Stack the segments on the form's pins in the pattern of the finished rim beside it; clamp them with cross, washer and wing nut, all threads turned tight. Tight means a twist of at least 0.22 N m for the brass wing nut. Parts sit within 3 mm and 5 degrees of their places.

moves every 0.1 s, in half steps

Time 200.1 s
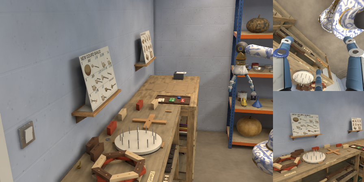C517 R656616654501600500503500400142t500418647i571541647m429541647e723575613

hold
R500496500
R500486500e500486500
R500470500e500470500
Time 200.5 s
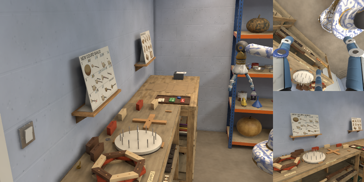C517 R656614654501600500503500400142t500418647i571541647m429541647e723574613

R500456500e500458500
R500448500e498456500
R500448500e496456501
R500454500e498456500
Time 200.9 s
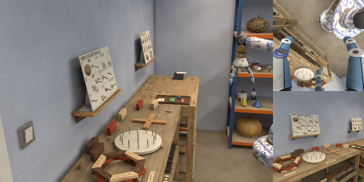C517 R656604654501600500503500400142t500418647i571541647m429541647e723565613

R500458500e500458500
R500458500e500458500
R500460500e500458500
R500458500e500458500
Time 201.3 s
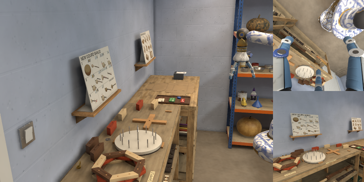C517 R656595654501600500503500400142t500418647i571541647m429541647e723557613

R500458500e500458500
R500458500e500458500
R500458500e500458500
R500462500e502458500
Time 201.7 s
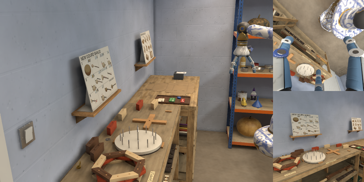C517 R656586654501600500503500400142t500418647i571541647m429541647e723548613

R500470500e504458499
Re504474499
hold
hold
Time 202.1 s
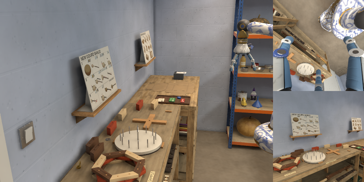C517 R656584654501600500503500400142t500418647i571541647m429541647e723542613

hold
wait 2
B502500499
B506500498
B512501496
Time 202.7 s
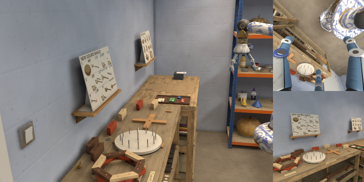C517 R656584654501600500503500400142t500418647i571541647m429541647e722542613

B518501493
B523501491
B528501489
B532502488
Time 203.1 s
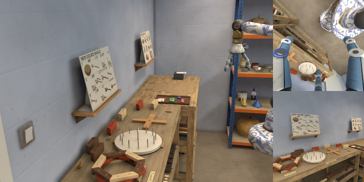C517 R647584655501600500500500400142t500418647i571541647m429541647e713542612

B537502486
B540502485
B544501483
B547501482
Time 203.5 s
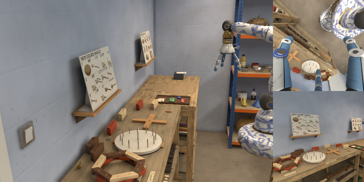C517 R633584657501600500496500400142t500418647i571541647m429541647e697542612

B549502481
B551502481
B551502480
B552502480
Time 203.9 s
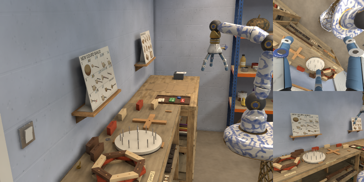C517 R615584662501600500490500400142t500418647i571541647m429541647e676542612

B552502480
B552502481
B550502481
B548502481
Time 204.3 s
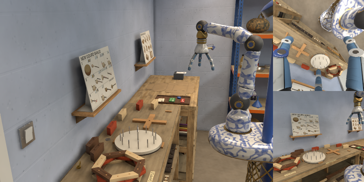C517 R596584667501600500485500401142t500418647i571541647m429541647e654542614

B545502482
B543502484
B539502486
B535501487
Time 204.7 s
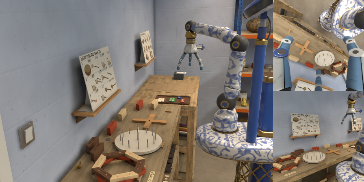C517 R580584672501600500480500402142t500418647i571541647m429541647e636542617

B530501488
B526501490
B521501492
B516501494
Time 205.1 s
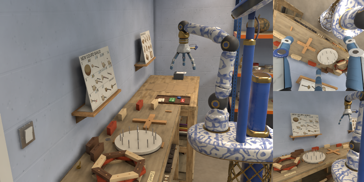C517 R571584676501600500477500403142t500418647i571541647m429541647e625542619

B510501496
hold
hold
hold
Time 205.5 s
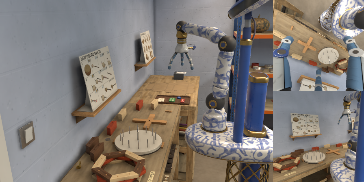C517 R569584676501600500476500403142t500418647i571541647m429541647e623542619

hold
hold
hold
hold
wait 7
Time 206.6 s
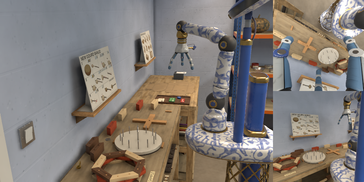C517 R569584676501600500476500403142t500418647i571541647m429541647e623542619

R487508491498504501500t500505500i496498500m504498500
R469520478498510501500t500510500i491495500m509495500
R445534462496518500500t500512500i490494500m510494500
R429544453495526503500t500510500i491495500m509495500
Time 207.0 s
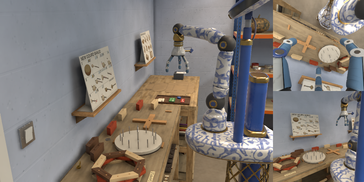C517 R561589671501600498467498406126t500429647i561535647m439535647e622542619

R418554443493530504500t500507500i491495500m509495500
R410560436491532504500t500505500i491495500m509495500
R406560433492532506500t500505500i491495500m509495500
R404562434492534506500t500506500i491495500m509495500
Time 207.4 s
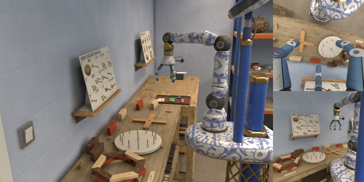C517 R542601657497600493447493416105t500436647i551530647m449530647e616542621

R406562433492534506500t500507500i491494500m509495500
R404562434493534508500t500508500i491494500m509494500
R404560434493534508500t500508500i490494499m510494499
R407560435494534510500t500508500i490494495m510494496
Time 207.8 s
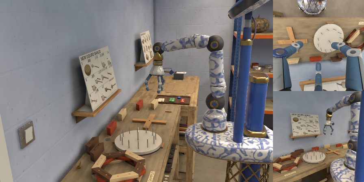C517 R523614643491599490428487432082t500446647i540523647m460523647e607542624

R404562434494534510500t500508500i490494491m510494491
R406560433494534510500t500508499i489494487m511494487
R406560433494534510500t500510496i491495490m509495490
R406562433496532511500t500512491i496498494m503498494
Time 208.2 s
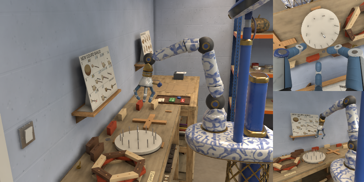C517 R503627629484598490414481452055t500457645i527516634m472516634e594544627

R403562432496532511500t500512489i498499498m502499498
R403560432496534511500t500511491i500500499m500500499
R403560432496534511500t500509498i493496497m507496497
R403562432496534511500t500496503i499500500m501500500
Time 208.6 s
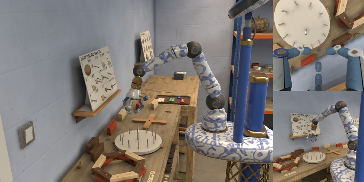C517 R484640615476597493407475474041t500470636i524514632m475514632e577549626

R406562433497534513500t500498500
R403562432499534512500t500500496m498501501
R405560431499534512500t500505496i495497497m506496497
R403560432499534512500t500511495i487492492m514492492
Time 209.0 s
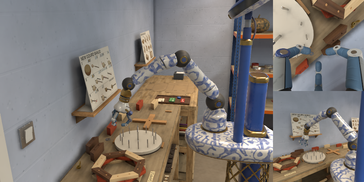C517 R464653601469595499405469498039t500470634i523514631m477513631e560560618

R403560432502532513500t500500499i500499500m501500500
R403560432502532513500t500498500i505503503m494503503
R409558434501532511500t500496501
R418554443503528510500i505503502
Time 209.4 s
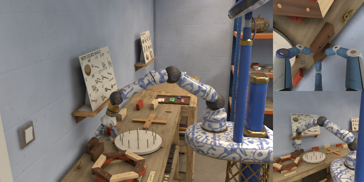C517 R445666588465593507409464519042t500470633i525514632m475514633e544579604

R438546462502518508500
R464536482501508506500
R483518497
hold
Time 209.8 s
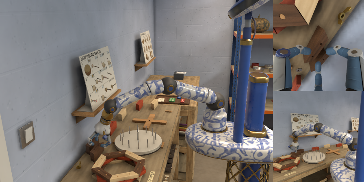C517 R438672584463592510411462524043t500470633i526515633m474515633e538593598

R498500501501500502500
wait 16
Ri500500504m500500504
Ri501501504m499501504
Ri501501504m498501504
Ri503502504m497502504
Ri504502504m496503504
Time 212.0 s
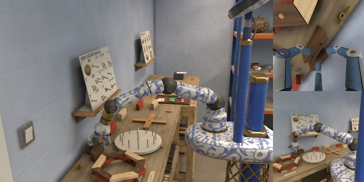C517 R438672584462592510411461524047t500470633i528516637m472516638e538593598

Ri504502504m496503504
Ri504502504m496503504
Ri504502503m495503503
Ri505503503m495503503
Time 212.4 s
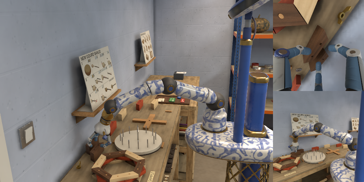C517 R438672584462592510411461524056t500471633i533519643m466520643e538593598

Ri505503503m495503503
Ri505503503m495502503
Ri505503502m496502502
hold
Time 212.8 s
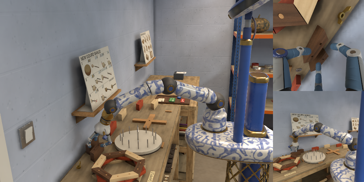C517 R438672584462592510411461524065t500470633i539523646m460523646e538593598

R498510505i502501501
R496520511500502500500
R494526510
R493526508
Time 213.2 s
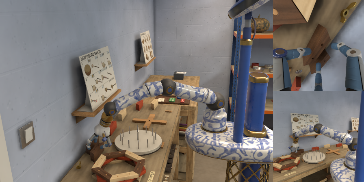C517 R437677586462592511411461525066t500470633i541524647m460523646e537595598

R492526506
R493520504
R496512500
hold
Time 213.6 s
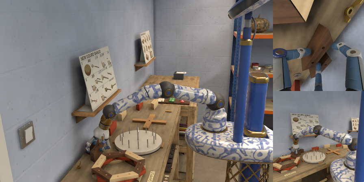C517 R436680586462592511411461525066t500470633i541524647m460523646e536599599

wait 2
Ri494496500m505497501
Ri496498502m504498502
Ri496498502m504498502
Ri496498502m504498502
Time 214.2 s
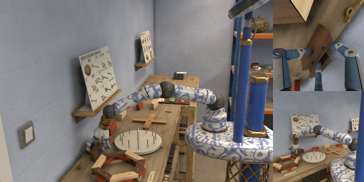C517 R436680586462592511411461525061t500470633i537522648m463521648e536599599

Ri495497501m504497501
Ri495497501m505497501
Ri494496500m506497500
Ri494496500m506497500
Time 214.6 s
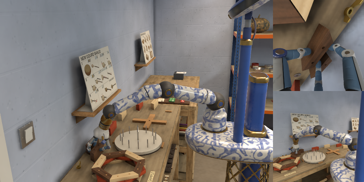C517 R436680586462592511411461525053t500470633i532518649m468518649e536599599

Ri493496500m507496500
Ri493496500m506496500
Ri493496499m507496499
Ri493496499m507496499
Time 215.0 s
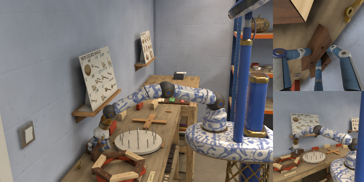C517 R436680586462592511411461525042t500470633i524514649m475515649e536599599

Ri492496498m507496498
Ri492495498m507495498
R503498501i493494497m507495498
R508484498i493493497m505495498
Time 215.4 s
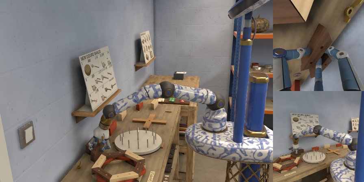C517 R436680586462592511411461525033t500469633i518511648m481512648e536599599

R521466496500504500500t500501499i494493497m503496499
R551448499500516500500i495493497m500497500
R584442503499530498500i495492498m499498501
R613452511498546496500
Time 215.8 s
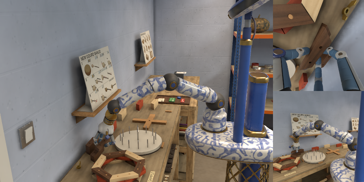C517 R446671586464592514415461534031t500467634i515509647m482510648e543585596

R627470517498558496500
R632482519498564496500i497498499m502498500
R635484520497566495500i496498498m503497499
R635484520497564495500i496498497m503496499
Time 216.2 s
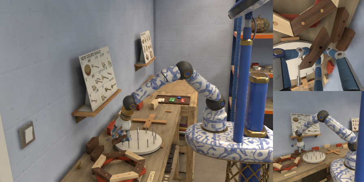C517 R473666590473593526436463567030t500467634i514509648m482509649e560569590

R633484521497564495500i497496497m503496499
R623486517497560495500i497495497
R602490516498550496500i498493497m502497499
R568504515500534496500
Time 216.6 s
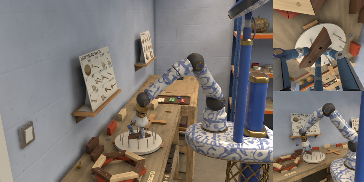C517 R498663594487594532467466588029t500467634i513509646m483508649e573559589

R535516512501518497500
R511514508501508497500
hold
R501500502
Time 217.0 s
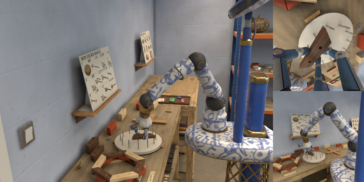C517 R503665596490594533474466590029t500466634i513508646m484508649e574559588

hold
hold
hold
R498504501500500496500
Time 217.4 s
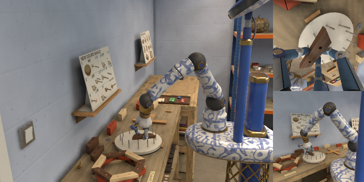C517 R503665596491594533474466590029t500466634i513508646m484508649e574559588

R496510502500500491500
R495512503498500487500
R497512504499500489500
R499512503501500493500
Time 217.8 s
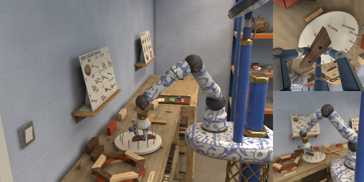C517 R502668596498594533472468590029t500466634i513508646m484508649e570562588

R500516500
R500526500
R500534500
R500544500i500499501
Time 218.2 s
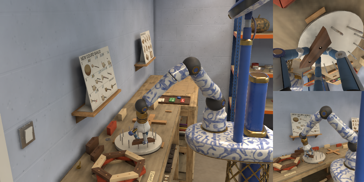C517 R502674597499594533472468590029t500466634i513508646m484508649e567564586

R500548500
R500542500i499497501
R502532499i498496500
R502518499i498495499
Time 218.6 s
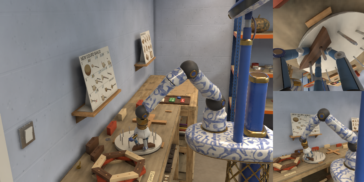C517 R502682596499594533472468590029t500467634i513509647m483508649e564568584

Ri498494498
hold
hold
Rt500501500i504502500m495503500
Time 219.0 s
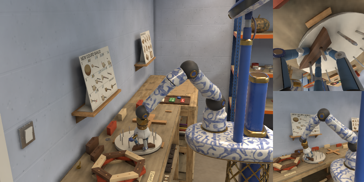C517 R502682596498594533472468590029t500467634i513509647m483509649e564568584

Rt500501500m496502499
Rt500501500i504502499m496502499
Rt500499500i505501499m495502499
Rt500499500i506500499m494502500
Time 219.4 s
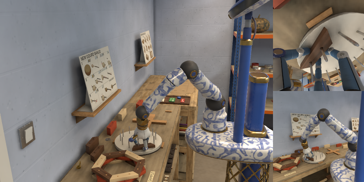C517 R502682596499594533472468590035t500468633i516512645m478512648e564569584

Ri508499500m492503501
Ri511501503m491504502
Ri511502503m491505502
Ri510504503m492505501
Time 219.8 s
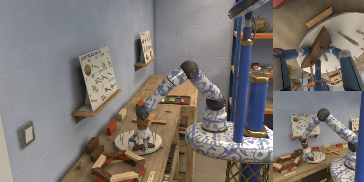C517 R502682596499594533472468590046t500467633i522513646m469516650e564569584

Ri509505502m493505500
Ri509507502m494504499
Ri508508502m495504500
Ri508508502
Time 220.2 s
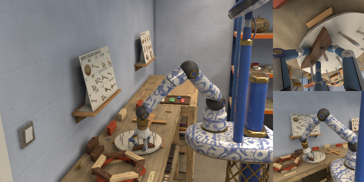C517 R502682596498594533472468590058t500467633i529520647m462521649e564569584

R502502495i509507501
R504498489i510506501
R504486489i511503501
R500468496i509501500
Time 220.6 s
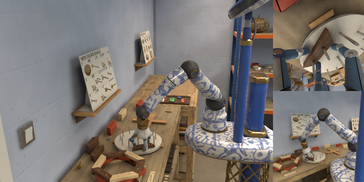C517 R503681595499594533472468590067t500467633i540526649m461522650e565568583

R490442498500494500500i503499499m499501499
R476426496500488500500m498502498
R446440491502474504500i499498498m497502498
R416466488503460505500i499498499m499501498
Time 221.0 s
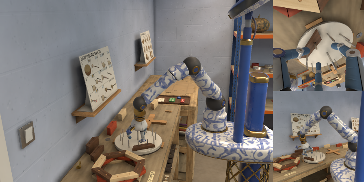C517 R495668593493594533460467586069t500467633i541524647m459523648e567564587

R394494486503450505500
R383510485501446506500
R381518486501442506500
R380518484500442509500
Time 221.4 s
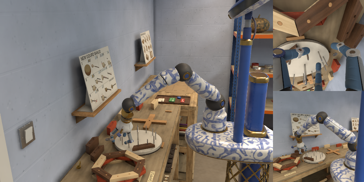C517 R471670590478594528431465564068t500467633i541523647m459523647e556573588

R381518486498442510500
R381518486497442508500
R386518488497446508500
R400518488497452508500
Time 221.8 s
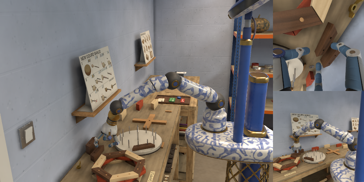C517 R447674586466593516414462534068t500467633i541523647m459523647e544585595

R432520494498468505500
R460524500497484504500
R482518500
R495508498499498503500
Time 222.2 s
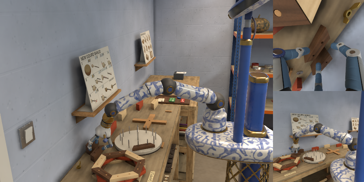C517 R439678586463592511411461525068t500467633i541523647m459523647e538594598

R500500500
hold
hold
hold
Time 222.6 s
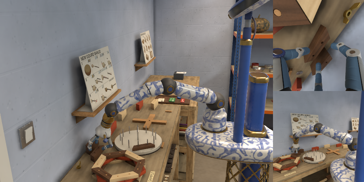C517 R439678586462592511411461525068t500467633i541523647m459523647e538594598

R494508501
R488516504
R487524504
R488522504
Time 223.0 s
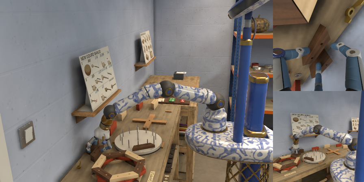C517 R437681586462592511411461525068t500467633i541523647m459523647e536598599

R490522503
R492518502500500500500
R496512502
hold
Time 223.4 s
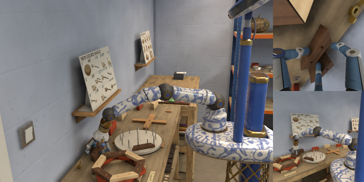C517 R435684587463592511411461525068t500467633i541523647m459523647e535602599

hold
hold
Ri493496500m507496500
Ri496498502m504498502
Ri496498502m504498502
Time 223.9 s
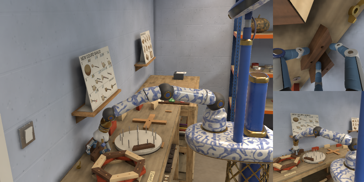C517 R435684587462592511411461525063t500467633i537521648m463521648e535602599

Ri496498502m504498502
Ri495497501m505497501
Ri494496500m506496500
Ri493496500m506496500
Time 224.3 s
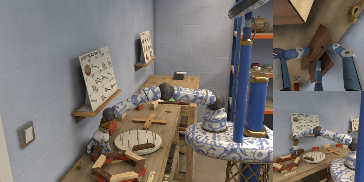C517 R435684587462592511411461525055t500467633i532518649m468518649e535602599

Ri493496500m507496500
Ri493496500m506496500
Ri493496499m507496499
Ri493496499m507496499
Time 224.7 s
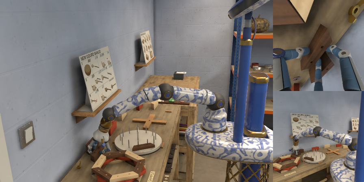C517 R435684587462592511411461525043t500467633i524514649m476514649e535602599

Ri493496499m507496499
Ri493496499m507496499
Ri493496498m507496498
Ri494496498m506496498
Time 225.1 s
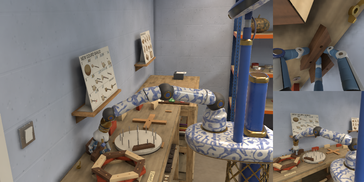C517 R435684587462592511411461525032t500466633i517510648m483510648e535602599

Ri492495497m507496498
Ri493495497m506496498
R500496500i493494497m506496499
R506484499m505495498
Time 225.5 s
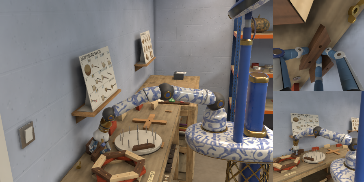C517 R435684587463592511411461525026t500464634i511507646m488508647e535602599

R515468499i497494498
R536440504500496500500i499495499m501496499
R556422514499488498500
R580424534499478498500
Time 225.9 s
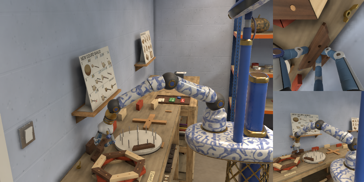C517 R444671588462592508410461520025t500463634i511506646m489506646e541587600

R594442554501470497500
R601458568501462497500
R603466576500460496500
R602470579502458495500
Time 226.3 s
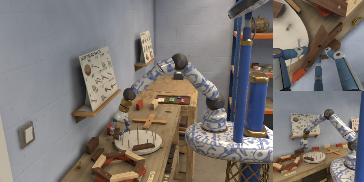C517 R465662602461592498408461495025t500463634i511506646m489506646e556564614

R604470578502458495500
R603472576500458496500
R601472577500458496500
R602472579502456495500
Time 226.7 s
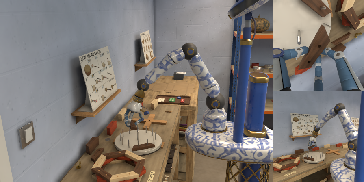C517 R486656617465593487413463468025t500463634i511506646m489506646e572552630

R604470578502456495500
R601472577502458495500
R597478572500458496500
R584500561500462496500
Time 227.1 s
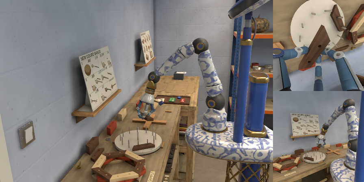C517 R506651632472594479426465443025t500463634i511506646m489506646e589546637

R568526546501466497500
R539552525501476497500
R512566505501486497500
R497560495
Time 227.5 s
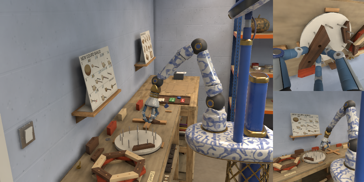C517 R513662636476594475435466432025t500463634i511506646m489506646e589547642

R494544492500498500500
R496522496
hold
hold
hold
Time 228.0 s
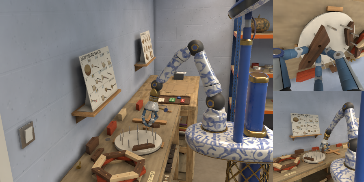C517 R512667635476594475435466432025t500463634i511506646m489506646e585550646

hold
R498500496503500496500
R497502495504500494500
R495502494504500494500
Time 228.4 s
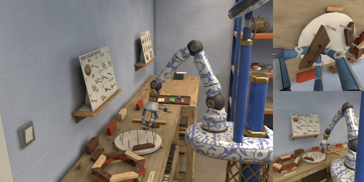C517 R512667635479595477434468432025t500463634i511506646m489506646e584550645

R496504496504500496500
R498508496503500496500
R499514498
R500524500
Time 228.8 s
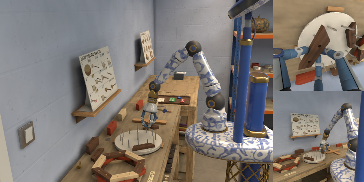C517 R512669634481596478434471431025t500463634i511506646m489506646e581550644

R501534502
R500544500
R500550500
R501544502
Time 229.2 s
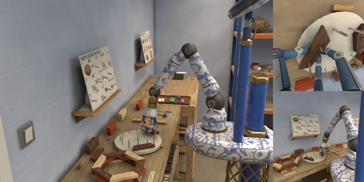C517 R512679634481596478434471431025t500463634i511506646m489506646e576554648

R503532501
R503516501
hold
Ri503502500m496502500
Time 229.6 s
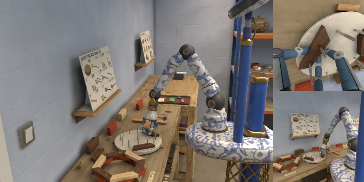C517 R512682634481596478434471431025t500463634i511506646m489506646e573556650

Ri505504500m495503500
Rt500499500i504502500
Rt500499500i505502499m496502499
Ri505500499m495501499
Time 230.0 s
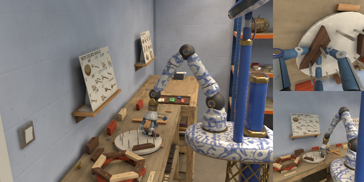C517 R512682634481596478434471431032t500464634i516510646m485510646e573556650

Ri505501499m495502499
Ri506503500m494503500
Ri506504501m493504501
Ri507505501m493504501
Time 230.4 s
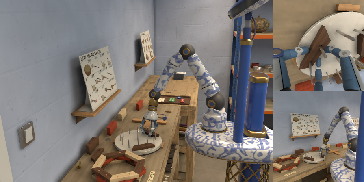C517 R512682634481596478434471431042t500464634i522512646m478513646e573556650

Ri507505501m493505501
Ri507504501m493505501
Ri507504501m493504501
Ri507504501m492504501
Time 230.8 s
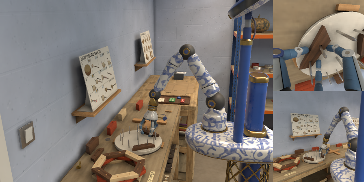C517 R512682634481596478434471431054t500463634i530517647m470518647e573556650

Ri507504500m493504500
Ri506504500m493504500
Ri506504499m494504499
R505500506i505503500m496502500
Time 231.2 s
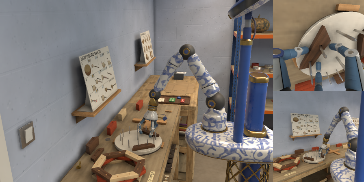C517 R512682634481596478434471431066t500463634i537522647m462522647e573556650

R510498511
R509486509
R503470501i501500500
R492444493502502499500m499501500
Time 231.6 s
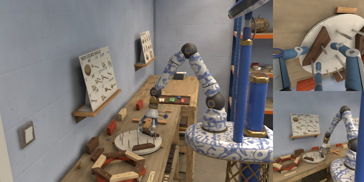C517 R513678636481596478434471431069t500463634i540523647m461523647e576554649

R479422484503508496500i501500500
R454416467505518493500
R433422451507526492500i501501500
R421430445509530491500
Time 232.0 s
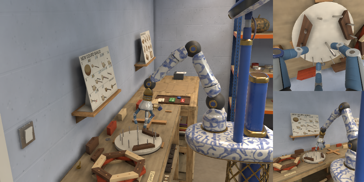C517 R503661628483597485423477440070t500463634i540523647m460523647e579550638

R424438446508530489500m499500500
R437454455506526490500
R452476466504520494500
R472500480
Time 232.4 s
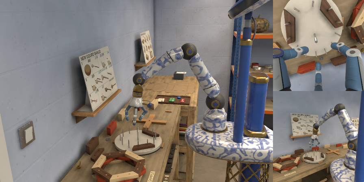C517 R491653620487599492413485453071t500463634i541523647m460523647e572552631

R487518493502504499500
R497516499
hold
hold
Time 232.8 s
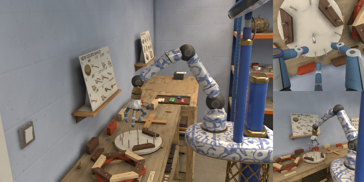C517 R490656620488599493413486454071t500463634i541523647m460523647e569554631

hold
R487504491499506503500t500500504i498499500m503499500
R472510480497514504500t500502502i493496493m507496493
R449520461497524508500i490494489m511494489
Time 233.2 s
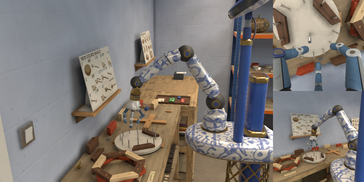C517 R486657617485599493410484460063t500464637i536521644m465520644e567555630

R428528446496532511500i490494487m511494487
R412532437496540513500i495497493m503498494
R405534431496544515500i496498496m503498496
R403536428497544517500t500500501i499500500m499500500
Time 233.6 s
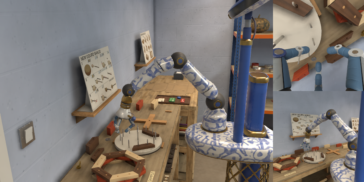C517 R468664604475597496404475487050t500465636i528516634m472516634e556563622

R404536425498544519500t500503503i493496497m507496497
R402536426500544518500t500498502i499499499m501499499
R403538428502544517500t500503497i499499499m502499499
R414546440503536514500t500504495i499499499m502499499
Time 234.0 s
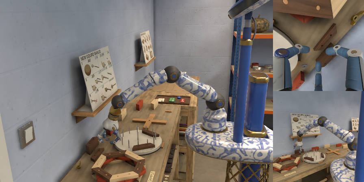C517 R448672589466594506408465517045t500466636i526515633m474515633e544579606

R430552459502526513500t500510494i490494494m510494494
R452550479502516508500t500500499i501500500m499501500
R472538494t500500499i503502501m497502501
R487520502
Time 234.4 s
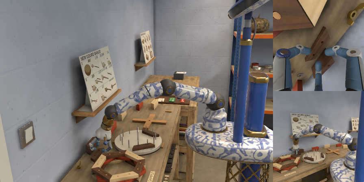C517 R439681585464592511411462525041t500470633i524514632m476514632e537596598

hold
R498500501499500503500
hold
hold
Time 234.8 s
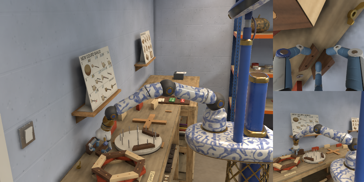C517 R439682586462592511411461525044t500470633i526515632m474515632e537596598

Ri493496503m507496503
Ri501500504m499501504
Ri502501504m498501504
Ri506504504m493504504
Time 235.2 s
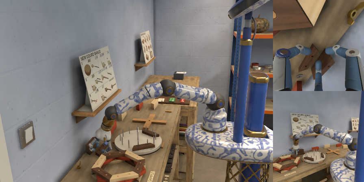C517 R439682586462592511411461525043t500470633i526515636m474515636e537596598

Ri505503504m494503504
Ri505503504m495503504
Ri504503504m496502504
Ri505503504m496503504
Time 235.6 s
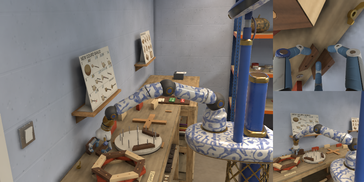C517 R439682586462592511411461525053t500470633i532519641m468518642e537596598

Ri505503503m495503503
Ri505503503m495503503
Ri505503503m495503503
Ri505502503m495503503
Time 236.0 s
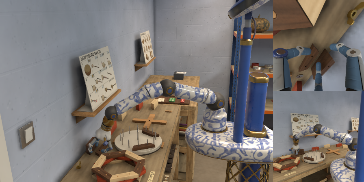C517 R439682586462592511411461525062t500470633i538522645m462522645e537596598

R502500504i503502502
R504500513
R509498527
R515498548
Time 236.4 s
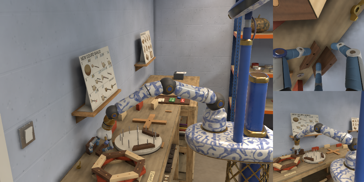C517 R440682588462592511411461525066t500470633i540524647m459524647e537594600

R521500563
R518500558
R513500538
R505498520
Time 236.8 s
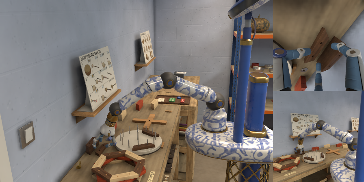C517 R443682600462592510411461525066t500470633i540524647m459524647e539587605

hold
hold
hold
R496510502502498499500
R494518505
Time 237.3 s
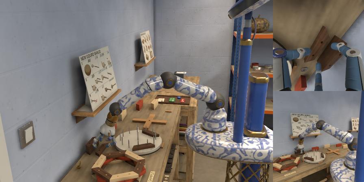C517 R443682600462592511411461525066t500470633i540524647m459524647e539588605

R492524506
R491524504
R492522502
R492518502
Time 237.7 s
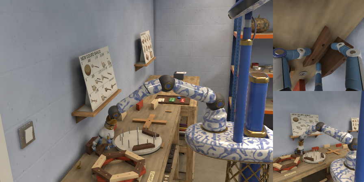C517 R441687601463592511411461524066t500470633i540524647m459524647e537592606

R496510502
R498504501
hold
hold
Ri493495500m508495500
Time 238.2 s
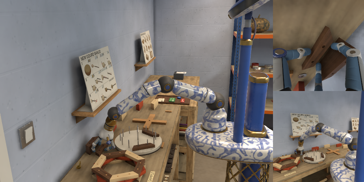C517 R441689601463592511411461524066t500470633i540524647m459524647e536593606

Ri496497502m504498502
Rm504498502
Ri496498502m504498502
Ri495497501m505497501
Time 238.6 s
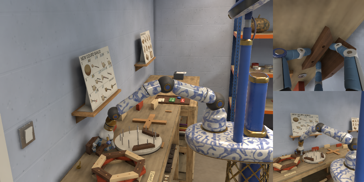C517 R441689601463592511411461524059t500470633i536521649m464521649e536593606

Ri494497501m506496501
Ri494496500m506496500
Ri493496500m507496500
Ri493496499m507496499
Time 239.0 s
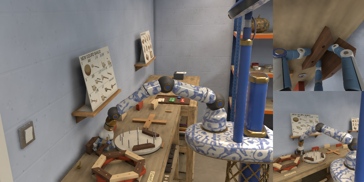C517 R441689601463592511411461524048t500470633i529517649m471517649e536593606

Ri493496499m507496499
Ri493496499m507496499
Ri493496499m507496499
R502498499i494496499m507496499
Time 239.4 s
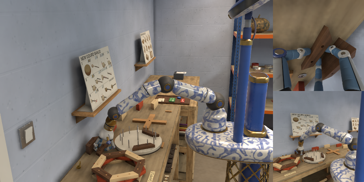C517 R441689601463592511411461524038t500470633i522513648m478513649e536593606

R506484499i494496499m507495498
R514464497i495495499
R531434500500502500500i497496499m502496499
R545408504500504500500i499497500m499498500
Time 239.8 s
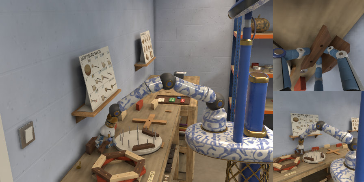C517 R444682601462592511411461524032t500468633i517511648m483511648e539586605

R560402526500510500500i501498500m498498500
R567412549499516498500
R570436577498522496500
R568462600498526496500
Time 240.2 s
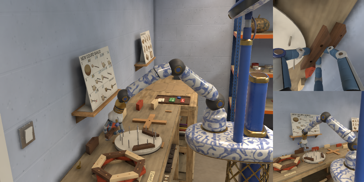C517 R457664610463592514414461534033t500468633i518511648m482511648e552568609

R563486612500530496500
R560500620500532496500
R557508619498532496500
R556508622498532496500
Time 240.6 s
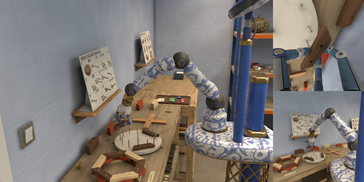C517 R469663634469593520423463552033t500468633i518511648m482511648e558561616

R556508620498530496500
R554510616498530496500
R551514615499530498500
R546522609499526498500
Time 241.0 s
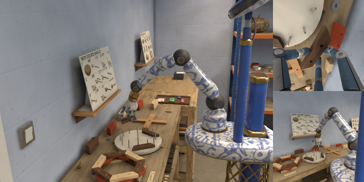C517 R481665659475594525435465568033t500468633i518511648m482511648e560559623

R532540596499522498500
R519554578501516497500
R504564558502510499500
R496566542500506500500
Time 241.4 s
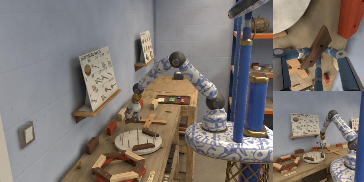C517 R485676676480594527444466575033t500468633i518511648m482511648e555565631

R492558529
R493544517
R495522507
hold
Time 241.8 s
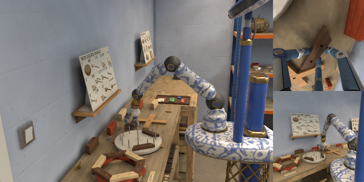C517 R484685680480594527445466576033t500468633i518511648m482511648e549571634

hold
hold
hold
R503506501500500504500
R504512503501502506500
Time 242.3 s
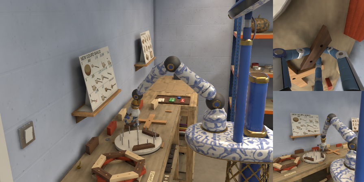C517 R484685680479594527445465576033t500468633i518511648m482511648e549570634

R504514503
R500514500501500502500
R500508500
hold
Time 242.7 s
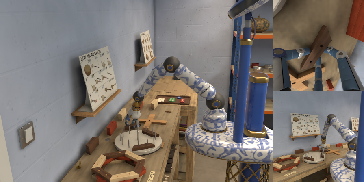C517 R484688681477593528446464576033t500468633i518511648m482511648e549571634

hold
hold
Rt500500499i505503500m495503500
Rt500499500
Rt500501500i504502499m496502499
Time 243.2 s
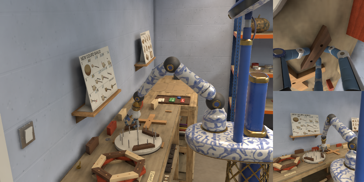C517 R484688681477593528446464576039t500468633i522513648m478513648e549571634

Rt500500501i505503500m495503500
Rt500501500i507504500m493504500
Ri508504501m492504501
Ri507504500m493504500
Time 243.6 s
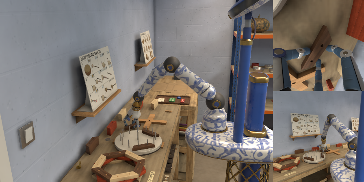C517 R484688681477593528446464576049t500468633i528517649m471517648e549571634

Ri506503500m494503500
Ri505503499m495503499
Ri505503499m495503499
Ri505503499m495503499
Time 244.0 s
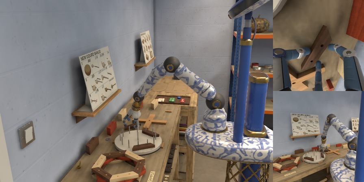C517 R484688681477593528446464576058t500468633i534520648m465520647e549571634

Ri505503499m494504499
Ri505503499
R503500496i504502499
R507498492m498501500
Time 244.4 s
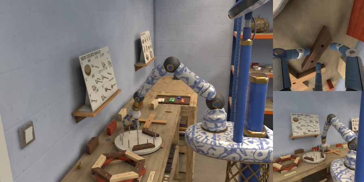C517 R485688680477593528446464576066t500469633i540523647m460523647e549571634

R505484493
R503470501
R509458522496496497500
R520454548493492495500
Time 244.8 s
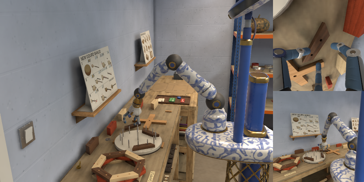C517 R486682682478594526444465576067t500468633i540523646m460523647e552568635

R532456578488486490500
R540460598487482488500
R541464605487482488500
R538466597489484487500
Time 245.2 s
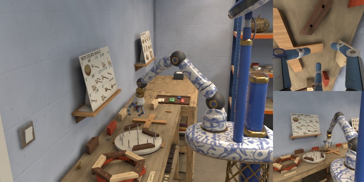C517 R494673702483597516433476571067t500468633i540523646m460523647e560566651

R529476571491488491500
R518486545495492494500
R508492521
hold
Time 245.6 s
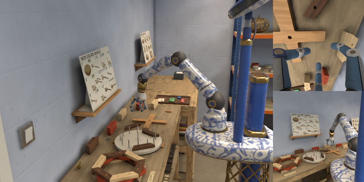C517 R497671710486598512429482568067t500468633i540523646m460523647e563568659

hold
Rt500499500
Rt500493505i505503501m495503501
Rt500478514i514509503m486508503
Rt500461514i524514501m477514501
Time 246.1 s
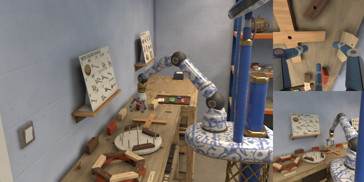C517 R497671710486598512429481568089t500455643i549528649m451528649e563568659

Rt500461509i525515499m475515499
Rt500471500i518510497m482510497
hold
Rt500494499
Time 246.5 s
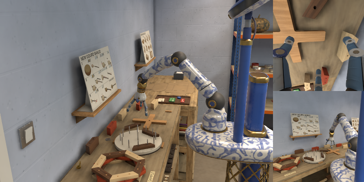C517 R497671710486598512429481568142t500419647i570540647m430540647e563568659

hold
Rt500499500
R504500503499498498500t500507500i497498500m503498500
R513500516498492496500t500513500i492495500m508496500
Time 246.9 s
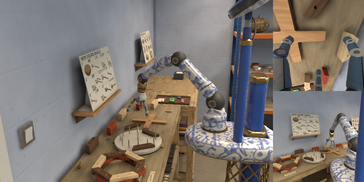C517 R498671710486598511428482567142t500421647i569540647m431539647e563568659

R526502538496484496500i489494500m510494500
R547504568493472490500t500509500i490494500m510495500
R565504590491462487500t500506500i490494500m510494500
R573504602492456484500t500505500i490494500m510494500
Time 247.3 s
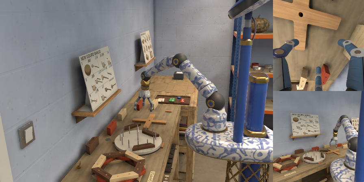C517 R509672725492600504414491550114t500434647i556532647m444532647e566573669

R571504597494458483500t500505500i490494500m510494500
R554504572496468487500t500506500i490494500m510494500
R534504546498480492500t500507500i490494500m510494500
R514500520500490496500t500508500i490494500m510494500
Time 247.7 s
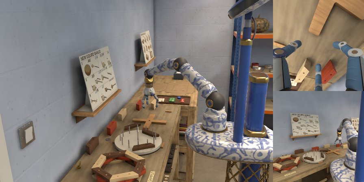C517 R519672739500600500405500532091t500441647i544525647m456525647e569581680

Rt500508500i489494500m510494500
R498500501t500509500i489494500m510494500
R500500500t500509500i495498500m504498500
Rt500508500i496498500m505497500
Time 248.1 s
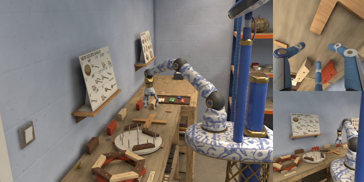C517 R519672739500600500405500531069t500452647i534520647m465520647e569582680

Rt500511500i498499500 B500497500
Rt500503499i494497499m506497499 B500488500
Rt500513497i482490494m518490494 B501477499
Rt500504500i500499500m501500500 B501466499
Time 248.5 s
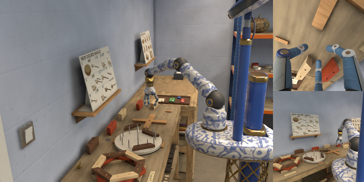C517 R520672745500600500405500531047t500462646i524514644m475514644e570582685

Rt500509498i494496498m507496498 B501458499
Rt500499501i509505503m491505503 B501452499
B501450498
B501452498
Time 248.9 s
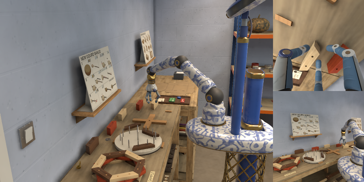C517 R525672765500600500405500532054t500464646i530517646m470518647e574582704

B501458499
B501465499
B501475499
B500486499
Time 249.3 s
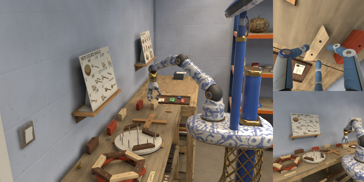C517 R529673779500600500405500532057t500463646i532518647m468519647e578582719

hold
hold
hold
hold
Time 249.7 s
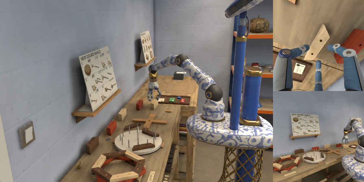C517 R529672779500600500405500532057t500463646i532518647m468519647e578582720

hold
hold
R498498496
R497498495
hold
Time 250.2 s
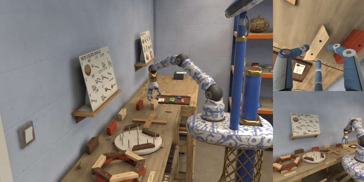C517 R528672778500600500405500532057t500463646i532518647m468519647e578581719

hold
hold
R503514496
R504528494
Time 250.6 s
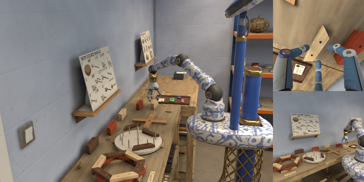C517 R529674777500600500405500532057t500463646i532518647m468519647e578582719

R502534495
R499530498
R500518500
hold
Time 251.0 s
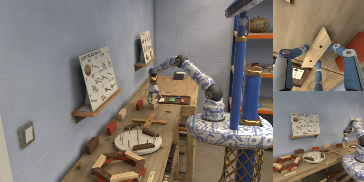C517 R529679777500600500405500532057t500463646i532518647m468519647e577583720

hold
hold
Rt500502500i497498500m503498500
Rt500508500i492496500m508495500
Rt500506500i495497499m505497499
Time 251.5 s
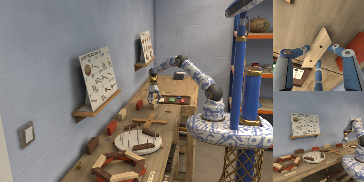C517 R529679777500600500405500532048t500468646i528516647m472516647e577583720

Rt500504499i494497498m506497498
Rt500505498i492495497m508495497
hold
R500498500t500505499i495497499
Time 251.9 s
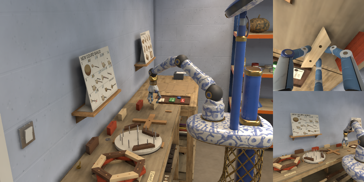C517 R529679777500600500405500532039t500469646i522514645m478514645e577583720

R497492495500498500500t500506499i498497500m502497500
R494484485500494500500i500497500
R488484459500482500500
R481486431500468500500i500496499
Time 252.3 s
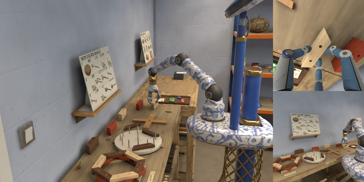C517 R527677771500600500403500524038t500470646i522514645m478514646e577580718

R473488404500456500500
R466488385500448500500m500496499
R464486377500444500500
R465486379499444498500
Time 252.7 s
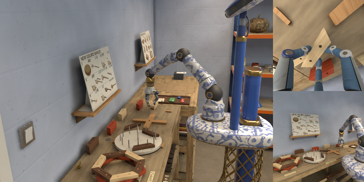C517 R520674748499600501401500486038t500469646i522513645m478513646e578570708

R465486379499442498500
R464488377499442498500
R464486377497444499500
R465486379497444499500i501496499
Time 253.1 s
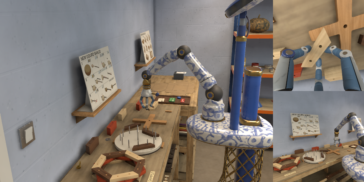C517 R513671722500600500415500447038t500469646i522513645m478513646e577564698

R464488377500444500500
R464488377500444500500
R464486377499444498500i501496500m499496499
R464486381497444499500
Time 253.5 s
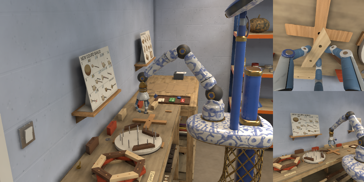C517 R506669696500600501443501418039t500469647i522513645m478513645e574561690

R463486380498444501500
R465488379500444500500
R464488377500444500500
R464486377500444500500
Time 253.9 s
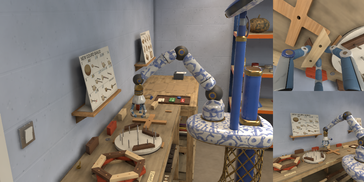C517 R498666671500600500481501402039t500469647i522513645m478513645e569563682

R465486379498444501500
R466486380498444501500
R468490393500450500500
R474494410500458500500
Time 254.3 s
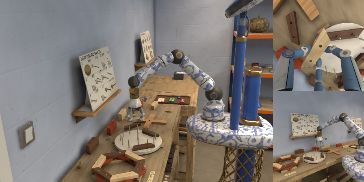C517 R491664647500600501519501402039t500469647i522513645m478513645e562567675

R483506441498474501500
R493516472498488501500
R497514490
hold
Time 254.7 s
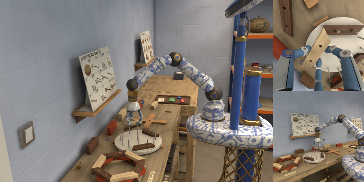C517 R490666641500600500528500404039t500469647i522513645m478513645e558570672

R501498502500500500500
R501498502
hold
hold
R503504501501502502500
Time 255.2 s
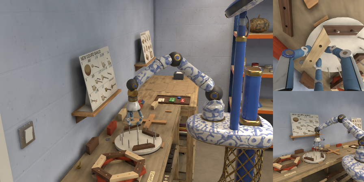C517 R490666641500600500528500404039t500469647i522513645m478513645e558570672

R504508503504502503500
R504510503503502501500
R501516502
R500526500
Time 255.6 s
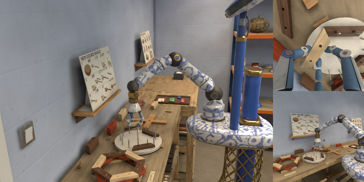C517 R490669642499600501526501404039t500469647i522513645m478513645e558570671

R498534501
R498544501
R498548501
R501544502
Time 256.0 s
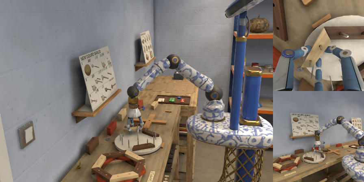C517 R490678642500600501527501404039t500469647i522513645m478513645e555574671

R502532504
R501516502
R501506502t500507498i500496500m499496501
hold
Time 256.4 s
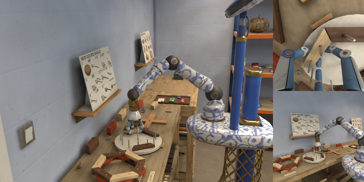C517 R490682642500600501527501404039t500470647i522513645m478514646e554576671

hold
Rt500505498i500497499m499497499
Rt500501500i500499500m500499500
Rt500499500i501500500m500500499
Rt500498500i502500500m499500500
Rt500498500i503501500m498500500
Rt500497500i503501500m497501500
Rt500495500i507503500m492503500
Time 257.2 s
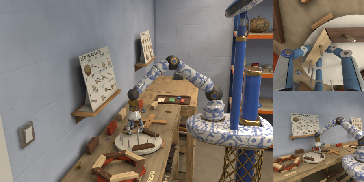C517 R490681642499600501526501404043t500467647i524515646m477515646e554576671

Rt500496500i509503501m490504501
Ri507503501m491503501
Rm496501501
R500496500
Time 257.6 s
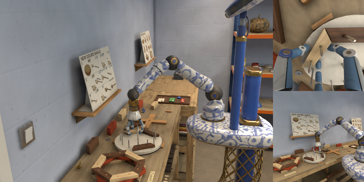C517 R490681642499600501526501404057t500463647i531518646m467519647e554576671

R500484500
R501464502
R500434509500498500500e522476511
R499416521500494500500e528470519
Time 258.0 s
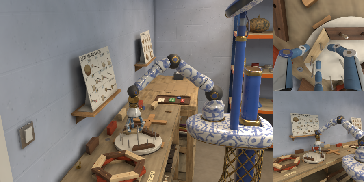C517 R490676642499600501527501404058t500463647i532519647m468518647e556573672

R497436547500486500500
R493470573499478498500
R489514598499472498500
R489544609499468498500
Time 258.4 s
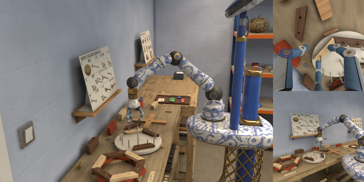C517 R489667656499600501540501409058t500463647i532519647m468518647e560571680

R490556608499468498500
R491554597500472500500
R495546565500482500500
R497538533500490500500
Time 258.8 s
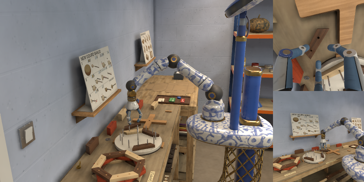C517 R487678676500600499557499418058t500463647i532519647m468518647e558578691

R498522510
hold
hold
hold
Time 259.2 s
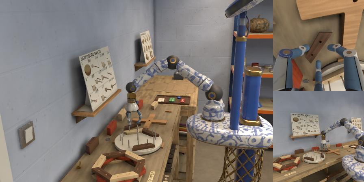C517 R487681677500600500559500419058t500463647i532519647m468518647e557579692

hold
R500514500
R498528501503500501500
R498536501
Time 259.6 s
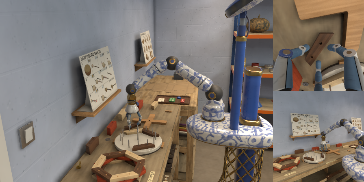C517 R486684677500600501559500419058t500463647i532519647m468518647e556581692

R500532500
R500518500
R500506500
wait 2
Rt500506500i495497500m505497500
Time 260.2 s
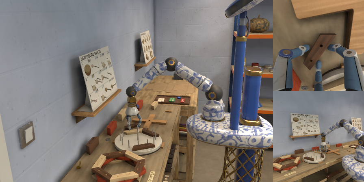C517 R486688677500600501559501419058t500463647i532519647m468518647e555582692

Rt500511500i491494500m510495500
Rt500503500i498499500m503499500
Rt500503499i495497499m507496498
Rt500505498i494496497m509495497
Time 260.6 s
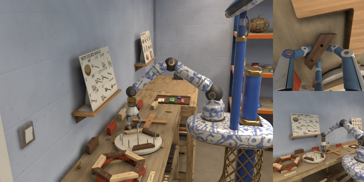C517 R486688677500600500559501419048t500469647i527516647m471517647e555582692

R501502502500500500500i492495497
R500492500
R500474500t500506498i497497499m502496499
R497452490500512500500i499497500
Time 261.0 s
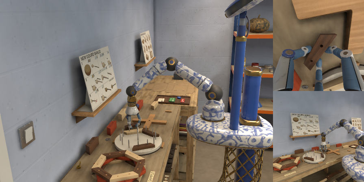C517 R486686677500600500559501419039t500470646i522514645m478515645e556581692

R492432475500532500500
R485432458500556500500
R480448443500576500500i499495500m501495500
R478466435498588501500
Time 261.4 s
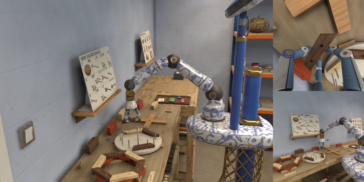C517 R484673669500600501526501403039t500470646i522515646m478515645e556576684

R478472430498592501500
R478474430498592501500
R478476430498592501500
R476476431498592501500
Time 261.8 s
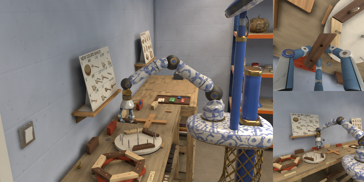C517 R479668655500600500460500408039t500470646i522514646m478514646e554576672

R477476433500592500500t500506499i500495499m500495499
R477476433500592500500
R478476430498592501500
R479474432498592501500
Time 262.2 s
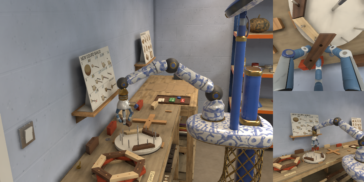C517 R474663641500600500412500452039t500469647i522513646m477513646e551579660

R477476433498592501500
R479486437498586501500
R483502446498572501500
R487518462500552500500
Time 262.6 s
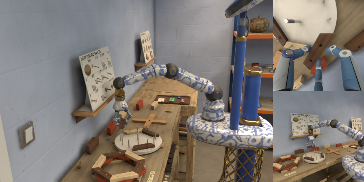C517 R470660628500600500401500511039t500469647i522513646m477513646e548585649

R493532481500528500500
R496530493
R500514500499502503500
hold
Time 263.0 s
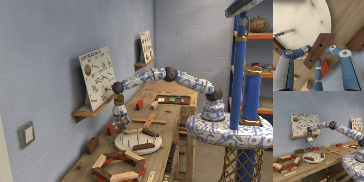C517 R469666625500600500403500523039t500469647i522513646m477513646e547589647

R501498502500500500500
hold
hold
hold
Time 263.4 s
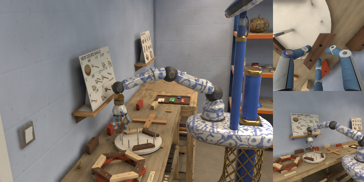C517 R469666625500600500403500524039t500469647i522513646m477513646e547588647

R498506501497502495500
R496514505495502491500
R496518505496502493500
R499518503
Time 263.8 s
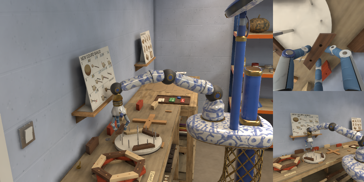C517 R469668626505600498403505525039t500469647i522513646m477513646e544593648

R502524499t500507497i501497499m499496499
R500534500
R500544500
R500548500
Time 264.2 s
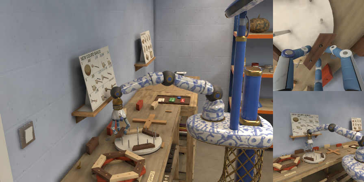C517 R469675626505600498403505525039t500469646i523513645m477513645e543596648

R500542500
R499532503
R499518503
hold
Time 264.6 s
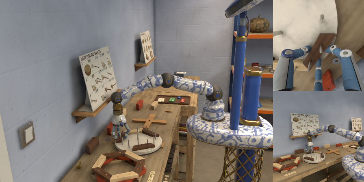C517 R469682626505600498403505525039t500469646i523513645m477513645e542598648

Rt500506499i497498499m503498499
hold
Rt500505499i498498499m502499499
Rt500502499i500499500m500499500
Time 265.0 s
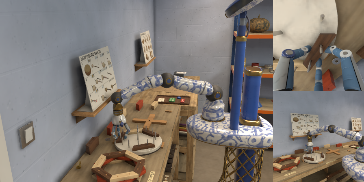C517 R469682626505600498403505525039t500469647i522514645m478514645e542598648

Rt500499499i501500500m499499500
Rt500498499i502500500m498500500
Rt500498500i503501500m497501500
Rt500498500i504501500m497501500
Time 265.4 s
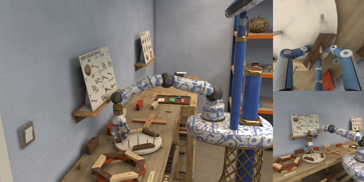C517 R469682626505600498403505525043t500467646i524514645m476514645e542598648

Rt500496500i506503500m494503500
Ri506503501m494503501
Rt500498500i505503501m494503501
Ri504502501
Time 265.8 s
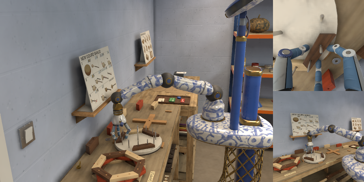C517 R469682626505600498403505525053t500463646i529517646m471517645e542598648

R500498500m496502501
R500486500m496502501
R501466502
R505438511m499501500
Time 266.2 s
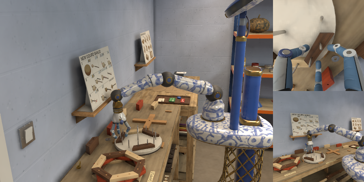C517 R469677626504600498403505525058t500463646i532518646m467519646e543597648

R512424528501500502500
R524436560502500504500m501500500
R532460589502500504500e538420557
R538484609502498504500
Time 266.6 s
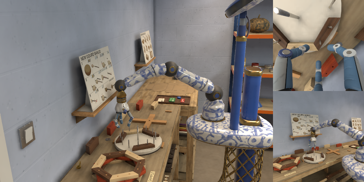C517 R474666640502600499403502525057t500463646i532518646m468519646e549582655

R541498616503498505500
R546504620504498507500
R546504620503500505500
R543504619503500505500
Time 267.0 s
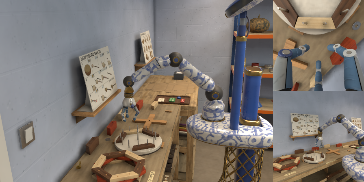C517 R483667665497600500403497524057t500463646i532518646m468519646e558570667

R543504619503498505500
R543504619503498505500
R540504617503500505500
R530506615503500505500
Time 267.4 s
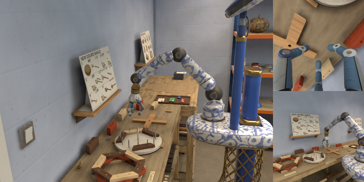C517 R491668689492600501403492523057t500463646i532518646m468519646e565564678

R516506611503498505500
R496508606503498505500
R478508597503500505500
R460508584
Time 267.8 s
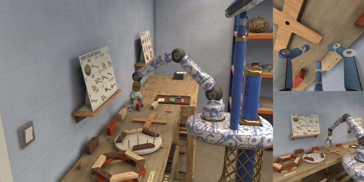C517 R489669711488599502403488522057t500463646i532518646m468519646e566567687

R445506569502500504500
R435506553
R432508542
R431506531501500502500
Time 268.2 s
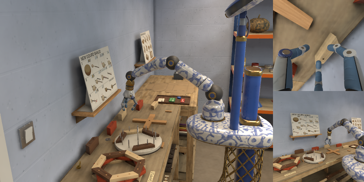C517 R477671721488599503403487522057t500463646i532518646m468519646e557580693

R431506524
R443504516
R456504511
R477500507
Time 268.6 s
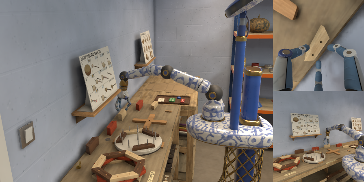C517 R465672725487599503403487522057t500463646i532518646m468519646e549597695

hold
hold
hold
hold
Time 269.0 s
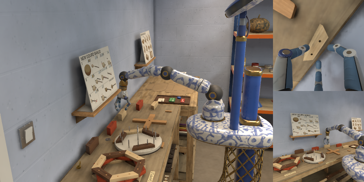C517 R464672725487599503403487522057t500463646i532518646m468519646e548598695

R499514498501498502500
R501528497
R502534499
R501530502
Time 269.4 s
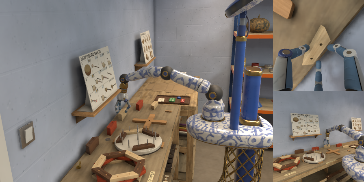C517 R464677725486599503403486521057t500463646i532518646m468519646e548598695

R500518500
R500506500
hold
R500500500
Rt500502500i498499500m502498500
Rt500507500i493496500m507496500
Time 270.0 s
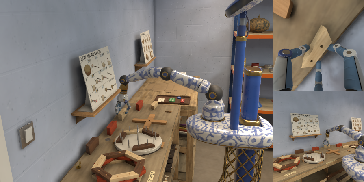C517 R464679725486599503403486521057t500464646i531518646m468519646e548599695

Rt500511500i490494500m510494500
Rt500501500i498499500m502499500
Rt500504499i494497498m506496498
Ri495496497
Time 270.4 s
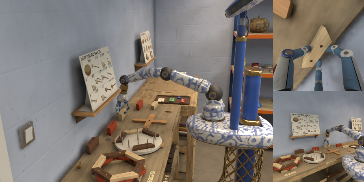C517 R464679725486599503403486521044t500469646i525515646m474515646e548599695

R500496500t500506499i494496498m506496498
R500482500
R501466497t500506499m504497499
R509446482t500506498i497497499
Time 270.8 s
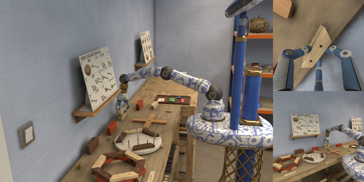C517 R464676725486599503403486521039t500470647i522514645m478514645e548598695

R521438462m502496499
R536452430
R547476404
R553492389
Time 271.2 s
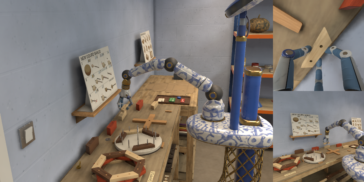C517 R471667711486599504403485521038t500470646i521514645m479514645e555580688

R558494385
R561496381497502499500m503497499
R559496382
R559496382
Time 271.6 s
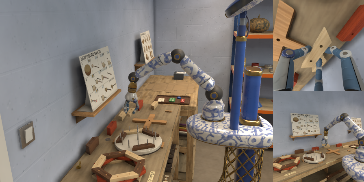C517 R483666687485599503404485521038t500470646i521514645m479514645e564565676

R557496383
R558494380499502498500
R557494383
R557496383
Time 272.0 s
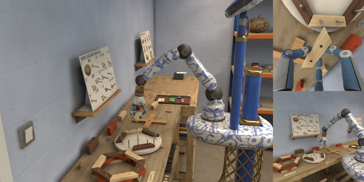C517 R495664663485599504404485522038t500470646i521514645m479514645e572557665

R555496384
R558496385
R557496383499502498500
R557494383
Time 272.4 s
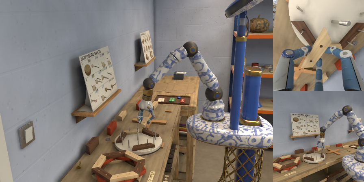C517 R507664638486599504404485523038t500470646i521514645m479514645e579553655

R556496386
R552496395
R544498410
R529508442
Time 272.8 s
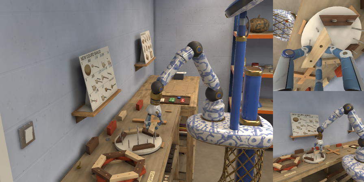C517 R518663617486599504404485523038t500470646i521514645m479514645e584552647

R515518472e490508494
R504516491
R499506498497500499500
hold
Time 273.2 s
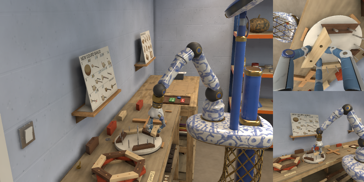C517 R520666613486599504404486523038t500470646i521514645m479514645e582553646

hold
hold
R500502500499500494500
R499504498497502490500
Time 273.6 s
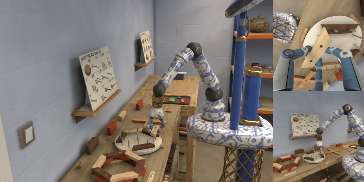C517 R520666613488599503404487523038t500470646i521514645m479514645e582553646

R496508497496502488500
R497508499496502488500i498496499m501496499
R500510500
R500516500
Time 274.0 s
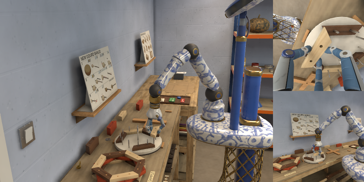C517 R520668613495600501403495525037t500470646i521514645m479514645e578555647

R500526500
R502534499
R503544501
R503548501
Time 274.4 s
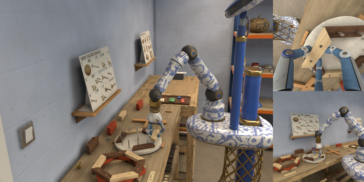C517 R520675613495600501403495525037t500470646i521514645m479514645e575558645

R502544499
R500532500
R500518500
R500504500500500500500
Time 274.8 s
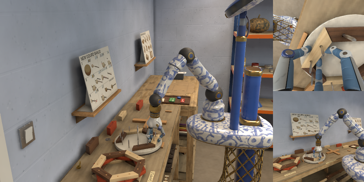C517 R520681612495600501403495525037t500470646i521514645m479514645e571560644

hold
hold
Rt500504499i499497499m501497499
Rt500499500i504500501m496500501
Rt500495500i509503501m491503501
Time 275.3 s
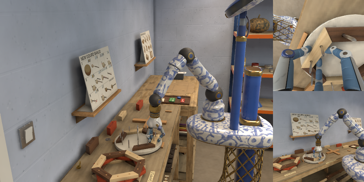C517 R520681612495600501403495525038t500470646i521515645m479515645e571560644

Rt500493501i511504502m489504502
Rt500492501i511503501m490504501
Rt500492502i506502501m494502501
Rt500492502i502501500m498501500
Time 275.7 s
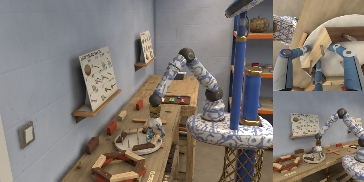C517 R520681612495600501403495525056t500466646i532518647m468519647e571560644

Rt500493502
R502494499t500493502i499500500
R502478499t500493502
R502452508501504502500
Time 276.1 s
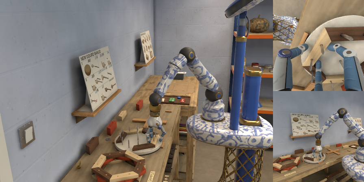C517 R520678612495600501403495525061t500459648i532518647m468519647e572560644

R501424524500512500500t500502499
R505424554500530500500t500504499
R507448588499550498500
R509476614499564498500
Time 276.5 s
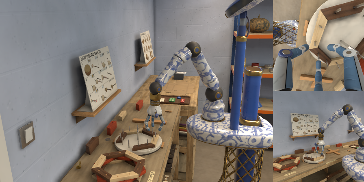C517 R521666626496600502413495549059t500462647i532518647m468519647e581553650

R509492628499572498500
R511500631499574498500
R509502632499576498500
R509502632501576497500
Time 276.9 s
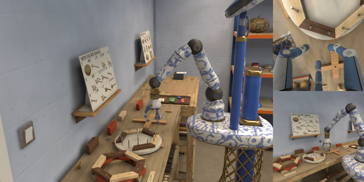C517 R523666653498600502451497587058t500462647i532518647m468519647e586549657

R511504631501574497500
R512504633500574500500
R510502634500574500500
R509502632500574500500
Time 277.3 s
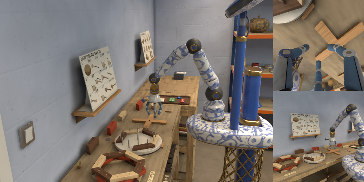C517 R525666681500600502503498600058t500462647i532518647m468519647e586550664

R511502631500574500500
R512502633500574500500
R512502633500574500500
R508504631500574500500
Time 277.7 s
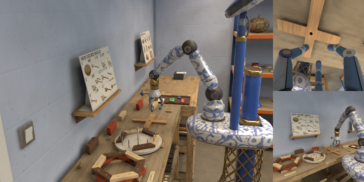C517 R527667708501600501554499584058t500462647i532518647m468519647e581552671

R509502632500576500500
R509502632501574502500
R512502633503574501500
R512502633503574501500
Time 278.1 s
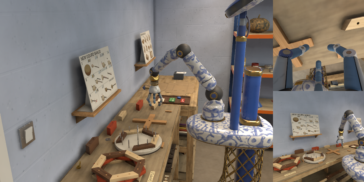C517 R530667736502600500590499543058t500462647i532518647m468519647e573559681

R511502631501574502500
R510502630501574502500
R510502630501574502500
R509510619501568502500
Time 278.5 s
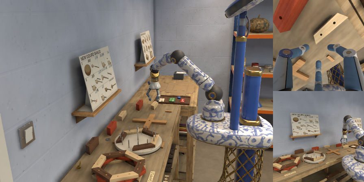C517 R532668763501600499600499491058t500462647i532518647m468519647e566571695

R508524599501556502500
R504534570503538501500
R499540534503518501500
R498532510
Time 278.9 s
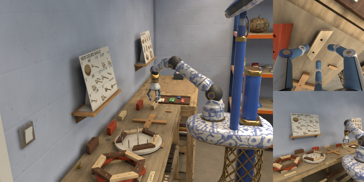C517 R532675776501600499595499468058t500462647i532518647m468519647e564583706

R500516500
R500504500501500502500
hold
hold
hold
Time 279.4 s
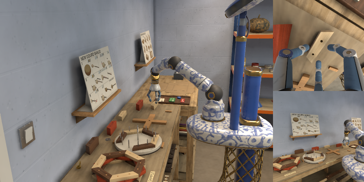C517 R532676776500600500595500467058t500462647i532518647m468519647e563583707

R500508500
R501516502
R501524502
R501528502
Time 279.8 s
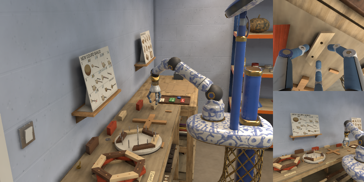C517 R533680776500600500595500468058t500462647i532518647m468519647e563585707

R501526502
R501520502
R500512500
hold
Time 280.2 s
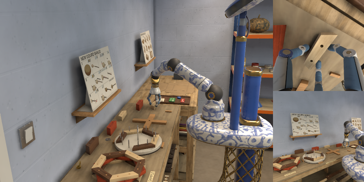C517 R533684776500600500595500468058t500462647i532518647m468519647e562587708

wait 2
Rt500506500i495497500m505497500
Rt500512500i490494500m510494500
Rt500504499i496498499m504497499
Rt500507498i492495497m508495497
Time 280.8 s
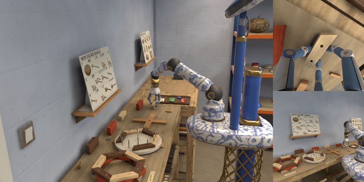C517 R533684776500600500595500468044t500470647i526515647m474515647e562587708

Ri494496497m506496497
Rt500507498i493495498m507496498
R498494496500498500500i496496499
R498486492500494500500t500507498m503496499
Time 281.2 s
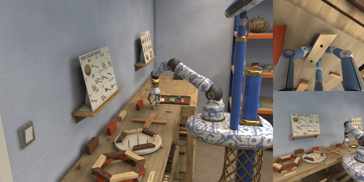C517 R532684776500600500595500468038t500470646i522514645m478514645e562587708

R493482472500482500500m501496499
R483482446500464500500
R472482415502444499500
R466482394502428499500
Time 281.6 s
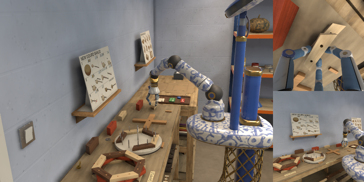C517 R529680766500600501600500492038t500470646i522514645m478514645e562579701

R463482384499420498500i499495500m500495500
R463480380499416498500
R463480380499416498500e521452449
R462480378499416498500
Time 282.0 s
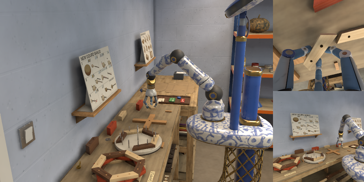C517 R522676741500600501587499550038t500470646i521514646m478514646e565568688

R461480381497418499500
R460480379497418499500
R463480380499418498500
R463480380500418500500
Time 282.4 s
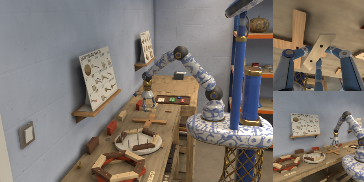C517 R514672716500600501543499590038t500470646i521514646m478514646e569562678

R461480381498418501500i500495499
R462480382497418499500
R461478381499416498500
R462480378500416500500
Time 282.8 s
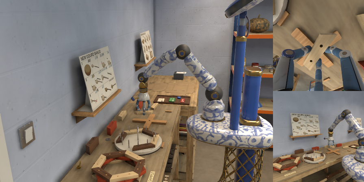C517 R506668691500600500484500599038t500470646i522514646m478514646e571559671

R462480378500416500500
R463480380500418500500
R461480381500418500500
R461480381499418498500
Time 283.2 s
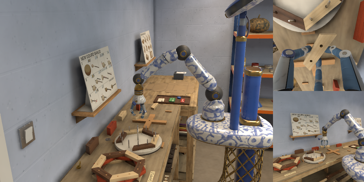C517 R498664665500600501430499572038t500470646i522514646m478514646e569560664

R461480381497418499500
R463480380498418501500
R464480381500418500500
R462480378500416500500
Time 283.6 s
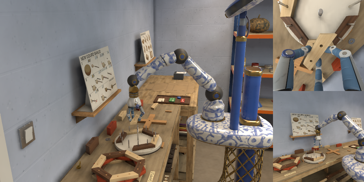C517 R490660640500600501402500520038t500470646i522514646m478514646e563565658

R460482379498416501500
R462480378498416501500
R464482381500418500500
R464488386500420500500
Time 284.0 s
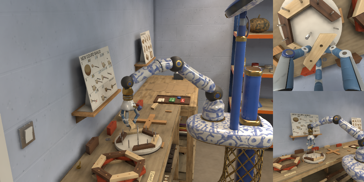C517 R482656615501600500408501460038t500470646i522514646m478514646e555576648

R468510402498432501500
R477538429499452503500
R487552457499470503500
R495548482
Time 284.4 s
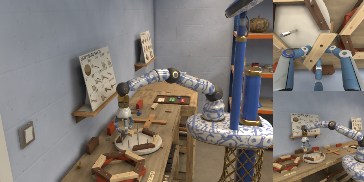C517 R478660600501600500428501430038t500470646i522514646m478514646e548590638

R496532497500496500500
R498514501
hold
hold
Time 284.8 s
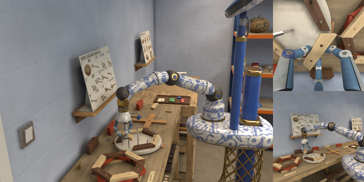C517 R477666598501600500431501428038t500470646i522514646m478514646e547592638

hold
hold
R499506503496502502500
R496512505496502500500
R496514505
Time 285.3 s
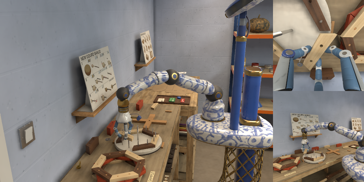C517 R477667599500600499430499428038t500470646i522514646m478514646e547592639

R498518501
R500524500
R499534498
R499544498
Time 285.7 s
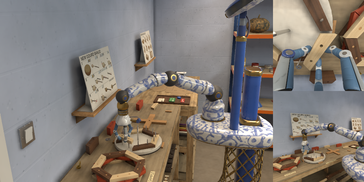C517 R476671599501600498430499428038t500470646i522514646m478514646e546594639

R500548500
R501542502
R500532500
R502518499
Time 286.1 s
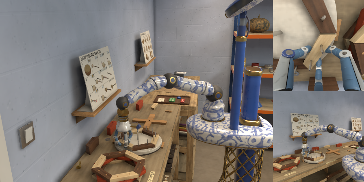C517 R476681599501600498430499428038t500470646i522514646m478513646e545597638

hold
R500502500498500501500
hold
hold
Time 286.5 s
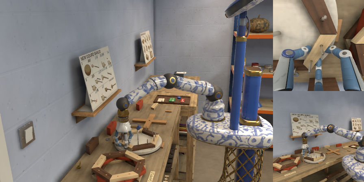C517 R477682599500600498430499428038t500470646i522514646m478514646e545597639

Rt500505499i500496499m500497499
Rt500502500i500499500m500499500
Rt500499500i501500500m499500500
Rt500499500i501501500m499500500
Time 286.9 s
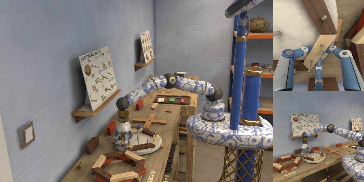C517 R477682599500600498430499428039t500469646i522514646m478514646e545597639

Rt500498500i502501500m498501500
Rt500497500i503501500m497501500
Rt500493500i508503500m492503500
Rt500491500i509503500m492503500
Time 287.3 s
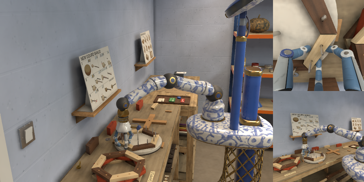C517 R477682599500600498430499428048t500466646i527516646m473516646e545597639

Rt500490501m493503501
Rt500492501m495502501
R500498500t500494501m496502501
R500486500t500499500i499500500m499500500
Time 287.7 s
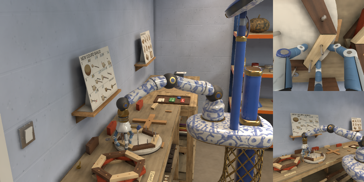C517 R477682599500600498430499428061t500458646i532518646m468518647e545597639

R501466502500502500500t500508499i491495498m508495498
R503436514500510500500t500518496i481489494m520488493
R506420533500522500500t500526492i471483486m530483486
R511434569501546497500t500499501i505503502m495503502
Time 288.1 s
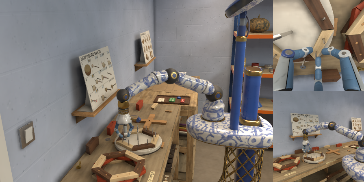C517 R477669603500600498422499437015t500479641i511507639m489506638e547590641

R515462600501566497500t500489504i516509506m484510506
R516484620501580497500t500484505e524440564
R520496627500586496500
R519502630500588496500
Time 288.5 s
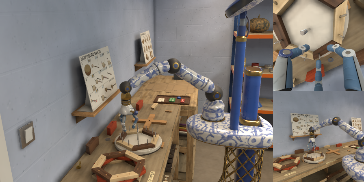C517 R481666628501600498400501490056t500463647i531518647m469518647e552577653

R519502630500590496500i502501500
R519502630500590496500
R519504630500588496500
R518504628500586496500
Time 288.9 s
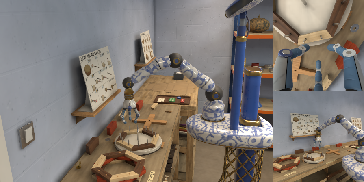C517 R485667655502600497415503552057t500463646i532518647m469518647e557571663

R518502628498588496500
R519502630498588496500
R520502631499588498500
R519502630497588499500
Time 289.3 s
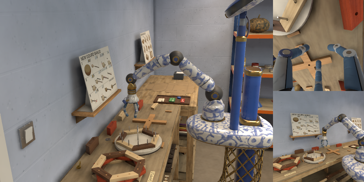C517 R488667682501600494463506593057t500463646i532519647m469518647e560569671

R521502629497588499500
R519502630497588499500
R519502630497586499500
R519502630496586502500
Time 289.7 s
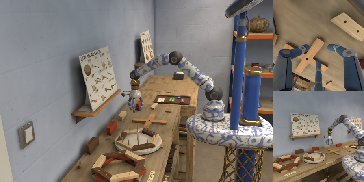C517 R492668709498600492526509596058t500463646i532519647m469518647e561570680

R521504629496588502500
R520502627498588501500
R520502627498588501500
R519502630499588503500
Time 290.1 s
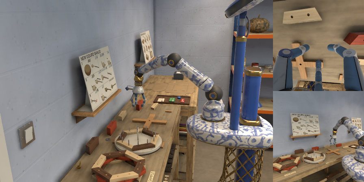C517 R496668736492599493578511561058t500463646i532518647m469518647e560575690

R519502630500588504500
R520502627500588504500
R519502625500586504500
R517504613500578504500
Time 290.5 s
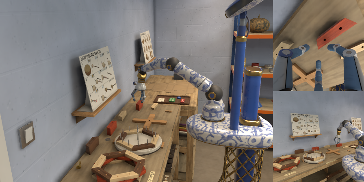C517 R500669762487599499599513504058t500463646i532519647m469518647e559584701

R513506596501568502500
R508512563501546502500
R505520531501522502500
R501516511501508502500
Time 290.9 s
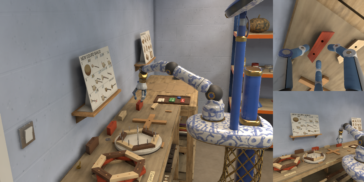C517 R502672774487599503596513475058t500463646i532519647m469518647e559593709

hold
hold
hold
R500508500
R501518502
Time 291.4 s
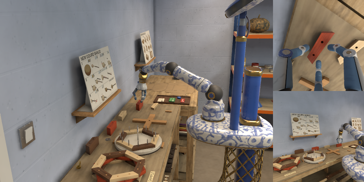C517 R501673774487599503596514475058t500463646i532519647m469518647e559594709

R501526502502500499500
R500528500
R499526498
R500520500
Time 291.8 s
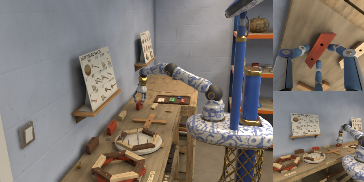C517 R501678774487599504596514475058t500463646i532519647m469518647e558596709

R501512502
hold
R500500500
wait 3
Rt500505500i495497500m505497500
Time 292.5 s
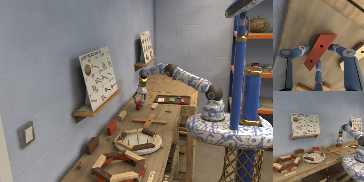C517 R501680774487599504596514475058t500463646i532519647m469518647e557597709

Rt500511500i490494500m510494500
Rt500506500i495497500m504497500
Rt500504499i494497498m506496498
Rt500504498i494496497m506496497
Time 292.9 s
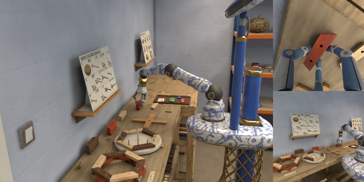C517 R502680774487599504596514475044t500469647i526515647m475515647e557597709

Rt500505498
R499496498501498502500t500506498i494496498m506496498
R498488492501494502500
R495482473500484500500
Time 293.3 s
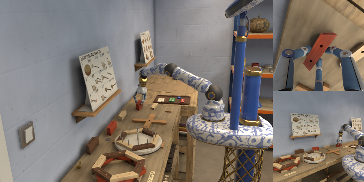C517 R501679774486599504596514477038t500470646i521514645m479514645e558595709

R491484446500470500500t500506499
R484488416500454500500
R478486392500442500500
R477486381499434498500
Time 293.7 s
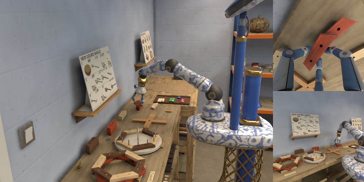C517 R498676758485599500599515507037t500470647i520514645m480514645e558585700

R476486379499432498500
R476486378499432498500
R476484375499432498500
R477486377499432498500
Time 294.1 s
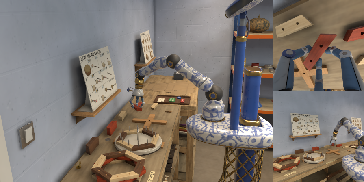C517 R494673732488599493584514553037t500470647i520514645m480514645e559576690

R476486378499432498500
R476486379499432498500t500506498i499496499m502496499
R476486378497432499500
R476486378498432501500
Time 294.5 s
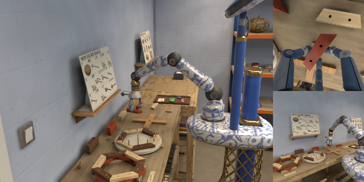C517 R489671706493599488548514587037t500470647i520514645m480514645e559572681

R476486378500432500500
R476486378500432500500e491500469
R476486378499432498500
R476486378499432498500
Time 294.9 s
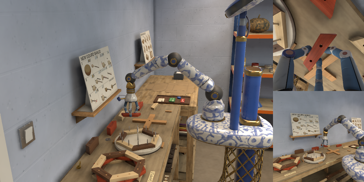C517 R484668681500599487501513599037t500470647i521514645m480514645e557572673

R476486375500432500500
R476486375500432500500
R476486378500434500500
R477488386499438498500
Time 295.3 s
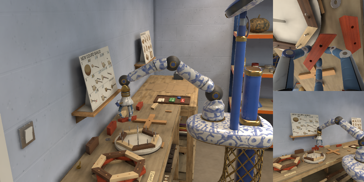C517 R479665655506599488454513588037t500470647i521514645m480514645e553576664

R479490398497444499500
R487498426498458501500
R492512459500476500500
R497516481
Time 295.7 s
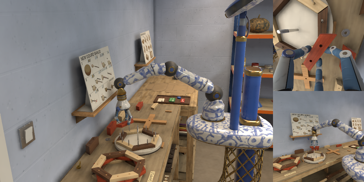C517 R476665639510599491429514569037t500470647i521514645m480514645e548583657

R497510495498498501500
R500502500
hold
hold
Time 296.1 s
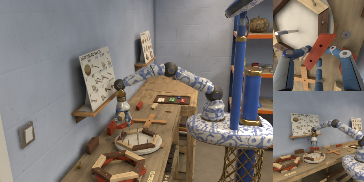C517 R476666638510599490428514568037t500470647i521514645m480514645e548584657

hold
R501504502502502504500
R502510504503502505500
R504514503502502504500
R501518502
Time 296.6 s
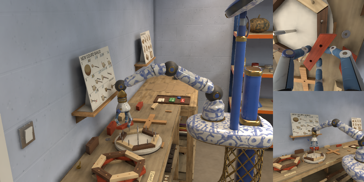C517 R476668639508599491429512569037t500470647i521514645m480514645e549582656

R500528500
R500536500
R500538500
R498532501
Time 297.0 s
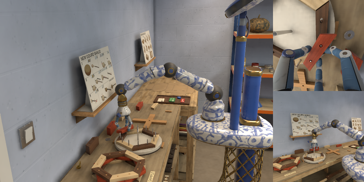C517 R476675639508599491429512570037t500470647i521514645m480514645e547585656

R499520503
hold
hold
R500502500
Ri498497499
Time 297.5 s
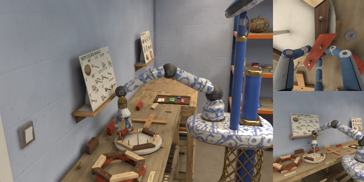C517 R476677639507599491429511570036t500469647i521513645m481513645e547586656

Rt500503499i501499500m498499500
Rt500498499i507502501m492502501
Rt500494500i511505502m488505502
Ri512505502m487505502
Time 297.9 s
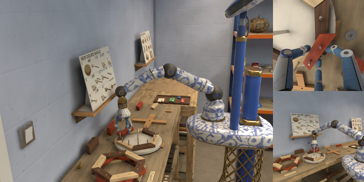C517 R476677639507599491429511570047t500465646i527516646m475515645e547586656

Rt500496500i511505501m488506502
Ri505502500m494503501
Ri501501500m499501500
R500496500
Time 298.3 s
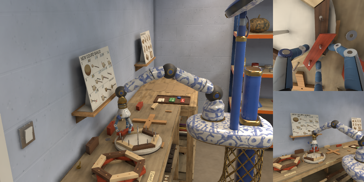C517 R476678639507599491429512570060t500463646i533519646m467519647e547586656

R501488502500498500500
R505476504501496502500i499499500m501499500
R510462515504486503500
R515452524507476505500
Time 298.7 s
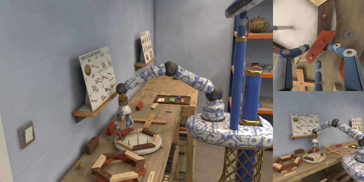C517 R477673640507599493426510566059t500463646i533519647m468519646e549582657

R514460522505478506500
R511472517505484504500
R505486509
hold
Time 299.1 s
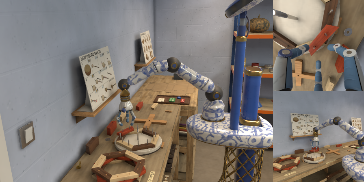C517 R479667644504600496418505557058t500463646i532518647m468518646e553577658

hold
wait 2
Rt500494502i505503502m494503502
Rt500479504i518511504m482511504
Rt500464502i528517502m469518502
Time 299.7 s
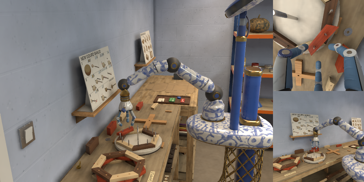C517 R479667644504600496418506557071t500456648i538521649m462522649e552577658

Rt500463498i533519498m470518499
Ri524514496m477514496
hold
Rt500495499m494503498
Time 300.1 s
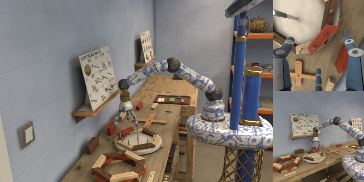C517 R479667644504600496418506557142t500420647i569540647m431540647e552577658

hold
Rt500499500
R499500503501498502500t500507500i497498500m503498500
R491498509503494505500t500513500i492496500m508496500
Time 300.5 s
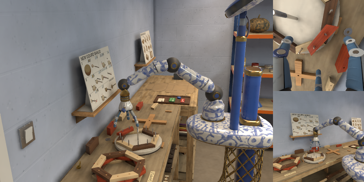C517 R479667644504600497418505557142t500419647i570541647m430540647e552577658

R479496520509488513500t500512500i490494500m510494500
R460494536516478528500t500510500i490494500m510495500
R446492552522470538500t500506500i491494500m509494500
R433492566523464549500t500505500i490494500m509494500
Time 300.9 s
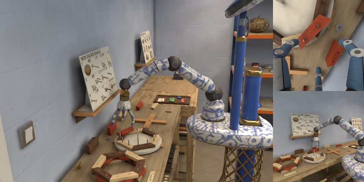C517 R471666651487599506411486544118t500433647i558533647m442534647e555574658

R427498569522462552500t500504500i490495500m509494500
R434514556516468541500t500505500i490495500m510495500
R443530543511478530500t500507500i490495500m510495500
R460534523505488518500t500508500i490494500m510495500
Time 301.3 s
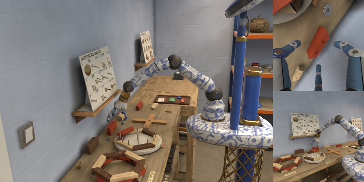C517 R456669663457590510413456521096t500439647i547527647m453527647e555573661

R479528511t500508500i490494498m510494498
R492514502t500508500i490494494m510494494
Rt500508500i490494490m510494491
R500500500t500508500i489494488m511494488
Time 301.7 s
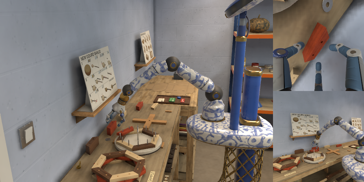C517 R453672664454588510414453519070t500449647i534520642m466520642e553576662

Rt500511495i495497493m505497493
Rt500512491i497498495m503498494
Rt500512488i498499498m502499498
Rt500510491i500500499m501500499
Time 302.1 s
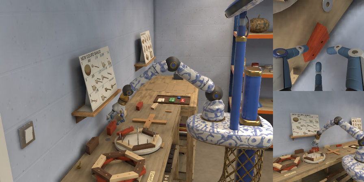C517 R453672664454588510414453519050t500464639i527516633m472516633e553576662

Rt500509498i493496496m507496496
Rt500497503i499499500m501499500
Rt500499499
Rt500500496i502501501
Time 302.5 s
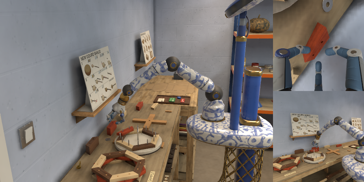C517 R453672664454588510414453519044t500467637i525514632m475514632e553576662

Rt500506496i493496497m507496497
Rt500501498i499500499m501499499
Rt500504498i494496497m507496497
Rt500499500i504502502m496502502
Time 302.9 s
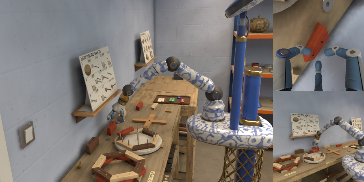C517 R453672664454588510414453519035t500471632i521512631m479512631e553576662

hold
Ri505503502m495503502
Rt500499500
Ri499500501m501500501
Ri501501504m498501504
Rm498501504
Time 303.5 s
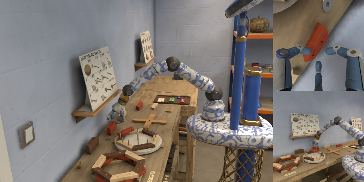C517 R453672664454588510414453519045t500470633i526515636m473515636e553576662

Ri503502504m497502504
Ri504502504m497502504
Ri504502504m496502504
Ri504502504m496502504
Ri504502504m496503504
Ri504503503m496503503
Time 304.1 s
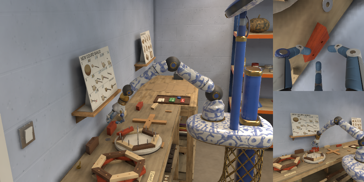C517 R453672664454588510414453519053t500470633i532518641m468519642e553576662

Ri505503503m495503503
Ri505503503m495503503
Ri505503503m495503503
Ri504502502m496502502
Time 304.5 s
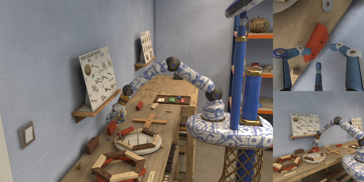C517 R453672664454588510414453519063t500470633i538522645m462522645e553576662

hold
R497506499
R496516500
R492524502
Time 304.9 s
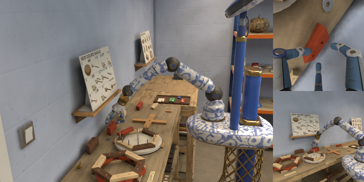C517 R453674664454588510414453519065t500470633i540523646m460523646e552577661

R490526503
R488524504
R490522503
R492514502
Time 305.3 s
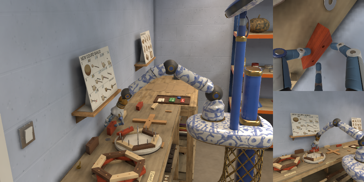C517 R450679665454588510414453519065t500470633i540523646m460523646e549581662

hold
hold
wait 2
Ri494496500m507496500
Ri496498502m504498502
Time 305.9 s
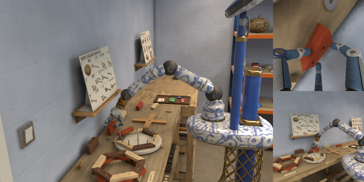C517 R450680665454588510414453519064t500470633i539523646m460523646e549582662

Ri496498502m504498502
Ri496498502m504498502
Ri496498502
Ri495497501m505497501
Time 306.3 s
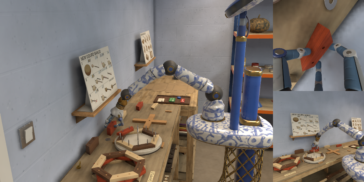C517 R450680665454588510414453519056t500470633i534520649m466520649e549582662

Ri494497501m506497501
Ri493496500m506496500
Ri493496500m507496500
Ri493496499m507496499
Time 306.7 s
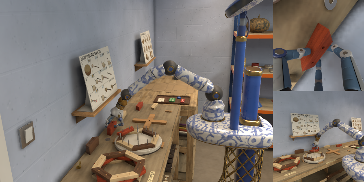C517 R450680665454588510414453519046t500470633i527516649m472516649e549582662

Ri493496499m507496499
Ri493495499m507496499
Ri493495499m507495499
Ri493494498m506495499
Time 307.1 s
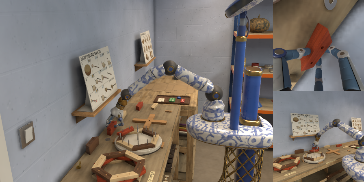C517 R450680665454588510414453519036t500469633i520512649m479513649e549582662

R502498499i492493497m507494498
R508488498i492493496m507493497
R516474496500496500500i492492496m507492496
R537454490499484498500i492492495m507492495
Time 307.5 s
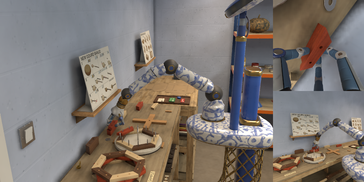C517 R451677664454588509414453518029t500467634i514509647m485509647e550579662

R560442481500468496500i493492496m507492496
R578448473502446495500
R588462466501426493500
R591474462502416490500
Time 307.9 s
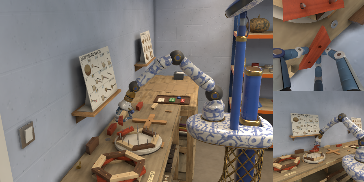C517 R466668658456590494411456486025t500465634i511507646m488507646e562567672

R590476461502412490500e545484596
R587478460502412490500e538496586
R588476462503412492500e532502571
R587478460505412493500e526504554
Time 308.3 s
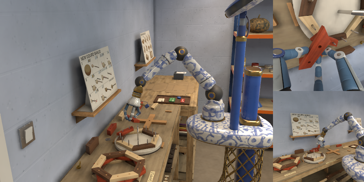C517 R485662650471592473434461436025t500464634i511507646m488506646e571564689

R585482459505416493500
R570498466504430494500
R551518476503448496500
R529530487503468496500
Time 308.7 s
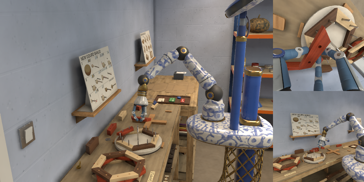C517 R500662643489594467473465410025t500464634i511507646m488506646e573565695

R512530494
R504520498
hold
hold
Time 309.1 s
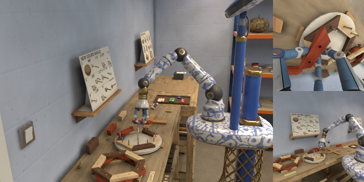C517 R502666642492594467477466409025t500464634i511507646m488506646e571567695

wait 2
R500502496504498500500
R500504491508498498500
R499504489510500497500
R498504492511500499500
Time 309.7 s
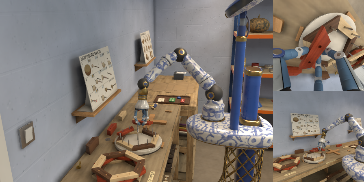C517 R502667641493596471477470407025t500464634i511507646m488506646e569567692

R500508496
R501516497
R501528502
R501536502
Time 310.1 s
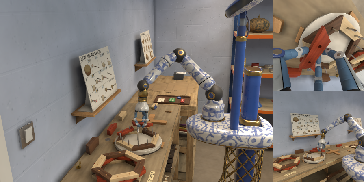C517 R502671640493596474478473406025t500464634i511507646m488506646e567568690

R501538502
R501536502
R500522500
hold
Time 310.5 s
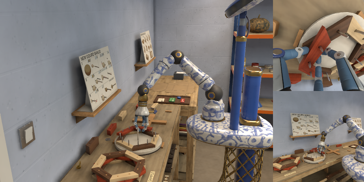C517 R502677640493596474478473406025t500465634i511507646m488506646e564570691

Ri504501501m498502501
Ri506502503m496503502
Rt500499500i504502499m496502499
Rt500499500i505502499m495501499
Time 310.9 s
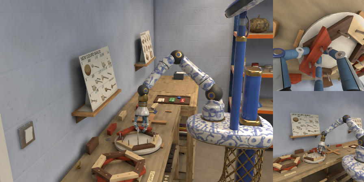C517 R502678640493596474478473406030t500466634i515510647m486510647e564570690

Ri505501499m495500499
Ri505501499m494500499
Ri504502499m495501499
Ri504503499m495503499
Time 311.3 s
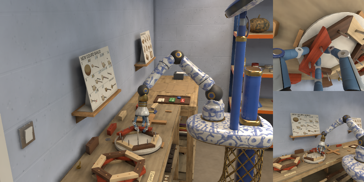C517 R502678640493596474478473406037t500465634i519511645m480510645e564570690

Ri506504500m494504500
Ri507504501m494505501
Ri507504501m493505501
Ri507504501m493505501
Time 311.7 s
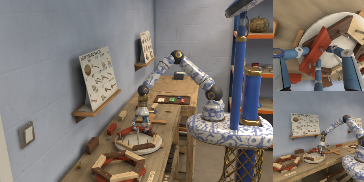C517 R502678640493596474478473406047t500465634i526515646m474515645e564570690

Ri507504501m493504501
Ri507504500m493504500
Ri506504500m493504500
R501500502i506504500m493504500
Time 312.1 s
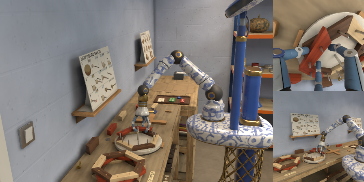C517 R502678640493596474478473406059t500465634i534520646m466519646e564570690

R503500510i506504500m494504500
R504498516
R502486513
R498474505502502499500
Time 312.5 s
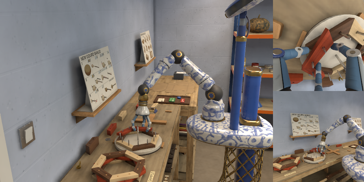C517 R503677642493596474478473406068t500465634i539523646m460523646e566570692

R483462506504514498500i501500500
R465456511508530498500
R445464515512546494500
R435474518514554493500
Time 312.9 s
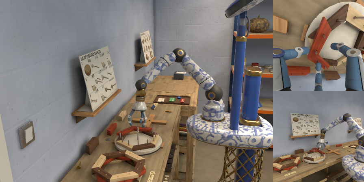C517 R496669645491598481459479411069t500465634i540523646m460523646e566567686

R445484515512544494500
R465490511509530495500
R485494506
R494498501503504501500
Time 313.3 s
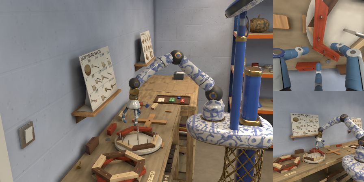C517 R488667647492599489438486422069t500465634i540523646m460523646e562569680

hold
hold
R490504507496512502500t500498504i496497497m505497497
R472506516494528505500t500501502i491494490m510494490
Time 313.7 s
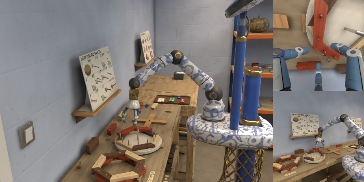C517 R487667648491599489436486424068t500464635i539523646m461523646e562569680

R448512529490552512500t500501501i488493487m512493487
R429516536487572518500i490495490m509495490
R415520544487586522500i496498495m503498495
R409520547491590527500i498499498m502499498
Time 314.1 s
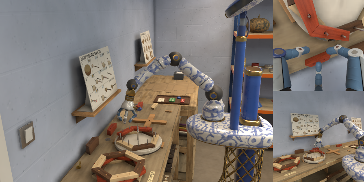C517 R473670655475596490411473463048t500466636i527516633m473516633e559572678

R410520544494590528500t500501499
R417518540498582528500t500502497
R436522528501558520500t500504498
R458524515502532513500t500504499i495497498m505497498
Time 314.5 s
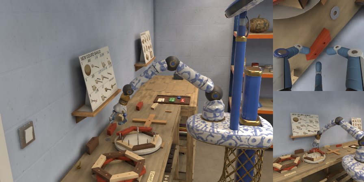C517 R456675663459591506410459514046t500468633i526515632m474515632e552577667

R481516507t500501500i500499500m500499500
R496506505t500501499i497498499m503498499
R500500500i502501501m498501501
hold
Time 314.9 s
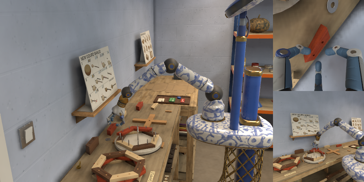C517 R453677664457590509412456519041t500470633i524513632m476514632e551579665

Ri493496503m507496503
Ri502501504m498501504
Ri503502504m497502504
Ri508505505m492505505
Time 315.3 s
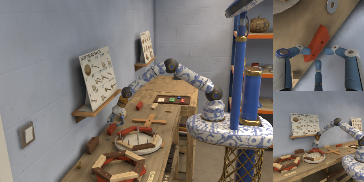C517 R453677664457590509412456518041t500470633i524514636m476514636e551579665

Ri506504504m494504504
Ri505503504m495503504
Ri505503504m495503504
Ri505503503m495503503
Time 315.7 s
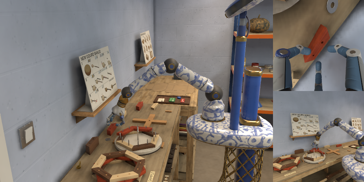C517 R453677664457590509412456518052t500470633i531518641m469518641e551579665

Ri505503503m495503503
Ri505503503m495503503
Ri504503503m496502503
Ri504503503m496502503
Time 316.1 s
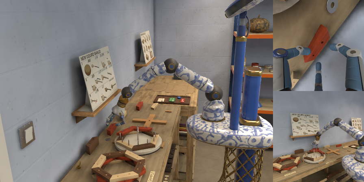C517 R453677664457590509412456518061t500470633i537522645m463522645e551579665

Ri503502502m497502502
R500500500
R496508502500502500500
R492518502
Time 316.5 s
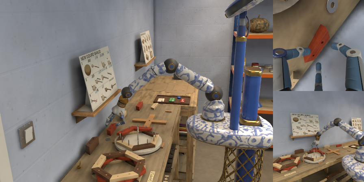C517 R453678664457590509412456519066t500470633i540524647m460523647e550580665

R489524501
R487526502
R490522503
R492520502
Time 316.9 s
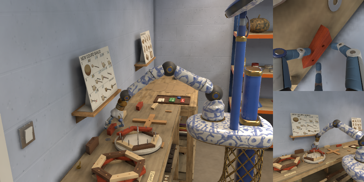C517 R451683665457590509412456519066t500470633i540524647m460523647e547584664

R494510501
hold
hold
hold
Ri494496501m506497501
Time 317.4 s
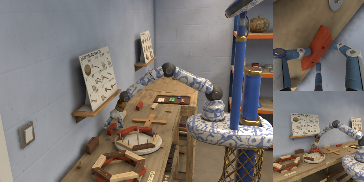C517 R450684665457590509412456519066t500470633i540524647m460523647e547586664

Ri496497502m504498502
Rm504498502
Ri496498502m504497502
Ri495497501m505497501
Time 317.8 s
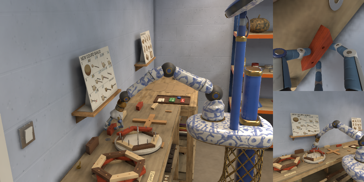C517 R450684665457590509412456519058t500470633i536521649m465521649e547586664

Ri494497500m506496500
Ri493496500m507496500
Ri493496500m507496500
Ri494496500m506496500
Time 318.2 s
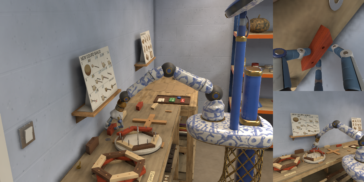C517 R450684665457590509412456519047t500470633i528516649m472516649e547586664

Ri493496499m507496499
Ri493496499m507496499
Ri493496499m507496499
Ri493496499m507496499
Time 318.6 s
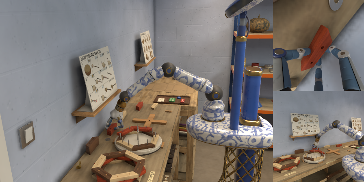C517 R450684665457590509412456519037t500469633i521513649m479513649e547586664

Ri493495498m507495498
R503498501i494494498m506495498
R508486498i497496499m503496499
R516470496i500497500m500497500
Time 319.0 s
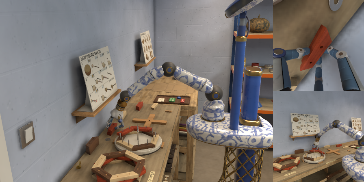C517 R451683665457590509412456519032t500468633i517510648m483510648e547585664

R535444484500502500500t500503499i502498500m498498500
R552424471499506498500e548430484
R567424447501512497500e558424468
R577436431500516496500e560432451
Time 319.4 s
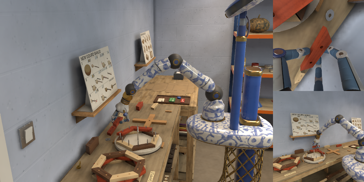C517 R462669657458590512413457524033t500468633i518510648m482511648e556572661

R582452415498518496500
R586462409497522495500
R585468407497522495500
R583470408499522494500
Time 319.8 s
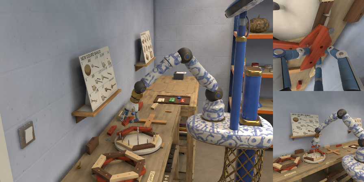C517 R480661639462591516416459537033t500468633i518510648m482511648e569561648

R583468408499522494500
R585468407497524495500
R585468407497524495500
R583468408497522495500
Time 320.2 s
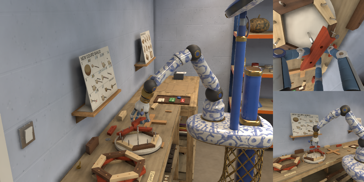C517 R497654621468592521422462550033t500468633i518510648m482511648e580556640

R583472408497522495500
R580478410497522495500
R568500422498520496500
R551526442498516496500
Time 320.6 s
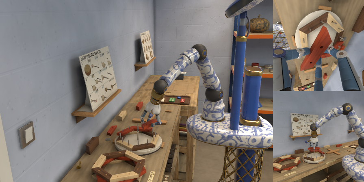C517 R513652604473593523430464562033t500468633i518510648m482511648e587554634

R527552468498512496500
R504564491
R493558504497504499500
R493542508
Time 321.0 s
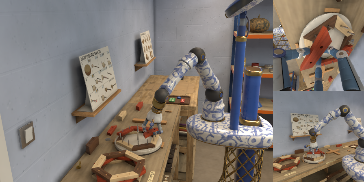C517 R514664602476594524432466565033t500468633i518510648m482511648e583558628

R496522506500500500500
R497506504
hold
hold
hold
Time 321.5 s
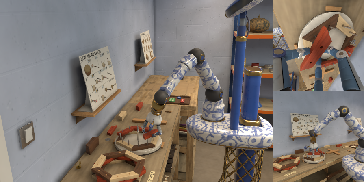C517 R513666603476594524432466565033t500468633i518510648m482511648e582559628

R499508498499500503500
R499516498
R499518498501500502500
R500518500
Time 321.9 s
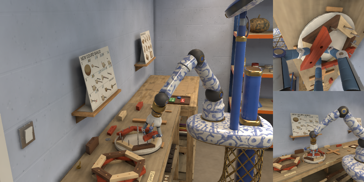C517 R513669602474594524433465565033t500468633i518510648m482511648e581560626

R500526500
R501536502
R500540500
R502534499
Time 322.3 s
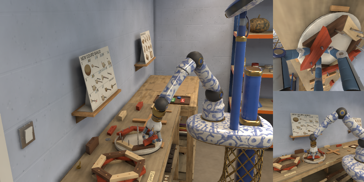C517 R513677602474594524433465565033t500468633i518510648m482511648e579563624

R502520499
hold
hold
Rt500501500i505503500m495503500
Rt500499500
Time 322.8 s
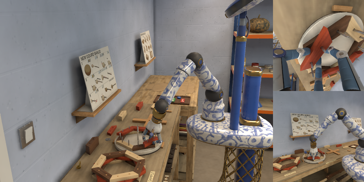C517 R513678602474594524433465565034t500469633i519511648m481511648e579564623

Rt500499500i504502499m496502499
Ri504502499m495502499
Rt500500501i506503500m494503500
Ri508504501m492504501
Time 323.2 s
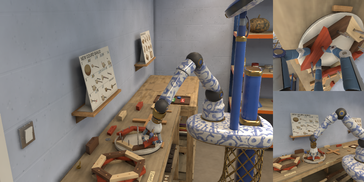C517 R513678602474594524433465565043t500469632i524515647m475515647e579564623

Ri509505501m491505501
Ri508505501m492505501
Ri508505501m492505501
Rt500499500i508504500m493504500
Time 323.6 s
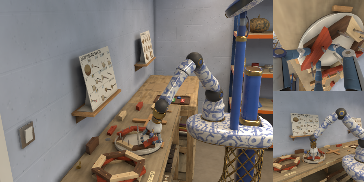C517 R513678602474594524433465565057t500469633i534520649m466520649e579564623

hold
hold
R504502498i501501500
R508498494
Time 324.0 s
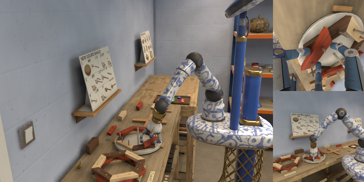C517 R514678602474594524433465565064t500469632i539523649m461523648e579564623

R506484495
R500470500
R484460522501494502500i501500499m499501499
R468458543501490502500
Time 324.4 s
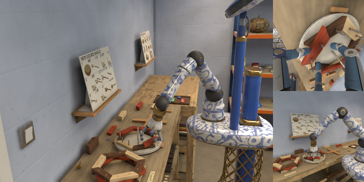C517 R513673603473593524432464564065t500469633i539523649m461523648e581562625

R448462569501482502500
R433468588504478503500i501500499m499500499
R425470599504476503500m499500499
R424470597504474503500
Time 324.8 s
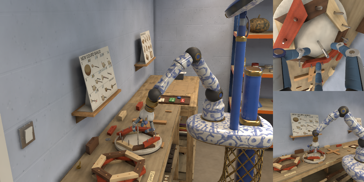C517 R500666619469593521424463553066t500469633i540523647m460523647e578558635

R425470599503474505500
R425472599503474505500
R426474596503476505500
R425478595503476505500
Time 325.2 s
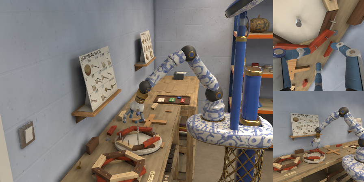C517 R484660639463592516416460537067t500469633i541523647m460523647e573558648

R426492587502476504500
R427506580502478504500e457528560
R430526570502484504500e450538552
R436540555502488504500
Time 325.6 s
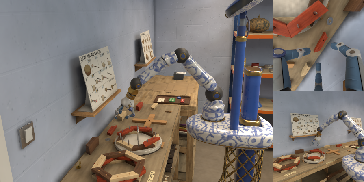C517 R469661656459591511413458524067t500469633i541523647m460523647e564563660

R444552540502490504500
R448558531501492502500
R456562520
R464562514501498502500
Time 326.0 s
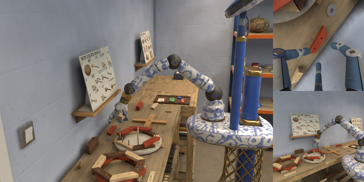C517 R458673663458590509412457519067t500469633i541523647m460523647e554574665

R472552507
R481538503
R491520500
hold
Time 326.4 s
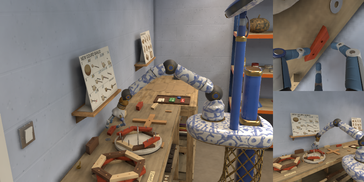C517 R453681664458590510412457519067t500469633i541523647m460523647e549581665

hold
R501500502
hold
hold
R496508500498500501500
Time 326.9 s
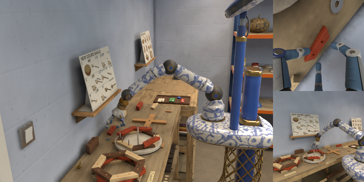C517 R453681664457590510412456519067t500469633i541523647m460523647e549581665

R491518500
R487524502
R487524502
R490522503
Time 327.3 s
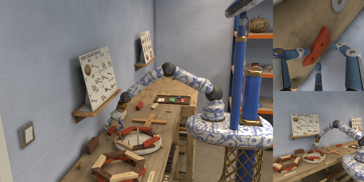C517 R451686665457590509412456519067t500469633i541523647m460523647e547586665

R492520502
R494510501
hold
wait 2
Ri493497501m506497501
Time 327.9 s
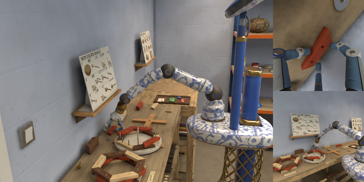C517 R450688665457590509412456519067t500469633i541523647m460523647e546588665

Ri496498502m504498502
Ri496498502m504498502
Ri496497502m504498502
Ri494497501m505497501
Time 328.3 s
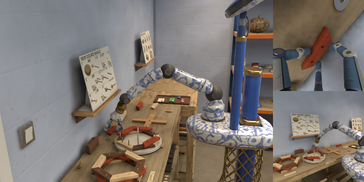C517 R450688665457590509412456519059t500469633i535520649m465521649e546588665

Ri493496500m506496501
Ri492496499m507496500
Ri492496499m507496500
Ri493496499m507496499
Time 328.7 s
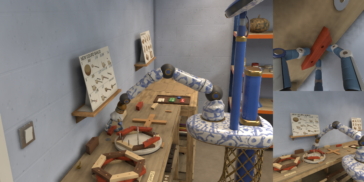C517 R450688665457590509412456519047t500469633i527516649m472516649e546588665

Ri494496499m507496499
Ri494496499m507496499
Ri494496499m507496499
Ri494496499m507496499
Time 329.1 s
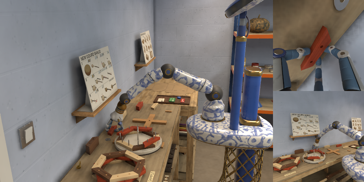C517 R450688665457590509412456519037t500468633i520512648m479512648e546588665

Ri494496499m507495498
Ri494496499m507495498
R502498499i494495499m507494497
R508488498t500501500i494494498m507493497
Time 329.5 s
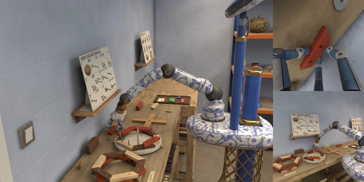C517 R450688665457590509412456519030t500467633i515510648m485510647e546588665

R516470496i493493497m507492496
R534442492500498500500i493493496m506491496
R553422484500496500500
R573418472499492498500
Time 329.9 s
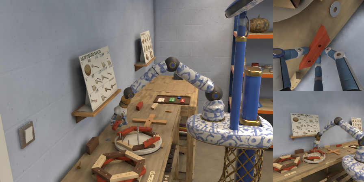C517 R458676662456590508412456517026t500464634i511507646m488506646e552577664

R587430460500488496500i503501501m499502501
R597448448499482494500i505502501m498503501
R602466441499478494500i506503501m497504502
R607482436501476493500i505501500m496502501
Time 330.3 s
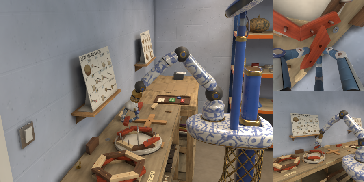C517 R478666652458591502409458505030t500467634i516510647m486511648e567561663

R608490434501476493500i503499499m497499500
R608494434500476491500i499496498m498495498
R607494432500474491500
R608494434500474491500
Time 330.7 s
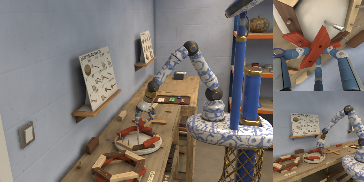C517 R500664638462592496408462489031t500466634i516509646m484509647e580552660

R604494435501474493500i496498500m504498499
R592496442501478493500m505498500
R576498450499482494500i496497500
R544510468500488496500i496496500
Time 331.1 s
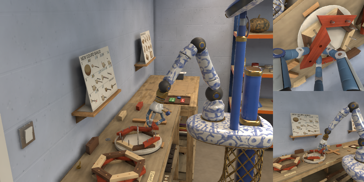C517 R518664627466594491410465476028t500466634i514509647m486509648e591547658

R518518482i496495500m505496499
R503516492i496494499m504495498
R499506498499498498500
hold
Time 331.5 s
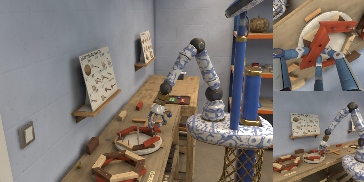C517 R519666625467594490410466474026t500466634i513507648m488508647e590548657

hold
hold
R499502498496502500500
R498504496492502502500
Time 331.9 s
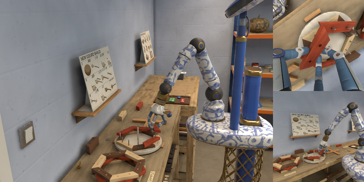C517 R519666625467594489410465475026t500466634i512507648m488508647e589548658

R498510496
R499516498
R502526499
R503536501
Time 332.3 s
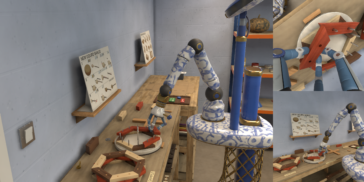C517 R519671625467593487410464476026t500466634i512508648m488508647e587549657

R503538501
R503534501i503501499m498500499
R503520501i505501500m496500499
R501508502m494500500
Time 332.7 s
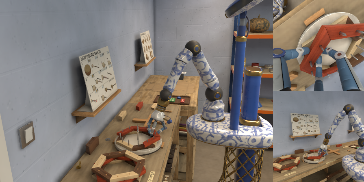C517 R519677625467593487410464476029t500466634i515510648m486510647e583551654

Ri505499499m495497499
Ri503498499m497495499
Rt500499500i505501499m495500499
Rt500501500i506503501m495502500
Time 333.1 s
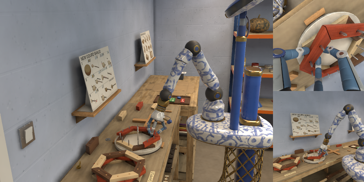C517 R519677625467593487410464476035t500466634i519510647m482510646e582551654

Rt500501500i506505501m496503499
Rt500501500i507506501m497504499
Ri507505501m496505500
Ri507504501m493505501
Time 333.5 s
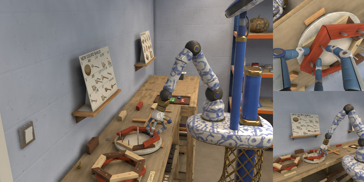C517 R519677625467593487410464476045t500467634i527516649m477514646e582551654

Ri508504501m492505502
Ri507504500m492504501
Ri507504500m492504501
Ri507504500m493504500
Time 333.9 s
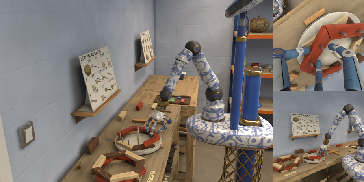C517 R519677625467593487410464476058t500467634i535521649m468519647e582551654

Ri505503500m493504500
Rm493504500
hold
R502500499
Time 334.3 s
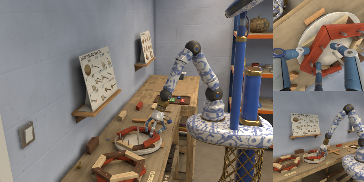C517 R519677625467593487410464476066t500467634i539523649m461523647e582551654

R507500501
R513496503
R511482503498502501500i501500499
R505466509500504500500i502501498m499500499
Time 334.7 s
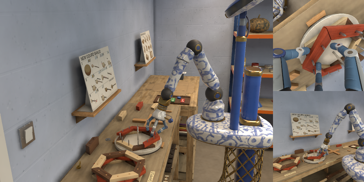C517 R521675625466593487410464476067t500467634i539523649m460524647e585550655

R498458535503510496500
R493460564503518492500e524488546
R488466599503528487500i501500499
R483470621502534486500
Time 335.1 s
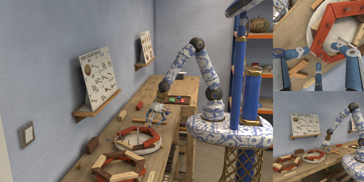C517 R519667641471595494405470490068t500467634i540524647m460524646e590547663

R483472630501536484500
R482476628501536484500
R482498610502532486500
R482522583502524490500
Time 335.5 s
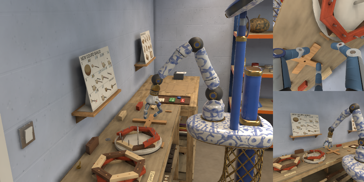C517 R516664666480598499403481513069t500467634i541523647m459524646e590548670

R486538548502514495500
R490538521
R495526503
hold
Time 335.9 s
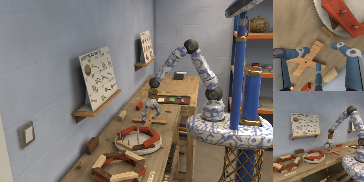C517 R514671670482598501403482517069t500467634i541523647m459524646e583551673

R500500500
hold
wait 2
Rt500498502i502501501m498501501
Rt500487509i509505502m491505502
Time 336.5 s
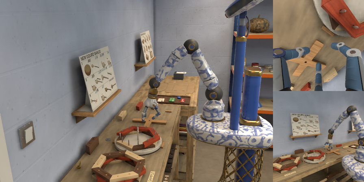C517 R514671670482598501403482517071t500466635i542524647m458524647e583551673

Rt500469514i520511502m480511502
Rt500459511i526515500m476513500
Rt500466504i522513498m478513498
Rt500482500
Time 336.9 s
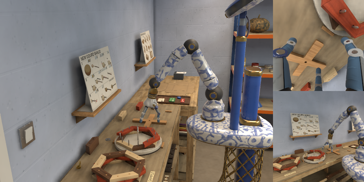C517 R514671670482598501403482517139t500423648i568539648m433539648e583551673

Rt500491498
Rt500495499
Rt500497499m499500500
Rt500500499
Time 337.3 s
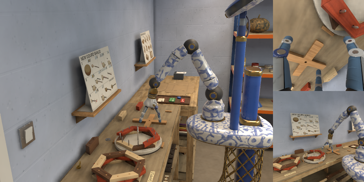C517 R514671670482598501403482517142t500417646i571541647m429541647e583551673

R499500507502508499500t500510500i496498500m505497500
R498500521501520497500t500513500i491495500m510494500
R494500546498540496500t500513501i490494500m510494500
R490502573498564496500t500509500i491495499m509495499
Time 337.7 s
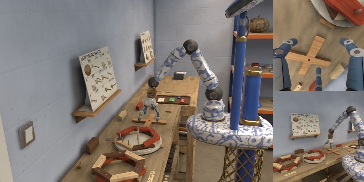C517 R513671677484599504408484537124t500430647i561535647m439535647e582552673

R489504593497582495500t500506500i491495499m509495499
R486502604497592495500t500504500i491495500m509495500
R486502608495596496500t500505500i490494500m510494500
R487502610494596496500t500506500i489494500m511494500
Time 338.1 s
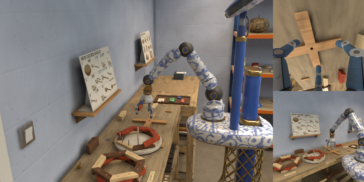C517 R510672698493599509450489586103t500437647i550529647m450529647e576556676

R487504610494596496500t500507500i490494500m510494500
R487504610495596498500t500508500i490494500m510494500
R486504608493596499500t500508500i490494500m510494500
R489502609492596502500t500508500i490494500m510494500
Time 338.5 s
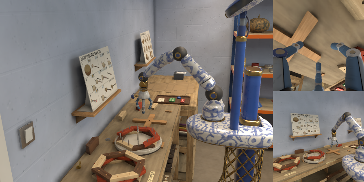C517 R507672721501600505518495598079t500446647i539522647m462522647e568564683

R488502612493596504500t500508500i496497500m504497500
R488502612496596505500t500509500i496497500m504498500e474552554
R489504609496594505500t500511500i497498500m503498500
R489504611496596506500t500502499i496498499m504498499
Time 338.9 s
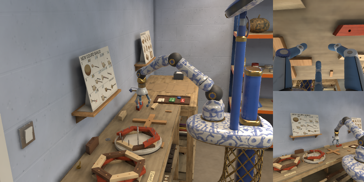C517 R505673744501600500577499564063t500458647i534519647m467519647e562575694

R488504607496596506500t500511497i483491495m516491495
R488502607497596508500t500504500i499500500m501500500
R488504603498592510500t500508499i493496498m507496498
R488504596500584509500t500500501i507504502m493504502
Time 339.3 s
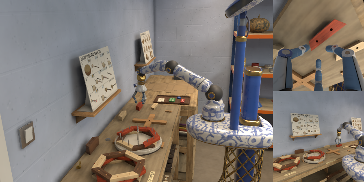C517 R502674766496600499600504501048t500464646i526515645m474515645e558590706

R490508573501564506500
R494518546502540504500
R498518521502518504500
hold
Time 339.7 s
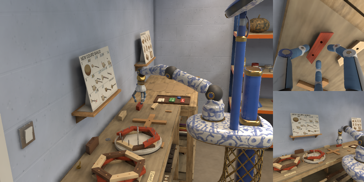C517 R501677775493600501597507475057t500463646i531518646m469518646e558602713

R498502501
hold
R500500500
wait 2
R499514498
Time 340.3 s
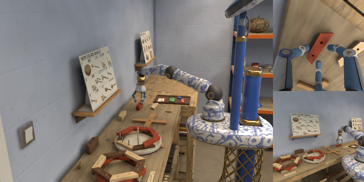C517 R501677775493600501597507475057t500463646i531518646m468518646e558602713

R501528497502500499500
R501536497
R500530500
R500518500
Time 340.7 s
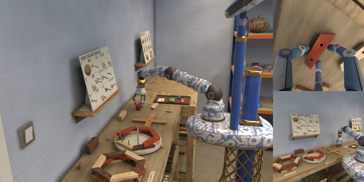C517 R501684774494600502597507476057t500463646i531518646m468518646e557604713

R500506500
hold
hold
Rt500502500i498499500m502499500
Rt500507500i493496500m506496500
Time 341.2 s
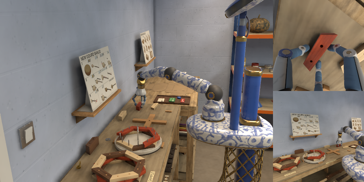C517 R501684774493600502597507476055t500464646i531518646m469518646e557604713

Rt500511500i490494500m510494500
Rt500501500i498499500m502499500
Rt500503499i495497498m505497498
Rt500503499i495497498m505497498
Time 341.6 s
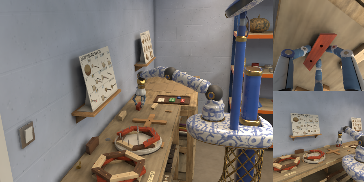C517 R501684774493600502597507476043t500469646i524515646m475515646e557604713

R500498500t500506499i494496498m506496498
R499490494500494500500
R500482482500486500500t500506499i496496499m504497499
R497478454500466500500
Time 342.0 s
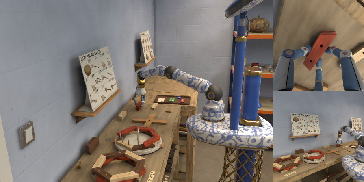C517 R501682772493600502598507483038t500470647i521514645m479514645e557601712

R496480426500446500500
R493478398500426500500t500506498m502496499
R493476382499412498500
R492474374499406498500
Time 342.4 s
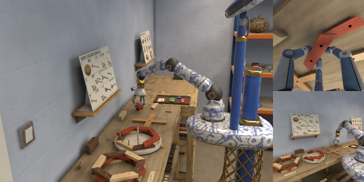C517 R500678750493600498593507537037t500470647i521514645m479514645e558585701

R492474374499406498500
R491474372499406498500
R491474372499404498500
R492476374499406498500
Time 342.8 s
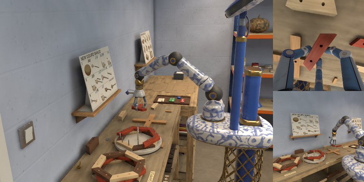C517 R498672724496600495548506588037t500470647i521514645m479514645e562573690

R491474372499406498500
R491474372499406498500
R491474372499406498500e511476469
R492476374499406498500
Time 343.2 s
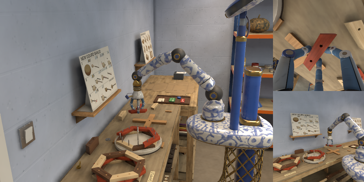C517 R496667697501600494482506598037t500470647i521514645m479514645e565566682

R492474374499406498500
R491474372499406498500
R491476372499406498500
R491476372499406498500
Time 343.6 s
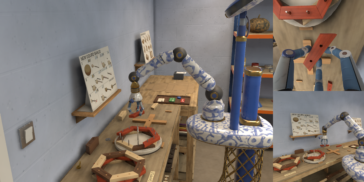C517 R495662670505600496424507564037t500470647i521514645m479514645e565564674

R491474372498406501500
R491474372498406501500
R492476374499406498500
R492476374499406498500
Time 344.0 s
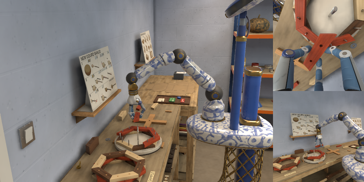C517 R493657644507600500400507501037t500470647i521514645m479514645e563565666

R492476374500408500500
R492474371500406500500
R492474371500406500500
R493478373500408500500
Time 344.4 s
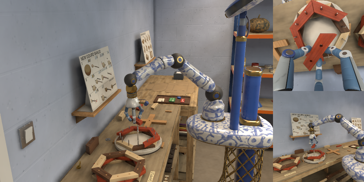C517 R491652617506600505422507438037t500470647i521514645m479514645e558570655

R494482375500408500500
R494504386500416500500i498495498m501495499
R493528403498428501500
R495554433498450501500i498497499m502497499
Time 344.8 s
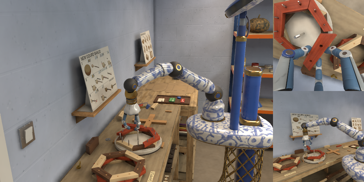C517 R490654595503600507468507406037t500469647i520513645m479513645e553580642

R498566461498470501500
R499560485
R500546496501496502500
R500524500
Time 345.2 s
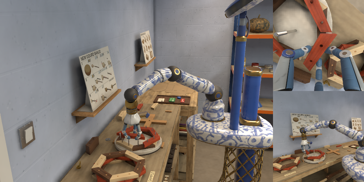C517 R490666592502600507477508403037t500470647i520514645m479514645e550586638

hold
hold
hold
hold
R496506502496502497500
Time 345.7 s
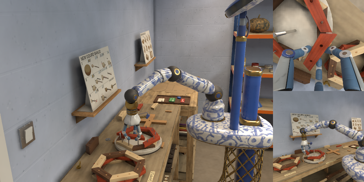C517 R490666591502600507476507403037t500470647i520514645m479514645e550586638

R495514503494502496500
R495518503
R498518501
R500526500e490514503
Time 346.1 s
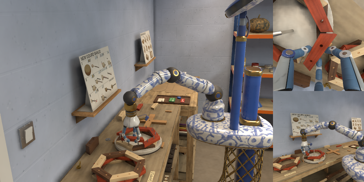C517 R489670592503600505476505403037t500470647i520514645m479514645e549588639

R499536498
R499538498
R502534499
R501522502
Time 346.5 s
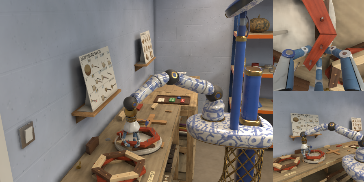C517 R489678591503600504476505403037t500470647i520514645m480514645e547592639

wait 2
Rt500504499m501497500
Rt500502500i499499500m500499500
Rt500499500i501500500m499500500
Rt500499500i501501500m499501500
Rt500498499i502501500m498501500
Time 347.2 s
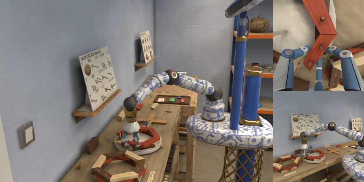C517 R489678591503600504476505403039t500468647i521514645m480514644e547592640

Rt500498499i503502500m497502500
Rt500494500i508504501m492504501
Rt500495500i512505502m488505502
Rt500497501i514505503m486505503
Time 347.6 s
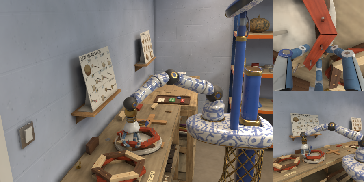C517 R489678592503600504476505403050t500463646i526517645m474517644e547592640

Ri513505502m486505503
R500498500i506502501m494502502
R502482499i499499500m501499500
R501462502500502500500
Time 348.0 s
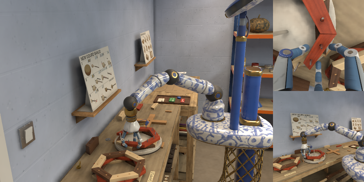C517 R489676591503600504476505403062t500463647i534520647m466520647e547591640

R500432509500508500500
R501408524500518500500i498499500
R506414555499540498500
R506438587499564498500
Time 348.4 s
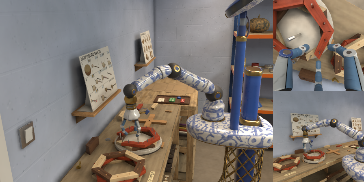C517 R490660599504600503456505410059t500463647i532518647m467519646e551583644

R506472612499582498500
R508498622497588499500
R508512626497592499500
R509514628497594499500
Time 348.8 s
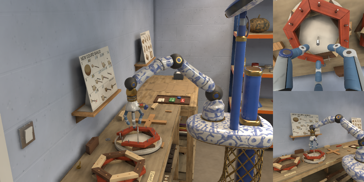C517 R491659624505600499411504455058t500463647i532518647m467519646e557571657

R508516626499594498500e527470558
R508516626500592500500
R508516626498594501500
R509514623498594501500
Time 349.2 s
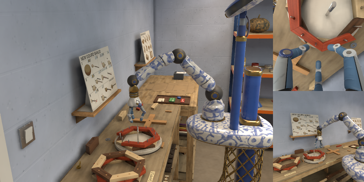C517 R493662650502600495402503521058t500463647i532518647m467519646e563565668

R509514623498592501500
R508516626501592502500
R509516628501592502500
R509514623501592502500
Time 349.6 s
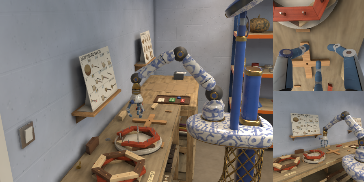C517 R494666676498600494437503577058t500463647i532518647m467519646e567563675

R509516623501592502500
R509516623501592502500
R509516623501592502500
R508514626501594502500
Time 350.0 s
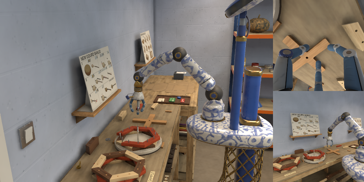C517 R496669702494600497499503600058t500463647i532518647m467519646e566564680

R509514623503594501500
R507516624503594501500
R507516622503592501500
R507516622503592501500
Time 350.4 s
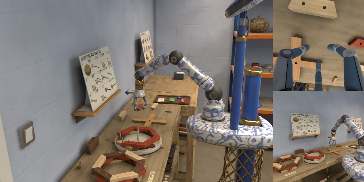C517 R497673728494600502562502578058t500463647i532518647m467519646e562570686

R509516623503594501500
R507516624503594501500
R507514622504592500500
R507516620504590500500
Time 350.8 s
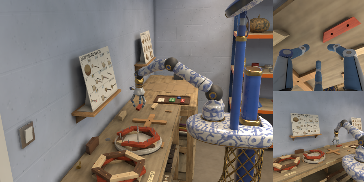C517 R499676754498600507598500522058t500463647i532518647m467519646e556583695

R507514611503584501500
R505516597503572501500
R502520562503548501500
R500524531503524501500
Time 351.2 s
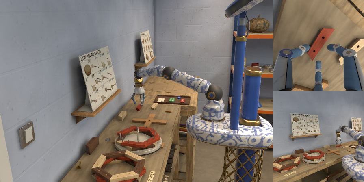C517 R500680771502600508597500478058t500463647i532518647m467519646e554601707

R498516510
R500506504500502500500
hold
hold
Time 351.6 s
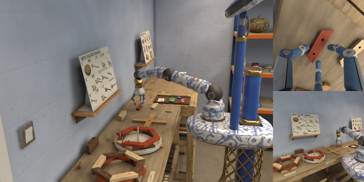C517 R500681772502600508597500476058t500463647i532518647m467519646e554604709

hold
hold
R501514497
R503528496
R501536497500498500500
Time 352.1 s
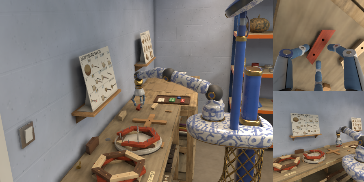C517 R501684772502600508597500476058t500463647i532518647m467519646e554605708

R500530500
R500518500
hold
hold
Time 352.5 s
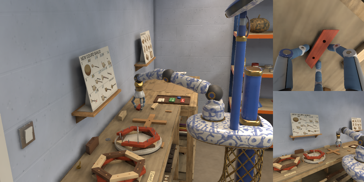C517 R501688772502600508597500477058t500463647i532518647m468518646e553606709

Rm500500501
R501504502t500504500i497499500m502499501
Rt500510500i492496500m506496501
Rt500512500i490494500m510495501
Rt500506499i495497500m510495500
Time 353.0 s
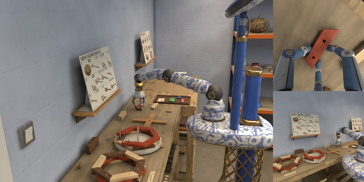C517 R501688771502600508597500477048t500470647i526516647m469517647e553606709

Ri499499499m502499499
Rt500505498i496496498m506497498
R500504504t500507498i494495497m508495497
R499490503
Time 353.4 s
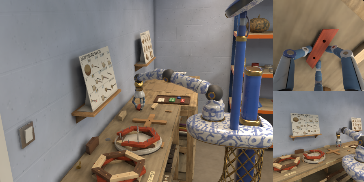C517 R501688771502600507597500477044t500472647i524515646m471517646e553606709

R499470498503498501500
R495446482503488501500m502497499
R493434461502474499500i497495499m500497500
R485448427500452500500
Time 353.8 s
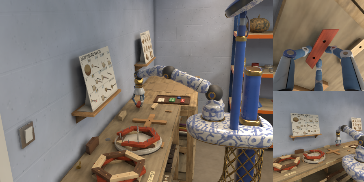C517 R500679768501600509599500485041t500471647i523515646m475516646e554598704

R479470398500434500500
R477484381500422500500t500507498i498494499m500496499e513420437
R476488375501416497500e518430443
R476488375501416497500e517442449
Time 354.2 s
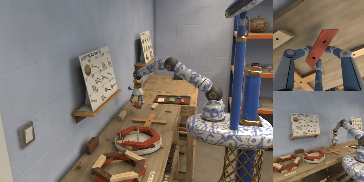C517 R495674745496600509593500538041t500471647i522515646m474515646e556581691

R474488374499418498500
R475488376497418499500i499494499
R476490378499418498500
R475488376499416498500
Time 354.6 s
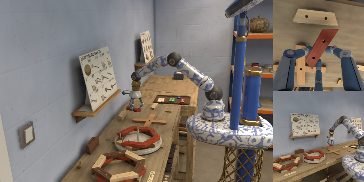C517 R490672719493600505555500584041t500471647i523515646m474515645e559572682

R475488376499416498500m499496500
R476488378500418500500
R475490376498418501500
R475488376497418499500
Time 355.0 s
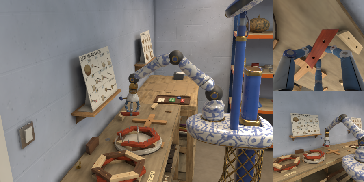C517 R485670692491600500497499600041t500471647i523515646m474515646e561569675

R476490378499418498500
R475490376500418500500
R474488374500416500500
R473488377500416500500
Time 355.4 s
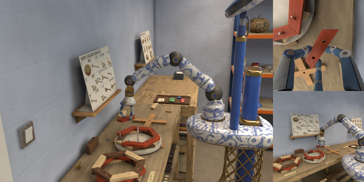C517 R479667666493600496441499581041t500471647i523515646m474515646e558570669

R473490377499418498500
R475490376499418498500
R475490376498416501500
R475490376498418501500
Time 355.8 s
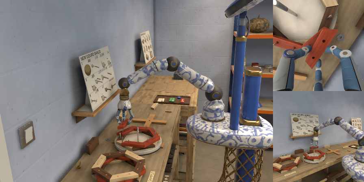C517 R474665640498600492406500533041t500471647i523514646m474515646e552577662

R474490379500420500500
R477490388500426500500
R482494408500438500500
R490506440498460501500
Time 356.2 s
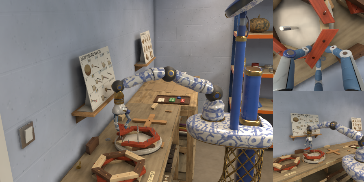C517 R470663618502600492402501481041t500471647i523514646m474515646e545591650

R493518470498480501500
R497514490
hold
hold
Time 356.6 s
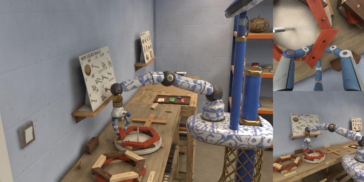C517 R469666614503600492404500472041t500471647i523514646m474515646e543596647

hold
hold
hold
R497502504500500496500
R496506506499502494500
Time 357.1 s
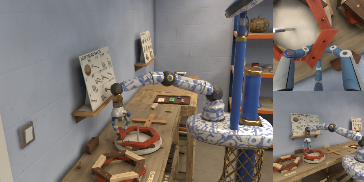C517 R469666614504600491404501472041t500471647i523514646m474515646e543597647

R497514504500502496500
R499516503
R500526500
R497536499
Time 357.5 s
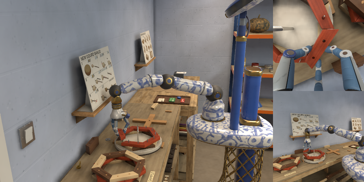C517 R468670614506599491404503473041t500471647i523514646m474515646e542601647

R500540500
R500534500
R500522500
hold
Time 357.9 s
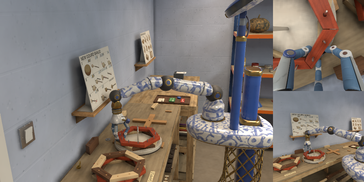C517 R468677614506599492404503473041t500471647i522514646m474515646e541603647

hold
Rt500506498i499496499m499498500
Rt500502499i500498500m500499500
Rt500499500i501500500m499500500
Rt500499500i501501500m499501500
Rt500498500i502501500m498501500
Rt500498500i503501500m497501500
Rt500494500i507503500m494503500
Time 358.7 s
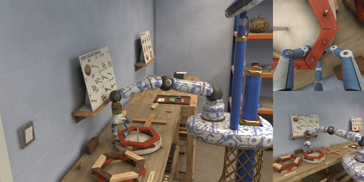C517 R468677614506599491404503473046t500468647i524516646m472516646e541603647

Ri508503500m494503500
Rm496502500
Rt500499499m499501500
R500496500
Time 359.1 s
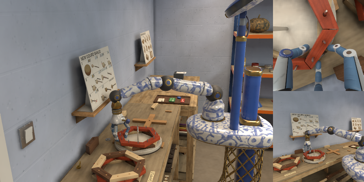C517 R468677614506599491404503473058t500463647i531519646m467519646e541603647

R500482500m501500501
R502464504
R503440514500502500500
R506426533500504500500
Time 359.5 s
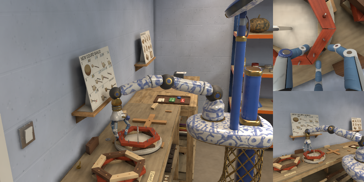C517 R468670615505599491404503473058t500463646i532519646m468519647e542600647

R510440567501508502500
R514470598502514504500e526424572
R515496621503516505500
R516510627503516505500
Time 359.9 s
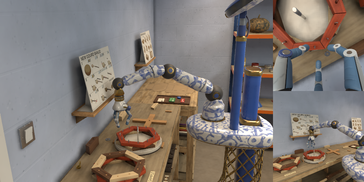C517 R471662634502600492402500482058t500463646i532519646m468519647e547585660

R518516628503516505500
R519516630504518507500
R516514629504518507500
R516514629503516505500
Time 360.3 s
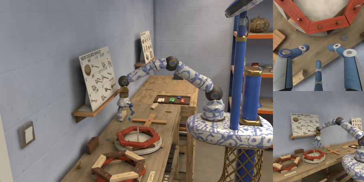C517 R474666660496600494400496494058t500463646i532519646m468519647e553577673

R516514629503516505500
R517516630505518504500
R517516626505518506500
R516516624505516506500
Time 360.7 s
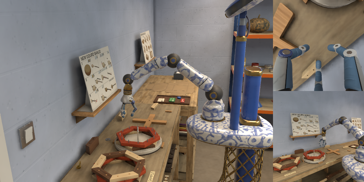C517 R477669687492600497401492506058t500463646i532519646m468519647e558575684

R516514627505516506500
R510516625505516504500
R493516614505514504500
R473518597504512503500
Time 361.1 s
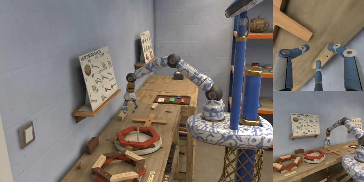C517 R478672713488599501402488517058t500463646i532519646m468519647e559578694

R450516573504508503500
R438516550
R443512529
R457508513
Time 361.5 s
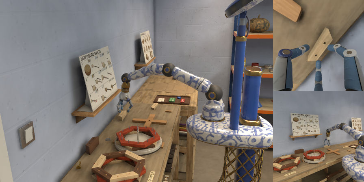C517 R467676724488599502403487520058t500463646i532519646m468519647e551595697

R476504506
R489502501501502502500
hold
hold
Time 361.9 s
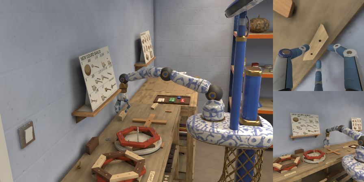C517 R464676725487599503403487521058t500463646i532519646m468519647e548600697

hold
hold
R502514499
R503528496501498502500
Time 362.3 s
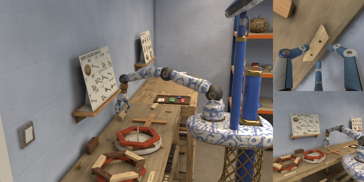C517 R464678725487599503403486521058t500463646i532519646m468519647e548600697

R501534497
R502530499500500500500
R500520500
hold
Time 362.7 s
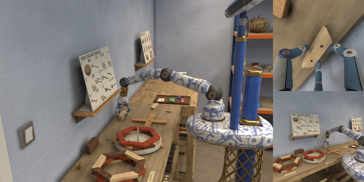C517 R464683725486599503403486520058t500463646i532519646m468519647e548602697

hold
hold
Rt500505500i496497500m505497499
Rt500511500i491494500m510494499
Rt500511500i490494500m510494500
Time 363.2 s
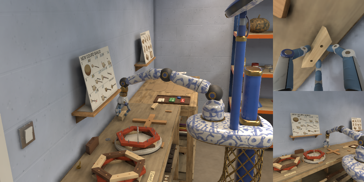C517 R464683725486599503403486520046t500469647i527516646m474515646e548602697

Rt500502499i497498499m504498499
Rt500503498i495497498m505496498
hold
R502492499t500507498i494496498m506496498
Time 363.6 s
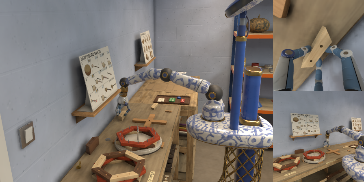C517 R464683725486599503403486520040t500469646i523515645m478514646e548602697

R502474499i496496499m504496499
R509462486500496500500
R521460462500488500500i499497499
R536468434500478500500e536416491
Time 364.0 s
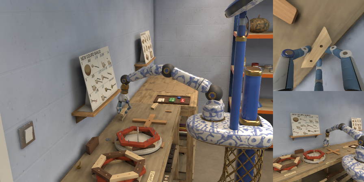C517 R467676720486599502402486515038t500470646i522514645m479514646e550594696

R550474409500470500500
R560480393499464498500
R563480387499462498500i499496500m502495499
R565482386499462498500
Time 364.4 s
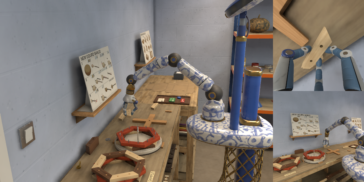C517 R479672697485599499402485489038t500470646i522514645m479514646e560575691

R565482386499462498500
R562482385499462498500i497497499m503496499
R561482386498462496500
R561482386498462496500
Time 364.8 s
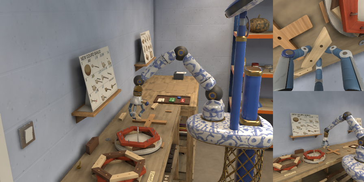C517 R493668674487599495408486463038t500470646i522514646m479514646e569563683

R561482386499462498500
R562482385499462498500
R561482383499462498500
R559484391499464498500
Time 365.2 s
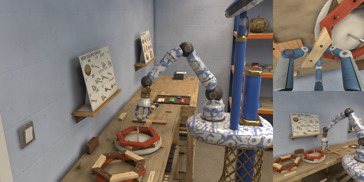C517 R506665650488599493421486440038t500470646i521514646m480514646e576556675

R552486404499468498500
R537496427499476498500
R521510458497486499500
R509516482497494499500
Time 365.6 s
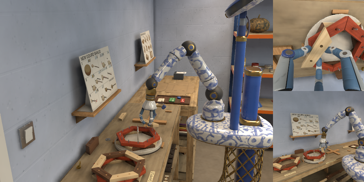C517 R513665637490599490431486429038t500470646i521514646m480514646e579553670

hold
hold
hold
hold
hold
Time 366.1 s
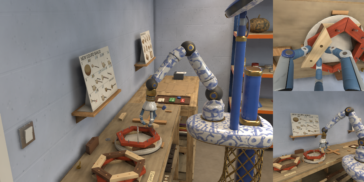C517 R513666637490599490431486429038t500470646i521514646m480514646e578554671

R500504496504500494500
R500508491509500491500i498496499
R498514492
R499516498
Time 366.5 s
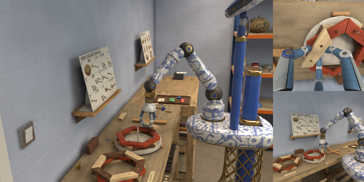C517 R513668635494600494431492428038t500470646i521514646m480514646e575555669

R501518502
R500520500
R500518500
R501514502
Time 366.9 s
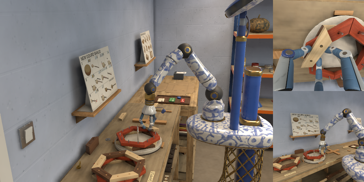C517 R513672636494600494431491428037t500470646i521514646m480514646e573557669

hold
hold
hold
Rt500505499i499497499m501497499
Rt500500501i504500500m496500500
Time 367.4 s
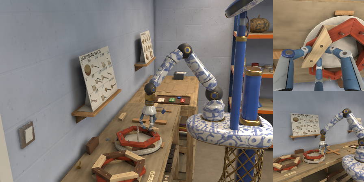C517 R513672636494600494431492428038t500470646i522514646m480514646e573557669

Rt500495501i509503501m490503501
Rt500493501i510504501m489504501
Rt500492501i510504501m489504501
Rt500492501i505502500m494502500
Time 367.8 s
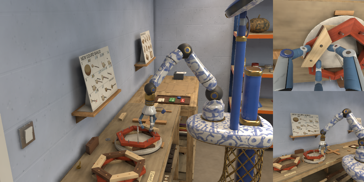C517 R513672636494600494431492428055t500466646i532518647m469518647e573557669

Rt500493501i502501500m498501500
Rt500493501
R501494502
R501476502
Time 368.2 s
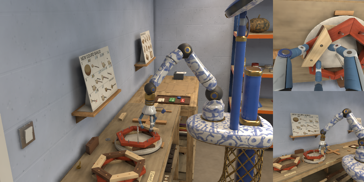C517 R513671636494600494431492428061t500460647i533519647m468519647e573557669

R497458511500502500500
R485446528500508500500t500502500
R470458556498518501500t500504500
R453486587498528501500
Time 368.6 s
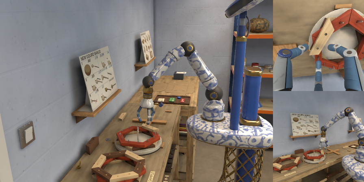C517 R509662644493600494425491435060t500461647i533519647m468519647e577554671

R443510608498536501500e475522544
R436520616498538501500
R437522618499538503500
R437522618502538504500
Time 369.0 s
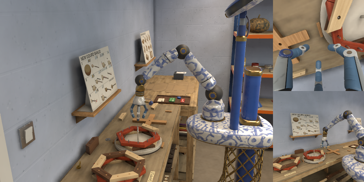C517 R496666668492600495410490457059t500463647i533519647m468519647e571560680

R437520618502540504500
R437520618500540504500
R437522618500538504500
R437522618502538504500
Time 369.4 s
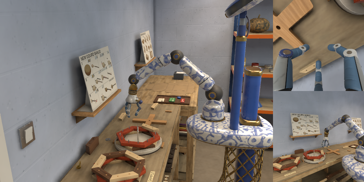C517 R482671692489599497402489484059t500463647i533519647m468519647e563570688

R436520616502538504500
R436520616502538504500
R438520612502538504500
R442520602502534504500
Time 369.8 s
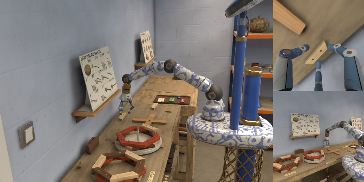C517 R470675716488599501401488511059t500463647i533519647m468519647e554586695

R453520580502526504500
R473526548502516504500
R487522518
hold
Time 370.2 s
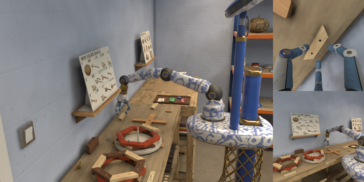C517 R464680725487599502403487520059t500463647i533519647m468519647e548601697

R498502501
R500500500
hold
hold
R499514498
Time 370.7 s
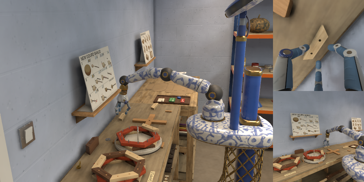C517 R464680725486599503403486520059t500463647i533519647m468519647e548601697

R501528497500502500500
R502536499
R500532500
R500520500
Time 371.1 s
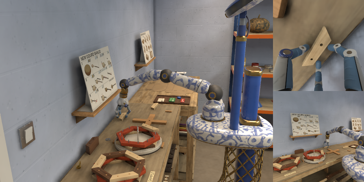C517 R464687725487599503403487521059t500463647i533519647m468519647e548604698

hold
R500502500
hold
Rt500503500i498499500m503498500
Rt500509500i493496500m507496500
Rt500512500i490494500m510494500
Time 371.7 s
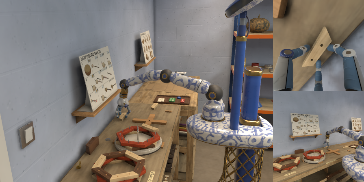C517 R465687725487599503403487521050t500468647i529517647m471517647e548604698

Rt500503499i498499499m503498499
Rt500505498i494496498m506496498
Ri495496497m506496497
R500498500t500506498i494496498
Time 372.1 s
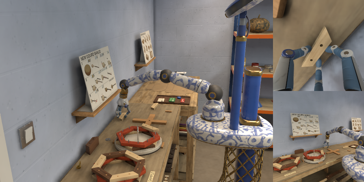C517 R464687725487599503403487521041t500470646i524515645m477515645e547604698

R502490499t500506498i496497499
R510482497
R535476489
R561474475500502500500t500506499m503496499
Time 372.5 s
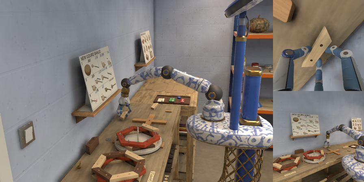C517 R469684723486599503403486521039t500470646i522515645m478515645e550597698

R579466448500508500500
R581462420500516500500
R563462396499522498500
R543464382499528498500
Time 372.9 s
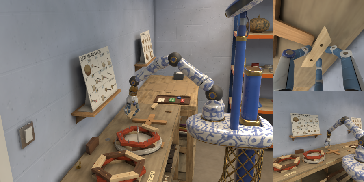C517 R483676706486599505407485533039t500470647i522515645m479514645e560574690

R527464376499530498500
R523464374499530498500e520458429
R520464373497530499500
R520466373497532499500
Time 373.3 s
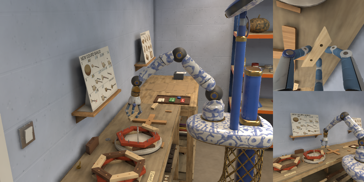C517 R488669680487599508416485553039t500470647i522515645m479514645e565564674

R520466373499532498500
R520466373499530498500
R521464375499530498500
R521464375497532499500t500506498i498496499m502497499
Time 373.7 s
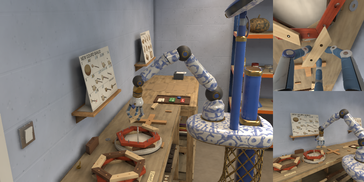C517 R493662654490599511430486570039t500470647i522515645m479514645e569559660

R521464375497532499500
R521466375499530498500
R521466375499530498500
R519466375500530500500
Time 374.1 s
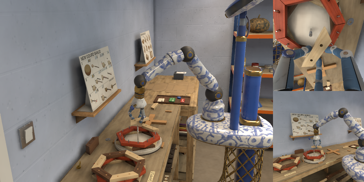C517 R498654628493599512447486584039t500470647i522515645m479514645e572559648

R522466376498530501500
R521472379498530501500
R519494389497528499500
R515518402499524498500
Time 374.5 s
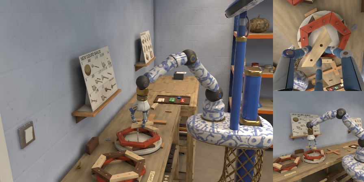C517 R502651603495599513466486593039t500470647i522515645m479514645e572562636

R510548432500518500500
R507564461500510500500
R503560483498504501500
R502546495
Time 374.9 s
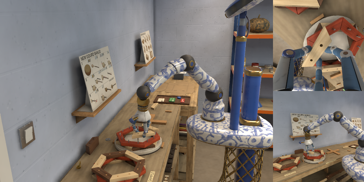C517 R503663596496599514473486595039t500470647i522515645m479514645e569568629

R502526499
hold
hold
hold
hold
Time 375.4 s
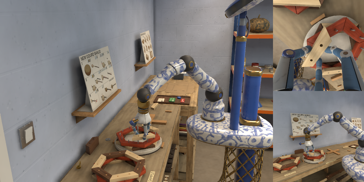C517 R503665596496599513472486595039t500470647i522515645m479514645e568569628

R498502501495500498500
R498504501492500497500
R497506504490500498500
R497508504490500498500
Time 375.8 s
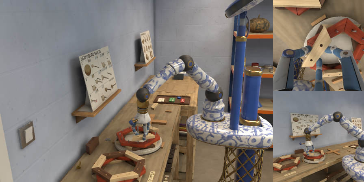C517 R503666596497600508472492596039t500470647i522515645m479514645e567569630

R498512501
R500516500497500499500
R502518499
R500520500
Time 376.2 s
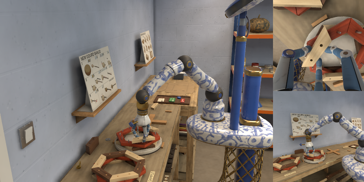C517 R503670596498600506472494596039t500470647i522515645m479514645e566570631

R500518500
R500514500
R502508499
hold
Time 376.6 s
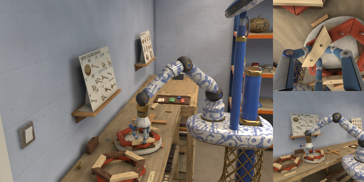C517 R503672596498600506472494596039t500470647i522515645m479515645e565571630

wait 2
Rt500504498i499498499m501497499
Rt500500499i503500500m496500500
Rt500495500i508503501m491503501
Rt500493501i509504502m489504502
Ri509504502m490504502
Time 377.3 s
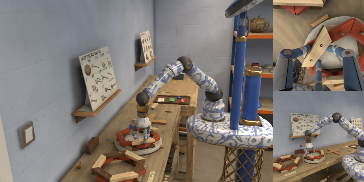C517 R503672595498600506472494596053t500465647i529517646m471517646e565571630

Rt500497500i505502501m495502501
Ri502500500
hold
R501490502
R501472502
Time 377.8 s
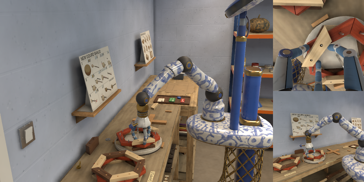C517 R503672596498600506472494596058t500463647i532518647m467519647e566570630

R501448511500504500500
R504426525500508500500
R509432554500518500500
R516460588497532499500
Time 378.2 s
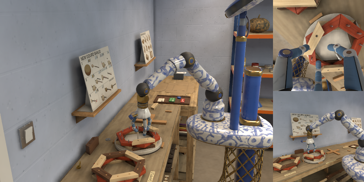C517 R504659601498600506479494598058t500463647i532518647m467519647e570564635

R518490614497540499500m501500500
R521506629499544498500
R521514633499546498500
R521516633499546498500
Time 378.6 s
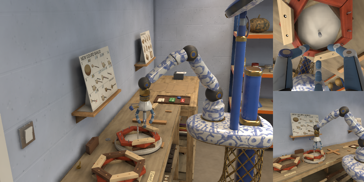C517 R508659626500600504509496599058t500463647i532518647m468519647e576556645

R522516635500546500500
R523516632500546500500e510486546
R522516630500544500500
R521516633500546500500
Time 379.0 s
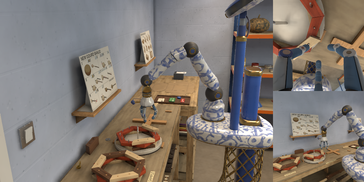C517 R512663654501600503541497591058t500463647i532518647m468519647e579553655

R523518632500546500500
R523516632500546500500
R521516633500544500500
R522516630500544500500
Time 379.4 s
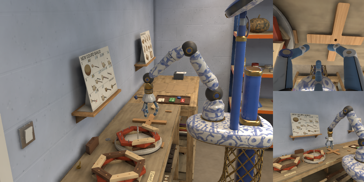C517 R517666682502600502569498572058t500463647i532518647m468519647e578553663

R522516630500544500500
R523516632500546500500
R524516634500546500500
R523516632503546501500
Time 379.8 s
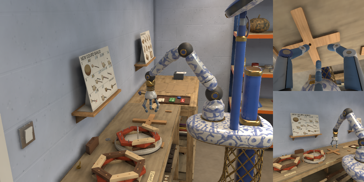C517 R522670709502600500589498546058t500463647i532518647m468519647e574557673

R521516633503544501500
R520516631501544502500
R523516632501546502500
R522516630501546502500
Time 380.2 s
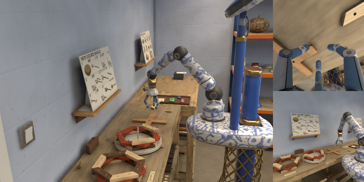C517 R526673737502600500599498515058t500463647i532518647m468519647e568564685

R523516632501546502500e486548574
R523516632501544502500e491554579
R522514626503542501500
R519514612504540503500
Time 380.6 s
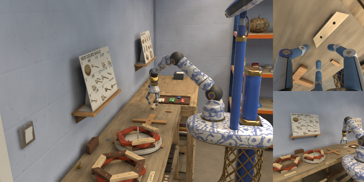C517 R531677764501600499598499482058t500463647i532518647m468519647e566576702

R514518585504530503500
R509522552501518502500
R502520521
R498512505
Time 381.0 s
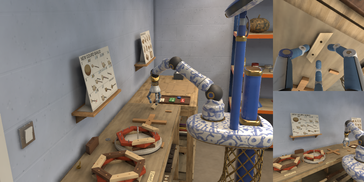C517 R533681777500600499594499467058t500463647i532518647m468519647e565585710

hold
hold
R500498500
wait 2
R501512497
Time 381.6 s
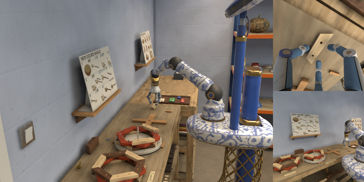C517 R532681777500600500595500468058t500463647i532518647m468519647e565585710

R502526495
R500534496502500499500
R501530497
R500518500
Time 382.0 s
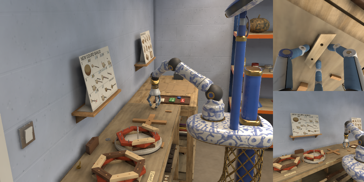C517 R533687776501600500595500468058t500463647i532518647m468519647e564587710

hold
hold
hold
Rt500505500i495497500m505497500
Rt500511500i490495500m510494500
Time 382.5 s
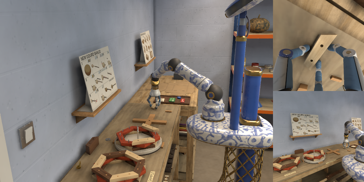C517 R533688776501600500595500468053t500465647i530517647m470518647e564587711

Rt500503499i496498499m504497499
Rt500506498i492496497m508495497
Rt500505498i494496497m506496497
Rt500507499i493496498m507496498
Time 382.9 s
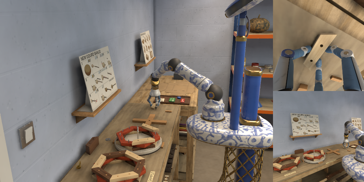C517 R533688776501600500595500468040t500470646i523514645m477514645e564587711

R498494496500498500500i496497499m504497499
R497486490500494500500i498497500
R489482470500482500500t500506498i499496500m501496499
R476484440500464500500
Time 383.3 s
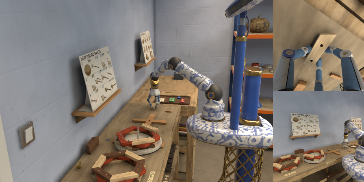C517 R531685772500600501597500476038t500470646i522514646m479514645e564585709

R461484410500446500500
R452482390500434500500
R448480381500426500500
R449480378499424498500m500495500
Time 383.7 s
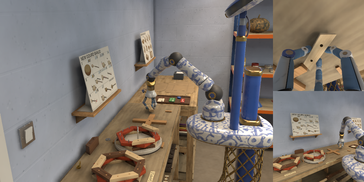C517 R521682749500600501597500525038t500470646i522514646m479514645e563575697

R449480378499424498500
R448480376497424499500
R448480376497424499500i500495499
R449482378499426498500
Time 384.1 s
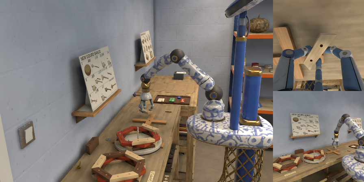C517 R510678723500600500569500572038t500470646i522514646m478513646e564568685

R448482376500424500500e503484462
R446480377500424500500
R448480381499426498500
R449480378499426498500
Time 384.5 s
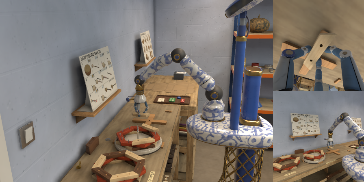C517 R500674698500600501521499598038t500469646i522513645m478513646e564565676

R448480376498424501500i501496499m499496499
R448480376498424501500
R447482379498426501500
R448482376500424500500
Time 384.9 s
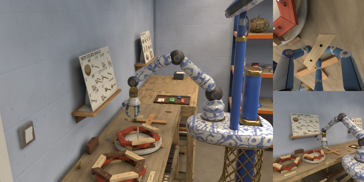C517 R489670672500600500467500594039t500469646i522513645m478513645e561567669

R449482378500424500500
R448480376500424500500
R449480378500426500500
R449480378500426500500
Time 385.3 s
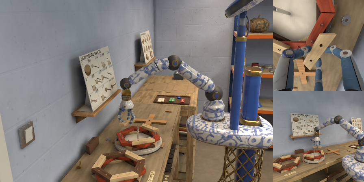C517 R478666646500600501422500563039t500469646i522513645m478513645e555574660

R451482383498428501500
R455486395498436501500
R467496422500452500500
R481510454500472500500
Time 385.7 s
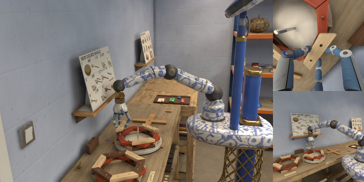C517 R470664628501600500404500529039t500469646i522513645m478513645e547586651

R493514481498488501500
R497508495
hold
hold
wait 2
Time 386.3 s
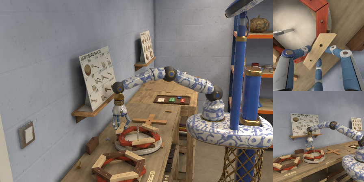C517 R469666626500600500403500524039t500469646i522513645m478513645e546589650

R498504501
R498510501497502499500
R498516501
R499516503
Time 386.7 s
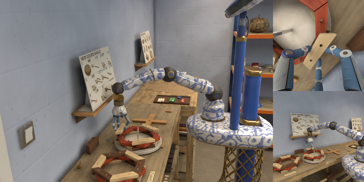C517 R469668626501600498403501525039t500469646i522513645m478513645e545590650

R501518502
R500520500
R500520500
R498514501
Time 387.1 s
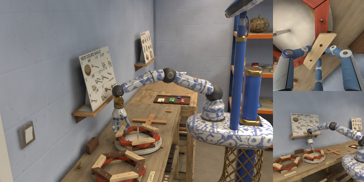C517 R469672626501600499403501525039t500469646i522513645m478513645e545591650

R500506500
hold
R500500500
hold
Rt500505498i501497500m500497500
Rt500502500i500499500m500499500
Rt500499500i501500500m499500500
Rt500499500i501501500m498501500
Rt500498500i502501500
Rt500498500i503501500m497501500
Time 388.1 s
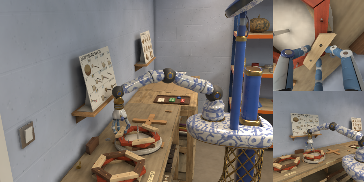C517 R469673626501600499403501525042t500467647i523514645m477514645e544592650

R500500500t500495500i506503500m494503500
Ri507503501m493503501
Rt500498500i506503501m494503501
Ri504502501m496502501
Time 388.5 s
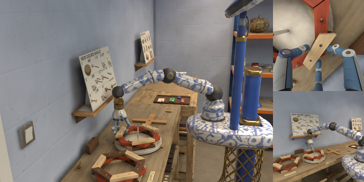C517 R469673626501600499403501525054t500463647i529517646m471517646e544592650

R500496500
R500484500
R504464498
R512440485
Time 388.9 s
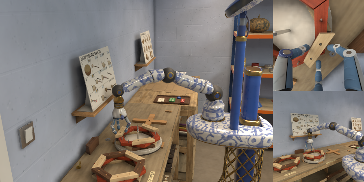C517 R469670626501600498403501525056t500463647i531518646m469518647e545590650

R520424474i501500500
R519434472502500499500m499500500
R517456480
R508480489
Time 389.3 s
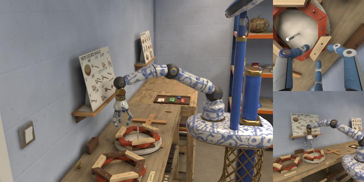C517 R472657621500600499403501525057t500463647i532518646m468518647e549584648

hold
hold
R500500500
Rt500499500
Rt500493502i506504502m494504502
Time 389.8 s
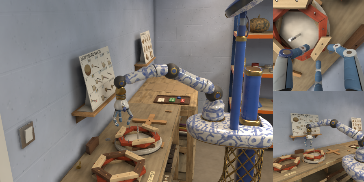C517 R473656620501600499403501525057t500463647i532518646m468518647e549584648

Rt500482504i518511504m482511504
Rt500464502i531518502m471517502
Rt500465499i532519499m469518499
Rt500473496i524513496m476514496
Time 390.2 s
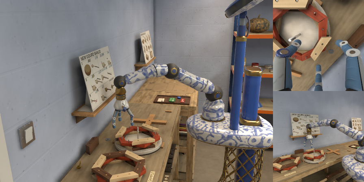C517 R473656620501600499403501525119t500431650i559534650m442533650e549584648

hold
Rt500494498
hold
hold
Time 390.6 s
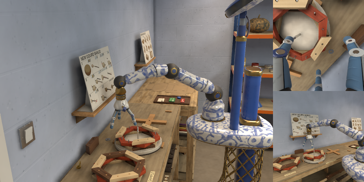C517 R473656620501600499403501525142t500418647i571540647m429541647e549584648

R502500517500500504500t500506500i497499500m502499500
R502500539503500510500t500514500i492496500m507496500
R504500574504500516500i489494500m510494500
R505500603506500521500t500510500i490494500m510494500e545432558
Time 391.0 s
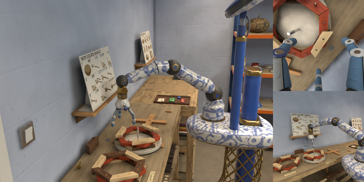C517 R473656628494600501403494525129t500430647i564537647m436537647e553577652

R507500624507500528500t500506500i490494500m509495500
R508500631508500529500t500504500i490494500m509494500
R508502631508500529500t500504500i490494500m510494500
R507504631508500529500t500505500i490494500m509495500
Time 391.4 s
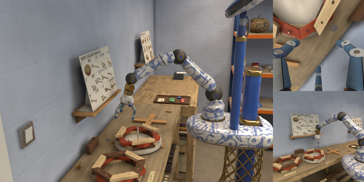C517 R474657654474596506407473524107t500436647i552530647m447530647e564564664

R508504633508502529500t500507500i490494500m510495500
R508502631510502529500t500508500i490494500m510495500
R508502626509500527500t500508500i490494497m510494500
R506502616508500525500t500508500i489494493m510494496
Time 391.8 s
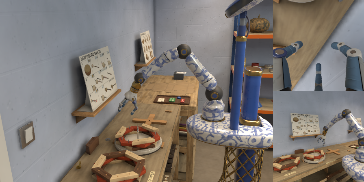C517 R474657682455589511414454522084t500445647i540523646m458525647e572558672

R504502588506500520500t500508500i489494489m510494491
R502502557505500513500t500508500i489494489m510494488
R500500527t500511495i497498494m509495489
Rt500512491i497499496m503498494
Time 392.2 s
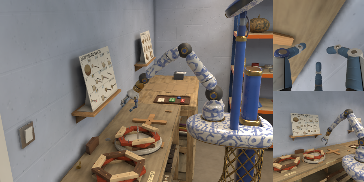C517 R475657695446583514419444520057t500455646i527516634m471517636e574557677

Rt500512488i499499498m503498497
Rt500510492i499500499m501500499
Rt500508499i493496496m508495496
Rt500498501i499500500m501499500 B500501500
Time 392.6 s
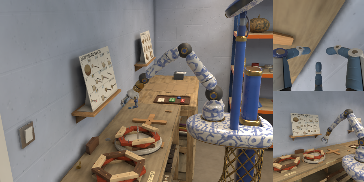C517 R475657695446583514419444520044t500469635i526515632m474515632e574557677

Rt500500497 B500505500
Rt500500496 B500512500
Rt500505497i493496497m507496497 B500519500
Rt500499500i501500500m499501500 B500525500
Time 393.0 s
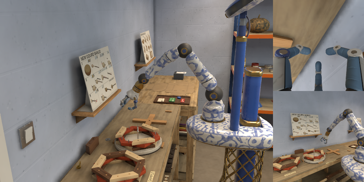C517 R474657691446583514419444520042t500470633i524514632m476514632e573557673

Rt500500499 B500530501
B500536501
B500541501
B500545500
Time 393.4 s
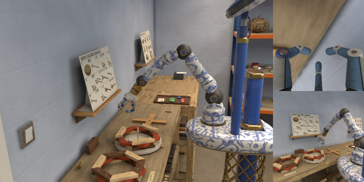C517 R470657677446583514419444520044t500470632i526515632m474515632e570557658

B500549500
B500552500
B500555501
B499556501
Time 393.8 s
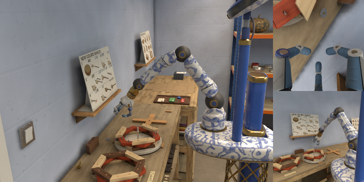C517 R464657656446583514419444520044t500470632i526515632m474515632e564557638

B499556501
B500555501
R501500502 B500554501
B500553500
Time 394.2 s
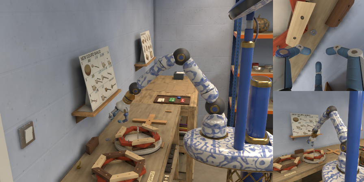C517 R459657633446583514419444520044t500470632i526515632m474515632e559557615

B500551500
B500548500
B500543501
B500538501
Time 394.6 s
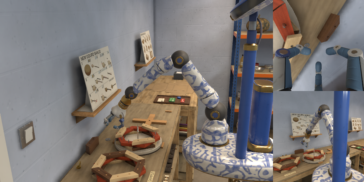C517 R454657613446583514419444520044t500470632i526515632m474515632e554557595

B500533501
B500527500
B500520500
B500514500
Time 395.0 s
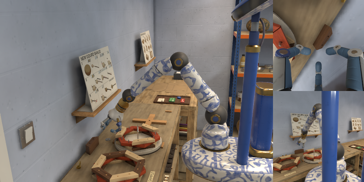C517 R451657601446583514419444520044t500470632i526515632m474515632e551557584

B500508500
hold
hold
hold
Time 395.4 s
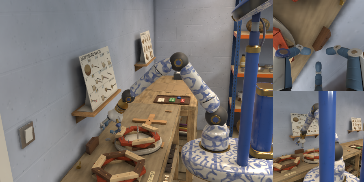C517 R451657600446583514419444520044t500470632i526515632m474515632e550557582

hold
hold
hold
R490506503
R478516505
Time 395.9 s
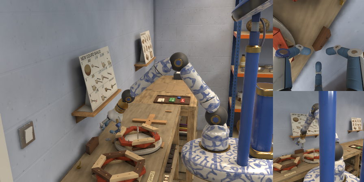C517 R450658600446583514419444520044t500470632i526515632m474515632e550558582

R456532511
R440544514
R432552516
R432552516
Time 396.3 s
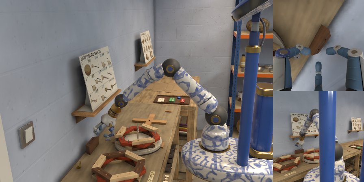C517 R439666602446583513419445520044t500470632i526515632m474515632e539567585

R448540513
R468524507
R486510503
hold
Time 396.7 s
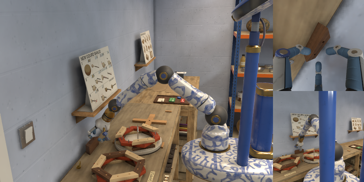C517 R431672604446583513419445520044t500470632i526515632m474515632e533575587

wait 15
Ri500500504m500500504
Ri501501504m499500504
Ri501501504m499501504
Rt500500501i503502504m497502504
Ri504502504m496502504
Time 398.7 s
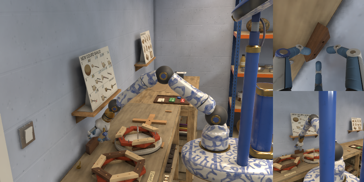C517 R431672604446583513419444520048t500470632i528517638m472517638e533575587

Ri504502504m496502504
Ri504502504m496502504
Ri504503504m496503504
Ri505503503m495503503
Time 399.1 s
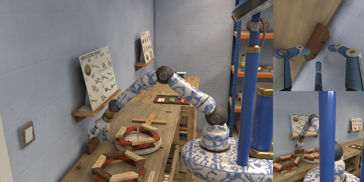C517 R431672604446583513419444520056t500470633i534520643m466520643e533575587

Ri505503503m495503503
Ri505503503m495503503
Ri505503502m495502502
R498500501
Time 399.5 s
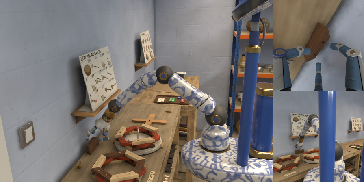C517 R431672604446583513419444520065t500470633i540523646m460523646e533575587

R491508500
R485518501
R483524502499502503500
R484524504
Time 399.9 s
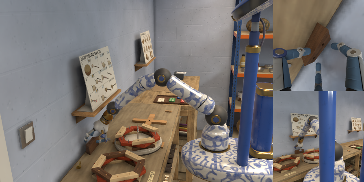C517 R428676605445583514420444521066t500470633i541524646m459523646e530578587

R484522504
R487520504
R493512504
hold
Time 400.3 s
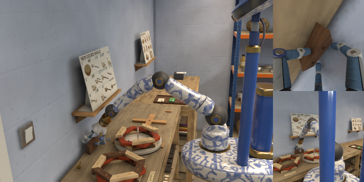C517 R426680605445583514420444521066t500470633i541524646m459523646e528582587

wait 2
Ri495497501m505498501
Ri496498502m504498502
Ri496498502m504498502
Ri496498502m504498502
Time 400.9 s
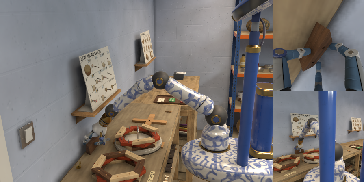C517 R426679605445582514420443521061t500470633i537522648m463521648e528582587

Ri496497502m504498502
Ri495497501m505497501
Ri494496500m506497500
Ri493496500m507496500
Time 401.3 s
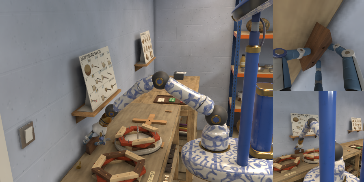C517 R426679605445583514420443521054t500470633i532519649m468519649e528582587

Ri493496500m507496500
Ri493496500m507496500
Ri493496499m507496499
Ri492495498m508495498
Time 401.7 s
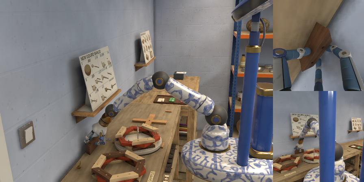C517 R426679605445583514420443521043t500469633i525515649m475515649e528582587

Ri492494498m508494498
Ri492494497m508494497
Ri493493497m507494497
Ri494493497m506493497
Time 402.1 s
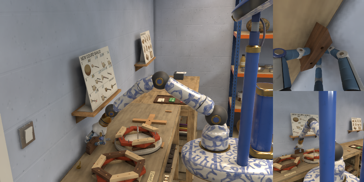C517 R426679605445583514420444521033t500468633i518511647m482511647e528582587

Ri495493498m505494498
R502496499
R510484497
R527468495
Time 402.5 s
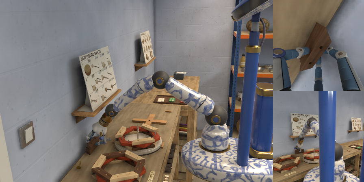C517 R427678605445583514420444521030t500466634i516508647m485509647e529581587

R554450495499500498500
R579440496500500496500
R601448501498500492500
R614458505497500490500
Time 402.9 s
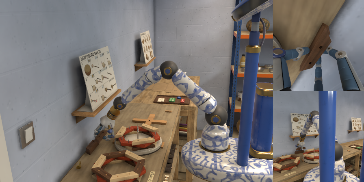C517 R442668604447584513419445521030t500466634i515508647m485509647e540566586

R622466511497498490500
R626470510497500490500
R626472510496500488500
R623472510496500488500
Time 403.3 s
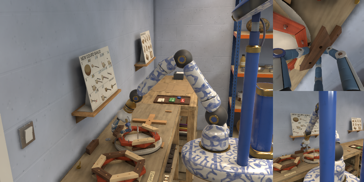C517 R467661607452587512416450522029t500466634i515508647m485509647e559554587

R623472510498500487500
R623470510498498487500
R623470510496498488500
R623472510496500488500
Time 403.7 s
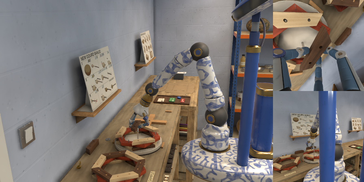C517 R493655609458590511413457522029t500466634i515508647m485509647e579545583

R621474509496500488500
R615482510496500488500
R595506511497498490500
R571532511498498492500
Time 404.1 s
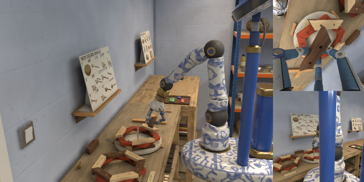C517 R516652611464593509410463522029t500466634i515508647m485509647e591542570

R535556512497500495500
R507566510498500496500
R491558509
R491538504
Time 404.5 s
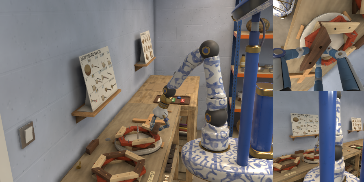C517 R520664613466594508409465522029t500466634i515508647m485509647e586543580

R494516501
R497504499
hold
hold
hold
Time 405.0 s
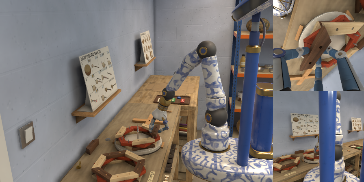C517 R519667613466594508409465522029t500466634i515508647m485509647e585544582

R497506499497502495500
R494512496496504491500
R495516498
R497516499
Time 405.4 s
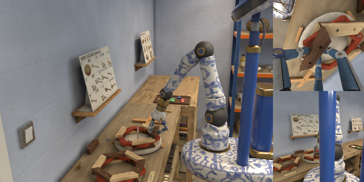C517 R518669613470595507408469524029t500466634i515508647m485509647e582545584

R502518499
R500520500
R502518499
R502512499
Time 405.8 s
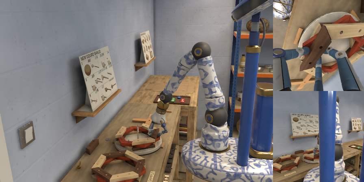C517 R518673613470595507408469524029t500466634i515509647m485509647e579546588

R502506499
Ri498498500m502498500
Ri496497499m503496500
Ri495495498m504495499
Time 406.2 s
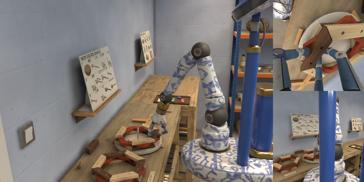C517 R518673613470595507408470524029t500468633i515510648m485510648e579546588

Rt500499500i504502499m495501500
Rm496502499
Ri505501499
Ri505501499m496502499
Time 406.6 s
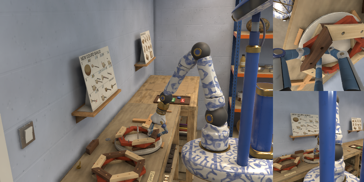C517 R519673612470595507408470524034t500468633i518512647m482512647e579546588

Ri506501499m495502499
Ri507502500
Rt500500501i508504502m494503500
Ri509506502m492504501
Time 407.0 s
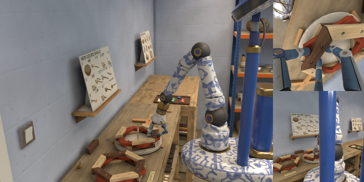C517 R519673612470595507408470524042t500468633i525514647m478514646e579546588

Ri508506502m492505502
Ri507505501m492505502
Ri507505500m492505501
Ri507504500m493504500
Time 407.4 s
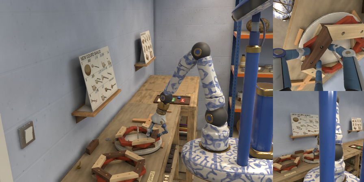C517 R519673612470595507408470524056t500468633i534520648m468520648e579546588

Ri506504499m494504499
Rm495503499
R506502499i502501500
R513498498
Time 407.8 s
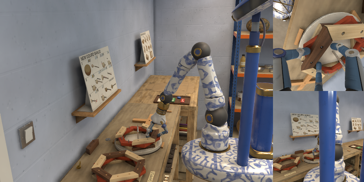C517 R519673612470595507408470524065t500469633i539524648m462523647e579546588

R512484496t500499500m499501500
R503464496
R487438497i500500499m499500500
R467424496499500503500i501500499
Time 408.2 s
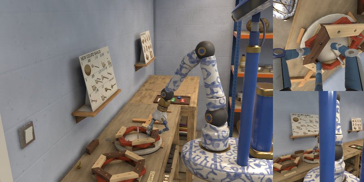C517 R519666612470595507408469525066t500468633i539524648m461524647e584544582

R431440492501500506500m498499499
R398470489503500510500e472508525
R377496488503500510500
R372506486504500512500
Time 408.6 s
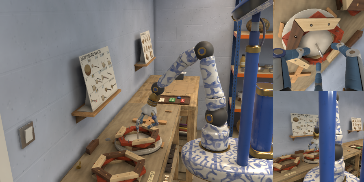C517 R501658610465593508410464524067t500468633i540524647m460523647e580545584

R368512483504498512500
R368512483504498513500
R369512485504500513500
R371512484504500513500
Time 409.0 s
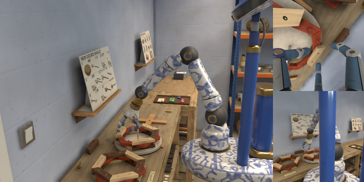C517 R473661607458590510412457523068t500468633i540524647m459523646e562552588

R368514483504500513500
R371516484504498513500
R380524489504498512500
R394534495503500510500
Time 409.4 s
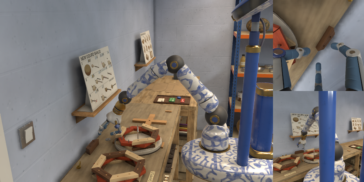C517 R447664603452587512416451521068t500468633i540524647m459523646e544563587

R412548499502500508500
R432556503
R454550507
R470538508502500504500
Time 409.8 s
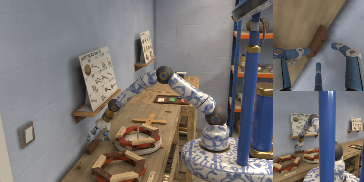C517 R432674604450586512417448521068t500468633i540524647m459523646e532576587

R487522504
R496508502
hold
hold
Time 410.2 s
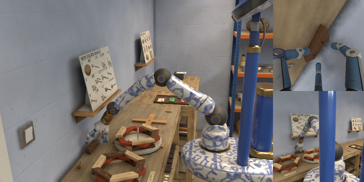C517 R430677604449585513418447521068t500468633i540524647m459523646e530578587

R500500500
hold
R498500501
R492508502
R486516503
R484522504
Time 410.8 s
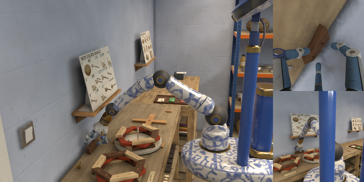C517 R428679605449585513418447521068t500468633i540524647m459523646e529581587

R484524504
R487522504
R488520504
hold
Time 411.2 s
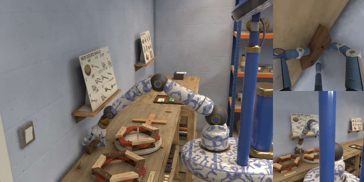C517 R425684605449585513418447521068t500468633i540524647m459523646e526586588

R498504501
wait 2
Ri493496500m506497501
Ri496498502m504498502
Ri496498502m504498502
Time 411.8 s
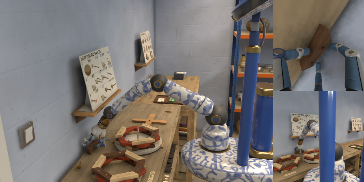C517 R425684606449585513418447521062t500468633i537522648m462522647e526586588

Ri496497502m504498502
Ri495496501m505497501
Ri494496500m506497501
Ri493496499m506496500
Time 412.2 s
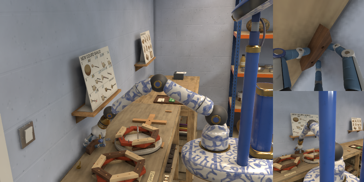C517 R425684606449585513418447521055t500468633i532518649m467519649e526586588

Ri493496499m507496500
Ri493496499m507496499
Ri494497500m507496499
Ri494497500m507496499
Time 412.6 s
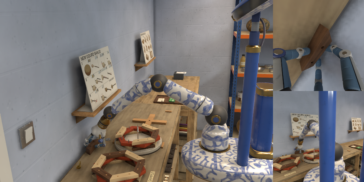C517 R425684606449585513418447521044t500468633i525514648m474515649e526586588

Ri494497499m506496499
Ri493496499m506496499
Ri493495498m506496499
R502498499i494495498m506496499
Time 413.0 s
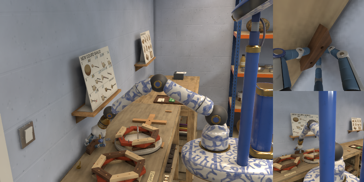C517 R425684606449585513418447521035t500467633i518511648m481511648e526586588

R510486497500498500500i494494498m505496499
R521468498500496500500i494494498m506496499
R547442503499486498500i495494498m506495498
R571428511498470496500
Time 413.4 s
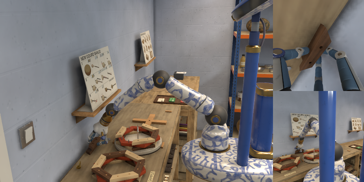C517 R430678605448585511417447517028t500466634i514508647m486508647e531579590

R589434531500442491500
R597452550501420488500
R594466562501406488500
R590474564500402491500
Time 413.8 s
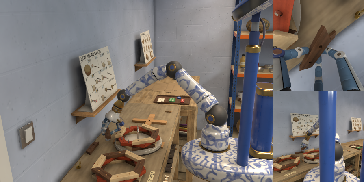C517 R449667613455588487416453474027t500465634i513507647m487508647e550575616

R586478564502402490500
R586480564504402491500
R585482562505402493500
R585484562505400493500
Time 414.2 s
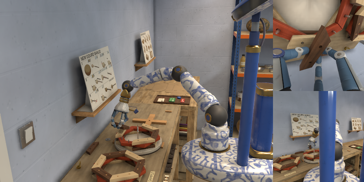C517 R467662625476591466450458424027t500465634i513507647m487508647e560585631

R585484562508400494500e498544523
R583486559509404496500
R575498552507416496500
R559514542505432497500
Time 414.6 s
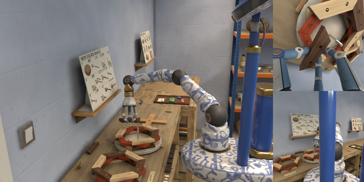C517 R485660638502593464508464407027t500465634i513507647m487508647e560592635

R538530526504458498500
R517536512502480499500
R505526502
hold
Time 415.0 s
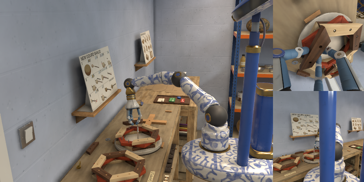C517 R490666641509594467526465410027t500465634i513507647m487508647e560594636

hold
hold
hold
R497504499499502498500
R497508499496504497500
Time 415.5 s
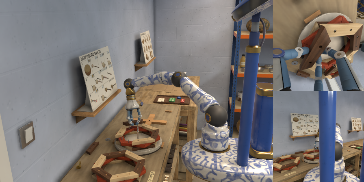C517 R490667641510594467526465410027t500465634i513507647m487508647e560595636

R497514499
R500516500
R500518500500502500500
R500520500
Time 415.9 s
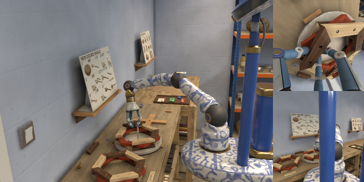C517 R489670641510593465524464410027t500465634i513507647m487508647e559597637

R500518500
R501514502
R501508502
Ri501500500m499500500
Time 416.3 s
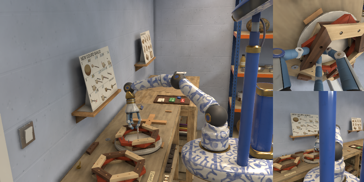C517 R489673641510593465524464410027t500466633i513508647m488508647e559598637

Rm498499499
R500502500i501499499m497498499
Rt500499500i504502499m495501499
Rm496502499
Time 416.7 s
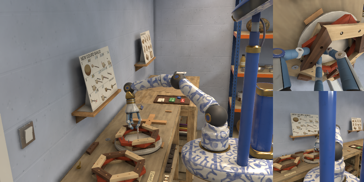C517 R489673641510593465524464410029t500467633i514510646m485510646e559598637

Ri505502499m496502499
Ri505501499m496503499
Rt500500501i506502500m494504500
Ri507504502m492505502
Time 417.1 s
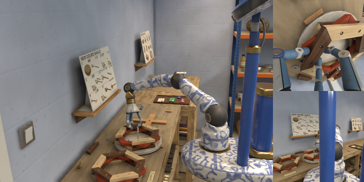C517 R489673641510593465524464410037t500467632i520512645m481513645e559598637

Ri508505502m491505502
Ri508505502m491505502
Ri507505501m492505501
Ri507504500m492504500
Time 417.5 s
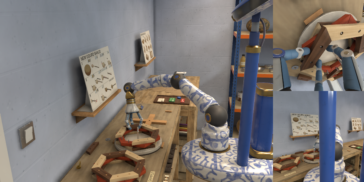C517 R489673641510593465524464410051t500467633i529517648m471519648e559598637

Ri506504500m493504500
Ri507504500m493504500
Ri507504500
R500502500
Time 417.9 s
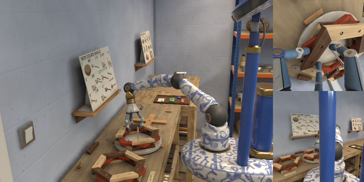C517 R489673641510593465524464410063t500467633i536522648m463523648e559598637

R499502507
R496498513t500499500
R497484513
R496466502498502501500
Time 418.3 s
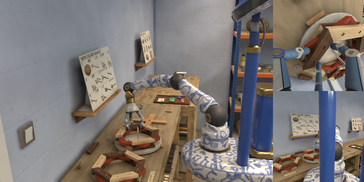C517 R489672643510593465523464410066t500467633i539523648m462524648e558599637

R487448487498518501500i501500499m499500499
R470440472496538500500m498500499
R452458457494562501500i501500499e510472493
R438482444492582502500e518470495
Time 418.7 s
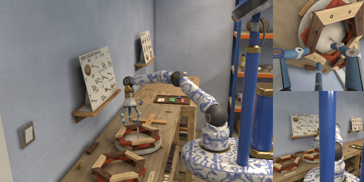C517 R483662638500592462500462408068t500466633i539523647m460524647e559593635

R433496438492592502500i501500500e521464494
R431498434491596504500
R431500434492596506500
R431500434493596508500
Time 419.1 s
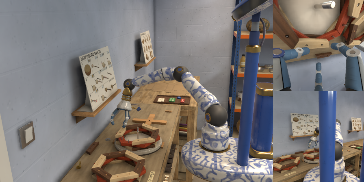C517 R468661624473590466444456429068t500466633i540523647m460524647e562584632

R427502431496596509500
R426504432496596511500
R422512434498594510500
R419520440498588510500
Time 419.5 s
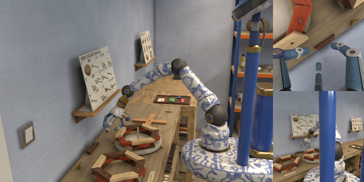C517 R452663611453588489414452481068t500466633i540523647m460524647e554570613

R420532453501574511500
R425544466502556508500
R435552481503536505500
R445558494502522504500
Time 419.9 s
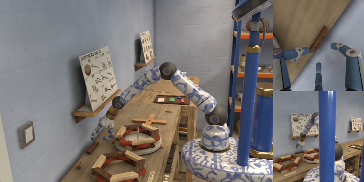C517 R437672604449586509416448517068t500466633i540523647m460524647e536572591

R461552502504510503500
R473540505
R487522505
R496508502
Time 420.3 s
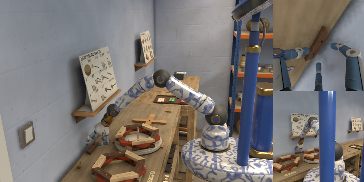C517 R430680604449585513418447521068t500466633i540523647m460524647e529580588

hold
hold
hold
R492508502
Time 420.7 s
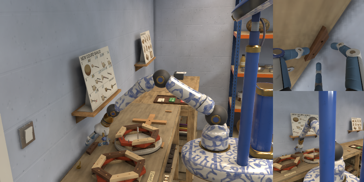C517 R430680604449585513418447520068t500466633i540523647m460524647e529580588

R484514504500502500500
R481522503
R482522505
R487522504
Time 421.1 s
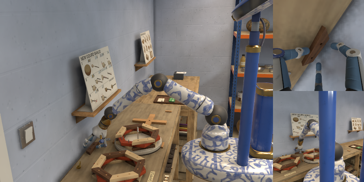C517 R426685605449585513418447521068t500466633i540523647m460524647e526585588

R488518504
R492510502
hold
hold
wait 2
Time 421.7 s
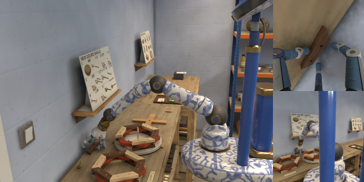C517 R425687606449585513418447521068t500466633i540523647m460524647e525588588

Ri492496500m507495500
Ri496498502m504497502
Ri496498502
Ri496498502m504498502
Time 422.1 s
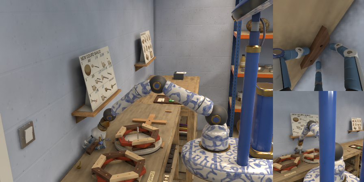C517 R425687606449585513418447521062t500466633i536521648m464521648e525588588

Ri495497501m505497501
Ri494496500m506497500
Ri494496500m506496500
Ri494496500m506496500
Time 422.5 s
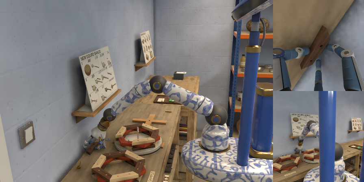C517 R425687606449585513418447521052t500466633i530517649m470517649e525588588

Ri494496500m506496500
Ri493496499m507496499
Ri493496499m507496499
Ri493496499m507496499
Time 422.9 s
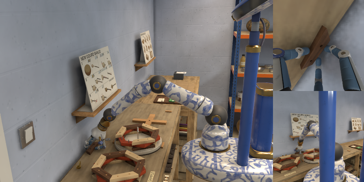C517 R425687606449585513418447521041t500466633i522513648m477513648e525588588

Ri493496499m507496499
Ri493496499m507496499
Ri493496498m507496498
Ri493496498m507496498
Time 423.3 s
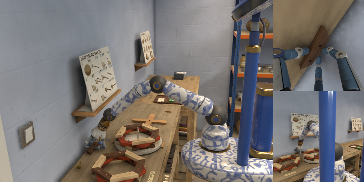C517 R425687606449585513418447521031t500466633i515510648m484510648e525588588

R502498499i493495497m507495497
R510486497i493494496m507494497
R522468495500502500500i494493496m506493497
R542440490499512498500i497494498m503494498
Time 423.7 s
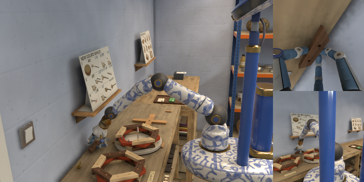C517 R428683605449585514418447522024t500463633i510506645m490506646e526584587

R563422486498526496500i500495499m500496499
R579418483497550495500
R589426485495574494500
R585442486494590492500
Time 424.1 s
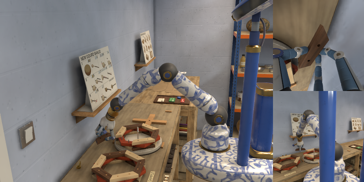C517 R445667602461587530432451554025t500463634i511505645m489506646e536568572

R576460491492596493500
R569474495492598493500e501504444
R565480496492598493500
R563484497491598496500
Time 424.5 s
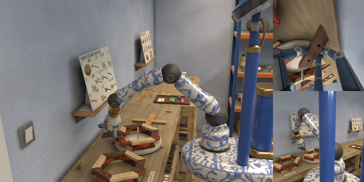C517 R460662602490590542481457588025t500463634i511505645m489506646e537567559

R562486498490596498500
R562488498490596498500
R563492500489596501500
R556504501492588502500
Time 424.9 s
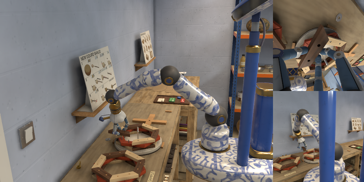C517 R474660602515593533542464583025t500463634i511505645m489506646e536569557

R550516502492576502500
R531530500496550500500
R515534499497524499500
R504524500
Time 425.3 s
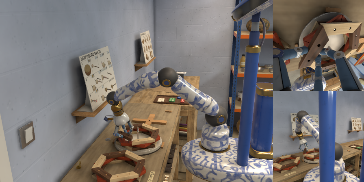C517 R480666601524594525565466568025t500463634i511505645m489506646e533571558

hold
hold
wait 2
R501500502502500499500
R502502504504500498500
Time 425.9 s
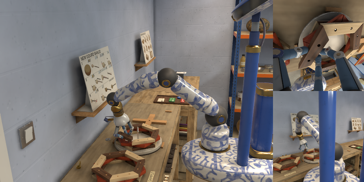C517 R480666602524594525565465568025t500463634i511505645m489506646e533572558

R501502506504500496500
R501502506
R502506504
R501512502502500499500
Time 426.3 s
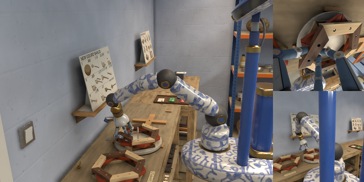C517 R480667603526593527564463567025t500463634i511505645m489506646e532573558

R500518500
R500522500
R500518500
R499514498
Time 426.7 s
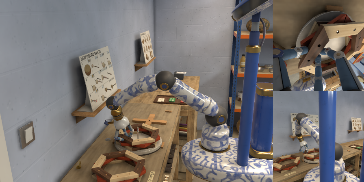C517 R480671603526592527564462567025t500463634i511506645m489506646e530575558

hold
hold
R500500500
hold
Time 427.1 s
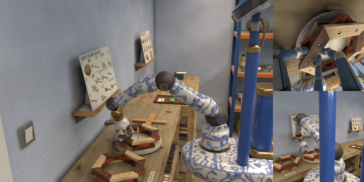C517 R480672603526592527564462567025t500463634i511506645m489506646e530576558

Rt500501500i504502500m496502500
Rt500501500
Rt500501500
Rt500501500i504502500m496502500
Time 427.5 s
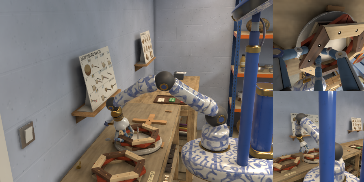C517 R480672603526592527564462567030t500463634i514508645m486508646e530576558

Ri505502499m496502499
Rm496502499
Rt500500499i504502499m496502499
Ri505503500m495503500
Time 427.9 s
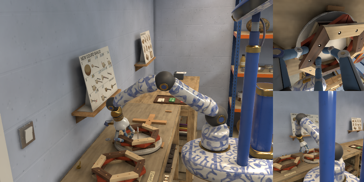C517 R480672603526592527564462567036t500463634i518510645m482510645e530576558

Ri506503501m494503501
Ri506504501m494504501
Ri507504501m493504501
Ri507505501m493504501
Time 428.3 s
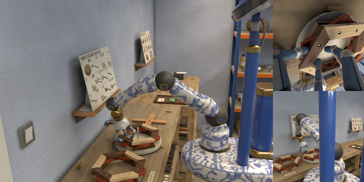C517 R480672603526592527564462567046t500463633i525514645m476514646e530576558

Ri508505501m492505501
Rt500500501i508505501m492505501
R498500496i508504501m492504501
R496498496i507504500m493504500
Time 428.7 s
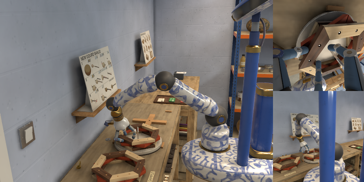C517 R480672603526592527564462567060t500463634i534519647m467519647e530576558

R496482497i507504500m493504500
R502464504
R509442522496502502500
R516430546492504506500
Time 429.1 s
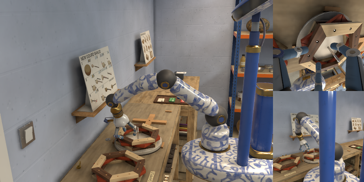C517 R480665604526593527564463567070t500463634i540523647m460523647e532573559

R530440581488508513500
R540462607486510516500
R541480609485510514500
R534492590488506513500
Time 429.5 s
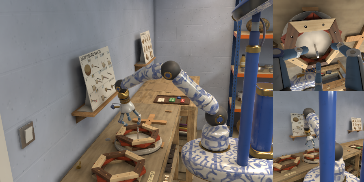C517 R487656623518597516572476566070t500463634i540523647m460523647e539565571

R522508556495504507500
R511522526497502504500
R502520508
hold
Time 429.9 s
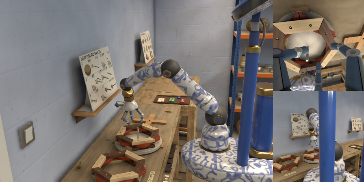C517 R490659630515598512574481565070t500463634i540523647m460523647e539565576

hold
hold
Rt500498502i502501501m498501501
Rt500488509i509505502m491506502
Rt500472513i520512502m480512502
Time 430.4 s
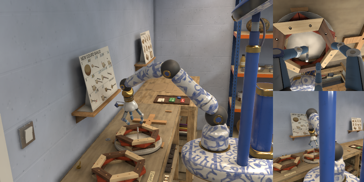C517 R490659631515598512574481565076t500460637i543525647m458524648e539565576

Rt500462510i524514500m474515499
Rt500469505i522513498m477513498
Rt500484500
Rt500493499
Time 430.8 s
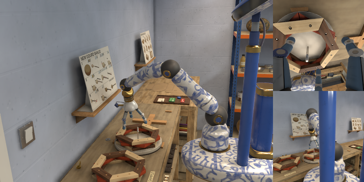C517 R490659631515598512574481565142t500421648i569540647m430540647e539565576

Rt500496499
Rt500497500
Rt500501500m501500500
R501492502t500510500i495497500m506497500
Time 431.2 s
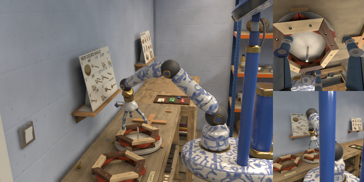C517 R490659631515598512574481565142t500418647i570541647m429541647e539565576

R502480504t500512500i490494500m510494500
R508480521499502503500t500511500m509494500
R515492544497504504500t500508499i491495499m509495499
R525512572496506504500t500506499i491495499m509495499
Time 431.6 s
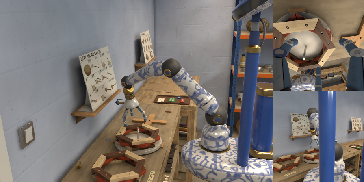C517 R491656633514598512574482564124t500430647i561535647m439535647e540565579

R532528596496508506500t500505500i491495500m509495500
R540538610495510507500t500505500i496498500m504498500
R540540612496510509500t500507500i496498500m504498500
R540540612496510509500t500499500i494497500m506497500
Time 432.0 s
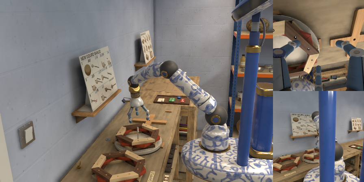C517 R498664656510599507579488560106t500438647i552530647m448531647e539570593

R540538612496508509500t500509501i480489499m519489499
R540540614496508509500t500501500i500499500m501499500
R540540614496510509500t500507500i496497500m505497500
R538538606497510508500t500499499i510505500m491505500
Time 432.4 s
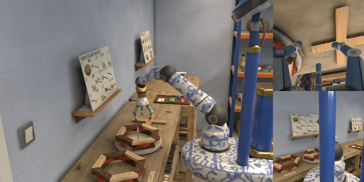C517 R506672679504600502584495554090t500443647i544525647m456526647e541581611

R535536597497508508500
R523532569498504505500t500498500
R513532538500502504500
R504522513i501501500
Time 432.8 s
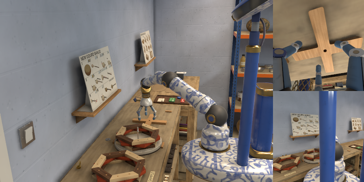C517 R511679694500600499586500551099t500442647i550529647m450529647e545592624

R502510504
hold
hold
hold
R499500498
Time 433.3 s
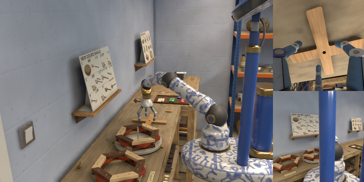C517 R512681695500600500586500551100t500442647i550529647m450529647e545592624

R499508498
R497516499
R497524499
R499526498
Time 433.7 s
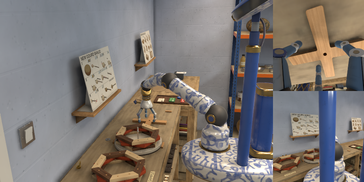C517 R511684695500600500586500551100t500442647i550529647m450529647e544594625

R500526500
R500522500
hold
hold
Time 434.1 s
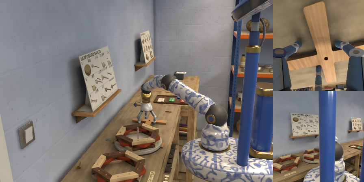C517 R511688694500600500586500551100t500442647i550529647m450529647e544596625

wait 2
Rt500503500i498499500m502498500
Rt500509500i493496500m507496500
Rt500512500i490494500m511494500
Ri490494500m511494500
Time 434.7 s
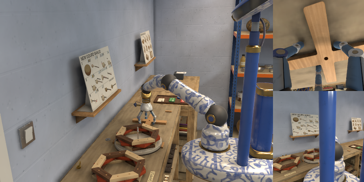C517 R511688694500600500586500551087t500449647i545526647m455526647e544596625

Rt500506500i490494500m510494500
Rt500507500i490494500m510494500
R500500500t500511500i500501500m499500500
Rt500512500i501501500
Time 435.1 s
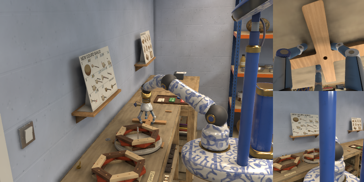C517 R511688694500600500586500551070t500459647i538522647m462521647e544596625

Rt500506500i498500500m502500500
Rt500503498i490494498m511495498
Rt500508497i481489496m520489496
Rt500514495i474485492m526485492
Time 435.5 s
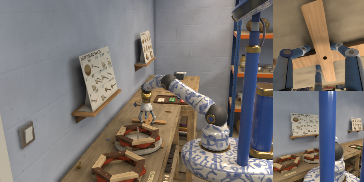C517 R511688694500600500586500551061t500467645i537520647m463519647e544596625

Rt500513496i474487492m526487492
Rt500510497i473489491m527489491
Rt500506498
Ri473492491
R500496500t500505498m527492491
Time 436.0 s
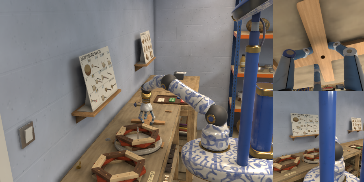C517 R511688694500600500586500551051t500477643i536514646m464514646e544596625

R500484500
R502464499
R499434494i473493491
R497408486
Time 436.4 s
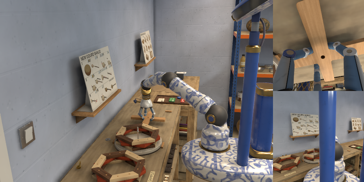C517 R511679694500600500586500551051t500477643i536514646m464514646e544592624

R492396462
R485404434499500498500
R478428408
R475452392
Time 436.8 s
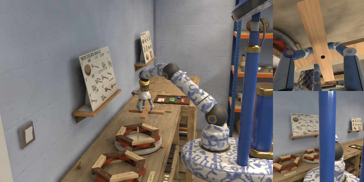C517 R508661679500600500586500551051t500477643i536514646m464514646e545577612

R472468382
R470474378
R471476380i472493491
R471476380498500501500m528493491
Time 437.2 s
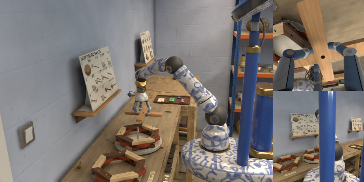C517 R502656655500600501586500551051t500477643i536514646m464514646e547564595

R470476378i472494491
R470478378
R471478380
R473480388
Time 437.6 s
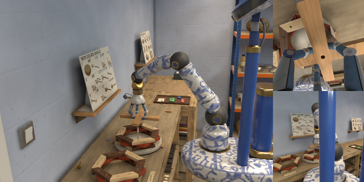C517 R496652630499600501586500551051t500477643i536514646m464514646e551556581

R477496406
R485516429
R491530460
R495530485
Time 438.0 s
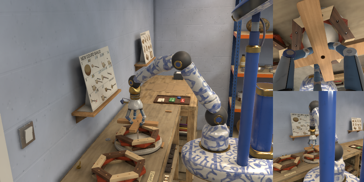C517 R493655617500600501586500551051t500477643i536514646m464514646e552555574

R498520496
R500506500
hold
Ri472494491
hold
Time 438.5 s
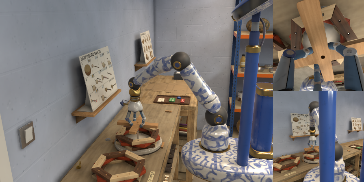C517 R493657617500600500586500551051t500477643i536514646m464514646e551556574

Rm528494491
hold
Rt500504499
hold
R500504500501500497500
R498508501502500495500i472495491m529494491
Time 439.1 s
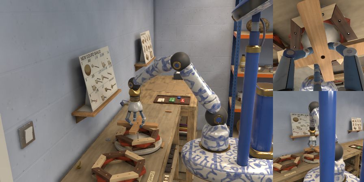C517 R493658617501600501586499551051t500477643i536514646m464514646e551556574

R498508501
R500506500
R503506501
R500508500
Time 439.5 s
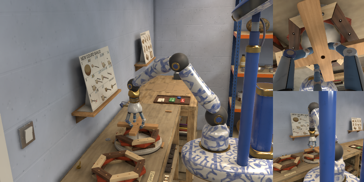C517 R493660617502600501586498551051t500477643i536514646m464514646e549557574

R500516500
R500526500
R500530500
R500528500
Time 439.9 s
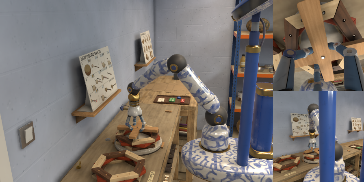C517 R493665617502600501586498551051t500477643i536514646m464514646e547559575

R502522499i471495491
R502514499
R500506500m529495491
hold
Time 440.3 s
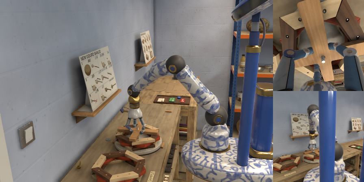C517 R493668617502600501586498551050t500477643i536515646m464514646e546560575

hold
R499500498t500502499i486496497m515496497
R497500499t500499500i499500500m500499500
R496500497i501500500m499500500
Rt500498500i501501500m499501500
R496500497t500498500i501501500m499501500
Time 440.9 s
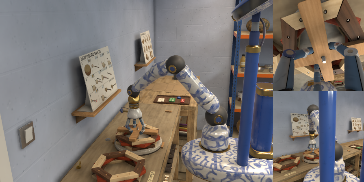C517 R492668617502600501586498551055t500476643i538516646m461515647e545560575

R495500498t500497500i502501500m499501500
R494500496t500485502i506506500m495506500
R496500496t500478503i511511500m490511499
R496500496t500476503i513513500m485514499
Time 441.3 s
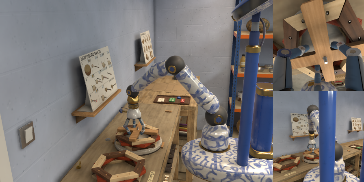C517 R491668616502600501586498551079t500459646i545523647m455523647e545560575

R496500497t500484502i507508500m492509500
R495500498t500491501i501502500m499503500
R496498500i497498500m504498500
R497486499i497498500m504498500
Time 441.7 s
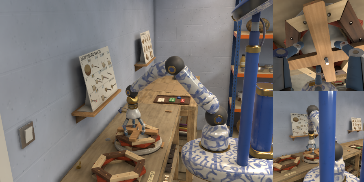C517 R490668616502600501586498551094t500446647i548528647m451528646e544561574

R500472500
R496460502
R489454505
R480462510
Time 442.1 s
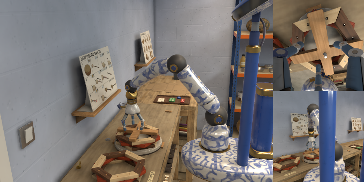C517 R489660616502600501586498551092t500446647i547527647m453527647e547559574

R478476509
R486490507
R495496503
hold
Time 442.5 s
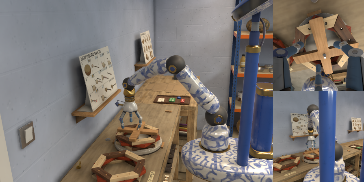C517 R486658617502600501586498551092t500446647i547527647m453527647e545560575

hold
Ri499500500
R500500500t500511503i495498503m504498503
Rt500536505i484493507m515491507
Rt500558499i476490508m522487509
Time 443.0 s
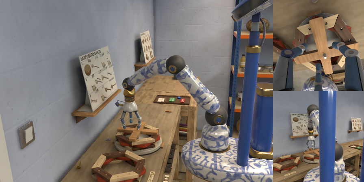C517 R486658617502600501586498551070t500466652i540524651m459524651e545560575

Rt500570484i471488506m527484506
Rt500555479i479491503
Rm512492500
Rt500508495i492496499m504497500
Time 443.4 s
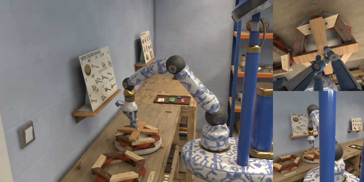C517 R486658617502600501586498551034t500530633i517515656m481510656e545560575

Rt500498502i492494495m507496497
Rt500488508i493493484m509495485
Rt500477512i499495466m508496466
Rt500474511i504499459m498502458
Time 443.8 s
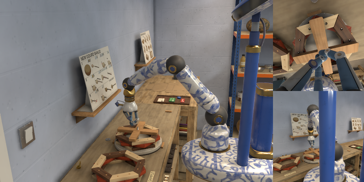C517 R486658617502600501586498551011t500521639i510504635m491503635e545560575

Rt500483506i508503470
Rt500486506i504505480m496505481
Rt500492503i503503495m497503492
Ri502502497
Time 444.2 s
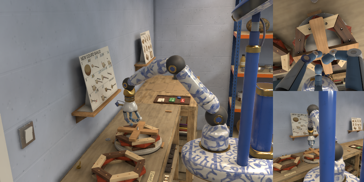C517 R486658617502600501586498551009t500503646i516509610m484509610e545560575

R502498499m499501498
R507486496i501500498
R516472492500498500500
R528450488502490504500
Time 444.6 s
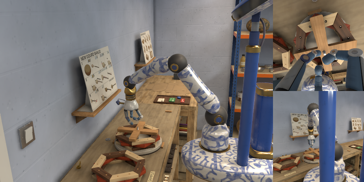C517 R488654616502600501585498552009t500500647i516509608m484509609e548558574

R531436491504480504500
R520448504508468507500
R498478523510456511500
R473514549511438517500
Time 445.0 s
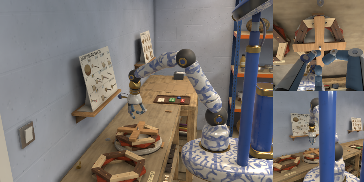C517 R490646619493600506568500573009t500500647i517509608m484509609e557552573

R455540570512426523500
R442558581509420527500
R437566583505418529500
R435570584501418529500
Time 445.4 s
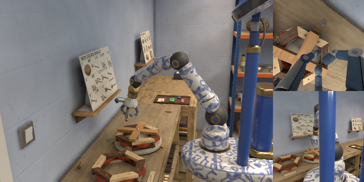C517 R477658634473596500517504598009t500500647i517509608m484509609e552557586

R434570578496424529500
R432568556495436525500
R429564531495450521500
R431558501496468513500
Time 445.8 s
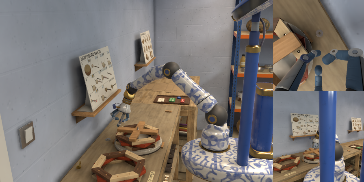C517 R463671644463591483474508596009t500500647i517509608m484509609e544574608

R436552480497484508500
R444544468498494505500
R448538463499498503500
R460530469
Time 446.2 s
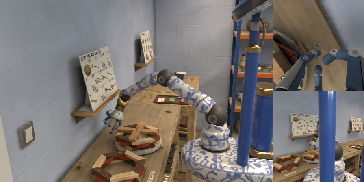C517 R451680637462590480469508595009t500500647i517509608m484509609e537585610

R470522475
R485510488
hold
R500500500
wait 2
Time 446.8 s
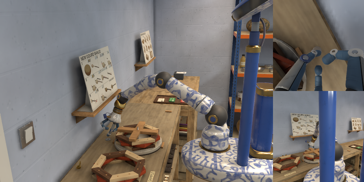C517 R449682635461590480469508595009t500500647i517509608m484509609e534588609

R499508498
R498516496
R498522496
R499522498
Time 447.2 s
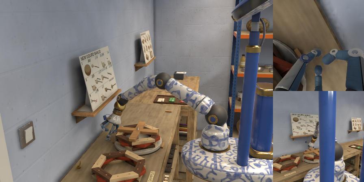C517 R448685634461590480469508595009t500500647i517509608m484509609e534589609

R500520500
R500518500
R500510500
R499508503
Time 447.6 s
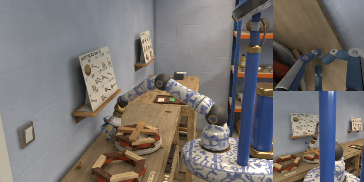C517 R448688634461590480469508595010t500501646i517509608m484509609e533591610

R500506509
R502506517
R504506530
R508506543
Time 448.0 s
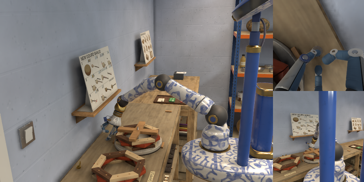C517 R449688637461590480469508595010t500498648i517509608m484509609e533592611

R512508550
R513508552
R513508552t500502499
R514508551t500503498
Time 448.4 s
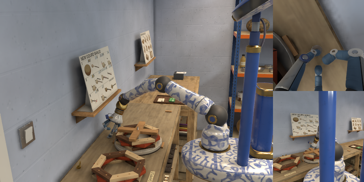C517 R450688646461590479469508595010t500498648i517509608m484509609e534596616

R522508547
R530508543
R538508535t500503499
R542506530
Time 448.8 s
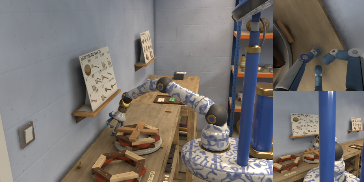C517 R456688654460590479469508595009t500500646i517509608m484509609e537598620

R545506527t500502499
R547506526501500497500
R548506525
R548506525t500499501
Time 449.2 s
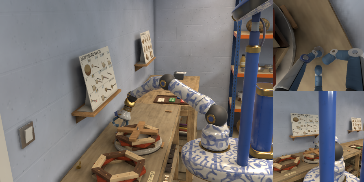C517 R464688659461590480469508595011t500503645i517509608m484509609e542594623

R547506523
R547506523t500498502
R547506523t500497502
R548506525
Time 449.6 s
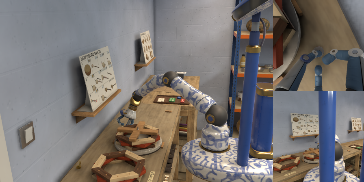C517 R473688663461590480469508595010t500502646i517509608m484509609e547591625

R547506523t500496502
R545506522
R536508518
R527508513t500497502
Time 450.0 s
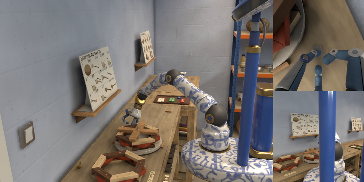C517 R481688667461590480469508595009t500501646i517509608m484509609e551589627

hold
hold
R503508501t500496502
hold
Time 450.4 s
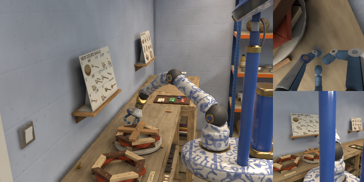C517 R483688668461590480469508595010t500501646i517509608m484509609e552588628

hold
hold
hold
hold
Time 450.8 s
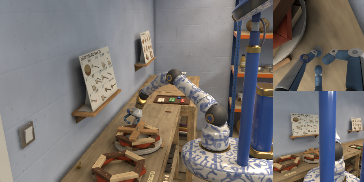C517 R483688668461590480469508595009t500501646i517509608m484509609e552588628

R503492501t500496503
R500474500503498496500t500495503
R497438499510484484500t500498501
R496408496518470469500t500502499
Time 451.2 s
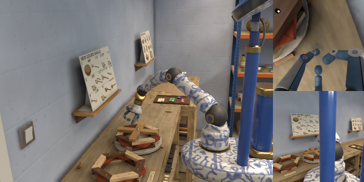C517 R483680669469593481463506593011t500497649i517509608m484509609e551586625

R493392495529460459500t500503498
R493394495534458456500
R494418496529466465500
R496450497521476478500
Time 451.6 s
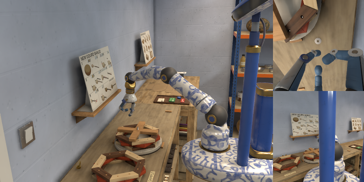C517 R482661668497600497441500581009t500500647i517509608m484509609e542583615

R500476500510488488500
hold
hold
hold
Rt500496502i501501504m499501504
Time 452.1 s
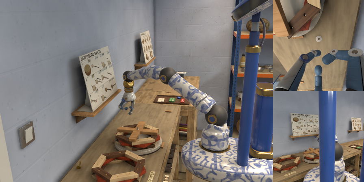C517 R482659668500600500438500579009t500500647i517509608m484509609e541583613

Rt500476507i508505521m491505521
Rt500453508i529517537m471517537
Rt500434501i543525534m456525534
Rt500442494i546527518m454527518
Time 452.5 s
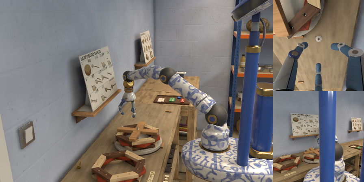C517 R482659668500600500438500579095t500445654i548528647m451528647e541583613

Rt500462491
Rt500482494i515509498m485509498
hold
hold
Rt500506500i495497500m504497500
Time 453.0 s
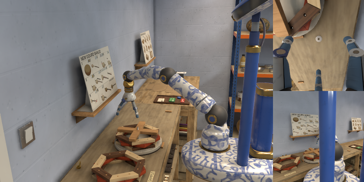C517 R482659668500600500438500579142t500418647i570541647m429541647e541583613

Rt500513500i490494500m510494500
Ri490494500m510494500
Rt500510499i491495499m509495499
Rt500506500i491495500m509495500
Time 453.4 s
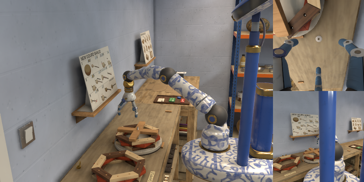C517 R482659668500600500438500579119t500432647i558534647m441534647e541583613

Rt500505500i490494500m509495500
Rt500505500i489494500m510494500
Rt500506500i490494500m510494500
Rt500507500i490494500m510494500
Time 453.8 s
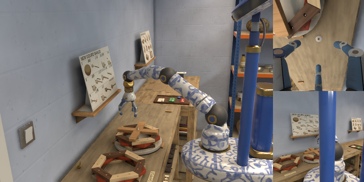C517 R482659668500600500438500579096t500439647i546527647m453527647e541583613

Rt500508500i490494499m510494500
Rt500508500i490494495m510494496
Rt500509500i490494491m510494492
Rt500509500i489494487m510494489
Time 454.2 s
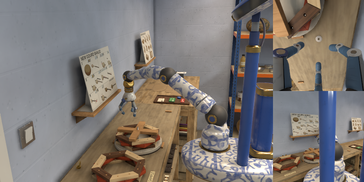C517 R482659668500600500438500579070t500449647i533519640m466520642e541583613

Rt500509498i490494490m511494489
Rt500511493i496498494m509495493
Rt500512489i496498498m504498496
Rt500513488m502499499
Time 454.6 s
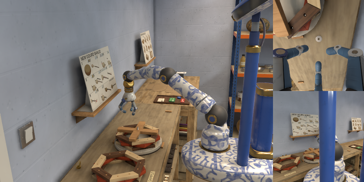C517 R482659668500600500438500579048t500464639i526515632m475515633e541583613

Rt500510494i499499500m502499499
Rt500506501i494496497m508496497
Rt500495504i499499500m501500500
Rt500498499
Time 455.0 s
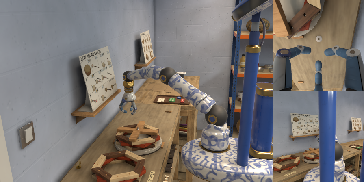C517 R482660668500600500438500579039t500468637i523513631m479513632e541583613

Rt500501496
Rt500505496
Rt500504497i495497497m505497497
Rt500510494i487493492m513492492
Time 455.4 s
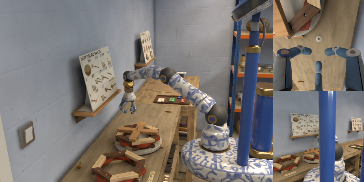C517 R482659668500600500438500579036t500472633i522512631m479513631e541583613

Rt500501500i501501501m499500501
Rt500499501
hold
hold
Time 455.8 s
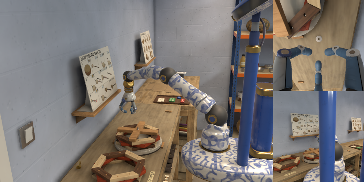C517 R482659668500600500438500579038t500473633i523513632m477513633e541583613

R499512498500498500500m498501500
R499530498
R497560499500496500500
R497582499501496502500
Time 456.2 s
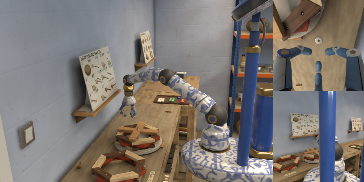C517 R482668668500600500437500577039t500472633i524514633m476514633e540585613

R496596497500494500500
R496594497500494500500
R497572499
R500544500
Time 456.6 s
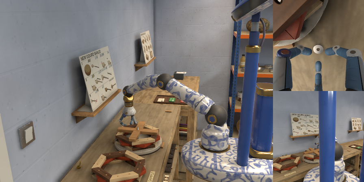C517 R482685668500600499434501575039t500472633i524514633m476514633e537592615

R500518500
hold
R500500500
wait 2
R502512499502498499500
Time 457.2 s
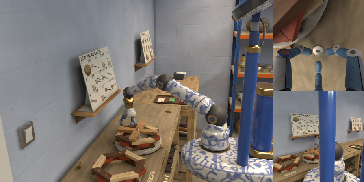C517 R482687668500600500434500575039t500472633i524514633m476514633e536593616

R501524497
R501528497
R500522500
R500512500501500502500
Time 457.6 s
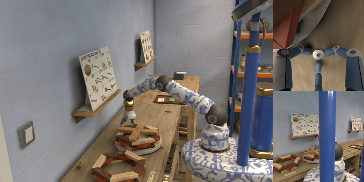C517 R482692667500600500434500575039t500472633i524514633m476514633e535595616

R500504500
hold
hold
Rt500506500i495497500m505497500
Rt500512500i491494500m510495500
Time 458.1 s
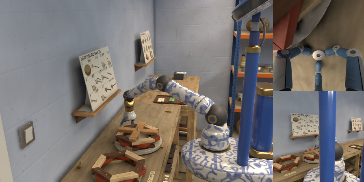C517 R482692667500600501434499575038t500473632i523514632m476514632e536595616

Rt500512500i490494500m510494500
Rt500506500i494496500m507496500
Rt500499498i497498497m503498497
Rt500499497i496498496m503498496
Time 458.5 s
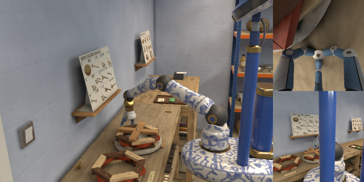C517 R482692667500600501434499575027t500479633i519511634m481511634e536594616

R500496500
R502478499i497499498
R503446496
R504410489t500504499i495497498m505497498
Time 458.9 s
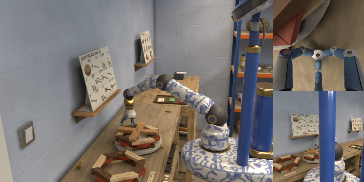C517 R482687667500600501434499575027t500477632i518511632m482510632e537592615

R510394466500496500500t500505498i495496497
R518398437499490498500i494496497m506496497
R526420409499486498500t500506497i493495496m507496496
R531444388499484498500m508495496
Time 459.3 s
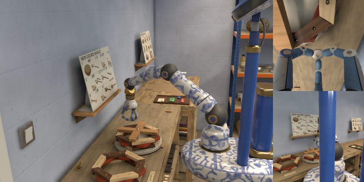C517 R485667656500600501429499571027t500478632i518510632m482510632e543574605

R536462377497482499500t500507497i492494495m508494495
R537472374497482499500t500508496i491494494m509494494
R534476380499482498500
R530480391499484498500
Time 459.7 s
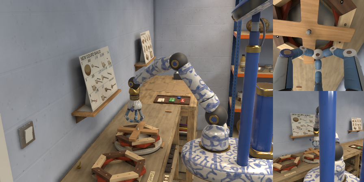C517 R492660631499600501421499561027t500478633i518510632m482510632e553558591

R524490419497488499500
R513508455497492499500
R505516479
hold
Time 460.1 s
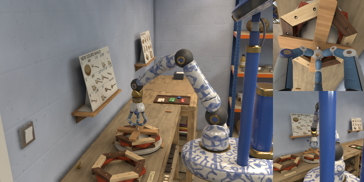C517 R496661619499600500417499556027t500478633i518510632m482510632e557554586

R501502497499500498500i491493494m509493494
hold
hold
hold
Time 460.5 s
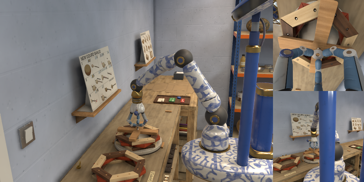C517 R496661619500600500417500556026t500477633i518510632m482510632e557554586

R498504501497500499500
R496508502496500496500
R496508502496500497500
R498506501
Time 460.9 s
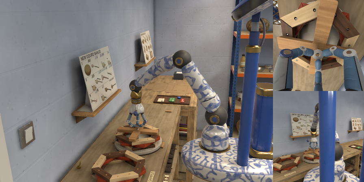C517 R495662619502600498417503556026t500477633i518510632m482510632e555556587

R502506499
R500508500
R500512500
R500516500
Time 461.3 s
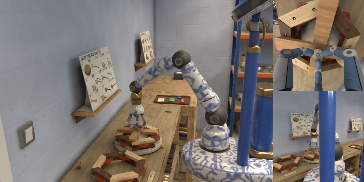C517 R495664619501600498417502556026t500477633i518510632m482510632e554556587

R500516500
R500514500
R500508500t500509494m508492494
hold
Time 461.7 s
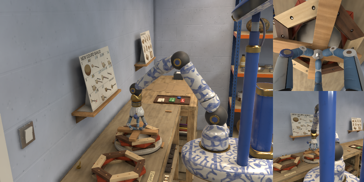C517 R495667619501600498417502556026t500477633i518510632m482510632e553557588

R500500500
hold
Rt500507496i494494496m507495496
Rt500502499i498498499m503498499
Rt500499500i501500500m500501500
Rt500498500i501501500m499501500
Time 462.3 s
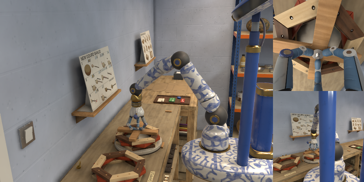C517 R495667619501600498417502556027t500477633i518510632m481509633e553557588

Rt500498500i502502500m498502500
Rt500496500i504503500m495503500
Rt500496500i505503500m495504500
hold
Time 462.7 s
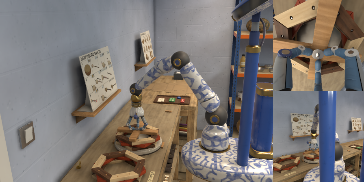C517 R495667619501600498417502556035t500473633i522512632m478512632e553557588

hold
Ri501501500
R500496500
R500484500
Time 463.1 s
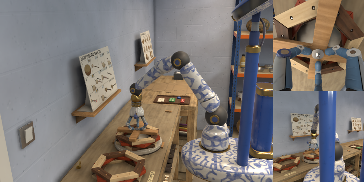C517 R495667619501600498417502556040t500472633i524514633m476513633e553557588

R496472497
R480476483497504504500
R460488464496510506500
R435502443494516510500
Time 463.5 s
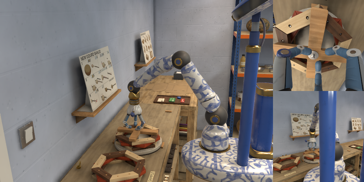C517 R490663614498600496420501560040t500472633i524514633m475513633e554556586

R417510428493520513500
R406514420492522515500
R402516417491524518500
R401516413492524520500
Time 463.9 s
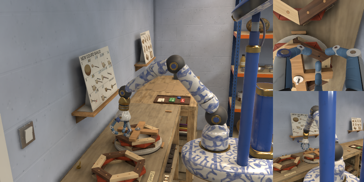C517 R470666597487599492431497572040t500472633i524514633m476513633e546560582

R401514415494524519500
R401514415496524518500
R403516414496524520500
R402516413497524521500
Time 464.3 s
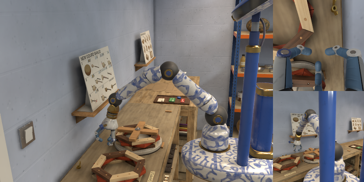C517 R449669579474596492445492583040t500472633i524514633m476513633e537567574

R403516414497524521500
R401516415496524520500
R401518415498522519500
R410528427500518518500
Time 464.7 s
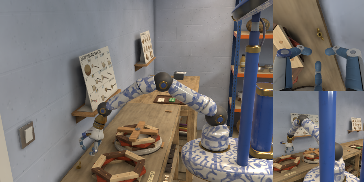C517 R429673562461592497461487591040t500472633i524514633m476513633e528578562

R423540445501514515500
R447544471500510509500
R468538489
R486522498500500504500
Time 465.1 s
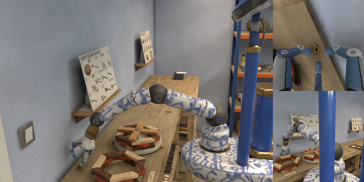C517 R419681556457590499467485593040t500472633i524514633m476513633e521591556

hold
hold
hold
hold
Rt500506500i496498500m505498500
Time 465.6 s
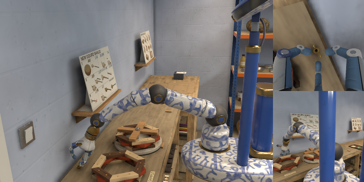C517 R419681556456590499467485593040t500472633i524514633m476513633e521591556

hold
Ri496498500
Rt500501499i497498499m503499499
Rt500506496i491494494m509495494
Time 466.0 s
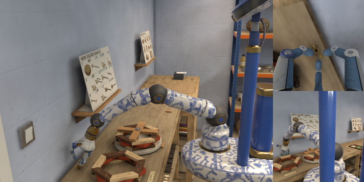C517 R419681556456590499467485593029t500478633i520512632m480512632e521591556

Rt500499499i499499499m501499499
Rt500504498i493496496m507496496
Rt500498502i504502503m496502503
Rt500499502i503502503
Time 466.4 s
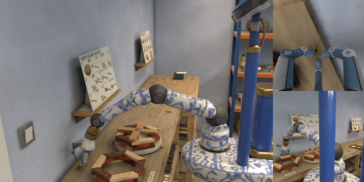C517 R419681556456590499467485593021t500480631i516509630m484509630e521591556

hold
hold
Ri499499504
hold
Ri499500504
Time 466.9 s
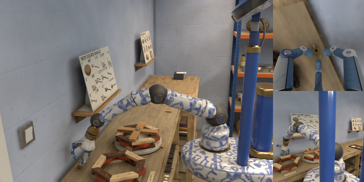C517 R419681556456590499467485593027t500478633i518510635m481511632e521591556

Ri501501504
Ri503502504
Ri504502504
Ri504502504
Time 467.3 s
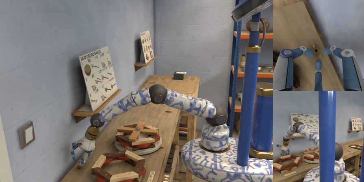C517 R419681556456590499467485593029t500478633i521512640m481511632e521591556

Ri504502504
Ri504502504
Ri504503504
Ri504502503
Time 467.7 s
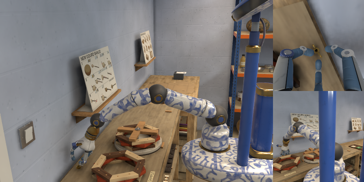C517 R419681556456590499467485593033t500478633i526515645m481511632e521591556

hold
R500500500
R494506501499502498500
R489514501499504498500
R491520500500504500500
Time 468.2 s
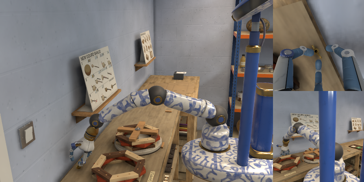C517 R418683556457590499468485594034t500478633i528516647m481511632e520594556

R495520498
R498520501
R499522503
R501520502
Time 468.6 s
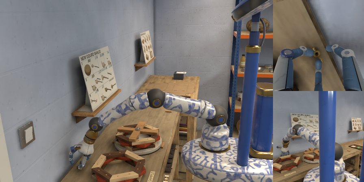C517 R417687556456590500469485594034t500478633i528516647m481511632e519597556

R500516500
R500510500
hold
hold
hold
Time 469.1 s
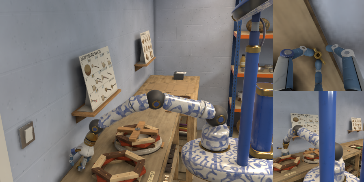C517 R417690556456590500469485594034t500478633i528516647m481511632e518598556

Ri496498501
hold
hold
Ri496498501
Ri496498501
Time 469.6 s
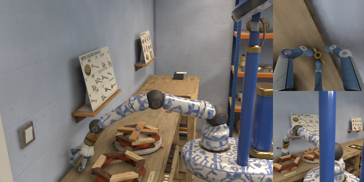C517 R417690556456590500469485594031t500478633i524514648m481511632e518598556

Ri496498501
Ri495497500
Ri494497499
Ri494496498
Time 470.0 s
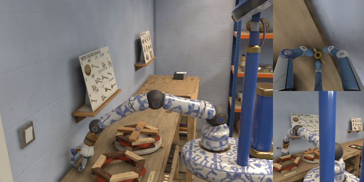C517 R417690556456590500469485594027t500478633i519511648m481511632e518598556

Ri494496498
Ri494497498
Ri494497499
Ri494497499
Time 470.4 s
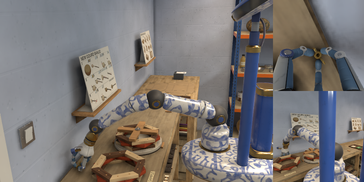C517 R417690556456590500469485594023t500478633i513507647m481511632e518598556

Ri494497498
R500498500i493497497
R502488499
R506476499i495497498
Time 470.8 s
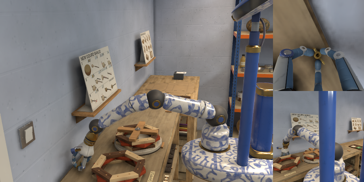C517 R417689556456590500469485594022t500478633i511507647m480510632e519597556

R523464497m502501500
R545456495
R574444496499498498500
R596434503499494498500
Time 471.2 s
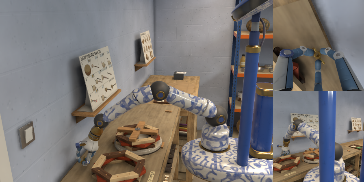C517 R426680556456590499468485594022t500478633i511506647m480510633e525584555

R608430519499490498500
R610436536501484497500
R608446555501478497500
R604456573501472497500
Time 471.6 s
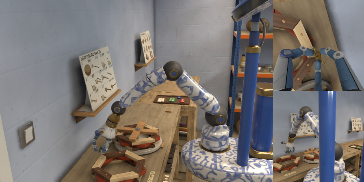C517 R448667562456590495458485589022t500478633i511506647m480510633e542562564

R596468588501466497500
R591478600501462497500
R584484605499462498500
R582484609499462498500
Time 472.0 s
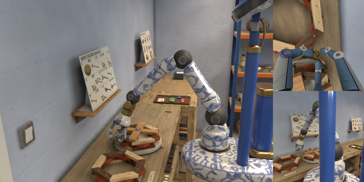C517 R467661581459590485437484576022t500478633i511506647m480510633e556554583

R582484609499460498500
R581486607499460498500
R581486607499462498500
R578486606499462498500
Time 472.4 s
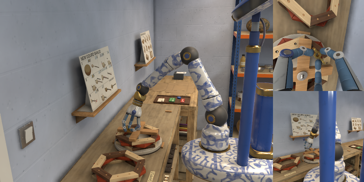C517 R484658603465590474419485556022t500478633i511506647m480510633e567552595

R569488593500466500500
R556492575500472500500
R533506544501482497500
R512518519501490497500
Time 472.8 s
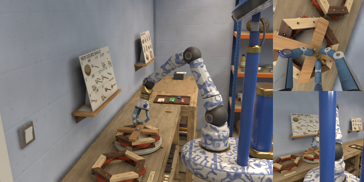C517 R496657618471590467409485539022t500478633i511506647m480510633e571554603

R500514504
hold
hold
hold
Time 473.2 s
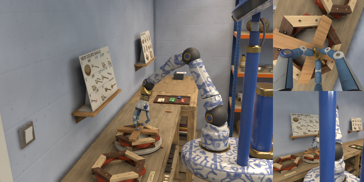C517 R496659618472590467408485537022t500478633i511506647m480510633e570555604

hold
R498502501498498505500
R498506501497496508500
R498506501498496505500
R499506498e505504511
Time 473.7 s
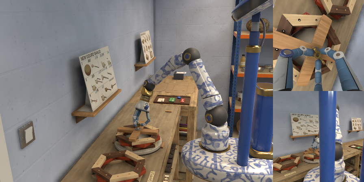C517 R495660618469589465408482536022t500478633i511506647m480510633e571556605

R499506498
R501508502
R500510500
R500510500501502502500
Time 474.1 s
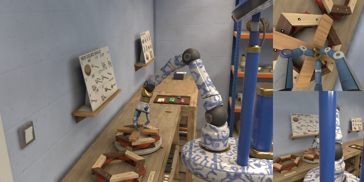C517 R495662618469589465408482536022t500478633i512506647m480510633e571556607

R500506500501518502500
R502504499500538500500
R502502499500554500500
R502500499500562500500
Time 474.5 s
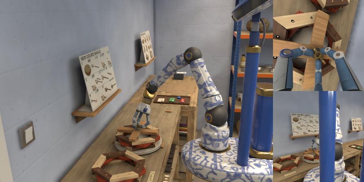C517 R495662618462588473419482556022t500478632i512506647m481510632e573554603

R502500499500554500500
R500500500500536500500
R500500500500518500500
hold
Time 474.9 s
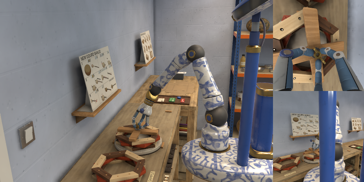C517 R495662618456588485438481576022t500478632i512506647m481511632e574551598

hold
Ri504502500
hold
hold
Ri504502499
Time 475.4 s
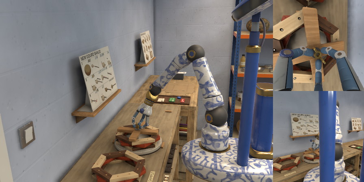C517 R495662619456589485438482576024t500478633i515508647m482511632e574551598

Ri504502499
hold
Ri505503501
Ri506504501
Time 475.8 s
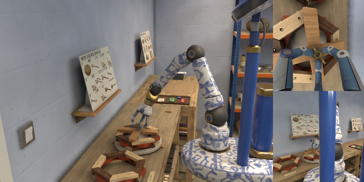C517 R495662619456589485438482576027t500478633i519510646m482511632e574551598

Ri506504501
Ri506503501
Ri506503501
Ri505503500
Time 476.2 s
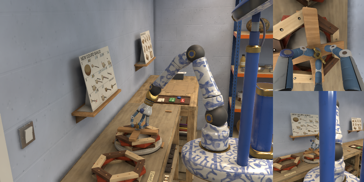C517 R495662619456589485438482576032t500478633i526514648m482511632e574551598

hold
R500488500
R500476500
R502468499
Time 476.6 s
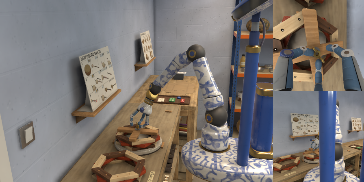C517 R495660618456589485438482576035t500478633i529516647m482511632e575550596

R503470501
R503480501i501501500
R500492500
Ri501502499
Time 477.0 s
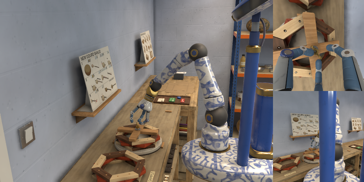C517 R496656619456589486438481576035t500478633i530516648m482511632e577548593

hold
R500500500499500498500t500491500i497499490m492504500
R498496505502500490500t500487504i501501491m487507506
R496492511506500481500t500484509i507504499m483509512
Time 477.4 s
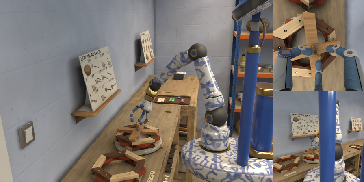C517 R496656619458590486437483576042t500471633i527516640m476514633e576549593

R496490515509500473500t500487511
R496488520511500468500
R496488522512502465500t500494505
R496488522512502465500t500499501
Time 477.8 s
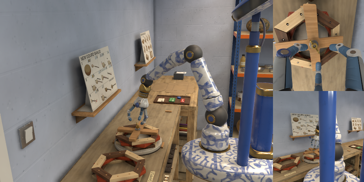C517 R495654623478597492435492575067t500458645i536521644m464521644e569550592

R496488520512500465500t500500499
R498492519511500468500
R497510513508500480500
R498528505504500491500
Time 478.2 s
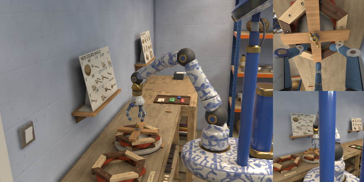C517 R495653627499600499434500575067t500458644i536521644m464521644e561554592

R500534500
R499532498
R497520490
R492508479
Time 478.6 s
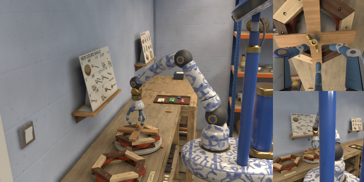C517 R495659626500600500434500575067t500458644i536521644m464521644e558556593

R486500471501496502500
R478498469500492500500
R461500477500490500500
R449500492500490500500
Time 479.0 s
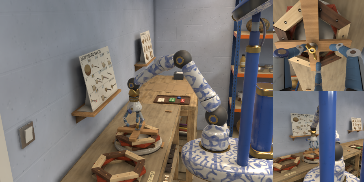C517 R490659621500600500431500572068t500458644i536521644m464521644e556557592

R451500514500490500500
R463500534500490500500
R488500547501490502500
R511500548501490502500t500504500
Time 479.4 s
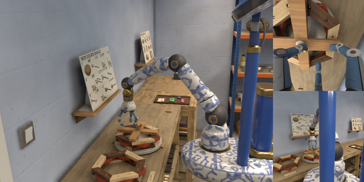C517 R483660626500600500425500567069t500455644i536521644m464521644e550562596

R534500532501490502500
R549500513500490500500
R548500485500490500500t500501500
R537502461500488500500t500499500
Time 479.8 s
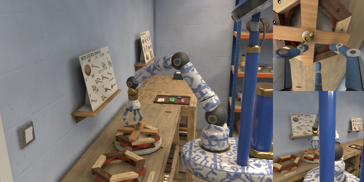C517 R491660629500600500421500561065t500462644i536521644m464521644e556558596

R512502447500488500500t500497500
R486500446500490500500
R462500461499490498500t500496500
R450500480499490498500
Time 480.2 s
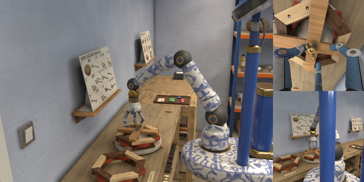C517 R490660620500600500416500555067t500458644i536521644m464521644e556557593

R450500507500490500500
R458500528501490502500
R481500543501490502500
R506500548500490500500t500504500
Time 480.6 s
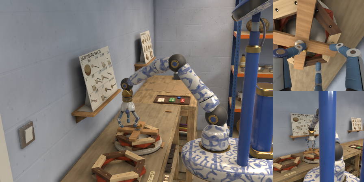C517 R482660623500600500412500548070t500454644i536521644m464521644e550562596

R531500536500490500500t500505500
R547500519500490500500
R549500491500490500500t500502500
R542502468500490500500t500499500
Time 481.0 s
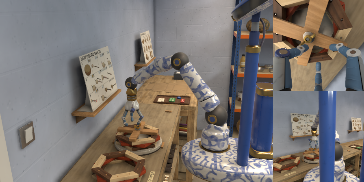C517 R489660627500600500409500542065t500462644i536521644m464521644e555559597

R518502451500490500500t500497500
R494500447500490500500t500496500
R467500456500490500500
R453500472500490500500t500497501
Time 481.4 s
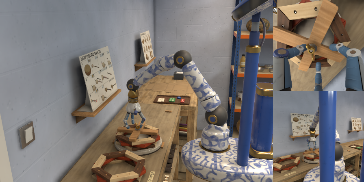C517 R489660618500600500406500535068t500458644i536521644m464521644e556557593

R449500501500490500500
R456500524500490500500t500501500
R477500543500490500500
R502500548500490500500t500504499
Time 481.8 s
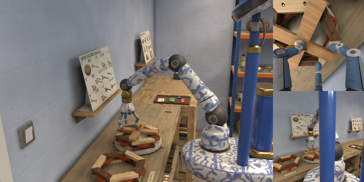C517 R481660621500600500404500528070t500454645i536521644m464521644e550562596

R527500540501490502500t500505499
R546500524501490502500
R552500496500490500500t500501500
R546500472502490499500
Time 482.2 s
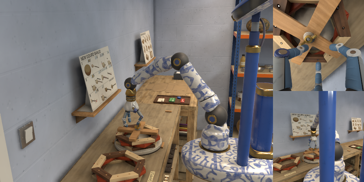C517 R488660625500600500402500522065t500462643i536521644m464521644e555559597

R523502453502488499500t500497501
R499500445500488500500
R474500453499490498500t500496501
R455500469500492500500e476516505
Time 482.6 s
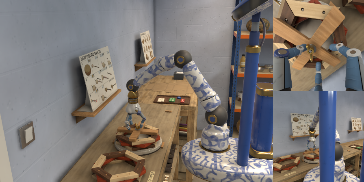C517 R489660616500600500401500513068t500458645i536521644m464521644e556557593

R450500494500490500500e471526517
R454500521498490501500e471528522
R475500539498490501500t500503499
R496500549500490500500t500504499
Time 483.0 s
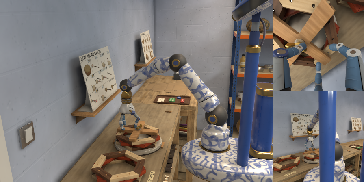C517 R480660618500600500400500506070t500455645i536521644m464521644e551562597

R523500542501490502500t500504499
R541500529501490502500t500503499
R549500500500490500500
R547502478502490499500t500498501
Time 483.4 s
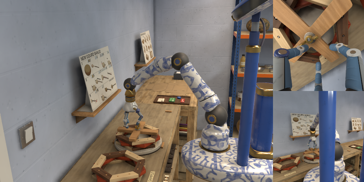C517 R486660624499600500400499501065t500461643i536521644m464521644e555560599

R531502469
R516500474500498500500t500497501
R505500484t500497501
Rt500498500
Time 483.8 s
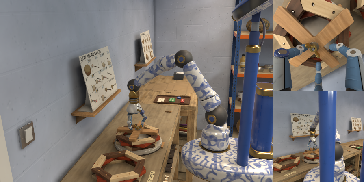C517 R491661619500600500400500497067t500459644i536521644m464521644e559557596

Rt500498500
hold
hold
R499500507500548500500
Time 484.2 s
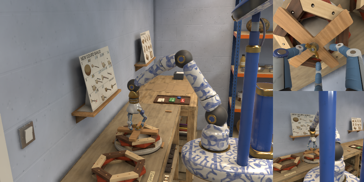C517 R491661618500600500400500499068t500457644i536521644m464521644e558557596

R501500515498596501500
R504500516498618501500t500501500
R508498516500618500500
R511498513500612500500
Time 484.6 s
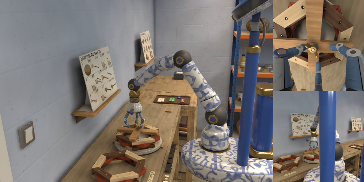C517 R492661621500600500425500566068t500457644i536521644m464521644e556556593

R513500509500606500500t500502500
R512500505499594503500
R511500504501584502500
R507500501500572500500
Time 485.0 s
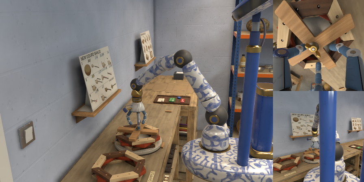C517 R496661623500600500491500600068t500457644i536521644m464521644e556555589

R504500500500558500500t500503499
R500500500500534500500
hold
hold
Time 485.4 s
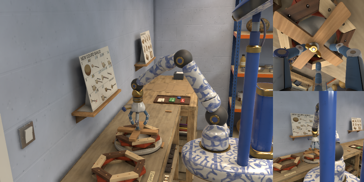C517 R497661623500600500511500599068t500458644i536521644m464521644e556555587

hold
R489496501501470502500t500497502i505503502m495503502
R486490498501444502500t500490503i510505502m490506502
R488480499500456500500t500488503i509505502
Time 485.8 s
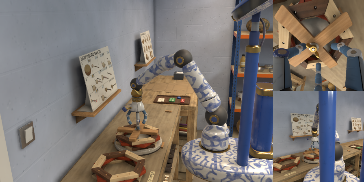C517 R495660623500600500487500599080t500452646i542524646m458524646e557555588

R499466498t500490502
R515446495500496500500t500496500
R534430492t500500499
R562434485t500501499
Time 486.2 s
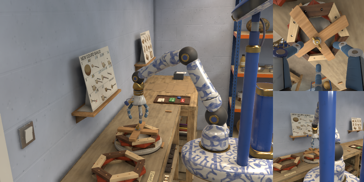C517 R499648621499600500483499599090t500447647i546526646m454526646e563551586

R583448478
R593458476
R589462477
R568472484
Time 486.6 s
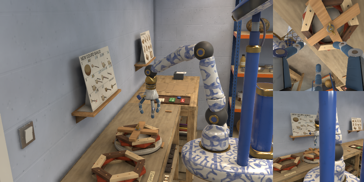C517 R517639617499600501483499599090t500447646i546526646m454526646e580544577

R546482488
R521492494
hold
hold
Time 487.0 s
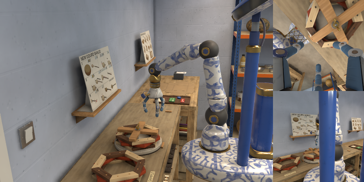C517 R522637616499600500483499599090t500447646i546526646m454526646e585543575

hold
hold
hold
hold
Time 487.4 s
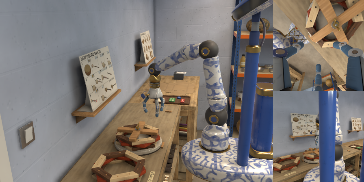C517 R522638616500600500483500599090t500447646i546526646m454526646e585543575

hold
hold
hold
hold
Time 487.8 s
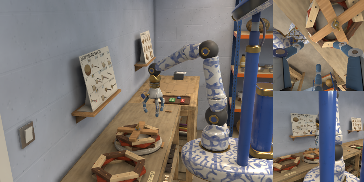C517 R522638616500600500483500599090t500447646i546526646m454526646e585543575

done
